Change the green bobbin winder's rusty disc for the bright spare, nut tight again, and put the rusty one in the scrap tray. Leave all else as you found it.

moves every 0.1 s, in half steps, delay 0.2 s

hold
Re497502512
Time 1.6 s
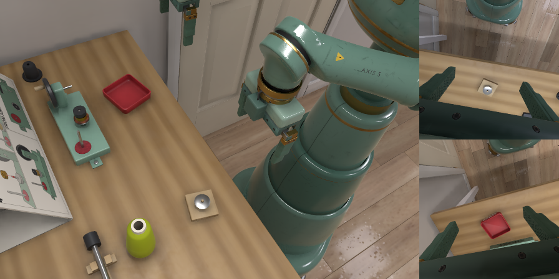C555 R494639423499600500547500412110e566589436 L537644354500600499547499412110e608587339

R500498500e494504529
Re491504539
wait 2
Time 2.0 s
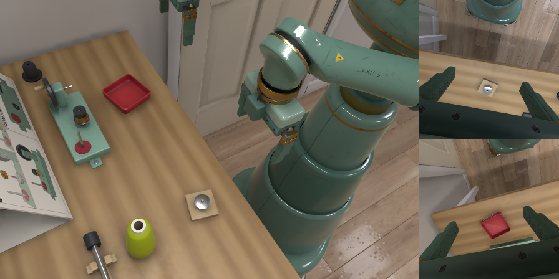C555 R494639423499600500547501412110e566589438 L537644354500600499547499412110e608587339

hold
hold
B501500504
B503499515
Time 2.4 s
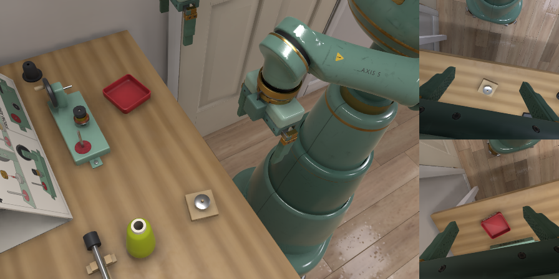C555 R495639423499600500547500412110e565590441 L537644354500600499547499412110e608587339

B505498528
B507498542
B509497553
B511497563
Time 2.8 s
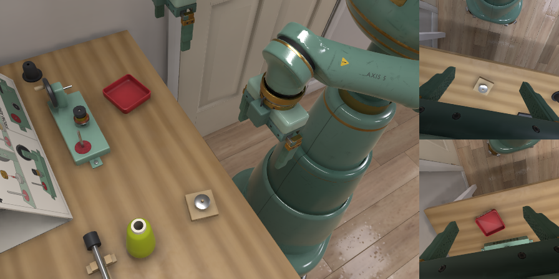C555 R492639416499600500552500414110e562590439 L538644350500600499552499414110e610587339

B513496571
B514496576
B514496579
B514497579
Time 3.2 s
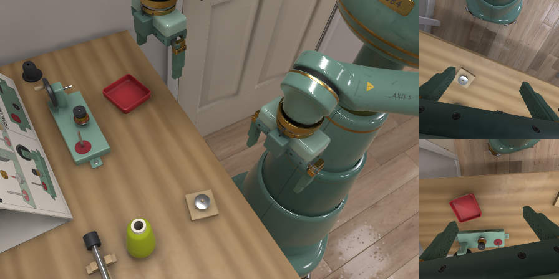C555 R486639392499600500567500425110e551590429 L544644336500600499567499425110e616587338

B514496576
B513496570
B511497562
B509498552
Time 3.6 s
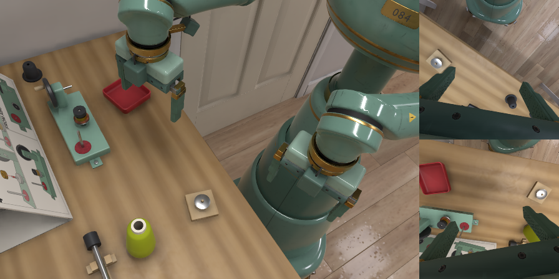C555 R485639363499600500582500442110e540590413 L554644321500600500581500442110e623587339

B507498540
B505498527
L501498502 B503499514
hold
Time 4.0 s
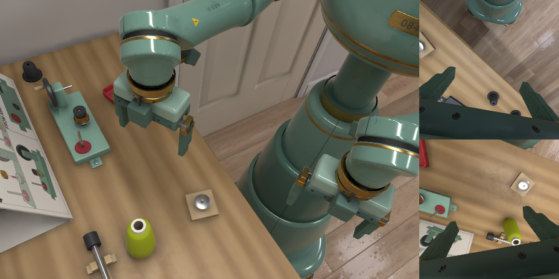C555 R487639345499600500589500454110e535590401 L562645313500600500589500454110e628587341

hold
hold
hold
hold
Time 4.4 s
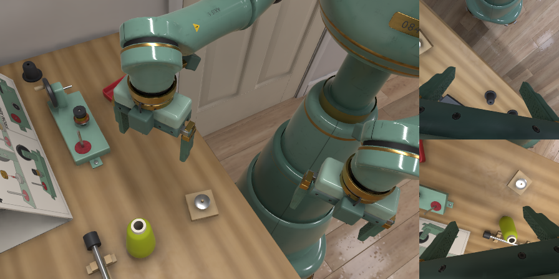C555 R488639343499600500589500455110e534590399 L563644312500600499589499455110e629587341

hold
R500508500e500508500 L500508500e500508500
R500522500e500524500 L500524500e500524500
R501538502e500538500 L501538502e500540500
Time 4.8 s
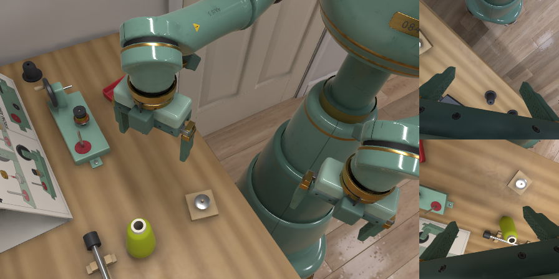C555 R488639343499600500589500455110e534590399 L563644312500600499589499455110e629587341

R500546500e502544499 L500546500e500546500
R500544500e500544500 L500544500e500544500
R500532500e498538501 L500532500e500540500
R501516502e498522501 L500514500
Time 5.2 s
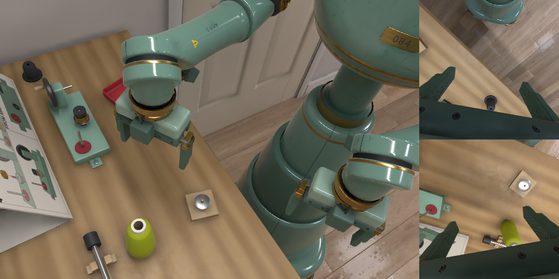C555 R488647343500600500589500455110e534596399 L563653312500600500589499455110e629593341

hold
hold
hold
hold
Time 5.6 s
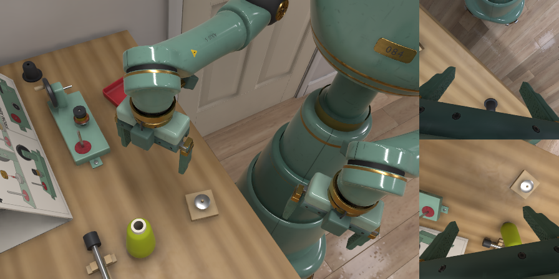C555 R488650343499600500589500455110e534601399 L563656312500600499589499455110e629598341

R485500511500500500460
R470500525500502500460
R453502541500504500460
R442502551500504500476e468500526 L501500502
R430502558500504500500e459498530
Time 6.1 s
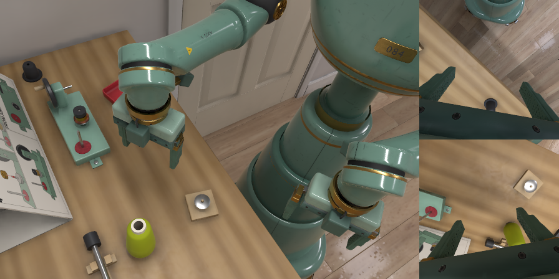C555 R485650346500600500589500455074e533601400 L563656312500600499589499455110e629598341

R423502563500504500500e456496529
R420502567500504500500e459494525
R421502569500504500500e458492523
R420502567500506500500e463492510
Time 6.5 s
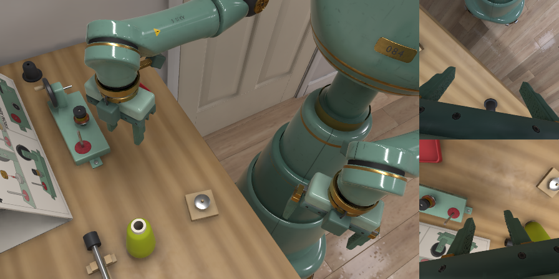C555 R469651359500600500588500452050e523601407 L563656312500600499589499455110e629598341

R422504566501506502500e467492500
R429506561501506502500e469490494
R435510556e470488487
R447516544500502500500e474488486
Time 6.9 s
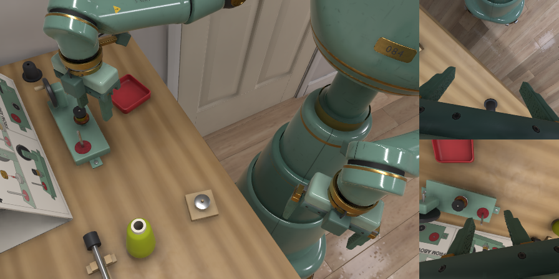C555 R455652371500600500586500449050e517599408 L563656312500600499589499455110e629598341

R462522533
R480526518
R494526507
R500516500e506500484
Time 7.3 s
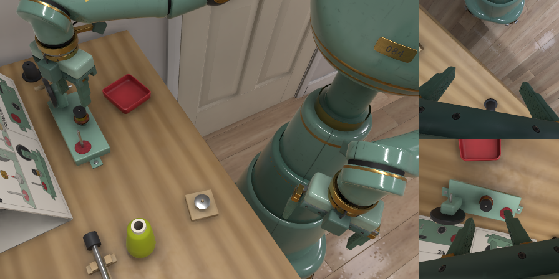C555 R443655381501600499585499447050e511597406 L563656312500600499589499455110e629598341

R502506499
hold
hold
R504514500500500500492
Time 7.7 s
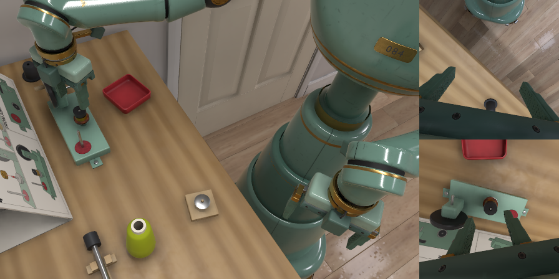C555 R442659382500600500585500447050e511597404 L563656312500600499589499455110e629598341

R507528501
R507532501
R504528500
R503528501
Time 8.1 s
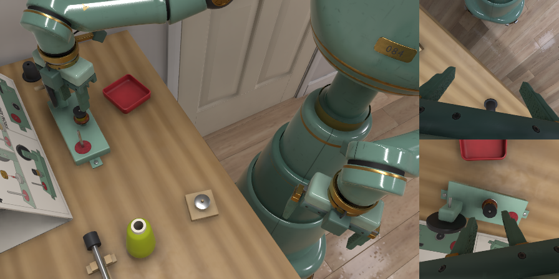C555 R443662382500600500585500447042e512597403 L563656312500600499589499455110e629598341

R502526499
R500520500
R500514500500500500474
hold
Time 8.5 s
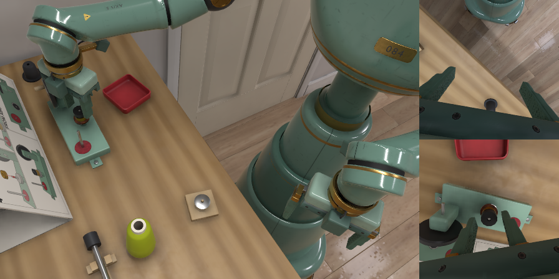C555 R443668382500600500585500447042e512596401 L563656312500600499589499455110e629598341

hold
hold
R502500499501494502500
R502500499500468500500e503500492
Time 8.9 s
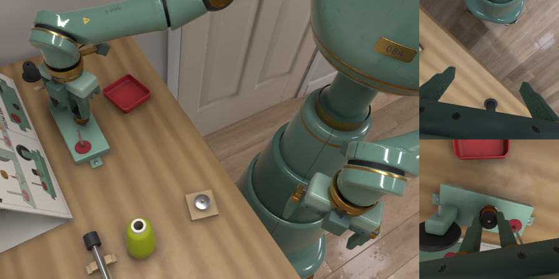C555 R443669382500600500585500447026e511596400 L563656312500600499589499455110e629598341

R503500501500436500500e501500493
R503500501500408500500e501500497
R501500502500394500500e500500500
R501500502499390498500e499500498
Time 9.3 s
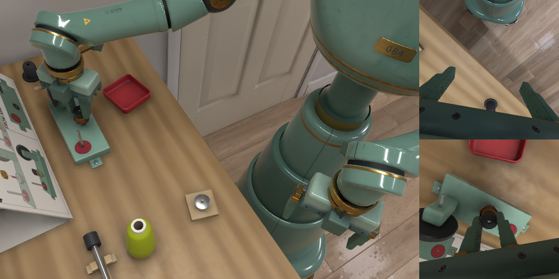C555 R443669382500600500599500485026e512596400 L563656312500600499589499455110e629598341

R500500500499390498500e498500501
R500500500500390500500e499500503
R500500500498390501500e501500502
R500500500498390501500e502500499
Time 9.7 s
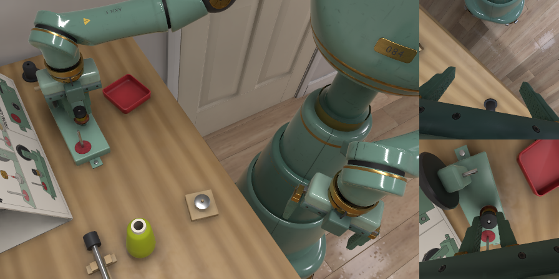C555 R443669382500600500586500551026e511596400 L563656312500600499589499455110e629598341

R500500500500390500500e501500502
R500500500500390500500e499500503
R500500500498390501500e500500500
R500500500497388499500e502500495
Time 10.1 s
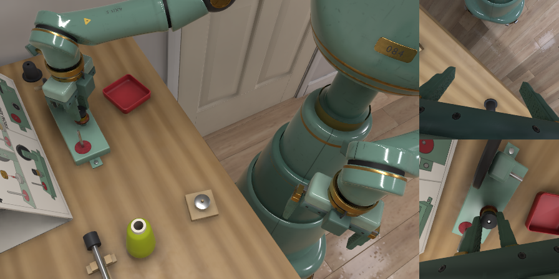C555 R443669382500600500524500597025e511596400 L563656312500600499589499455110e629598341

R500500500497390499500e500500496
R500500500497390499500e500500500
R500500500497390499500e499500503
R500500500499390498500e498500501
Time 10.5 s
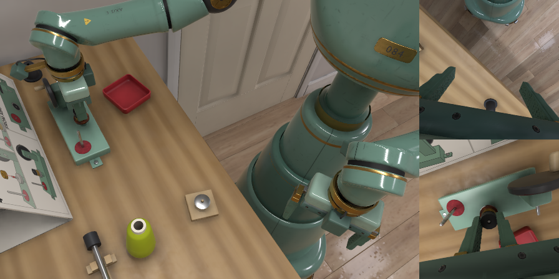C555 R443669382500600500448499585025e512596400 L563656312500600499589499455110e629598341

R502500499499390498500e497498499
R502500499499390498500e496498502
R502500499499390498500e496498502
R502500499499390498500e497500499
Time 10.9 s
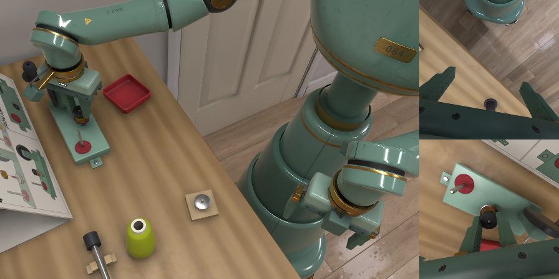C555 R443669382499600500403499522025e512596400 L563656312500600499589499455110e629598341

R502500499499390498500
R502500499499400498500
R502500499499416498511
R502500499499450498500
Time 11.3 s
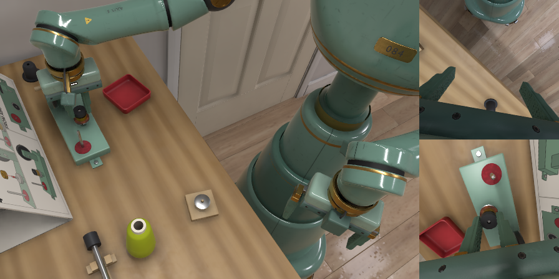C555 R443669382499600500415499447025e512596401 L563656312500600499589499455110e629598341

R500500500499480498500
hold
hold
hold
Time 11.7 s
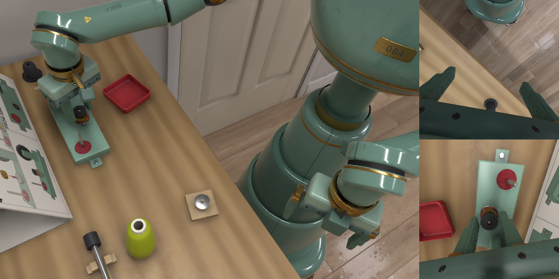C555 R444670382500600500436500424036e510596405 L563656312500600499589499455110e629598341

hold
R500498500500534500500
R500498500502570499500
R502500499502594499500
R502500499503606501500
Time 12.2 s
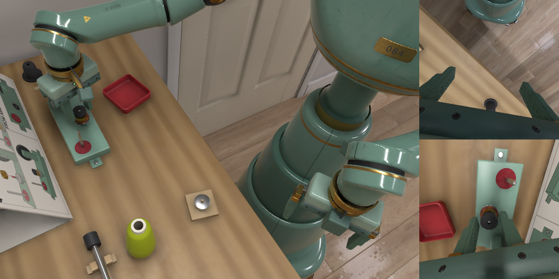C555 R443669382500600500429500429036e510596404 L563656312500600499589499455110e629598341

R500498500503612501500
R500498500501612502500
R503500501500612500500
R503500501502612499500
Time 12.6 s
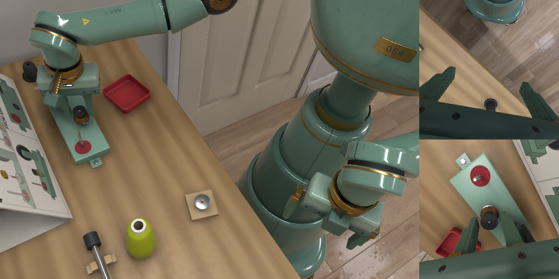C555 R443669382500600500400500495036e512595397 L563656312500600499589499455110e629598341

R502500499502610499500
R499500498503610501500
R500498500503612501500
R500498500502612499500
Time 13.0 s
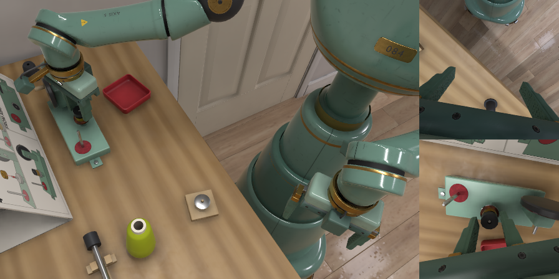C555 R444669382501600499427501568036e513594390 L563656312500600499589499455110e629598341

R500498500502612499500
R502500499502612499500
R503500501503612501500
R501498502503612501500
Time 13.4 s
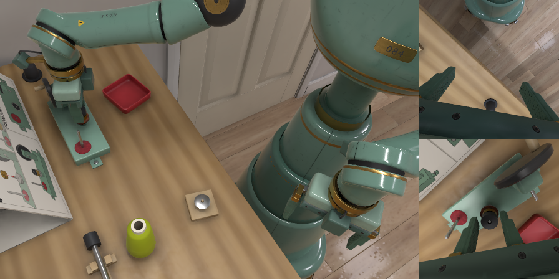C555 R443669382500600499499501600036e512591383 L563656312500600499589499455110e629598341

R500498500502612499500
R499498498502612499500
R500500500502612499500
R500500500502612499500
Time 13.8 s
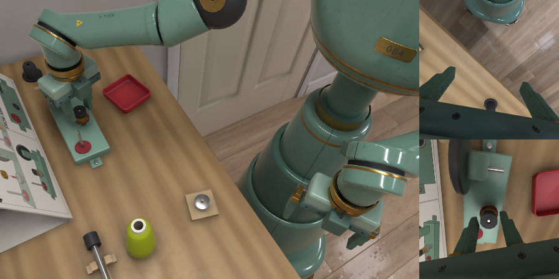C555 R444669382500600499571500570036e511588379 L563656312500600499589499455110e629598341

R500500500503614501500
R500498500503612501500
R502498499500610500500
R503498501500612500500
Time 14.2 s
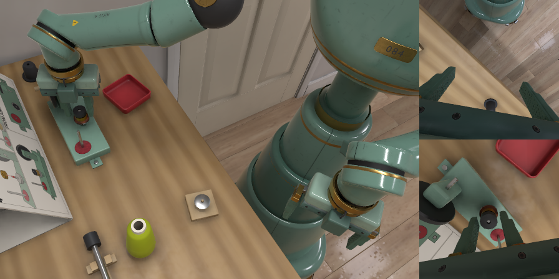C555 R443670382500600500600500496036e509585375 L563656312500600499589499455110e629598341

R500498500502612499500
R500500500502612499500
R500500500500602500500
R501500502500584500500
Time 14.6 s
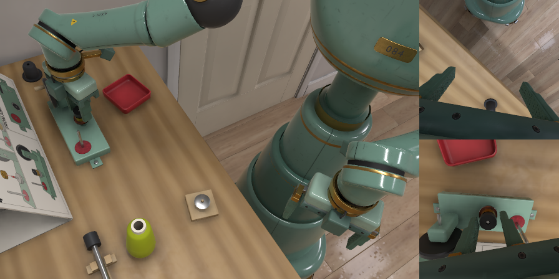C555 R444669382500600500567500426036e508582372 L563656312500600499589499455110e629598341

R500498500500550500500
R500498500500520500500
hold
R501500502500500500480
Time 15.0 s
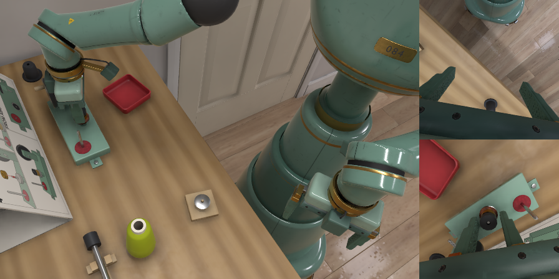C555 R443669382500600500514500401036e507580371 L563656312500600499589499455110e629598341

hold
hold
hold
R501498497500494500500
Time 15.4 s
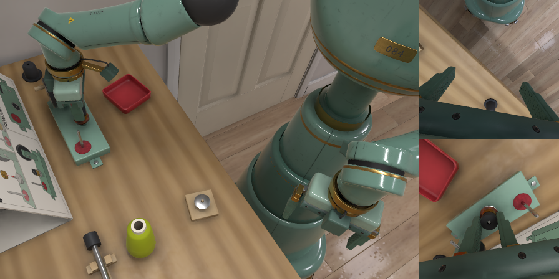C555 R443669382500600500512500401026e507580371 L563656312500600499589499455110e629598341

R501498497500468500500
R501498497500436500500
R501498497500412500500
R501498497500398500500
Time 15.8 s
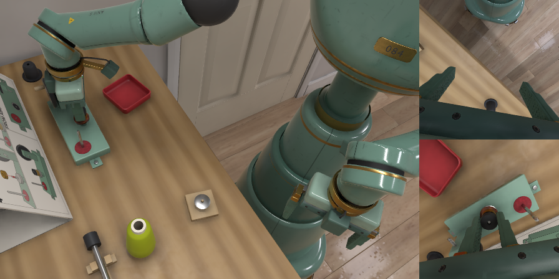C555 R443669382500600500527500404026e507581371 L563656312500600499589499455110e629598341

R501498497500394500500
R501498497498390501500
R501498497498390501500
R501498497498392501500
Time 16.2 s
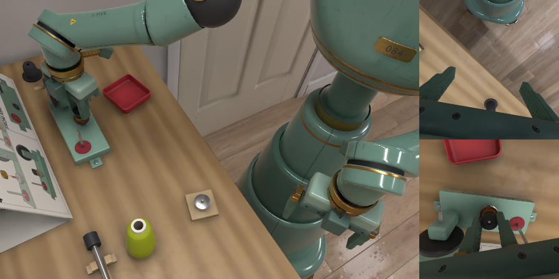C555 R443669382500600500583500445026e508583372 L563656312500600499589499455110e629598341

R501498497497392499500
R501498497499392498500e509518520
R501498497500394500500
R503498497498394501500
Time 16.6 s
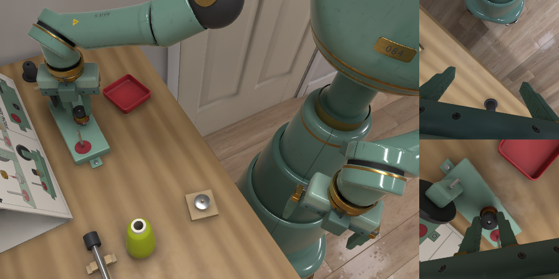C555 R443669382500600500598500519026e510585375 L563656312500600499589499455110e629598341

R503498497498394501500
R504498498497392499500
R504498498497392499500
R502498499498392501500
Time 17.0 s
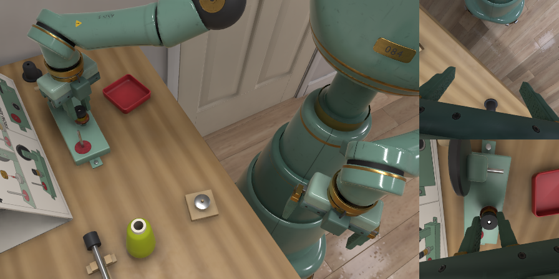C555 R443669382500600500558500582026e511589379 L563656312500600499589499455110e629599341

R502498499498394501500
R502498499497394499500
R502498499497392499500
R502498499497394499500
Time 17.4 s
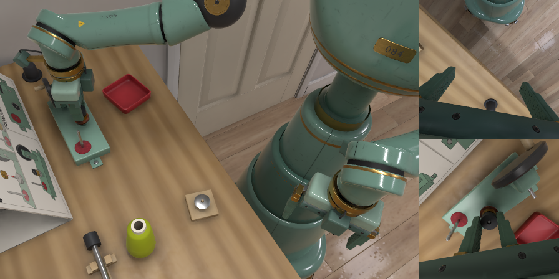C555 R443669382500600500484500599026e512591383 L563656312500600499589499455110e629599341

R502498499497394499500
R503498501497394499500
R503498501499394498500
R501498502500394500500
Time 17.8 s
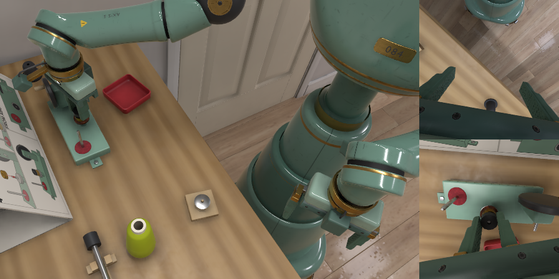C555 R443669382500600500420500560026e513594389 L563656312500600499589499455110e629599341

R501498502500392500500
R501498502499392498500
R501498502499394498500
R501498502500396500500e489502543
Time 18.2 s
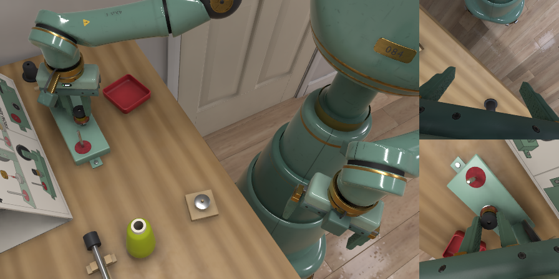C555 R443669382500600500401500487026e513595395 L563656312500600499589499455110e629599341

R500498500500404500500
R500498500500418500510
R498498501500450500500
hold
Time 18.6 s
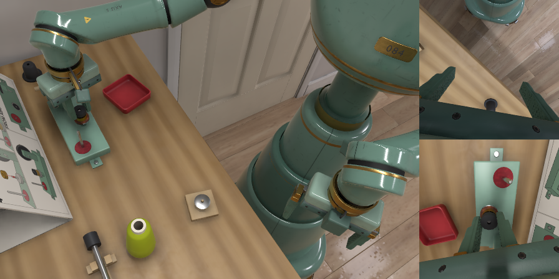C555 R444669382500600500434500425026e511596403 L563656312500600499589499455110e629598341

hold
R501500502
hold
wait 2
R500498500500534500500
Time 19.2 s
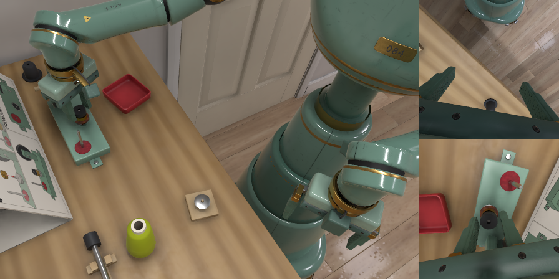C555 R443669382500600500445500416036e510596405 L563656312500600499589499455110e629598341

R500498500500570500500
R502498499500594500500
R502500499500606500500
R500500500500612500500
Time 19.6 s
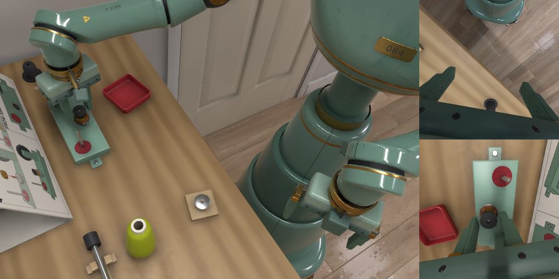C555 R443669382500600500422500438036e511596403 L563656312500600499589499455110e629598341

R502500499502612499500
R502500499502612499500
R500498500503614501500
R502498499503612501500
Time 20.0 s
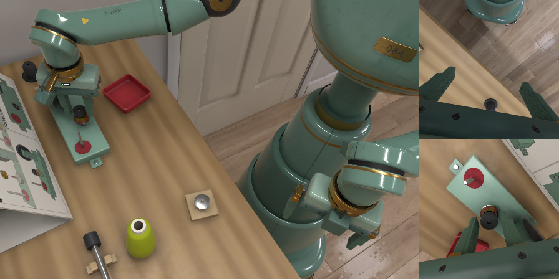C555 R443669382500600499401501513036e512595395 L563656312500600499589499455110e629598341

R500498500503612501500
R500500500502612499500
R501500502502614499500
R503500501503612501500
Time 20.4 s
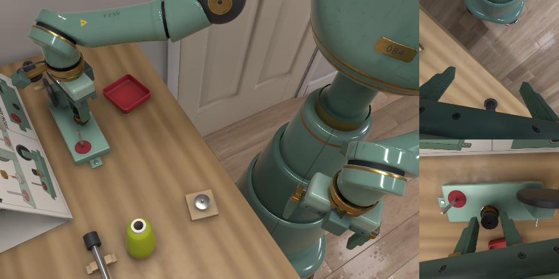C555 R443669382500600500450500587036e512592386 L563656312500600499589499455110e629598341

R502498499503614501500
R500498500503614501500
R500498500502614499500
R500500500500612500500
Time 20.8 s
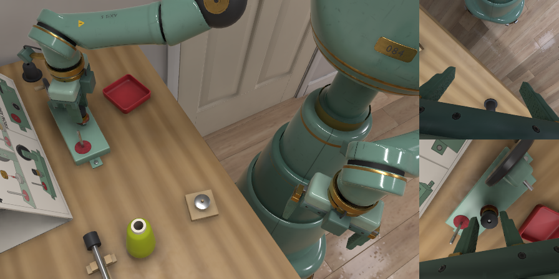C555 R444669382500600500519500598036e512590382 L563656312500600499589499455110e629598341

R500500500500612500500
R500498500503612501500
R502498499502612499500
R502498499502614499500
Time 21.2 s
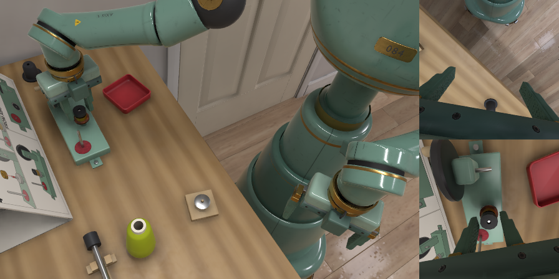C555 R443669382500600500589500545036e510586377 L563656312500600499589499455110e629598341

R500500500502614499500
R500500500503614501500
R501500502502612499500
R500498500500612500500
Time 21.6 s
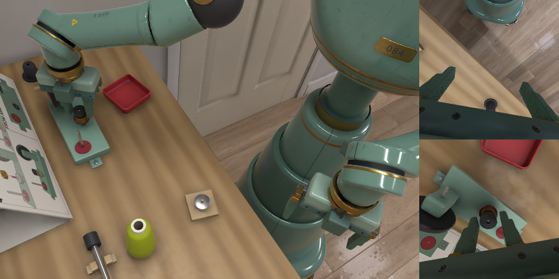C555 R443669382500600500597500476036e509584374 L563656312500600499589499455110e629598341

R500498500500612500500
R500498500501602502500
R501498502502586499500
R502498499502552499500
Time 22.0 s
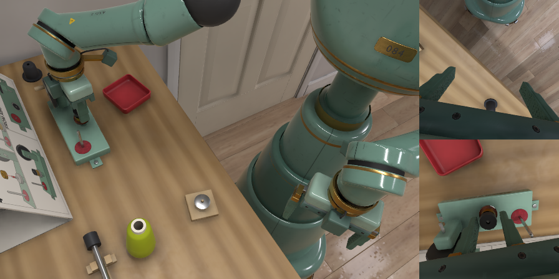C555 R443669382500600500550500413036e507581372 L563656312500600499589499455110e629598341

R500500500500520500500
hold
R501500502500500500480
hold
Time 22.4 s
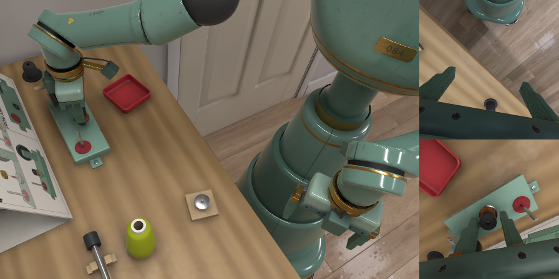C555 R443669382500600500520500402036e507580370 L563656312500600499589499455110e629598341

hold
R501498497
R501498497500494500500
R501498497500466500500
R501498497499432498500
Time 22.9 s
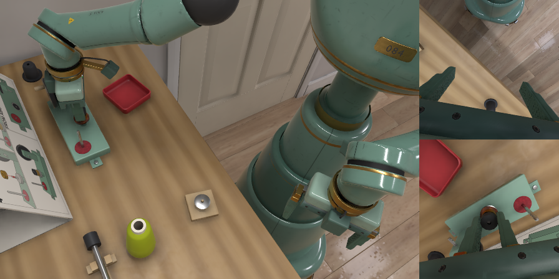C555 R443669382500600500520500402027e507580371 L563656312500600499589499455110e629598341

R501498497497406499500
R501498497497392499500
R501498497497388499500
R501498497497386499500e511518515
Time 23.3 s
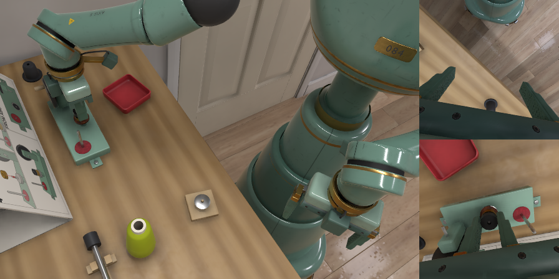C555 R443669382500600501558501419027e507581372 L563656312500600499589499455110e629598341

R501498497497386499500
R501498497497386499500
R501498497497386499500
R503498497497386499500
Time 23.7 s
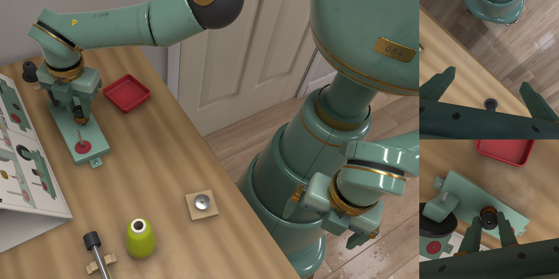C555 R443669382500600500599500486027e510585374 L563656312501600499589499455110e629598341

R503498497500386500500
R504498498500386500500
R504498498497386499500
R504498498497388499500
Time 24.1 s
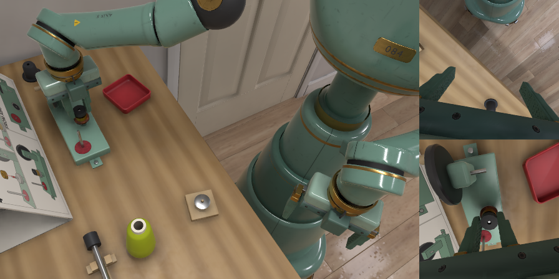C555 R443669382500600500578500563027e511587377 L563656312500600499589499455110e629598341

R504498498499388498500
R504498498499386498500
R504498498497386499500
R502498499497388499500
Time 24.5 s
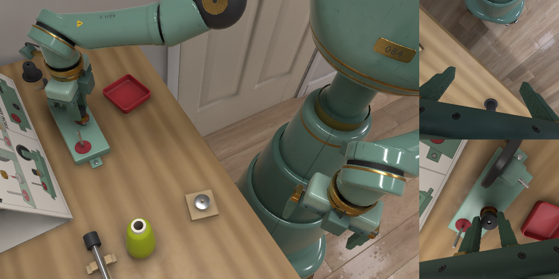C555 R443669382500600501508500600027e512590382 L563656312500600499589499455110e629598341

R503498501497388499500
R503498501497386499500e499514538
R503498501499386498500
R503498501499388498500
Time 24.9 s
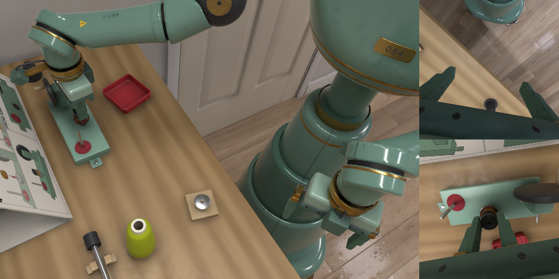C555 R443669382500600500433499574027e513593387 L563656312500600499589499455110e629598341

R501498502499386498500
R501498502499388498500
R501498502499386498500
R501498502499388498500
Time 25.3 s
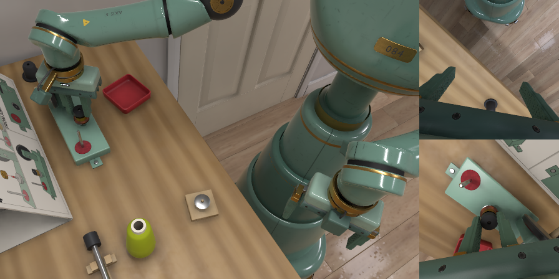C555 R443669382499600500400499502027e513595394 L563656312500600499589499455110e629598341

R501498502499398498500
R501498502500414500510
R498498501500448500509
R499498503
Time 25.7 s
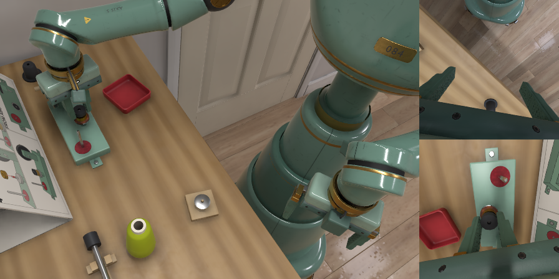C555 R444669382500600500428500430027e511596402 L563656312500600499589499455110e629598341

hold
hold
hold
R500500500500534500500
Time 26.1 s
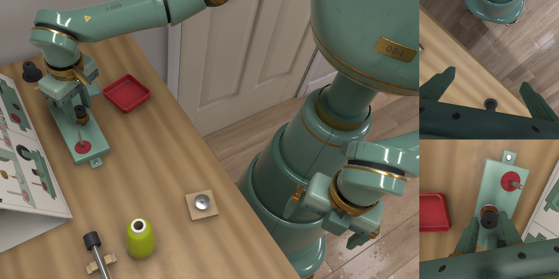C555 R443669382500600500446500416036e511596404 L563656312500600499589499455110e629598341

R500500500500570500500
R501500497500596500500
R502498499502606499500
R502498499502610499500
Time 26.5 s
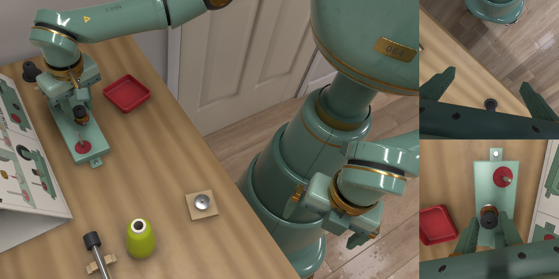C555 R443669382500600500422500437036e511596402 L563656312500600499589499455110e629598341

R500498500503612501500
R500500500503612501500
R502500499503614501500
R500500500503614501500
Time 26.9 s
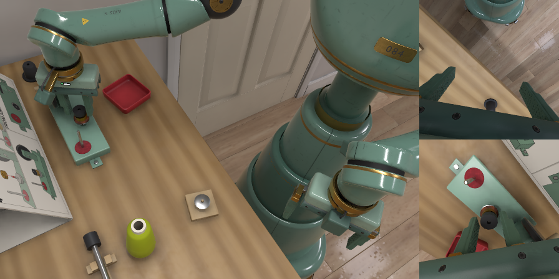C555 R443669382500600500401500512036e512595394 L563656312500600499589499455110e629598341

R500498500500612500500
R501498502500612500500
R501498502503612501500
R502500499503614501500
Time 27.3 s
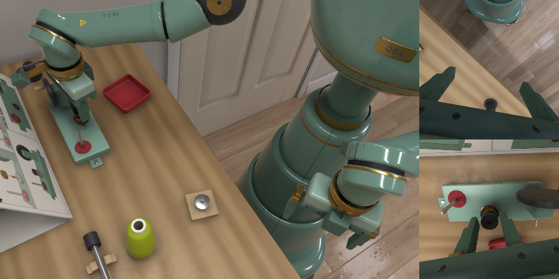C555 R443669382500600499440501580036e513593387 L563656312500600499589499455110e629598341

R502500499502614499500
R500498500502612499500
R500498500502612499500
R500500500503612501500
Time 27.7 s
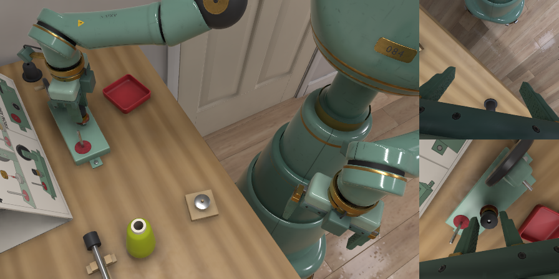C555 R444669382500600500518500598036e512590381 L563656312500600499589499455110e629598341

R500500500503614501500
R502498499500612500500
R502498499500612500500
R500500500502612499500
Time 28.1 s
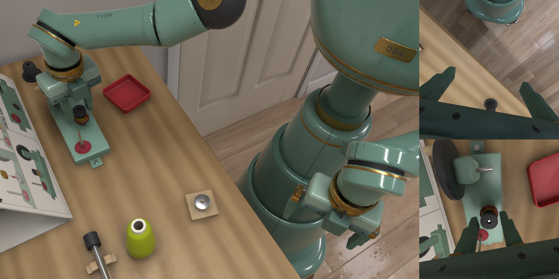C555 R443669382500600500584500554036e511587377 L563656312500600499589499455110e629598341

R500500500502614499500
R500498500502614499500
R502498499502614499500
R501498502503614501500
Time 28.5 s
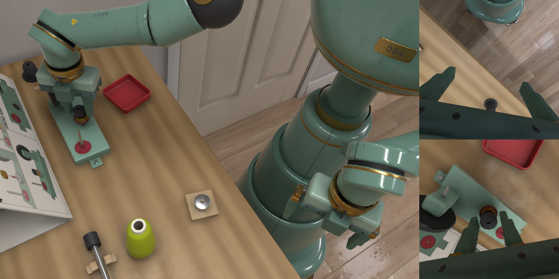C555 R443669382500600500597500476036e509584374 L563656312500600499589499455110e629598341

R500500500501610502500
R500500500500602500500
R500498500500586500500
R500498500500552500500
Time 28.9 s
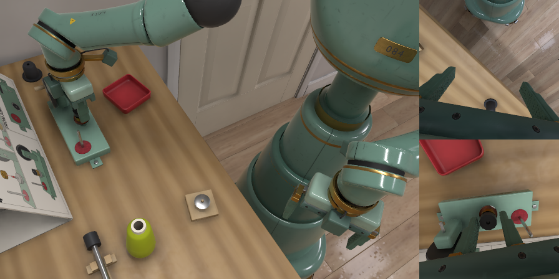C555 R444669382500600500551500414036e508581371 L563656312500600499589499455110e629598341

R500500500500520500500
hold
R501498502500500500480
hold
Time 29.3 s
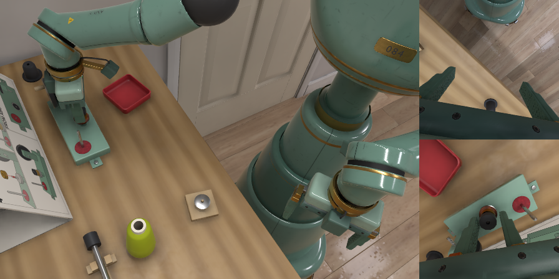C555 R443669382500600500521500402036e507580370 L563656312500600499589499455110e629598341

hold
hold
R501500497500494500500
R501500497500466500500
R501500497499432498500
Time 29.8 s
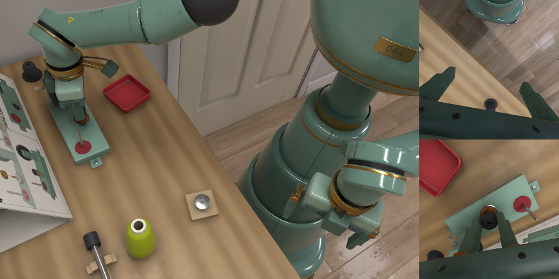C555 R443669382500600500521500402027e507580370 L563656312500600499589499455110e629598341

R501500497499406498500
R501500497500392500500
R501500497498388501500e513518514
R501500497497386499500
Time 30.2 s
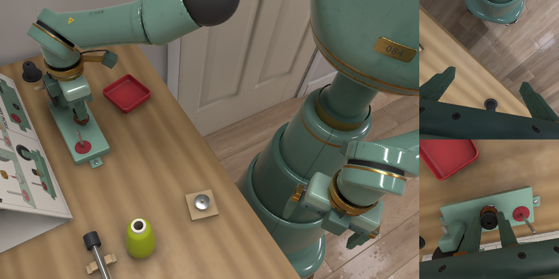C555 R443669382500600500558500419027e507581371 L563656312500600499589499455110e629598341

R501500497497386499500
R501500497497388499500
R501500497497386499500
R501500497499386498500
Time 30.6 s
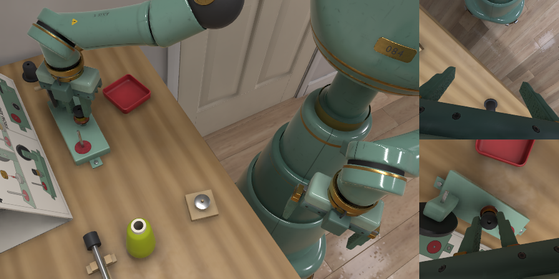C555 R443669382500600500599500486027e509584374 L563656312500600499589499455110e629598341

R503500497499388498500
R504500498499388498500
R502500499497388499500
R502500499497388499500
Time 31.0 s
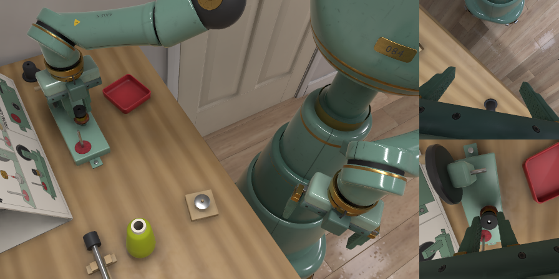C555 R443669382500600500578500562027e511587377 L563656312500600499589499455110e629598341

R502500499499388498500
R502500499500386500500
R502500499497388499500
R502498499497388499500
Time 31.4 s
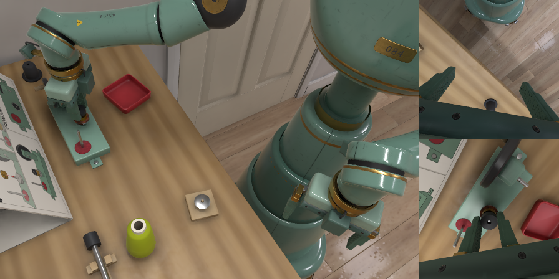C555 R443669382500600500499500600027e512590382 L563656312500600499589499455110e629598341

R502498499497388499500
R502498499497388499500e503516536
R502498499497388499500
R502498499497386499500
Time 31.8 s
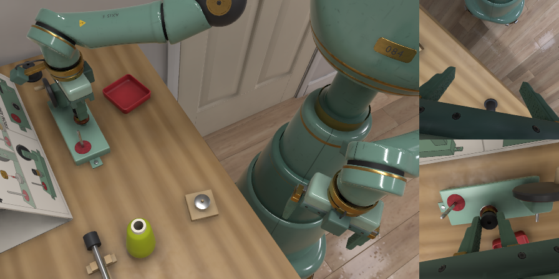C555 R443669382500600500434500575027e513592386 L563656312500600499589499455110e629598341

R500498500497386499500
R500498500499386498500
R500498500499388498500
R500498500499390498500
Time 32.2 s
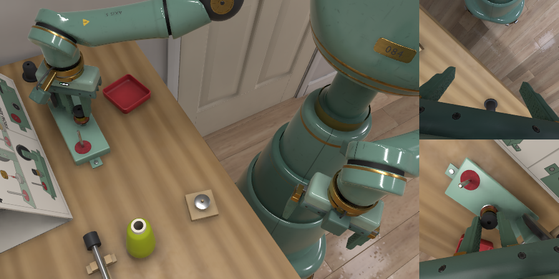C555 R443669382500600500400500494027e513596396 L563656312500600499589499455110e629599341

R500498500499400498500
R500498500500414500510
R500498500500448500509
R500500500500480500500
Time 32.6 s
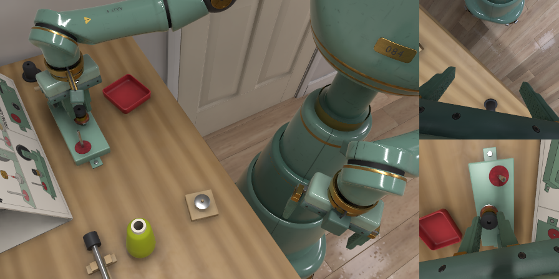C555 R443669382500600500426500433027e512596401 L563656312500600499589499455110e629599341

R501500502
hold
hold
hold
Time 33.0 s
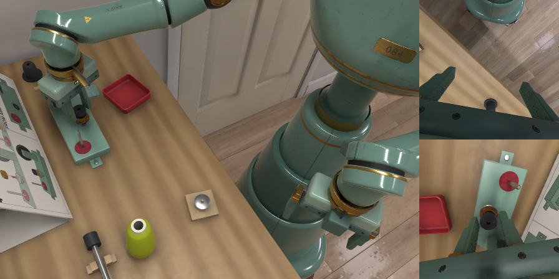C555 R443669381500600500444500417036e511597403 L563656312500600499589499455110e629599341

R500500500500534500500
R500500500500570500500
R500500500500596500500
R502498499500606500500
R500498500502612499500
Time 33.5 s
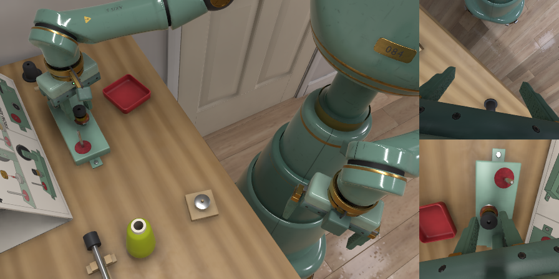C555 R443669382500600500426500433036e512596401 L563656312500600499589499455110e629599341

R500500500502612499500
R500500500503612501500
R502500499501612502500
R500498500501612502500
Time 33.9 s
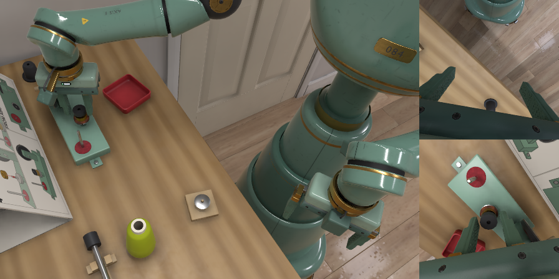C555 R443669382500600500400500505036e512595393 L563656312500600499589499455110e629599341

R503498501502614499500
R501498502502614499500
R502500499502612499500
R500500500503612501500
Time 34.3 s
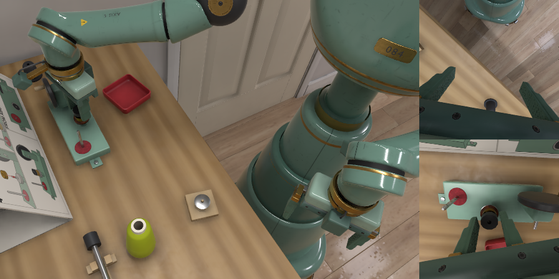C555 R443669382500600500435500576036e513593386 L563656312500600499589499455110e629599341

R500498500503612501500
R500498500501612502500
R502498499500614500500
R502500499502612499500
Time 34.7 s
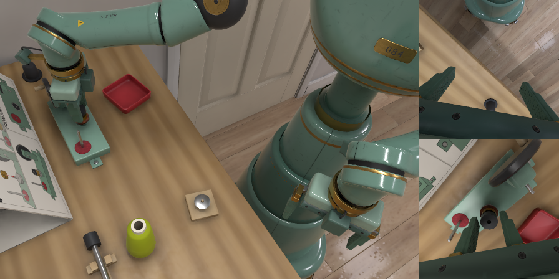C555 R443669382500600500510500599036e512590381 L563656312500600499589499455110e629599341

R500500500502612499500
R500500500502612499500
R500498500500614500500
R501498502501612502500
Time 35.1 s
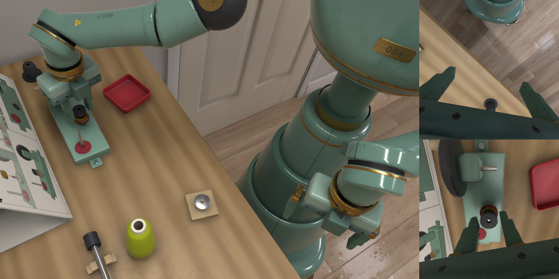C555 R443669382500600500580500561036e511587376 L563656312500600499589499455110e629599341

R500498500503612501500
R500500500502612499500
R500498500500614500500
R501498502500614500500
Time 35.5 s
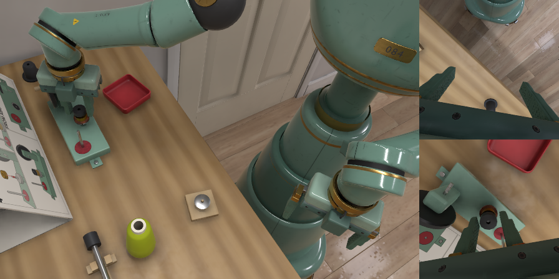C555 R444669382499600500599501484036e509584373 L563656312500600499589499455110e629599341

R502498499500610500500
R500500500502602499500
R500500500502586499500
R500500500500552500500
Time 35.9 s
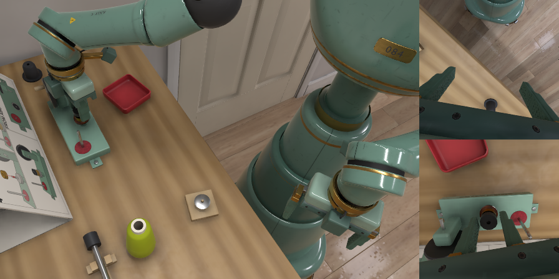C555 R443669382500600500556500417036e508581370 L563656312500600499589499455110e629599341

hold
hold
R500498500500500500480
hold
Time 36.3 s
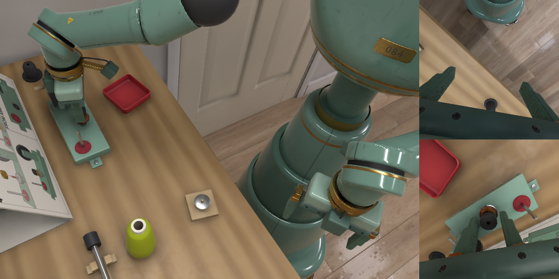C555 R443669382500600500518500402036e507580370 L563656312500600499589499455110e629599341

hold
hold
R501498497500494500500
R502498499500468500500
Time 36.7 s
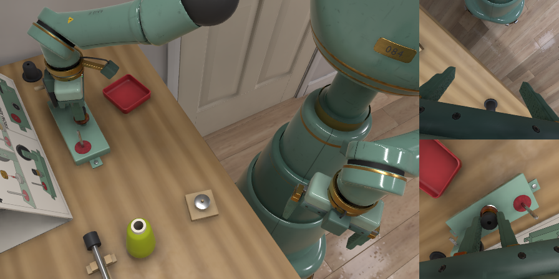C555 R443669382500600500518500402027e507580370 L563656312500600499589499455110e629599341

R502498499500436500500
R501498497500412500500
R501498497499398498500
R501498497497392499500
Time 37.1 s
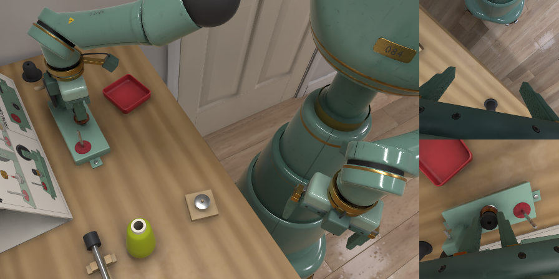C555 R443669382500600501547501412027e507581370 L563656312500600499589499455110e629599341

R501498497497392499500
R501498497498392501500
R501498497498392501500e510516517
R501498497499390498500
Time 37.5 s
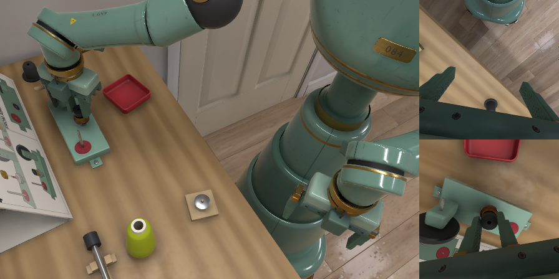C555 R443669382500600501595501468027e509583372 L563656312500600499589499455110e629599341

R501498497499392498500
R501498497497392499500
R502498499497392499500
R502498499499392498500
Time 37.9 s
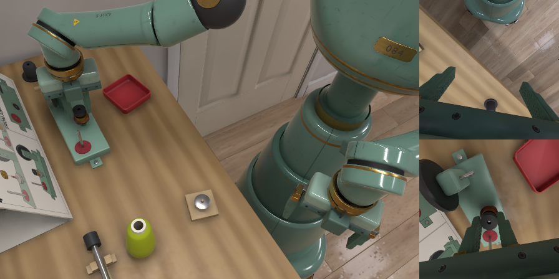C555 R443669382499600500585500553027e511586376 L563656312500600499589499455110e629598341

R502498499500392500500
R502498499500392500500
R502498499499392498500
R502498499499390498500
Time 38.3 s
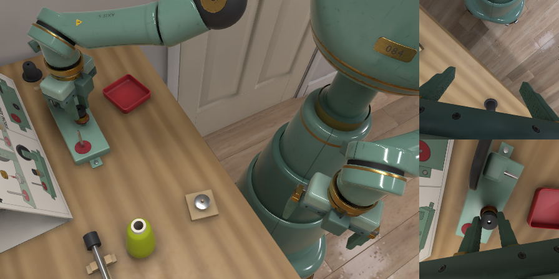C555 R443669382499600500533500594027e512588379 L563656312500600499589499455110e629598341

R502498499498390501500
R502498499498392501500
R502498499499394498500
R503498501499394498500
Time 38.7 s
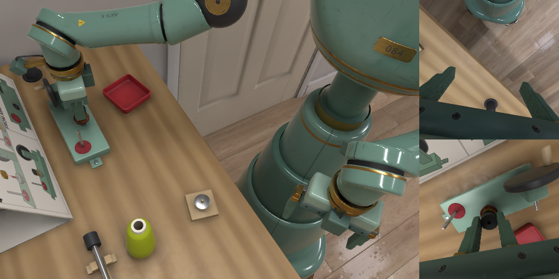C555 R443669382499600500457500590027e513591383 L563656312500600499589499455110e629598341

R503498501499392498500
R501498502497392499500e499514538
R501498502497392499500
R501498502499392498500
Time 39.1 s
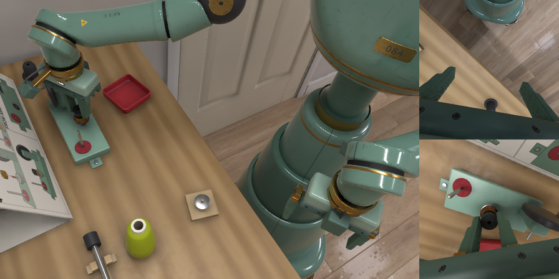C555 R443669382500600500406499535027e513593389 L563656312500600499589499455110e629598341

R501498502500394500500
R500500500500404500500
R498498501500418500500
R499496503499450498500
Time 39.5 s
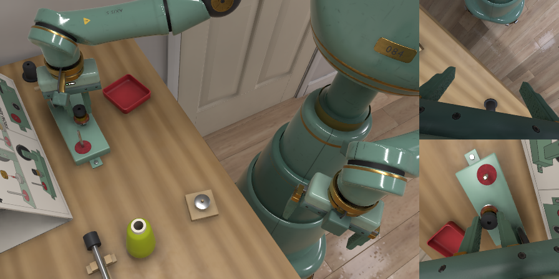C555 R443669382500600500408500460027e513596396 L563656312500600499589499455110e629598341

R501494502
hold
R500498500
hold
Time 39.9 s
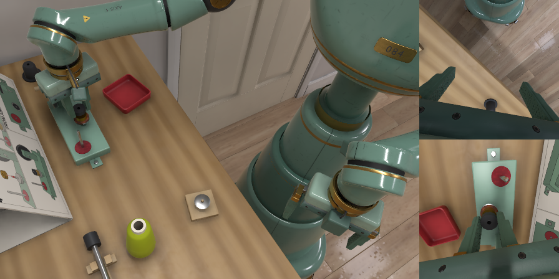C555 R443668382500600500425500434027e512596400 L563656312500600499589499455110e629598341

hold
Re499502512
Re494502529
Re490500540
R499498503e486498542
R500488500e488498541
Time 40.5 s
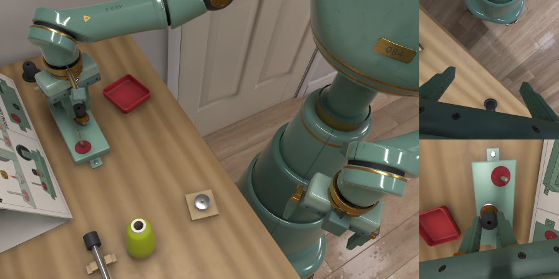C555 R443668382500600500424500435027e510596405 L563656312500600499589499455110e629598341

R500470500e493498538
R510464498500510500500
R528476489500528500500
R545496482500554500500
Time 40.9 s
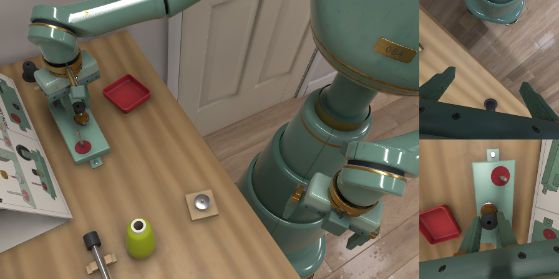C555 R443665382500600500424500434027e509596411 L563656312500600499589499455110e629598341

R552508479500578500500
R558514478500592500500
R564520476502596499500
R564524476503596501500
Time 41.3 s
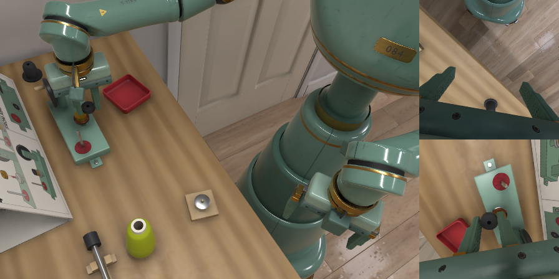C555 R451663379500600499406500465027e517599409 L563656312500600499589499455110e629598341

R557528476503594501500
R551534481502582499500
R541540484502560499500
R530544489500536500500
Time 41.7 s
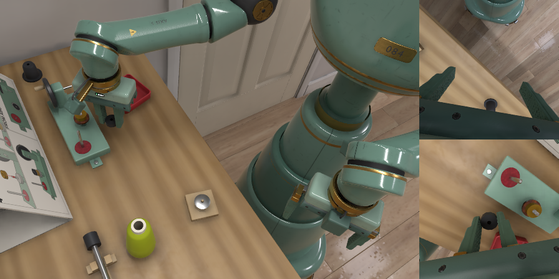C555 R465669373500600500408500540027e533600395 L563656312500600499589499455110e629598341

R518544492
R510540498
R504532500501500502500
R500524500
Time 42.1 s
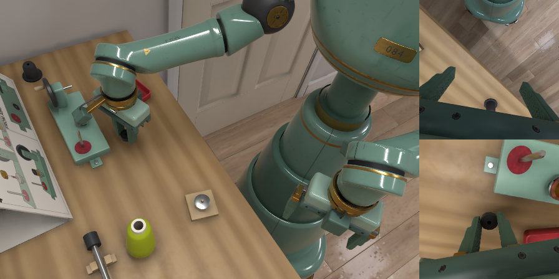C555 R470677371500600500419501559027e536600392 L563656312500600499589499455110e629598341

R500520500
R500514500
hold
hold
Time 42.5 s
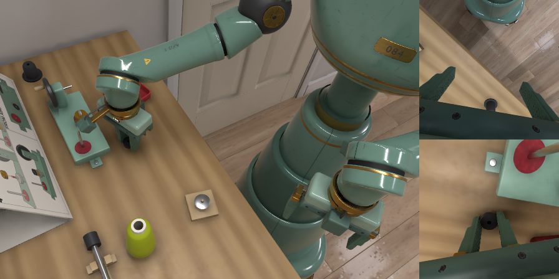C555 R470683371500600500419500559027e534599392 L563656312500600499589499455110e629598341

hold
R502500499500500500515
hold
hold
hold
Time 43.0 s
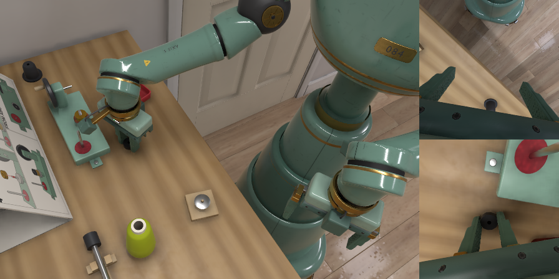C555 R470684371500600500419500559035e534599392 L563656312500600499589499455110e629598341

R501488502
R499470503
R491450504500498500500
R479436507500496500500
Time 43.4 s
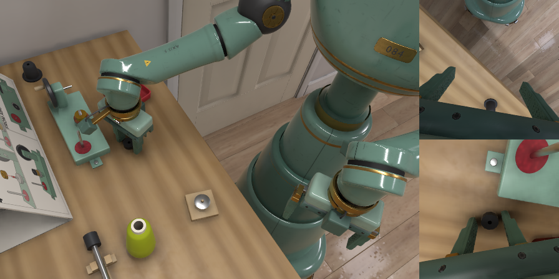C555 R471682371500600500419500559042e535600392 L563656312500600499589499455110e629598341

R457434517499480498500
R432444529499454498500
R416458533500438500500
R416470533500436500500
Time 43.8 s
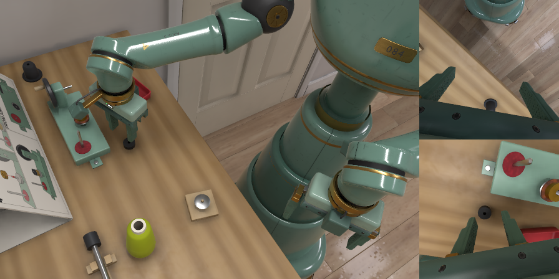C555 R466671372500600500416500554042e534600394 L563656312500600499589499455110e629598341

R426480531499446498500
R439490525500458500500
R457502517500472500500
R475516509
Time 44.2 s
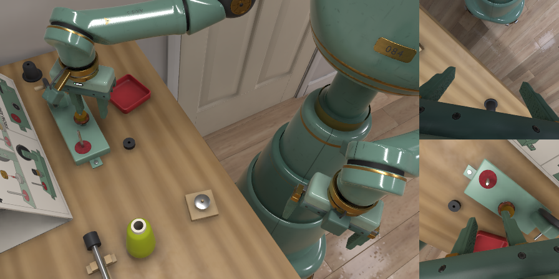C555 R450665379500600500401500514042e518599402 L563656312500600499589499455110e629598341

R489524505
R498530501e496496482
R501526502e499496478
R502522499e500496480
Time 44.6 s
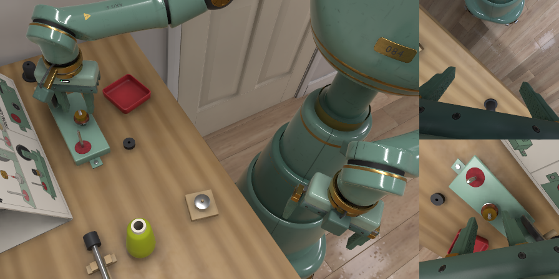C555 R443667382500600500400500502042e511596402 L563656312500600499589499455110e629598341

R502514499e499496487
Re501498493
R500500500500500500472
hold
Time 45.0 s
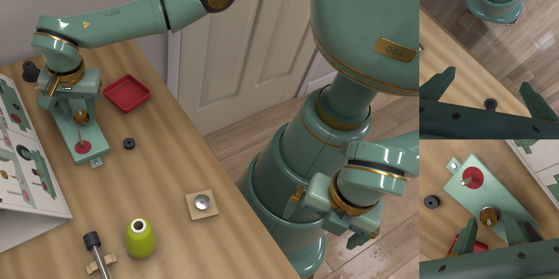C555 R443672382500600500400500502042e511595398 L563656312500600499589499455110e629598341

hold
hold
hold
hold
R501480502
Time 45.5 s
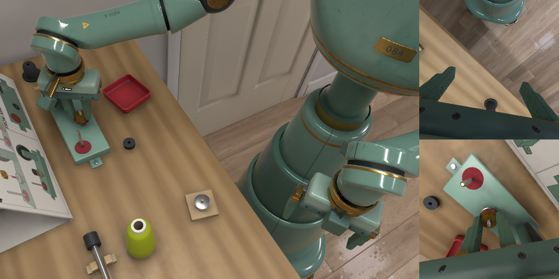C555 R443672382500600500400500502024e511595398 L563656312500600499589499455110e629598341

R503460501
R514454502500502500500
R532462503500506500500
R561492503500514500500
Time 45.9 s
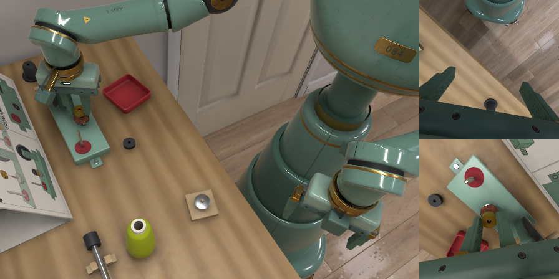C555 R444667382500600500400500502024e512596399 L563656312500600499589499455110e629598341

R581522505500522500500
R581548505500522500500
R563560504502516499500
R538560502502510499500
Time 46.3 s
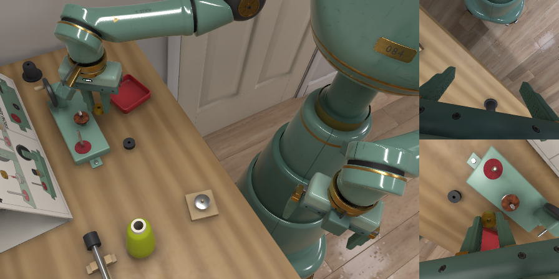C555 R457667382499600500401500513023e524600400 L563656312500600499589499455110e629598341

R518552501500504500500
R506540499
R503530501
R501522502
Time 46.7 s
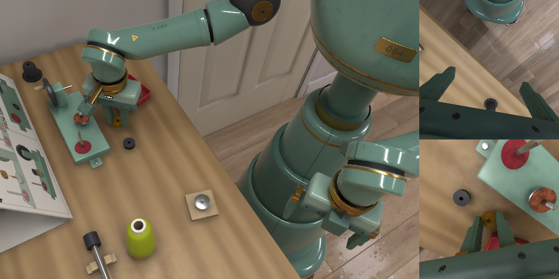C555 R463679383500600500402500519023e531601399 L563656312500600499589499455110e629598341

R501516502
R500510500
hold
hold
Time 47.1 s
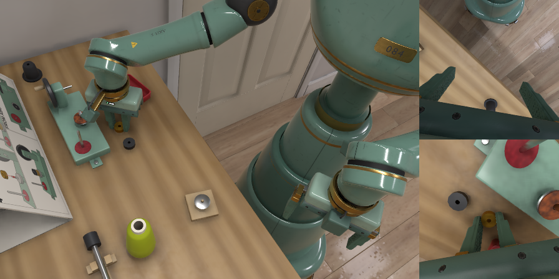C555 R464684383500600500402500519023e529600398 L563656312500600499589499455110e629598341

hold
R500500500500500500519
hold
hold
hold
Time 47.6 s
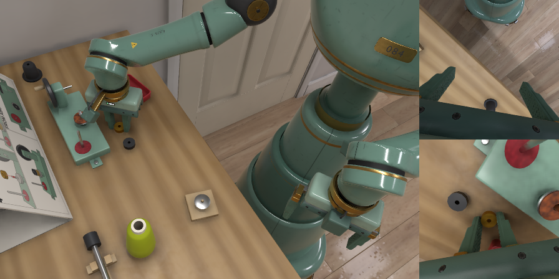C555 R464684383500600500402500519041e529600398 L563656312500600499589499455110e629598341

R500490500500500500504
R500472500
R496452500
R487434499
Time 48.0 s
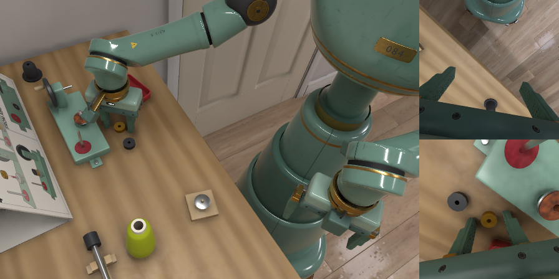C555 R463683383500600500402500519046e529600398 L563656312500600499589499455110e629598341

R469430499499494498500
R444436497499484498500
R430450496500480500500
R430466496500480500500
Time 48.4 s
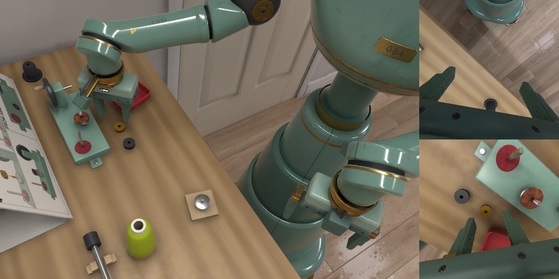C555 R461671383500600500402500518046e530601399 L563656312500600499589499455110e629598341

R441482496500484500500
R455498498500490500500
R475512498500494500500
R488518499
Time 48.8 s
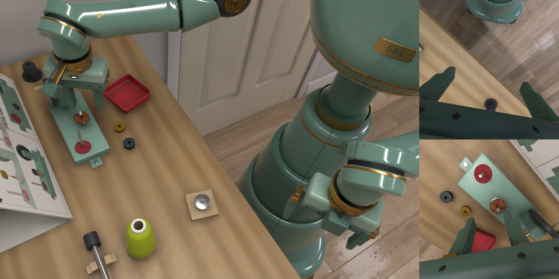C555 R447664382500600500400500504046e517598400 L563656312500600499589499455110e629598341

R497514499
hold
hold
R503500501
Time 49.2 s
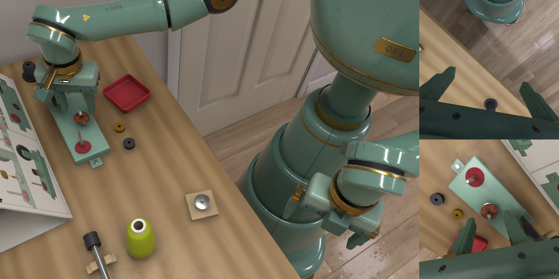C555 R443667382500600500400500501046e512596399 L563656312500600499589499455110e629598341

hold
R500506500
R500518500
R500526500
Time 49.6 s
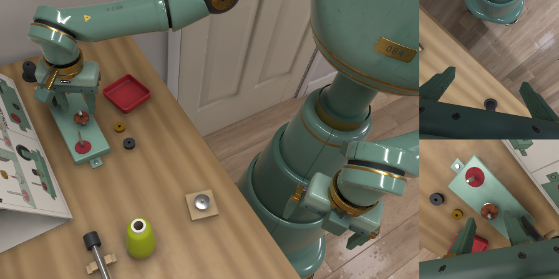C555 R444667382500600500400500502046e512596399 L563656312500600499589499455110e629598341

R500524500
R501520502
R501516502
R501510502
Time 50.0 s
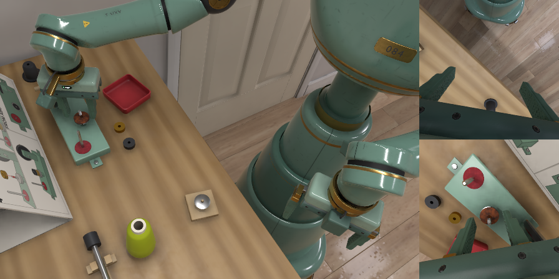C555 R443672382500600500400500502046e511595398 L563656312500600499589499455110e629598341

hold
hold
R502500499498500501476
hold
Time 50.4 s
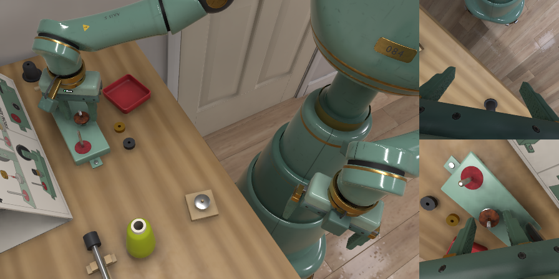C555 R443674382500600500400500502046e510595398 L563656312500600499589499455110e629598341

R500500500500500500500
hold
hold
hold
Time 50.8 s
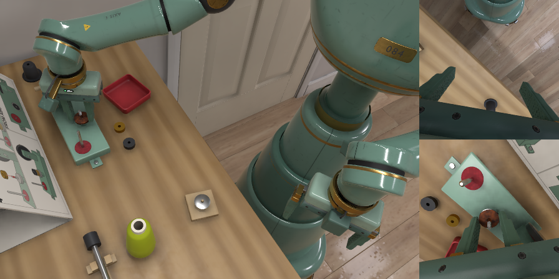C555 R443674382500600500400500502033e510595398 L563656312500600499589499455110e629598341

R500480500
R501462502
R504450505
R509450511
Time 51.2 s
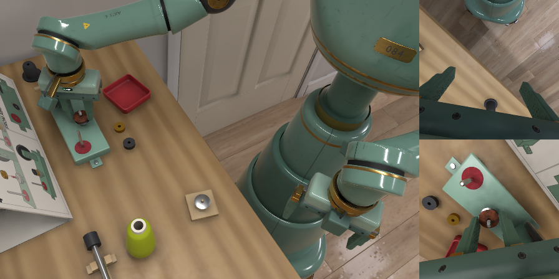C555 R443671382500600500400500502033e511595398 L563656312500600499589499455110e629598341

R528464533
R547480556
R562494573
R568502581
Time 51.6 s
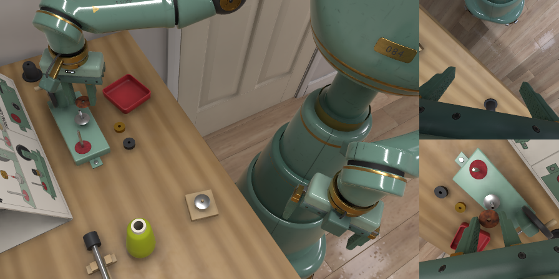C555 R447663386499600500400499502033e516598402 L563656312500600500589499455110e629598341

R564510579
R558518570
R544528555
R533536538
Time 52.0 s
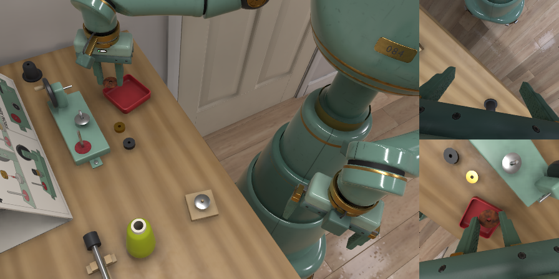C555 R460664402499600500400499501033e530602413 L563656312500600499589499455110e629598341

R518538520
R507532506
R502518499
hold
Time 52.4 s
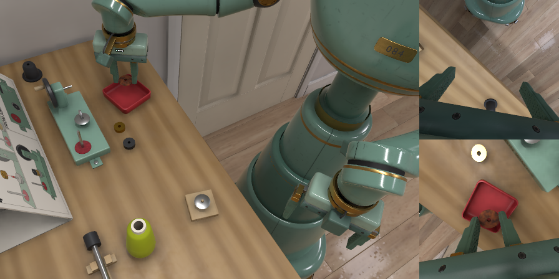C555 R466671408500600500400500501033e537603416 L563656312500600499589499455110e629598341

hold
hold
R500516500
R498532501
R497536499
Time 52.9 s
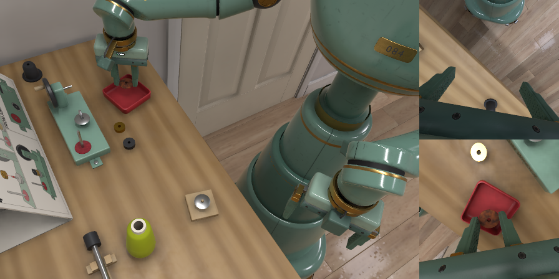C555 R466673408500600500400500501033e537603415 L563656312500600499589499455110e629598341

R499528498
R500522500
R501520502
R500520500
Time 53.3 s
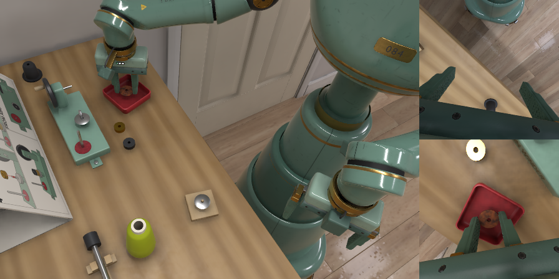C555 R465680408500600500400500501033e535603413 L563656312500600499589499455110e629598341

R500516500e493500485
R500508500
hold
hold
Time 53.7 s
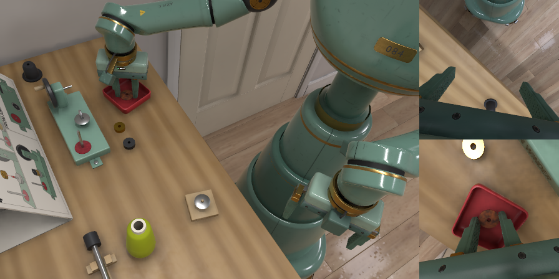C555 R465683408500600500400500502033e533603411 L563656312500600499589499455110e629598341

hold
R502502499499500498510
R502502499500500500508
hold
hold
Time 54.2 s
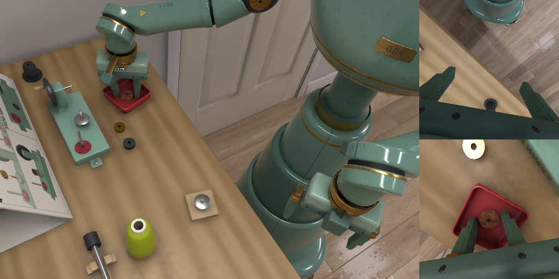C555 R465684408500600500400500501042e533603411 L563656312500600499589499455110e629598341

R501490502
R500470500
R500464500
Re503500525
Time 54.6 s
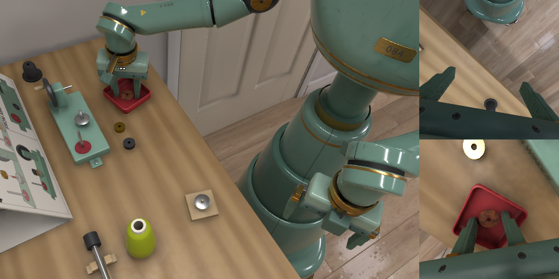C555 R465682408499600500400499501041e534603411 L563656312500600499589499455110e629598341

Re495500537
R504484498499502498515
R507454490
R521438469500500500500e526500514
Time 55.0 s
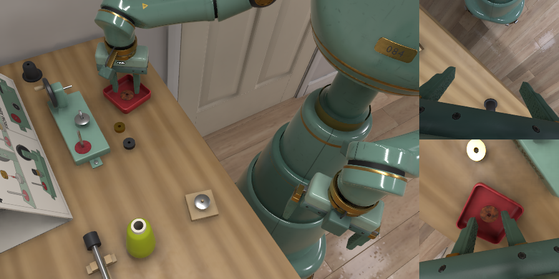C555 R466678408500600500400500501046e535603415 L563656312500600499589499455110e629598341

R537440441
R551452420
R559468407e534500493
R562482404e521500508
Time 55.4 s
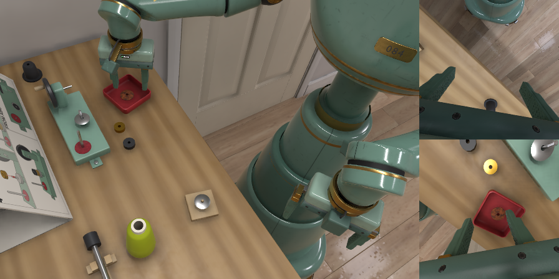C555 R471667400499600500400499502056e540603418 L563656312500600499589499455110e629598341

R564492403e507500515
R564496403e503500503
R565498400e498500495
R565498400e495500485
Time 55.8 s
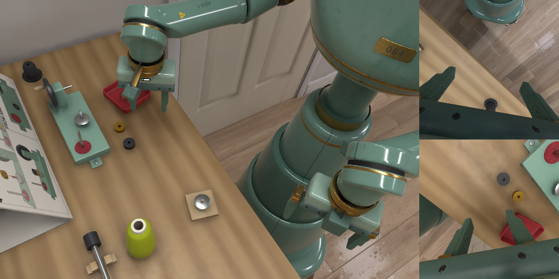C555 R483663380499600500400499502056e545603418 L563656312500600499589499455110e629598341

R565500400e490500478
R563502401e491500467
R563504401e490500458
R563508406e490500454
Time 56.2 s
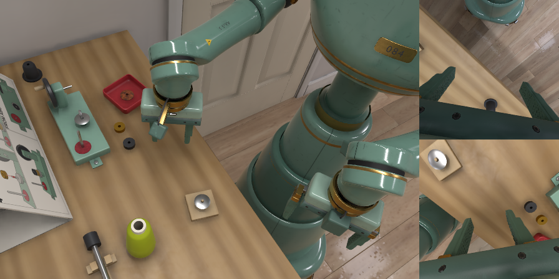C555 R497663360500600500400500502056e544603415 L563656312500600499589499455110e629598341

R557514413e486498456
R549522425e485496456
R538532443e489494461
R525536462e494496472
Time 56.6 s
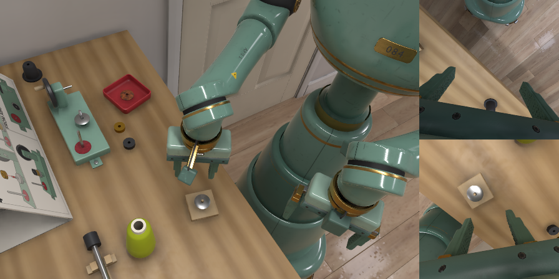C555 R509666341500600501400500502056e542603406 L563656312500600499589499455110e629598341

R512532483
R503524497
hold
hold
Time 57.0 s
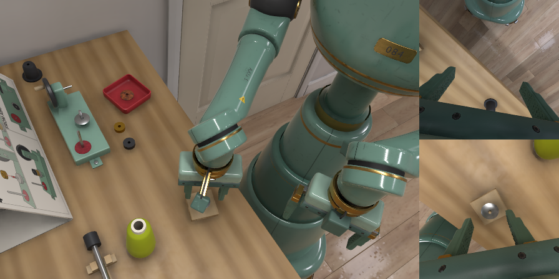C555 R513673334500600500400500502056e540602400 L563656312500600499589499455110e629598341

hold
hold
R497510499500500500488
R497518499
R499520498
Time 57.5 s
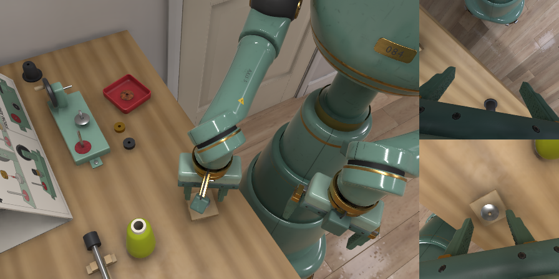C555 R513674334500600500400500502056e541602399 L563656312500600499589499455110e629598341

R500518500
R500514500
R501508502e490500502
R500504500
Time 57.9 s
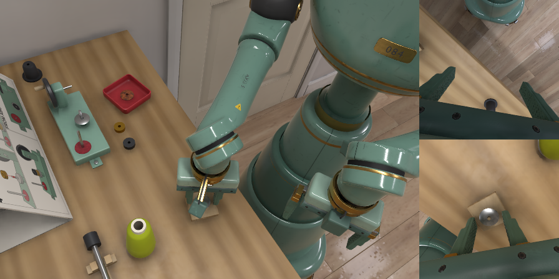C555 R512678334500600500400500502044e540601397 L563656312500600499589499455110e629598341

hold
hold
R500498500500500500478
hold
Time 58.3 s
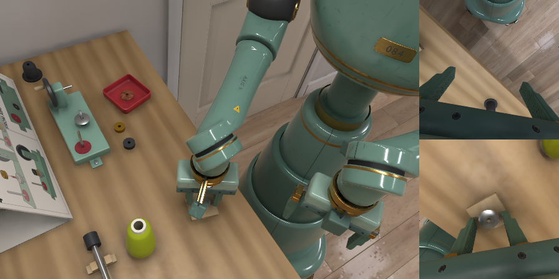C555 R512679334500600500400500502044e539601398 L563656312500600499589499455110e629598341

hold
hold
hold
hold
R501480502
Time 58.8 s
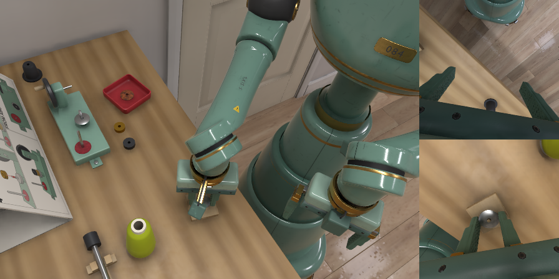C555 R512679334500600500400500502032e539601398 L563656312500600499589499455110e629598341

R497460503
R483446512
R465442525
R441448540e470504536
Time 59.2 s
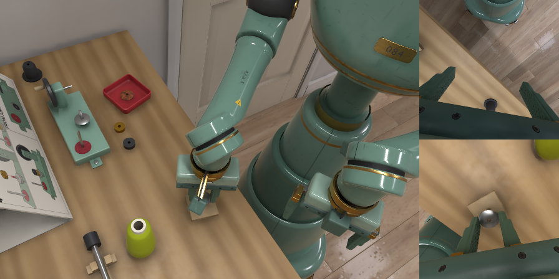C555 R512674334500600500400500502032e539602399 L563656312500600499589499455110e629598341

R425460552e472502535
R415472558e476500529
R412480562e479500522
R412488562e484500514
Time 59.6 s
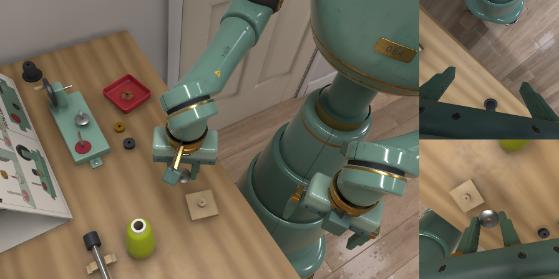C555 R499664343500600500400500502032e534602406 L563656312500600499589499455110e629598341

R412492562e485498507
R412494562e481496502
R412494562e479496496
R412494562e474496492
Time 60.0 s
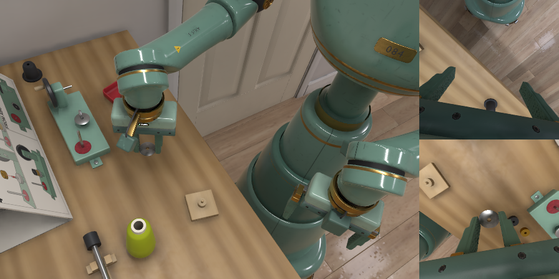C555 R481662356500600500400500502032e530602410 L563656312500600499589499455110e629598341

R411494560e468494488
R415496558e465490485
R416498558e461488482
R426500551e461488482
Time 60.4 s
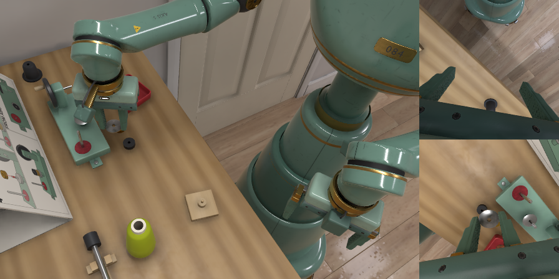C555 R462661369500600500400500502032e525601408 L563656312500600499589499455110e629598341

R437502544e460488490
R448504537e467488491
R460506527e476488485
R476512515e486492484
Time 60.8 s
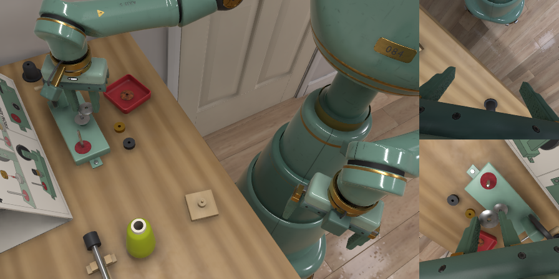C555 R447661380500600500400500502032e514598405 L563656312500600499589499455110e629598341

R492518506
R500518500
R502516499
R501510502
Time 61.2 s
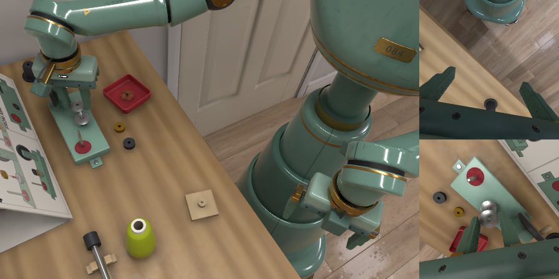C555 R443664382500600500400500502032e512597402 L563656312500600499589499455110e629598341

hold
hold
hold
R502500499
R502502499
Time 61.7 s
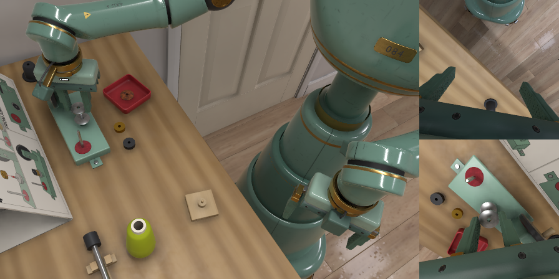C555 R443666382500600500400500502032e512597402 L563656312500600499589499455110e629598341

R502506499
R500508500
R500508500
R500506500
R502508499
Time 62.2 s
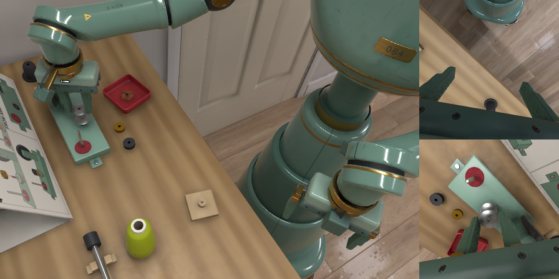C555 R444667382500600500400500502032e512596402 L563656312500600499589499455110e629598341

R502510499
R500510500
R500510500
R500510500e500498489
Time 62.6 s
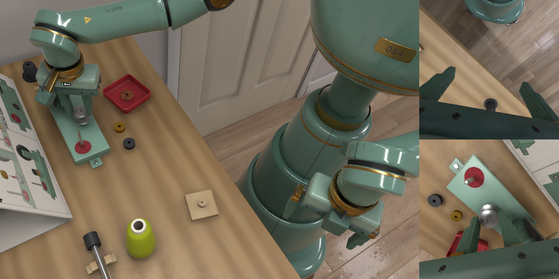C555 R444669382500600500400500502032e511596401 L563656312500600499589499455110e629598341

R501510502e501498487
R503510501e501496487
R502510499e498496490
R500510500
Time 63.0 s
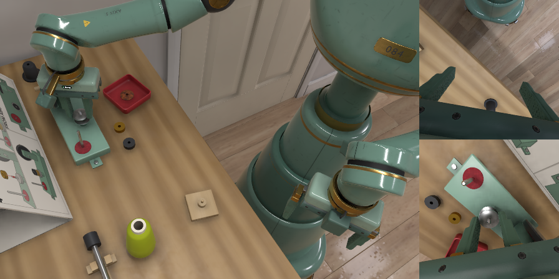C555 R443671382500600500400500502032e511596399 L563656312500600499589499455110e629598341

R500510500
R500508500
hold
hold
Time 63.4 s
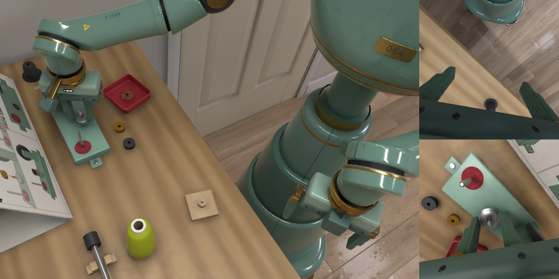C555 R443674382500600500400500502032e510595398 L563656312500600499589499455110e629598341

hold
R501504502500500500510
R501504502500500500509
R500500500
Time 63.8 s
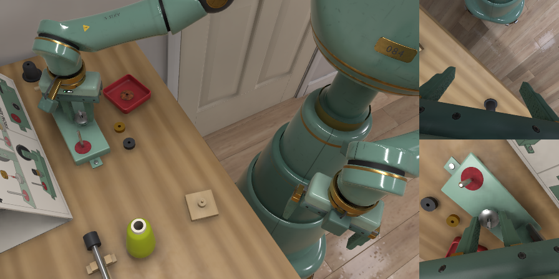C555 R443674382500600500400500502035e510595398 L563656312500600499589499455110e629598341

hold
R502488499
R500472500
R503460501500500500505
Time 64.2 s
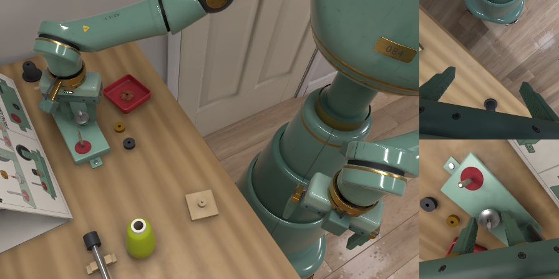C555 R444674382500600500400500502041e510595398 L563656312500600499589499455110e629598341

R510454502
R532466503499494498500
R562492505499484498500
R578514507500478500500
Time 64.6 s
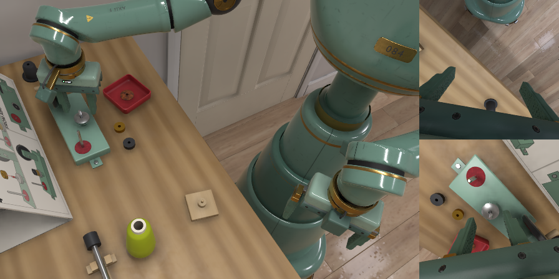C555 R445666382499600500400499502046e513597399 L563656312500600499589499455110e629598341

R578528507500476500500
R563538504499482498500
R543544503499490498500
R522542501
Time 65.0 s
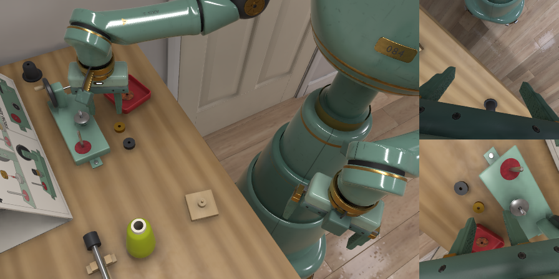C555 R460669383500600500401500487046e527601403 L563656312500600499589499455110e629598341

R509534500
R503520501
R501508502
hold
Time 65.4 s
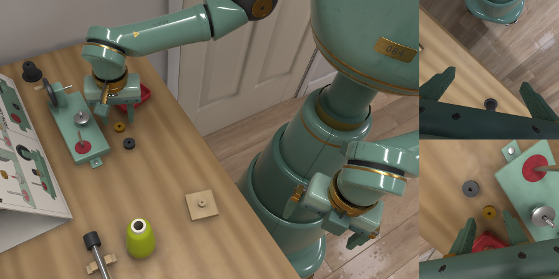C555 R464677383500600500401500484046e531601403 L563656312500600499589499455110e629598341

hold
R499510498500500500497
R499520498500500500497
R499522498
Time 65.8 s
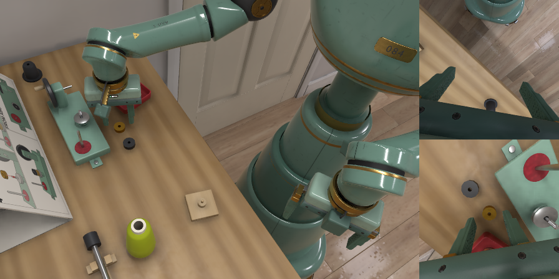C555 R464678383500600499401500484046e530601403 L563656312500600499589499455110e629598341

R500518500
R500514500
R500510500
R500506500
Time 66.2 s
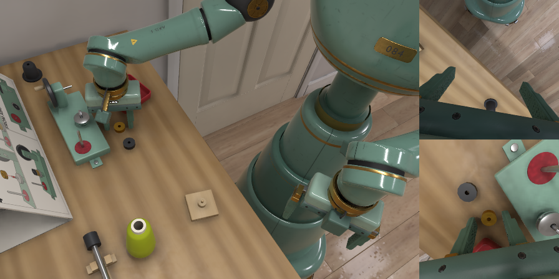C555 R464683383500600500401500484043e529601402 L563656312500600499589499455110e629598341

hold
hold
R500498500501500502471
hold
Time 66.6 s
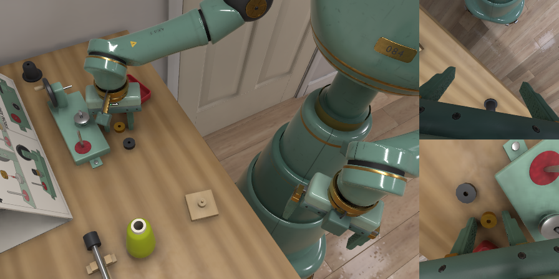C555 R463684383500600500401500484043e528601401 L563656312500600499589499455110e629598341

hold
hold
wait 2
R503480501
R500460500
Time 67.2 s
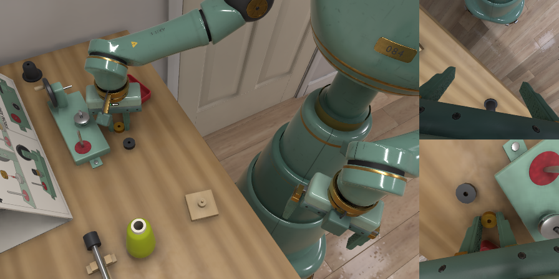C555 R463684383500600500401500484025e528601401 L563656312500600499589499455110e629598341

R494442501
R480432500499502498500
R458430499501510497500
R439436497501518497500
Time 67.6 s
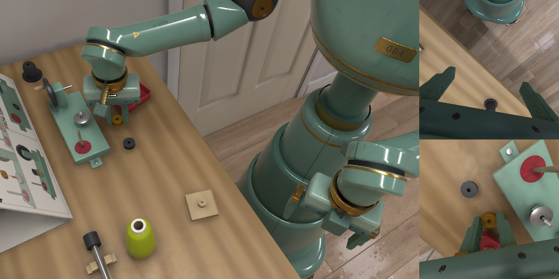C555 R463675383499600500401499484025e530601403 L563656312500600499589499455110e629598341

R432450496500520500500
R437464496500518500500
R448480497500514500500
R460492498500510500500
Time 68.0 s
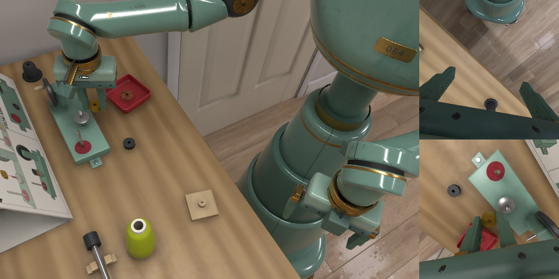C555 R451663382500600500400500496025e522600402 L563656312500600499589499455110e629598341

R476506500
R491516500
R499518498
R502516499
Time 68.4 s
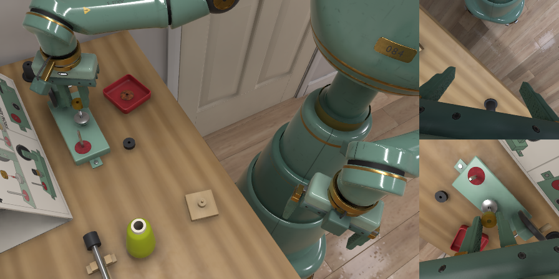C555 R443663382501600500400501502025e513597400 L563656312500600499589499455110e629598341

hold
hold
R500500500
hold
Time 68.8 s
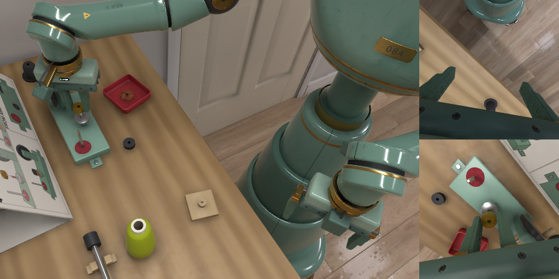C555 R443665382500600500400500502025e513596399 L563656312500600499589499455110e629598341

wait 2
R501502502
R501506502
R500508500
R500508500
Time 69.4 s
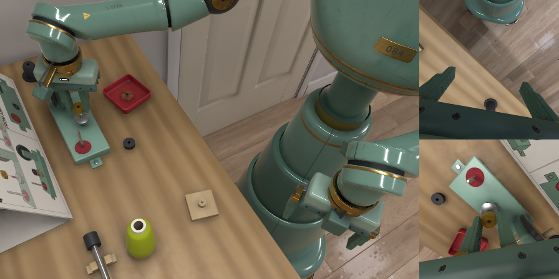C555 R443666382500600500400500502025e512596399 L563656312500600499589499455110e629598341

R500510500
R500510500
R500510500
R500510500
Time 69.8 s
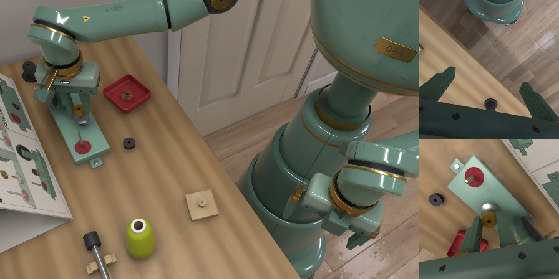C555 R443668382500600500400500502025e512596399 L563656312500600499589499455110e629598341

R502512499
R501512502
R501510502
R501508502
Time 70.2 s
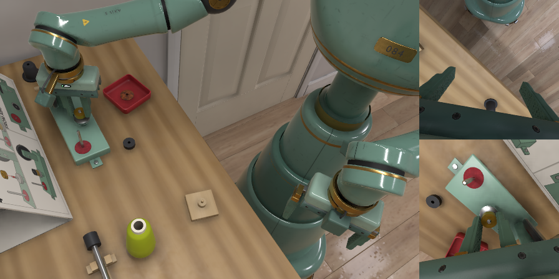C555 R443671382500600500400500502025e511595398 L563656312500600499589499455110e629598341

R500506500
hold
hold
hold
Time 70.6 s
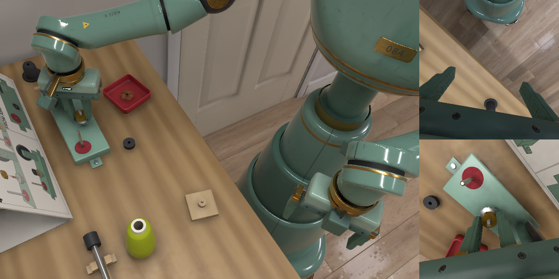C555 R443672382500600500400500502025e511595398 L563656312500600499589499455110e629598341

R500500500
hold
hold
hold
R500500500500500500516
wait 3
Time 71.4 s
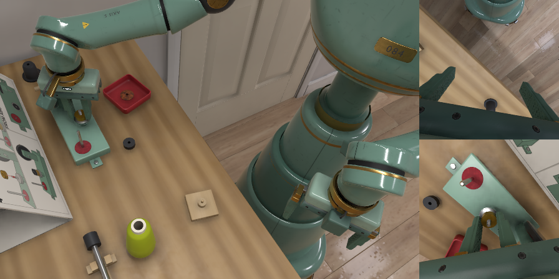C555 R443672382500600500400500502036e511595398 L563656312500600499589499455110e629598341

R500492500
R502474499
R503466501
R501478502e505506520
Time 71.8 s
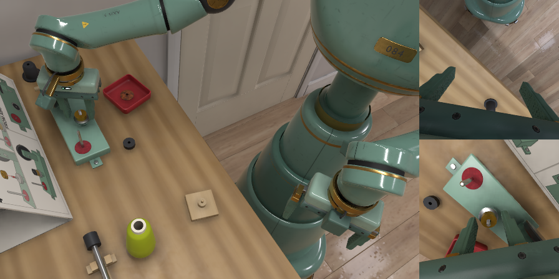C555 R443671382500600500400500502041e511595398 L563656312500600499589499455110e629598341

Re495504528
R505496498500502500505
R525484491500510500500
R548482480500524500500
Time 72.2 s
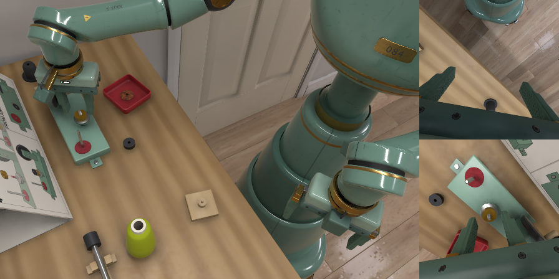C555 R443667382500600500400500502041e512596401 L563656312500600499589499455110e629598341

R573496471500546500500
R590514466500564500500
R592526465500570500500
R578530469502560499500
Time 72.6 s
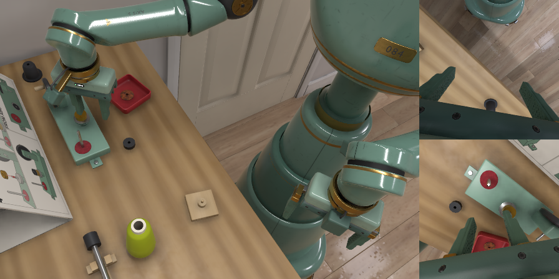C555 R457666376500600500405500532046e526600398 L563656312500600499589499455110e629598341

R557534476502538499500e544500486
R539538484502518499500e520502506
R520536495
R505526498
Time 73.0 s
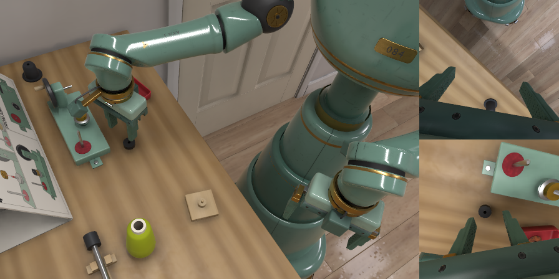C555 R469672371500600500419500558046e535600393 L563656312500600499589499455110e629598341

R500512500
hold
hold
hold
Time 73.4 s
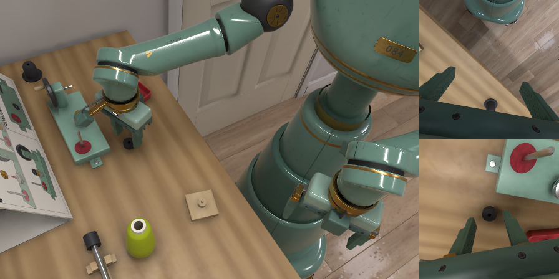C555 R470677371500600500419500559046e536600394 L563656312500600499589499455110e629598341

R500500500
R500500500498500501497
R500508500
R503520501
R501524502
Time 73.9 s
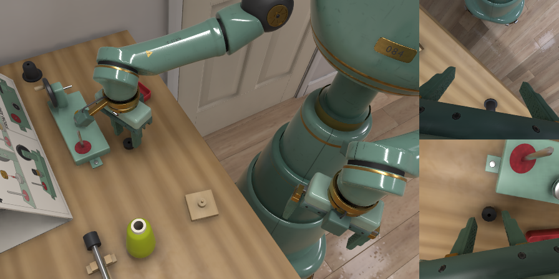C555 R470677371500600500419500559043e536600394 L563656312500600499589499455110e629598341

R500522500
R500518500
R500514500
R501508502
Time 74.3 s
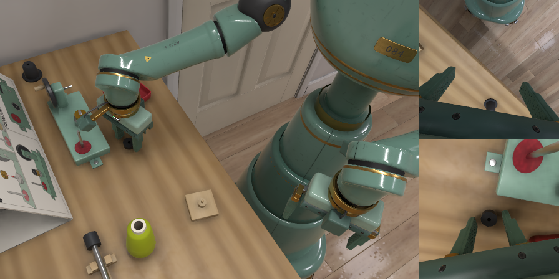C555 R470682371500600500419500559043e534600394 L563656312500600499589499455110e629598341

hold
hold
R500498500500500500473
hold
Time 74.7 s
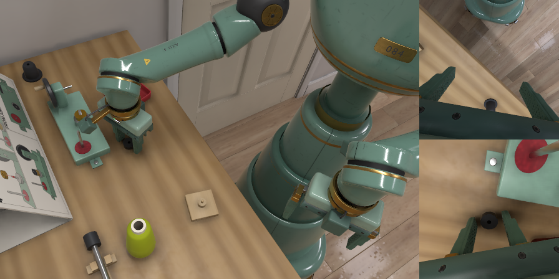C555 R470684371500600500419500559043e534600394 L563656312500600499589499455110e629598341

hold
hold
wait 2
R500480500
R496456502
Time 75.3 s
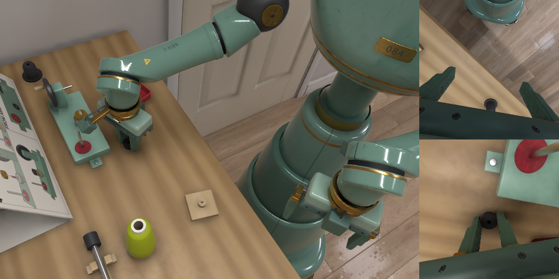C555 R470683371500600500419500559027e534600394 L563656312500600499589499455110e629598341

R485436507500494500500
R468426512502484499500
R441430525502462499500
R418444533499442498500
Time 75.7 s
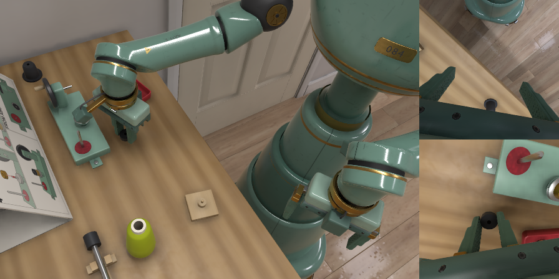C555 R468674372499600500418500557027e535600395 L563656312500600499589499455110e629598341

R411456536499436498500
R420468532499442498500
R435480525498456501500
R452490520498470501500e458486499
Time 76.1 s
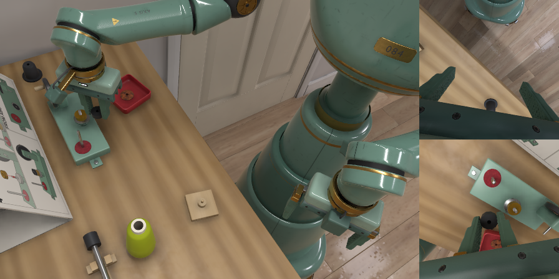C555 R453663378500600500402500521027e523600402 L563656312500600499589499455110e629598341

R471504513500484500500e479490488
R486516504500492500500
R496522502
R500518500
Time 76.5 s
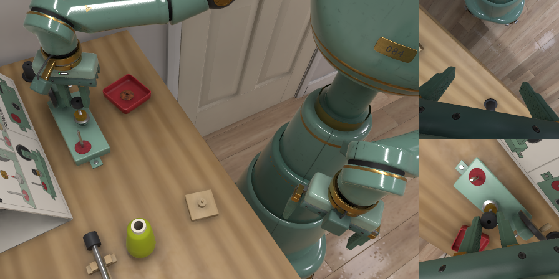C555 R444662382501600500400501502027e512597404 L563656312500600499589499455110e629598341

hold
hold
R501500502
hold
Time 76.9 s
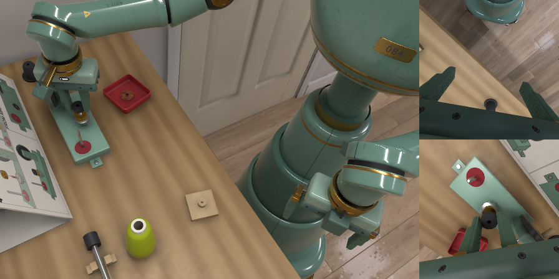C555 R443665382500600500400500501027e512597402 L563656312500600499589499455110e629598341

hold
R500502500
R500504500
R500506500
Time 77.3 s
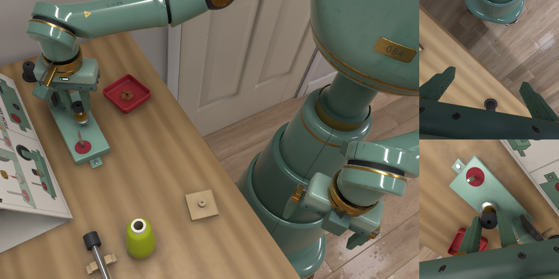C555 R443666382500600500400500501027e512597403 L563656312500600499589499455110e629598341

R501508502
R501508502
R500508500
R500508500
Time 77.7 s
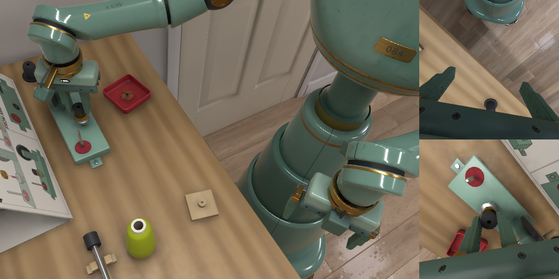C555 R443667382500600500400500501027e511596402 L563656312500600499589499455110e629598341

R500508500e501498488
hold
R500504500
hold
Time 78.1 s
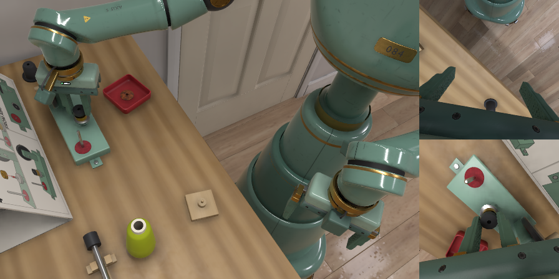C555 R443669382500600500400500501027e511596401 L563656312500600499589499455110e629598341

hold
R501504502501534502500
R501504502501568502500
R501504502500594500500
R500504500502606499500
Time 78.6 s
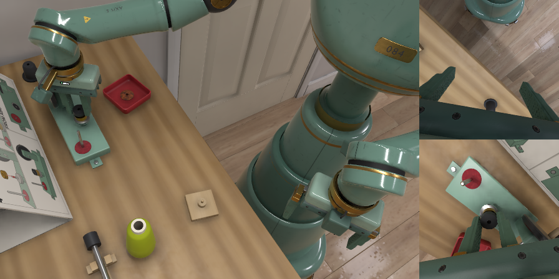C555 R443669382500600500401500517027e512596400 L563656312500600499589499455110e629598341

R500504500502612499500
R501504502502612499500
R501504502503610501500
R501504502503612501500
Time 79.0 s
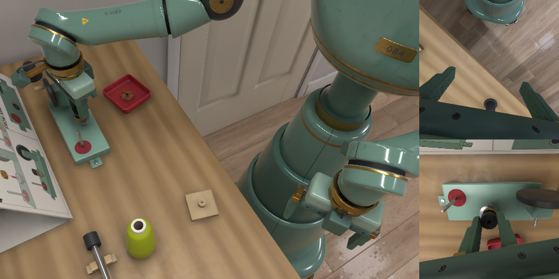C555 R443669382500600500439500579027e512595393 L563656312500600499589499455110e629598341

R501504502502612499500
R501504502502612499500
R501504502502612499500
R501504502502614499500
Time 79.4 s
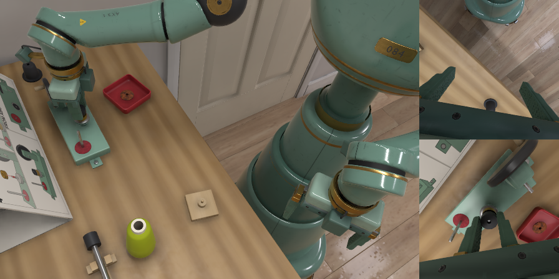C555 R443669382500600500513500599027e513592386 L563656312500600499589499455110e629598341

R503504501502614499500
R503504501502612499500
R503504501502610499500
R503504501502612499500
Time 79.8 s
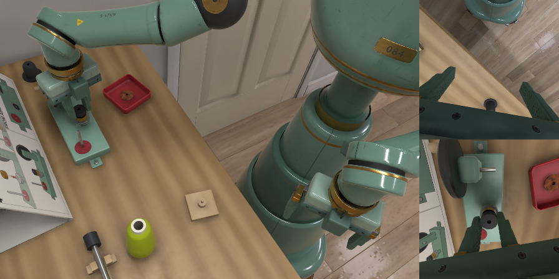C555 R443669382500600499580501559027e512589380 L563656312500600499589499455110e629598341

R503504501502612499500e493490490
R503504501501612497500
R503504501501612497500
R503504501502612499500
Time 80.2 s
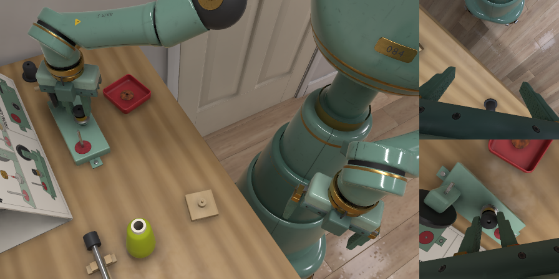C555 R443669382499600500599501485027e511587376 L563656312500600499589499455110e629598341

R503504501500612500500
R503504501500610500500
R504504500500602500500
R504504500499586498510
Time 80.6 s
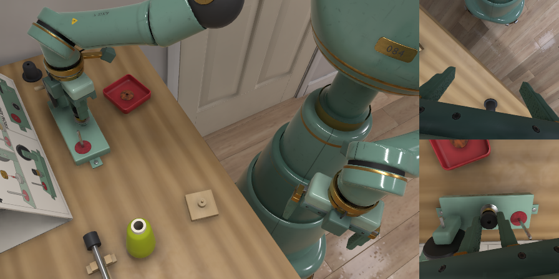C555 R443669382499600500558500419027e509584374 L563656312500600499589499455110e629598341

R504504500499554498500
hold
hold
R500498500500494500500
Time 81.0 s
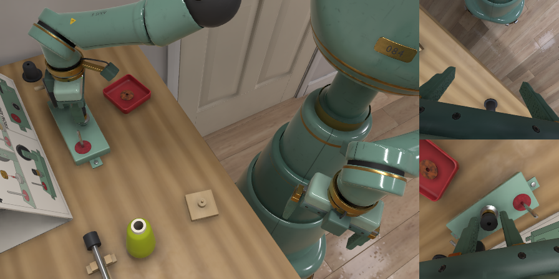C555 R443669382500600500512500401037e508582372 L563656312500600499589499455110e629598341

R500498500500466500500
R500500500500434500500
R500500500500406500500
R500500500500394500500
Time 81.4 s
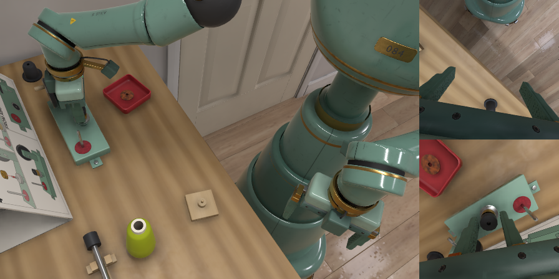C555 R444669382500600500527500404037e508582372 L563656312500600499589499455110e629598341

R501498502500388500500
R501500502498388501500
R500500500497386499500
R500500500499386498500
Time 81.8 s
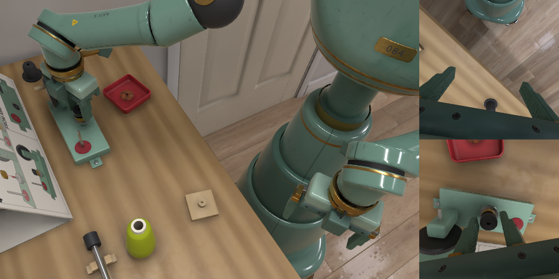C555 R443669382500600500591500458037e510585375 L563656312500600499589499455110e629598341

R500498500500388500500e510518522
R501498502498386501500
R503498501498386501500
R500498500498388501500
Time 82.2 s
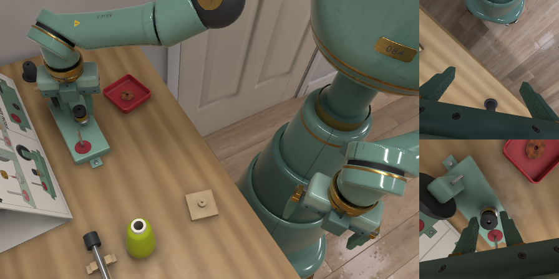C555 R443669382500600501596500528037e511587378 L563656312500600499589499455110e629598341

R500500500498388501500
R499500503499388498500
R499498503500388500500
R500498500498386501500
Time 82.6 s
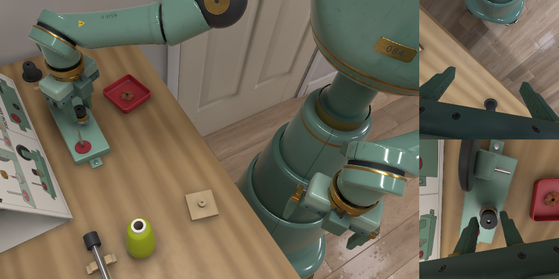C555 R444669382500600500546500589037e512590382 L563656312500600499589499455110e629598341

R502500499497386499500
R500500500497386499500
R499500503498388501500
R499498503498388501500
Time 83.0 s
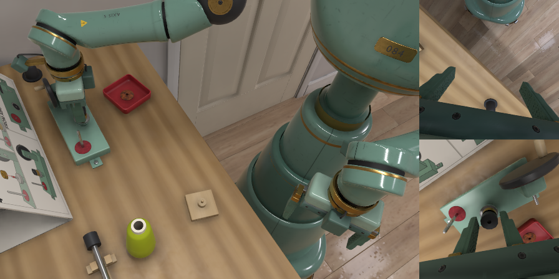C555 R444669382500600500467500594037e513593388 L563656312500600499589499455110e629598341

R500498500500388500500e497512541
R500498500499388498500
R501500502497386499500
R500498500497388499500e494504527
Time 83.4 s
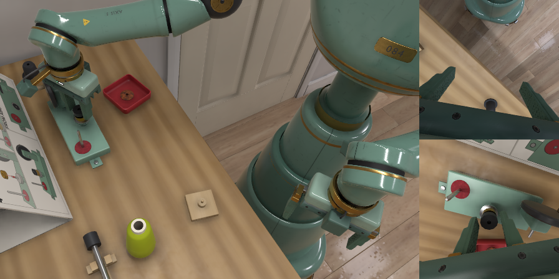C555 R443669382500600501409499541037e513595395 L563656312500600499589499455110e629598341

R500500500497388499500e500500509
R500498500498390501500e498500505
R500498500498398501500
R501498502500414500500
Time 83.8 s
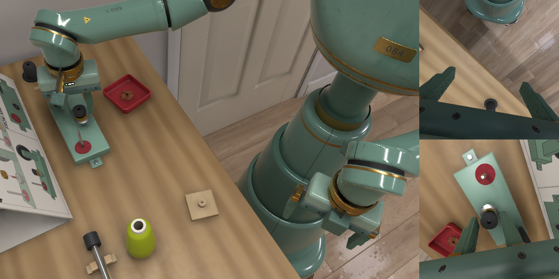C555 R443669382500600500412500453037e512596400 L563656312500600499589499455110e629598341

R501500502500446500500
hold
hold
R500498500499502498479
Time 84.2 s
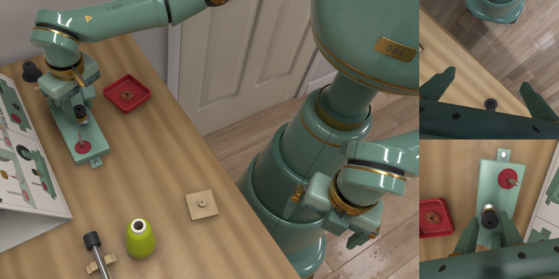C555 R444669382499600500438500421037e511596404 L563656312500600499589499455110e629598341

hold
R501500502500500500500
hold
hold
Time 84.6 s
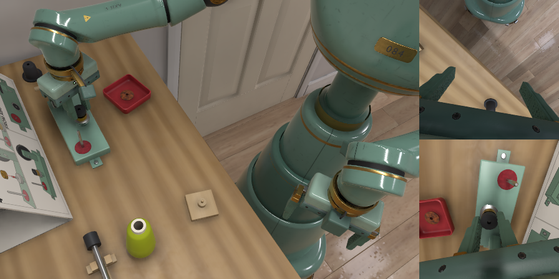C555 R443669382500600500438500422027e510596404 L563656312500600499589499455110e629598341

hold
R501500502500534500500
R501500502500570500500
R501500502502596499500
R501500502502606499500
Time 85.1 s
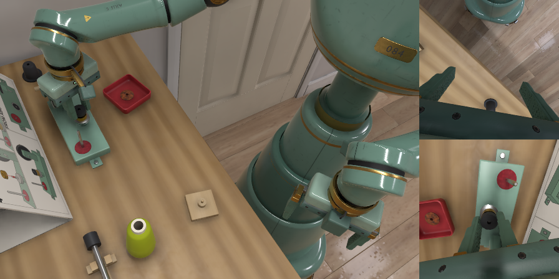C555 R443669382500600500432500427027e511596403 L563656312500600499589499455110e629598341

R501500502502612499500
R501500502502612499500
R501500502502614499500
R503500501502614499500
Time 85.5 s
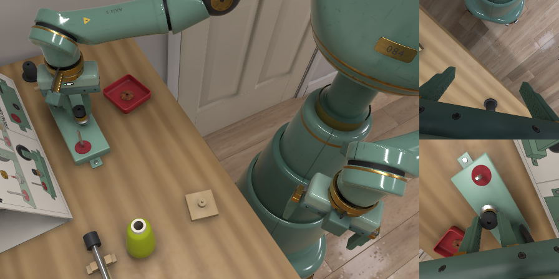C555 R443669382500600500400500491027e512595396 L563656312500600499589499455110e629598341

R503500501502612499500
R503500501502612499500
R503500501502614499500
R503500501502614499500
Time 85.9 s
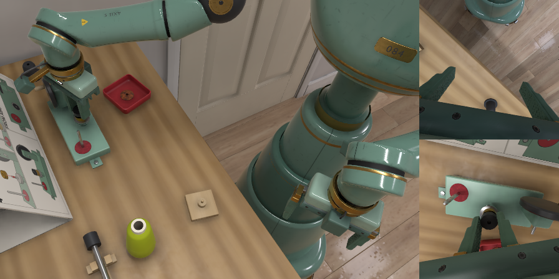C555 R443669382500600500425500567027e513593389 L563656312500600499589499455110e629598341

R503500501502612499500
R503500501502612499500
R503500501502612499500
R503500501502612499500
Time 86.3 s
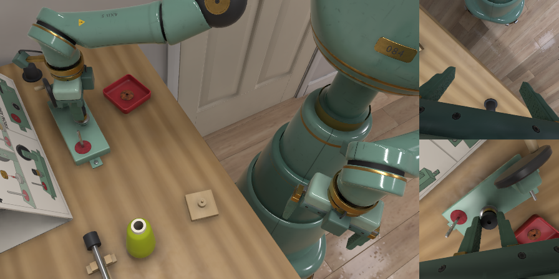C555 R443669382500600499508501600027e512590381 L563656312500600499589499455110e629598341

R503500501502612499500
R503500501501614497500
R502500499501614497500
R502500499501612497500
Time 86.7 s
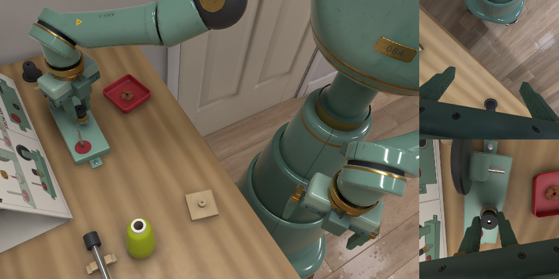C555 R443669382499600500571501571027e511587378 L563656312500600499589499455110e629598341

R502500499501612497500
R502500499501612497500
R502500499501614497500
R504500498501614497500
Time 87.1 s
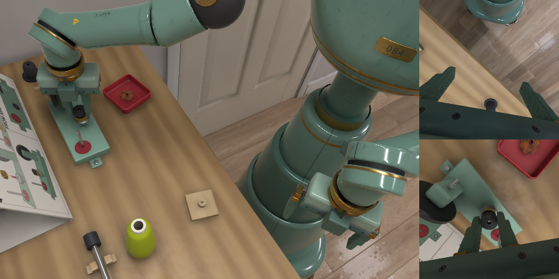C555 R443669382499600500600501497027e510584374 L563656312500600499589499455110e629598341

R504500498500612500500
R504500498500612500500
R502500499499602498500
R502500499499586498510
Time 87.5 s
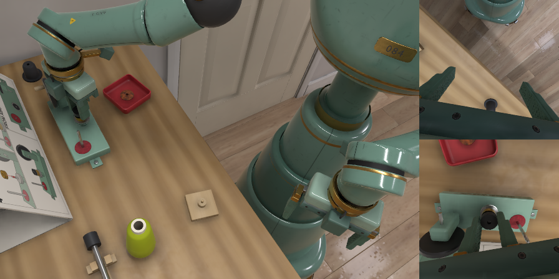C555 R443669382499600500559500419027e508581371 L563656312500600499589499455110e629598341

R502500499500552500509
R500498500500520500500
R500498500
R500498500500494500500
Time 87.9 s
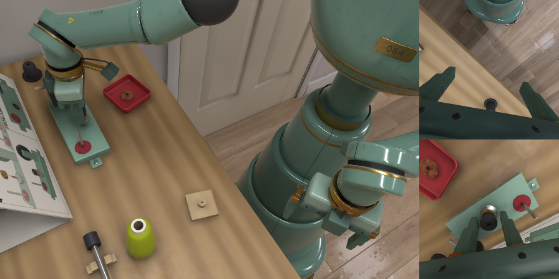C555 R444669382500600500513500401036e507580370 L563656312500600499589499455110e629598341

R500500500500466500500
R500500500500432500500
R501498502500406500500
R501498502498394501500
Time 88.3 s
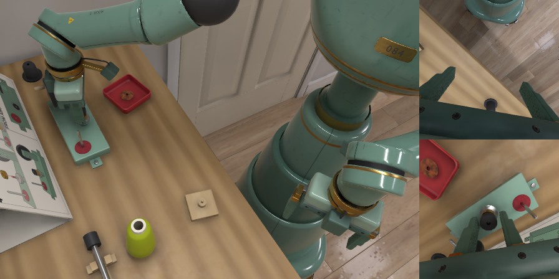C555 R444669382500600500521500402036e507580370 L563656312500600499589499455110e629598341

R500500500497390499500
R500500500499386498500
R501500502500386500500
R500500500498388501500e512518517
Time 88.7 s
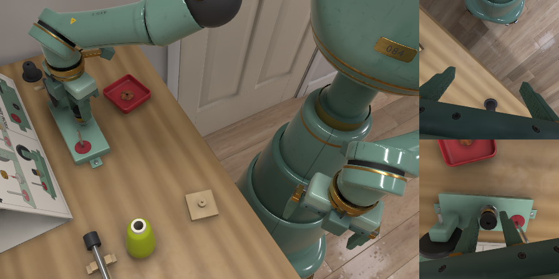C555 R444669382500600500580500440036e508582372 L563656312500600499589499455110e629598341

R500500500498386501500
R501498502498386501500
R501498502498386501500
R500500500500388500500
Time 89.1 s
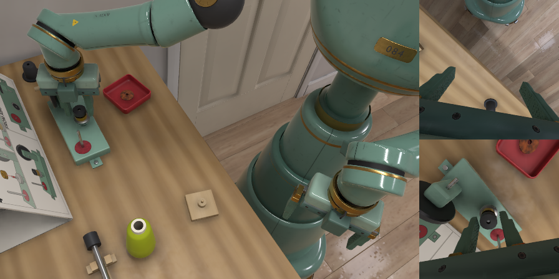C555 R443669382500600500599500517036e510585375 L563656312500600499589499455110e629598341

R500500500500388500500
R501500502498386501500
R501498502497386499500
R500498500498386501500
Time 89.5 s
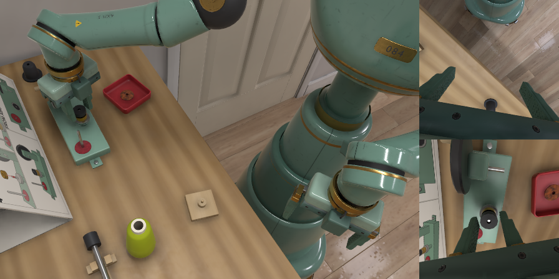C555 R443669382500600501555499583036e511588379 L563656312500600499589499455110e629598341

R500500500500386500500
R498500501500388500500
R498500501497388499500
R501500502497386499500
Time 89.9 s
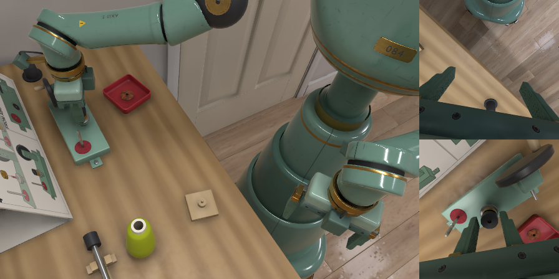C555 R444669382500600501476499597036e513591383 L563656312500600499589499455110e629598341

R501500502498388501500
R501498502498388501500
R500498500499388498500e497512541
R500500500499386498500
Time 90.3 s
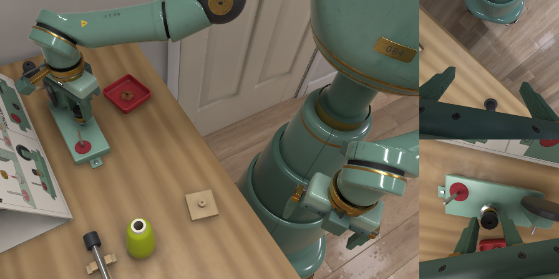C555 R443669382500600500413500550036e513594389 L563656312500600499589499455110e629598341

R499500503497388499500
R501500502497390499500
R500498500498398501500
R500498500498414501500
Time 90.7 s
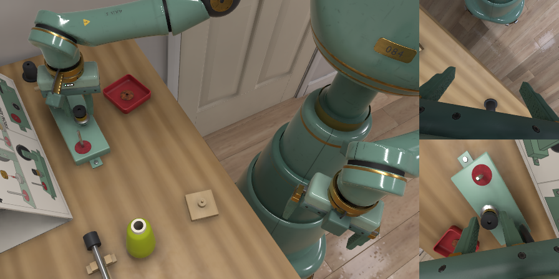C555 R443669382500600500404500471036e512596397 L563656312500600499589499455110e629598341

R500498500500448500500
hold
R500500500
R500500500497502499480
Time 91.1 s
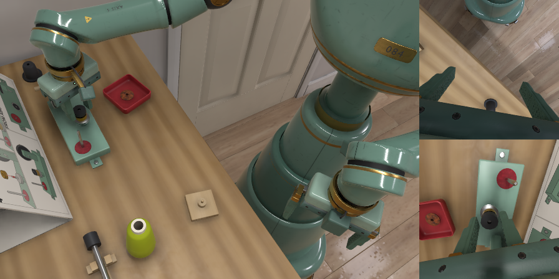C555 R444669382500600500437500422036e511596403 L563656312500600499589499455110e629598341

hold
R501498502500500500500
hold
hold
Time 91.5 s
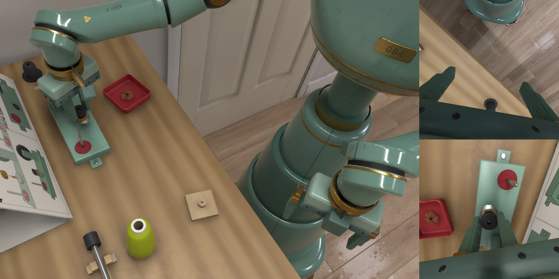C555 R443669382500600499438500422027e511596403 L563656312500600499589499455110e629598341

hold
R501498502500534500500
R501498502500570500500
R501498502502596499500
R501498502502606499500
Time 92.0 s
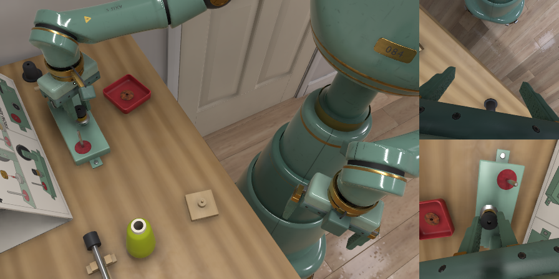C555 R443669382500600499432500427027e511596402 L563656312500600499589499455110e629598341

R501500502502612499500
R501500502502612499500
R501500502502614499500
R503500501502614499500
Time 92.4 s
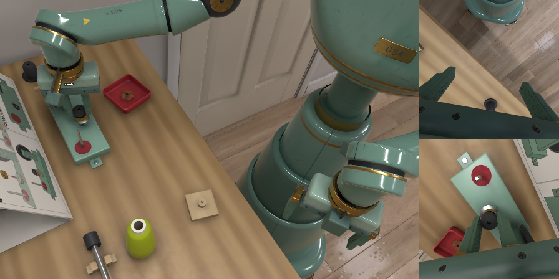C555 R443669382500600499400500491027e513595395 L563656312500600499589499455110e629598341

R503500501502612499500
R503500501502612499500
R503500501502612499500
R503500501502614499500
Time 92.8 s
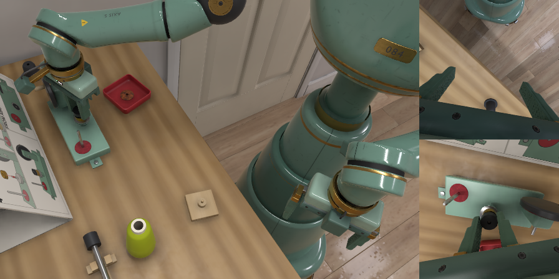C555 R443669382500600500425500567027e513593388 L563656312500600499589499455110e629598341

R503500501502612499500
R503500501502614499500
R503500501502612499500
R503500501501612497500
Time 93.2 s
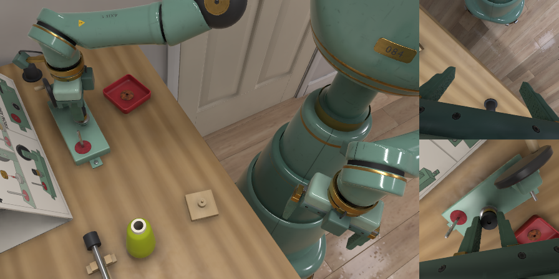C555 R443669382499600500497500600027e512590382 L563656312500600499589499455110e629598341

R503500501501614497500
R504500498502614499500
R504500498502614499500
R504500498501612497500
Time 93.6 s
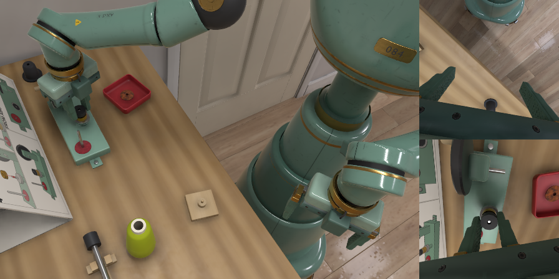C555 R443669382500600499571501571027e511587378 L563656312500600499589499455110e629598341

R504500498499614498500
R504500498499614498500
R504500498499614498500
R504500498501612497500
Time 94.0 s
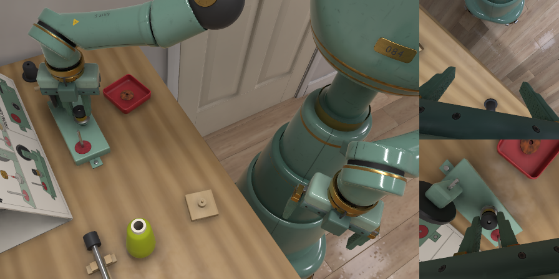C555 R443669382499600500600501497027e509584374 L563656312500600499589499455110e629598341

R502500499501614497500
R502500499499612498500
R502500499500602500500
R502500499500586500510
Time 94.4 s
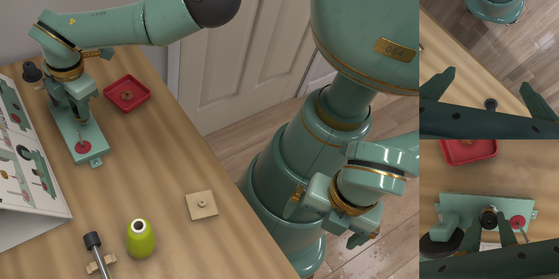C555 R443669382500600500567500425027e508582371 L563656312500600499589499455110e629598341

R502500499500552500509
R502498499500520500500
hold
R500498500500494500500
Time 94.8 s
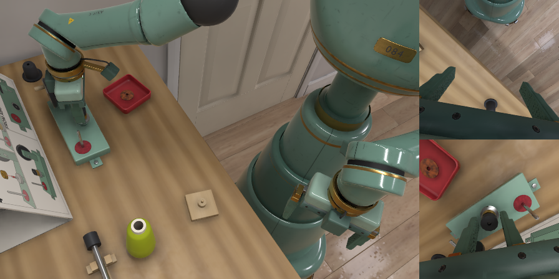C555 R444670382500600500513500401036e506580370 L563656312500600499589499455110e629598341

R500500500500466500500
R500500500498434501500
R500498500498406501500
R500498500500392500500
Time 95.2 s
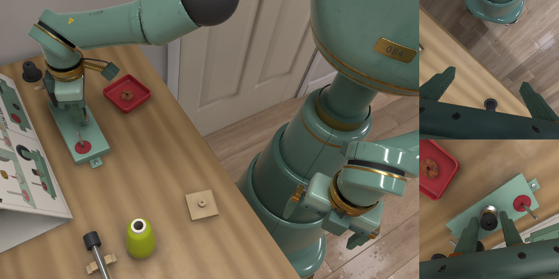C555 R444669382500600500520500402036e507580370 L563656312500600499589499455110e629598341

R500500500500388500500
R500500500499388498500
R501500502498386501500
R501500502498386501500
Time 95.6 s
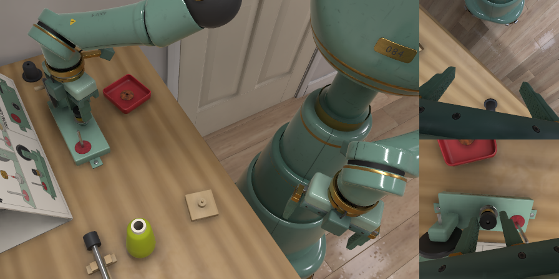C555 R444669382500600500580500440036e508582372 L563656312500600499589499455110e629598341

R501500502498386501500e509518520
R500498500500388500500
R500500500500386500500
R500500500497388499500
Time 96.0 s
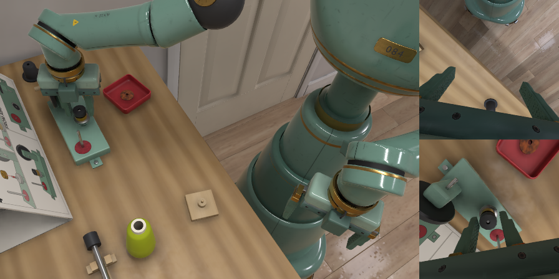C555 R444669382500600500598500518036e510585375 L563656312500600499589499455110e629598341

R499500503497386499500
R501500502498388501500
R500498500498388501500
R500498500498388501500
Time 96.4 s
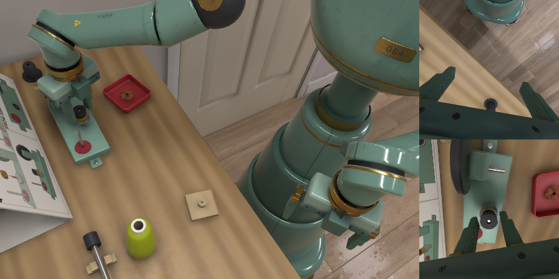C555 R443669382501600500545500589036e511589380 L563656312500600499589499455110e629598341

R501498502498386501500
R501500502498386501500
R499500503500386500500
R498500501500388500500
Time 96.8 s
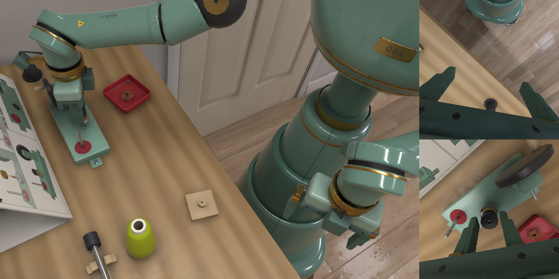C555 R444669382500600500477500597036e512591383 L563656312500600499589499455110e629598341

R500500500497388499500
R501500502497386499500e500514539
R501498502498386501500
R500498500498388501500
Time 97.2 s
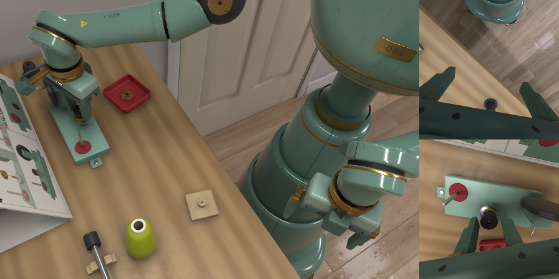C555 R443669382500600500413500550036e513593389 L563656312500600499589499455110e629598341

R500498500497388499500
R500500500499388498500
R500500500500398500500
R500500500498414501500
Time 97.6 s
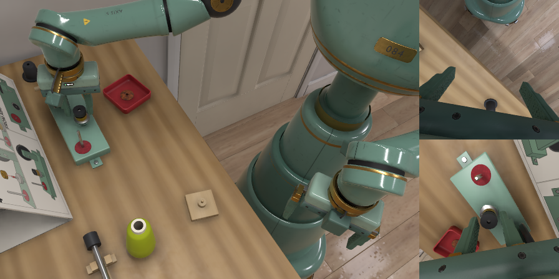C555 R443669382500600500408500461036e512596398 L563656312500600499589499455110e629598341

R501498502497448499500
hold
R500500500500498500500
R500500500500502500480
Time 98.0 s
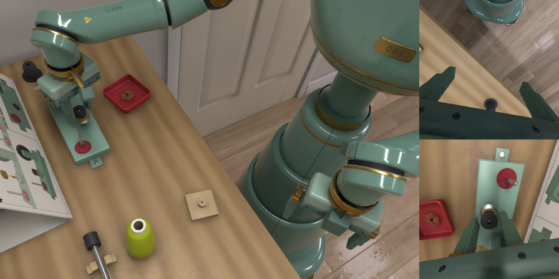C555 R443669382500600500437500422036e511596402 L563656312500600499589499455110e629598341

hold
hold
hold
hold
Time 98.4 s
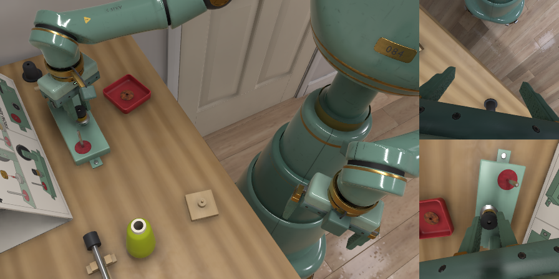C555 R443669382500600500438500422026e511596402 L563656312500600499589499455110e629598341

hold
R501498502500534500500
R501498502500570500500
R501498502503596501500
R501498502503606501500
R501498502502612499500
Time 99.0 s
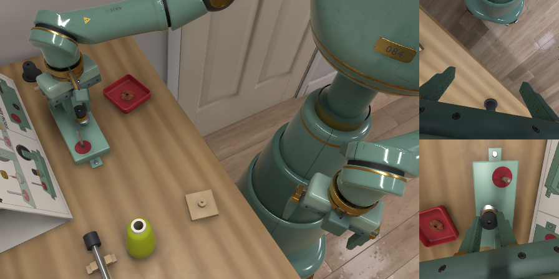C555 R443669382500600499421500438026e512596400 L563656312500600499589499455110e629598341

R501498502500612500500
R501498502502612499500
R502498499502614499500
R502498499502614499500
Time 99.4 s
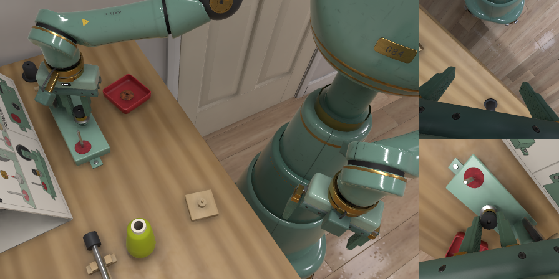C555 R443669382500600500401500512026e513595393 L563656312500600499589499455110e629598341

R500498500500612500500
R500498500502614499500
R500498500502614499500
R500498500502614499500
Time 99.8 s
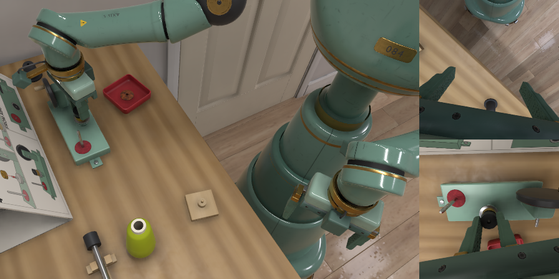C555 R444669382500600500440500580025e513592386 L563656312500600499589499455110e629598341

R500498500503612501500
R500498500503612501500
R500500500502612499500
R501500502502612499500
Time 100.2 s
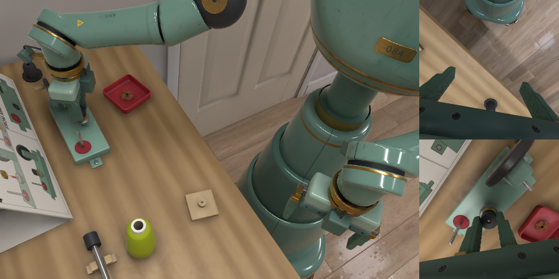C555 R444669382500600499518501598025e512589380 L563656312500600499589499455110e629598341

R501500502502612499500
R501500502502612499500
R501498502504614498500
R501500502504614498500
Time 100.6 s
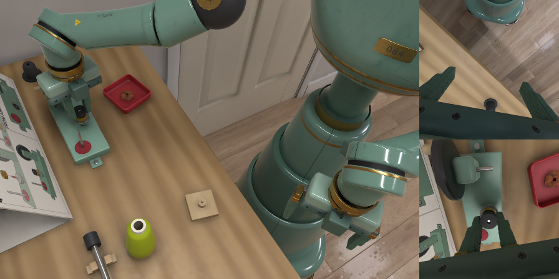C555 R443669382500600499583501555025e510586376 L563656312500600499589499455110e629598341

R503500501502612499500
R503500501501612497500
R503500501501614497500
R503500501501614497500
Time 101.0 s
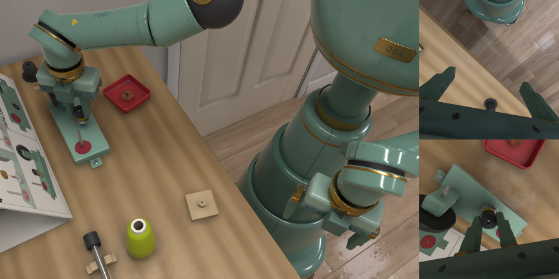C555 R443669382499600500597501477025e509583373 L563656312500600499589499455110e629598341

R504498500501612497500
R504498500501602497500
R504498500499586498511
R504498500499552498500
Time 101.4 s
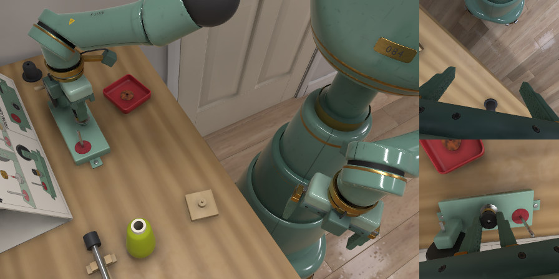C555 R443669382499600500550500414025e507581371 L563656312500600499589499455110e629598341

R504498500500520500500
hold
R500500500500494500500
R498500501499466498500
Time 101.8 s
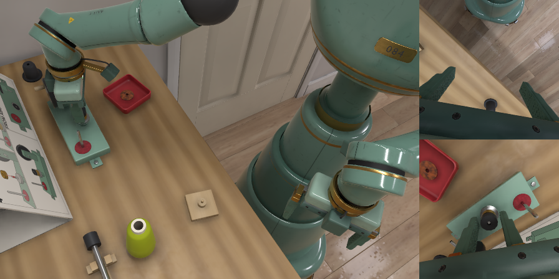C555 R444669382500600500512500401036e506580370 L563656312500600499589499455110e629598341

R500498500499434498500
R500498500500408500500
R500500500500394500500
R500500500498388501500
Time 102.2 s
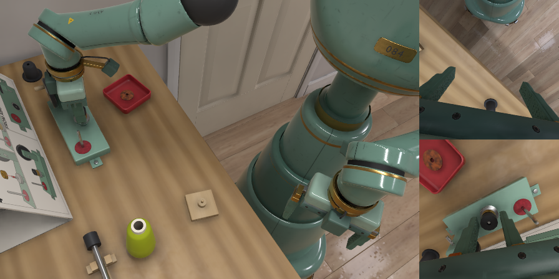C555 R444669382500600500542500409036e507581371 L563656312500600499589499455110e629598341

R500500500498386501500
R501500502498386501500
R501500502500386500500
R502498499500388500500
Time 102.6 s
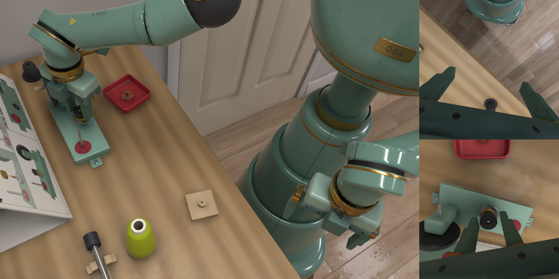C555 R443669382500600500591500458036e508583373 L563656312500600499589499455110e629598341

R502500499500386500500e509516520
R500500500497388499500
R499500503497386499500
R499498503498386501500
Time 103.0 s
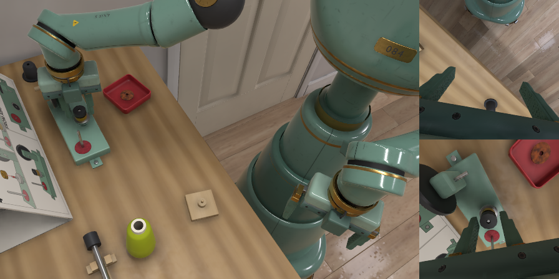C555 R444669382500600500593500537036e510585375 L563656312500600500589499455110e629598341

R501498502498386501500
R500498500498388501500
R500500500498388501500
R500500500498388501500
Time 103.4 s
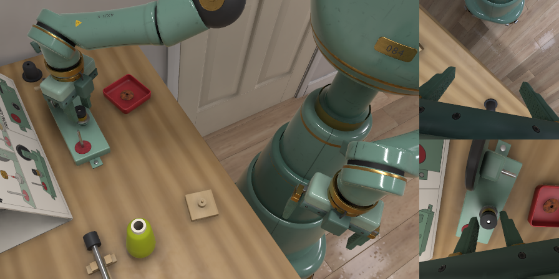C555 R443669382500600500536500593036e511588380 L563656312500600499589499455110e629598341

R501500502498388501500
R501500502500388500500
R500498500500386500500
R500500500497386499500
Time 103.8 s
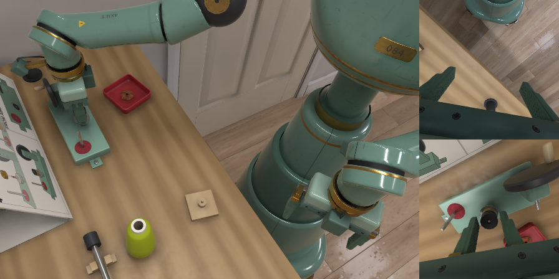C555 R443669382500600500458500591036e512591384 L563656312500600499589499455110e629598341

R499500503497386499500
R501500502497388499500
R500498500498388501500
R500498500498388501500
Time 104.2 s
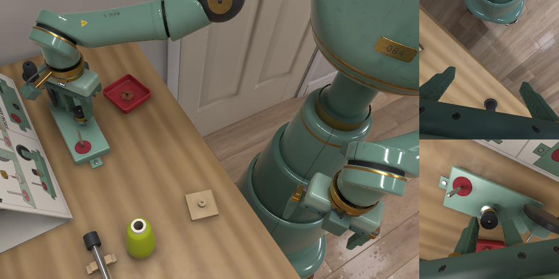C555 R443670382500600500405500531036e513593390 L563656312500600499589499455110e629598341

R500500500500388500500e493510543
R500500500499398498500
R501500502499414498500
R500498500497448499500
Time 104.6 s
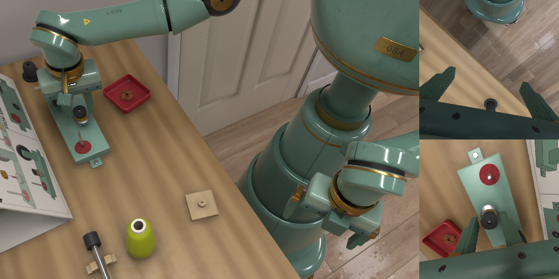C555 R443669382500600500412500452036e512596398 L563656312500600499589499455110e629598341

hold
R500498500
R501500502500502500480
hold
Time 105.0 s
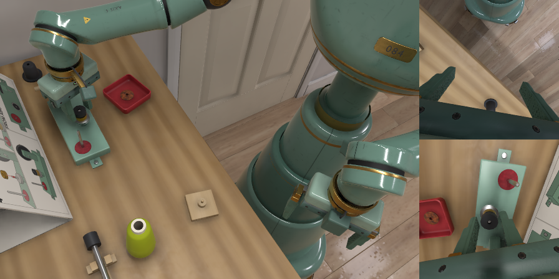C555 R443669382500600500438500421036e511596402 L563656312500600499589499455110e629598341

R501500502500500500500
hold
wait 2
R501500502500534500500
R501500502500568500500
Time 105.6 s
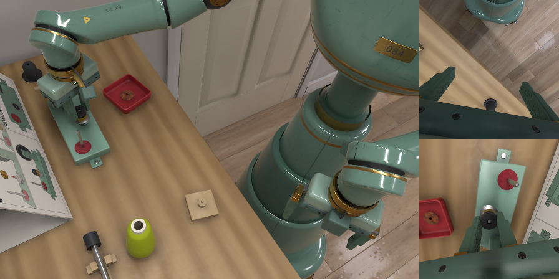C555 R443669382500600500438500421026e511596402 L563656312500600499589499455110e629598341

R501500502502592499500
R500500500503604501500
R502500499503608501500
R502500499502610499500
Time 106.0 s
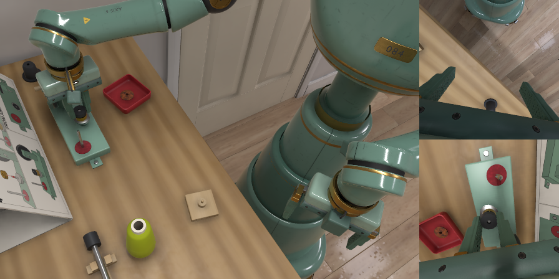C555 R443669382500600499412500452025e512596398 L563656312500600499589499455110e629598341

R502500499500610500500
R502500499500610500500
R502500499502610499500
R500500500502610499500
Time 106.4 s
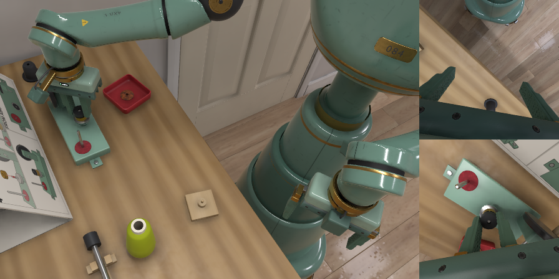C555 R443669382500600500407500538025e513593389 L563656312500600499589499455110e629598341

R500500500502610499500
R500500500502610499500
R500500500502610499500
R500500500502610499500
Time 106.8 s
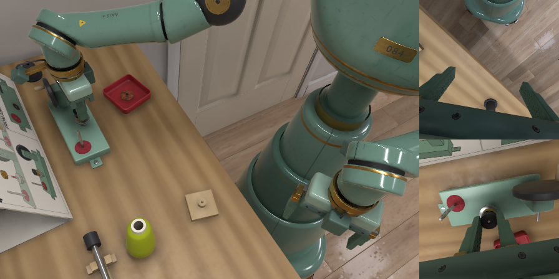C555 R443669382500600500453500588025e512591385 L563656312500600499589499455110e629598341

R500500500502610499500
R501500502502610499500
R503500501504610498500
R503500501504608498500
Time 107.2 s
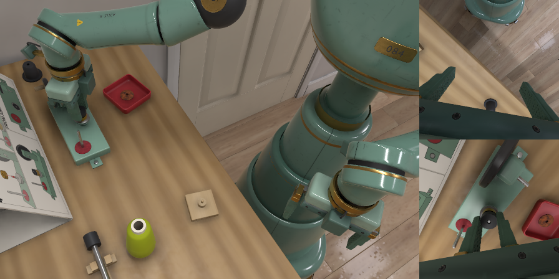C555 R443669382500600499530501595025e511589380 L563656312500600499589499455110e629598341

R503500501502600499500
R503500501501586497500
R503500501501564497500
R503500501501544497500
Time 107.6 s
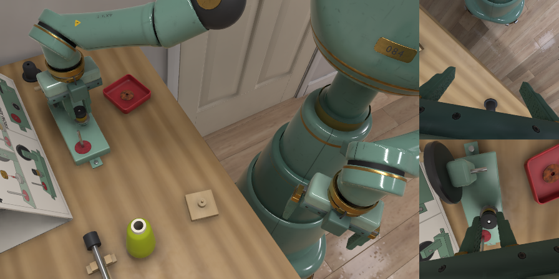C555 R443670382499600500587501549025e510586376 L563656312500600499589499455110e629598341

R503500501499538498500
R503500501499540498500
R503500501501542497500
R503500501501544497500
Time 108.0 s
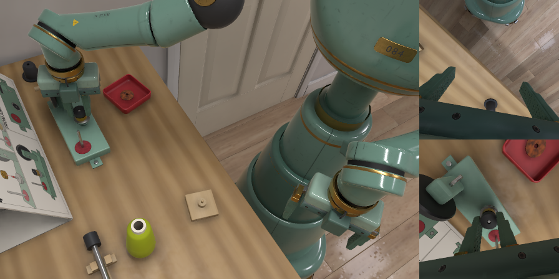C555 R443670382499600500600501508025e509584374 L563656312500600499589499455110e629598341

R503500501499544498500
R503500501500542500500
R503500501500542500500
R503500501499544498500
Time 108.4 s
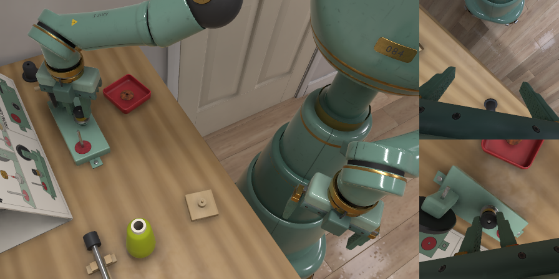C555 R443670382500600500598500481025e509583373 L563656312500600499589499455110e629598341

R503500501501544497500
R503500501502542499500
R503500501500542500500
R503500501500544500500
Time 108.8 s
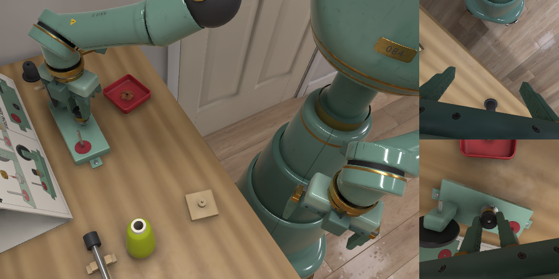C555 R443670382500600500588500452025e508582373 L563656312500600499589499455110e629598341

R504500500500544500500
R504500500500542500500
R504500500500532500500
R504500500499522498500
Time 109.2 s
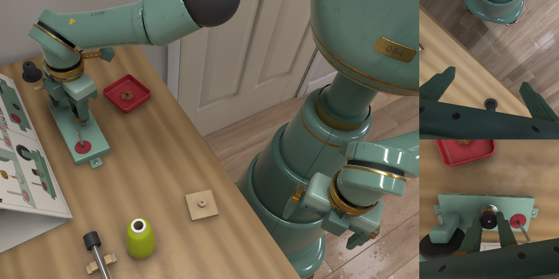C555 R443670382499600500569500427025e507581372 L563656312500600499589499455110e629598341

R504500500499516498500
R504500500499514498500
R504500500499514498500
R501498502500500500500
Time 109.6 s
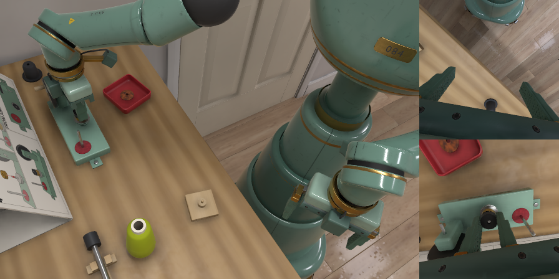C555 R443670382499600500555500416025e507581371 L563656312500600499589499455110e629598341

R501498502500494500500
hold
hold
hold
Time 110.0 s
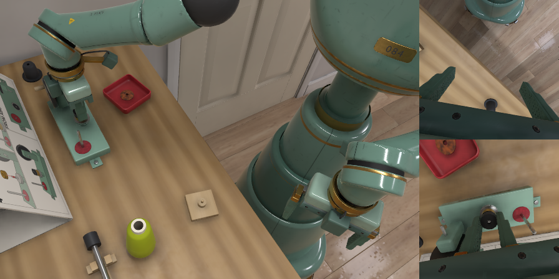C555 R443670382499600500552500415025e507581371 L563656312500600499589499455110e629598341

R502498499500498500519
hold
R500498500
R498500501500498500500
R498498501500498500516
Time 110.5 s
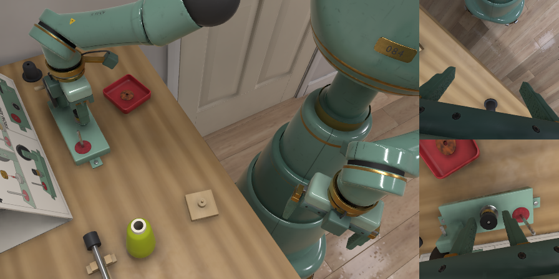C555 R443670382499600500553500415044e507581371 L563656312500600499589499455110e629598341

R500484500
R503468501
R509450505500498500500
R518438510500496500500
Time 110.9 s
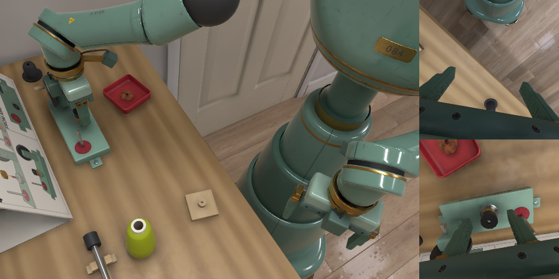C555 R443668382499600500553500415060e507581370 L563656312500600499589499455110e629598341

R532440518500488500500
R550452528501480497500
R553464531501478497500
R548472529501482497500
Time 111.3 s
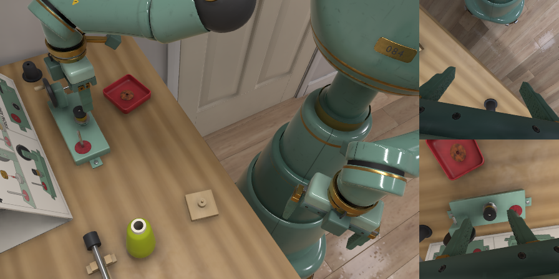C555 R447657384499600499557500418060e513578363 L563656312500600499589499455110e629598341

R539480522502486499500
R529484515502490499500
R518490510499494498500
hold
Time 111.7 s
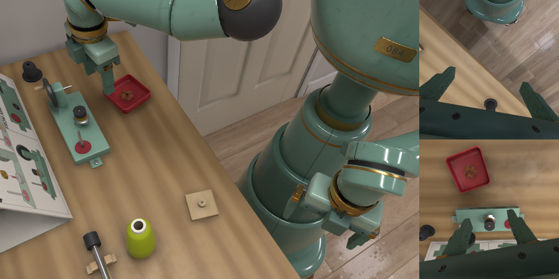C555 R456651389499600500567500426060e520577359 L563656312500600499589499455110e629598341

hold
hold
hold
hold
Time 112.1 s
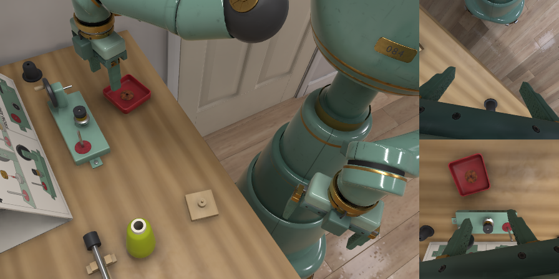C555 R459650390500600499569500428060e521577359 L563656312500600499589499455110e629598341

hold
hold
hold
hold
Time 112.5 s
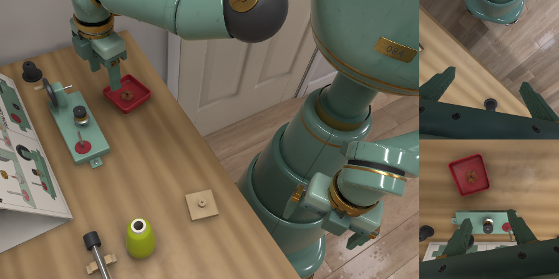C555 R459650390500600500569500428060e521577359 L563656312500600499589499455110e629598341

hold
hold
hold
hold
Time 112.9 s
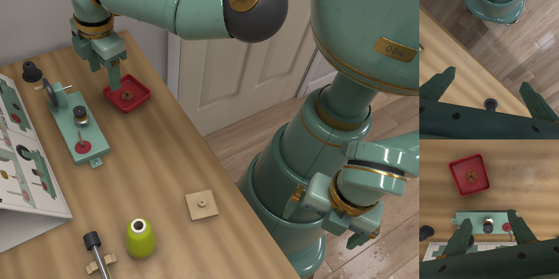C555 R459650390500600500569500428060e521577359 L563656312500600499589499455110e629598341

done
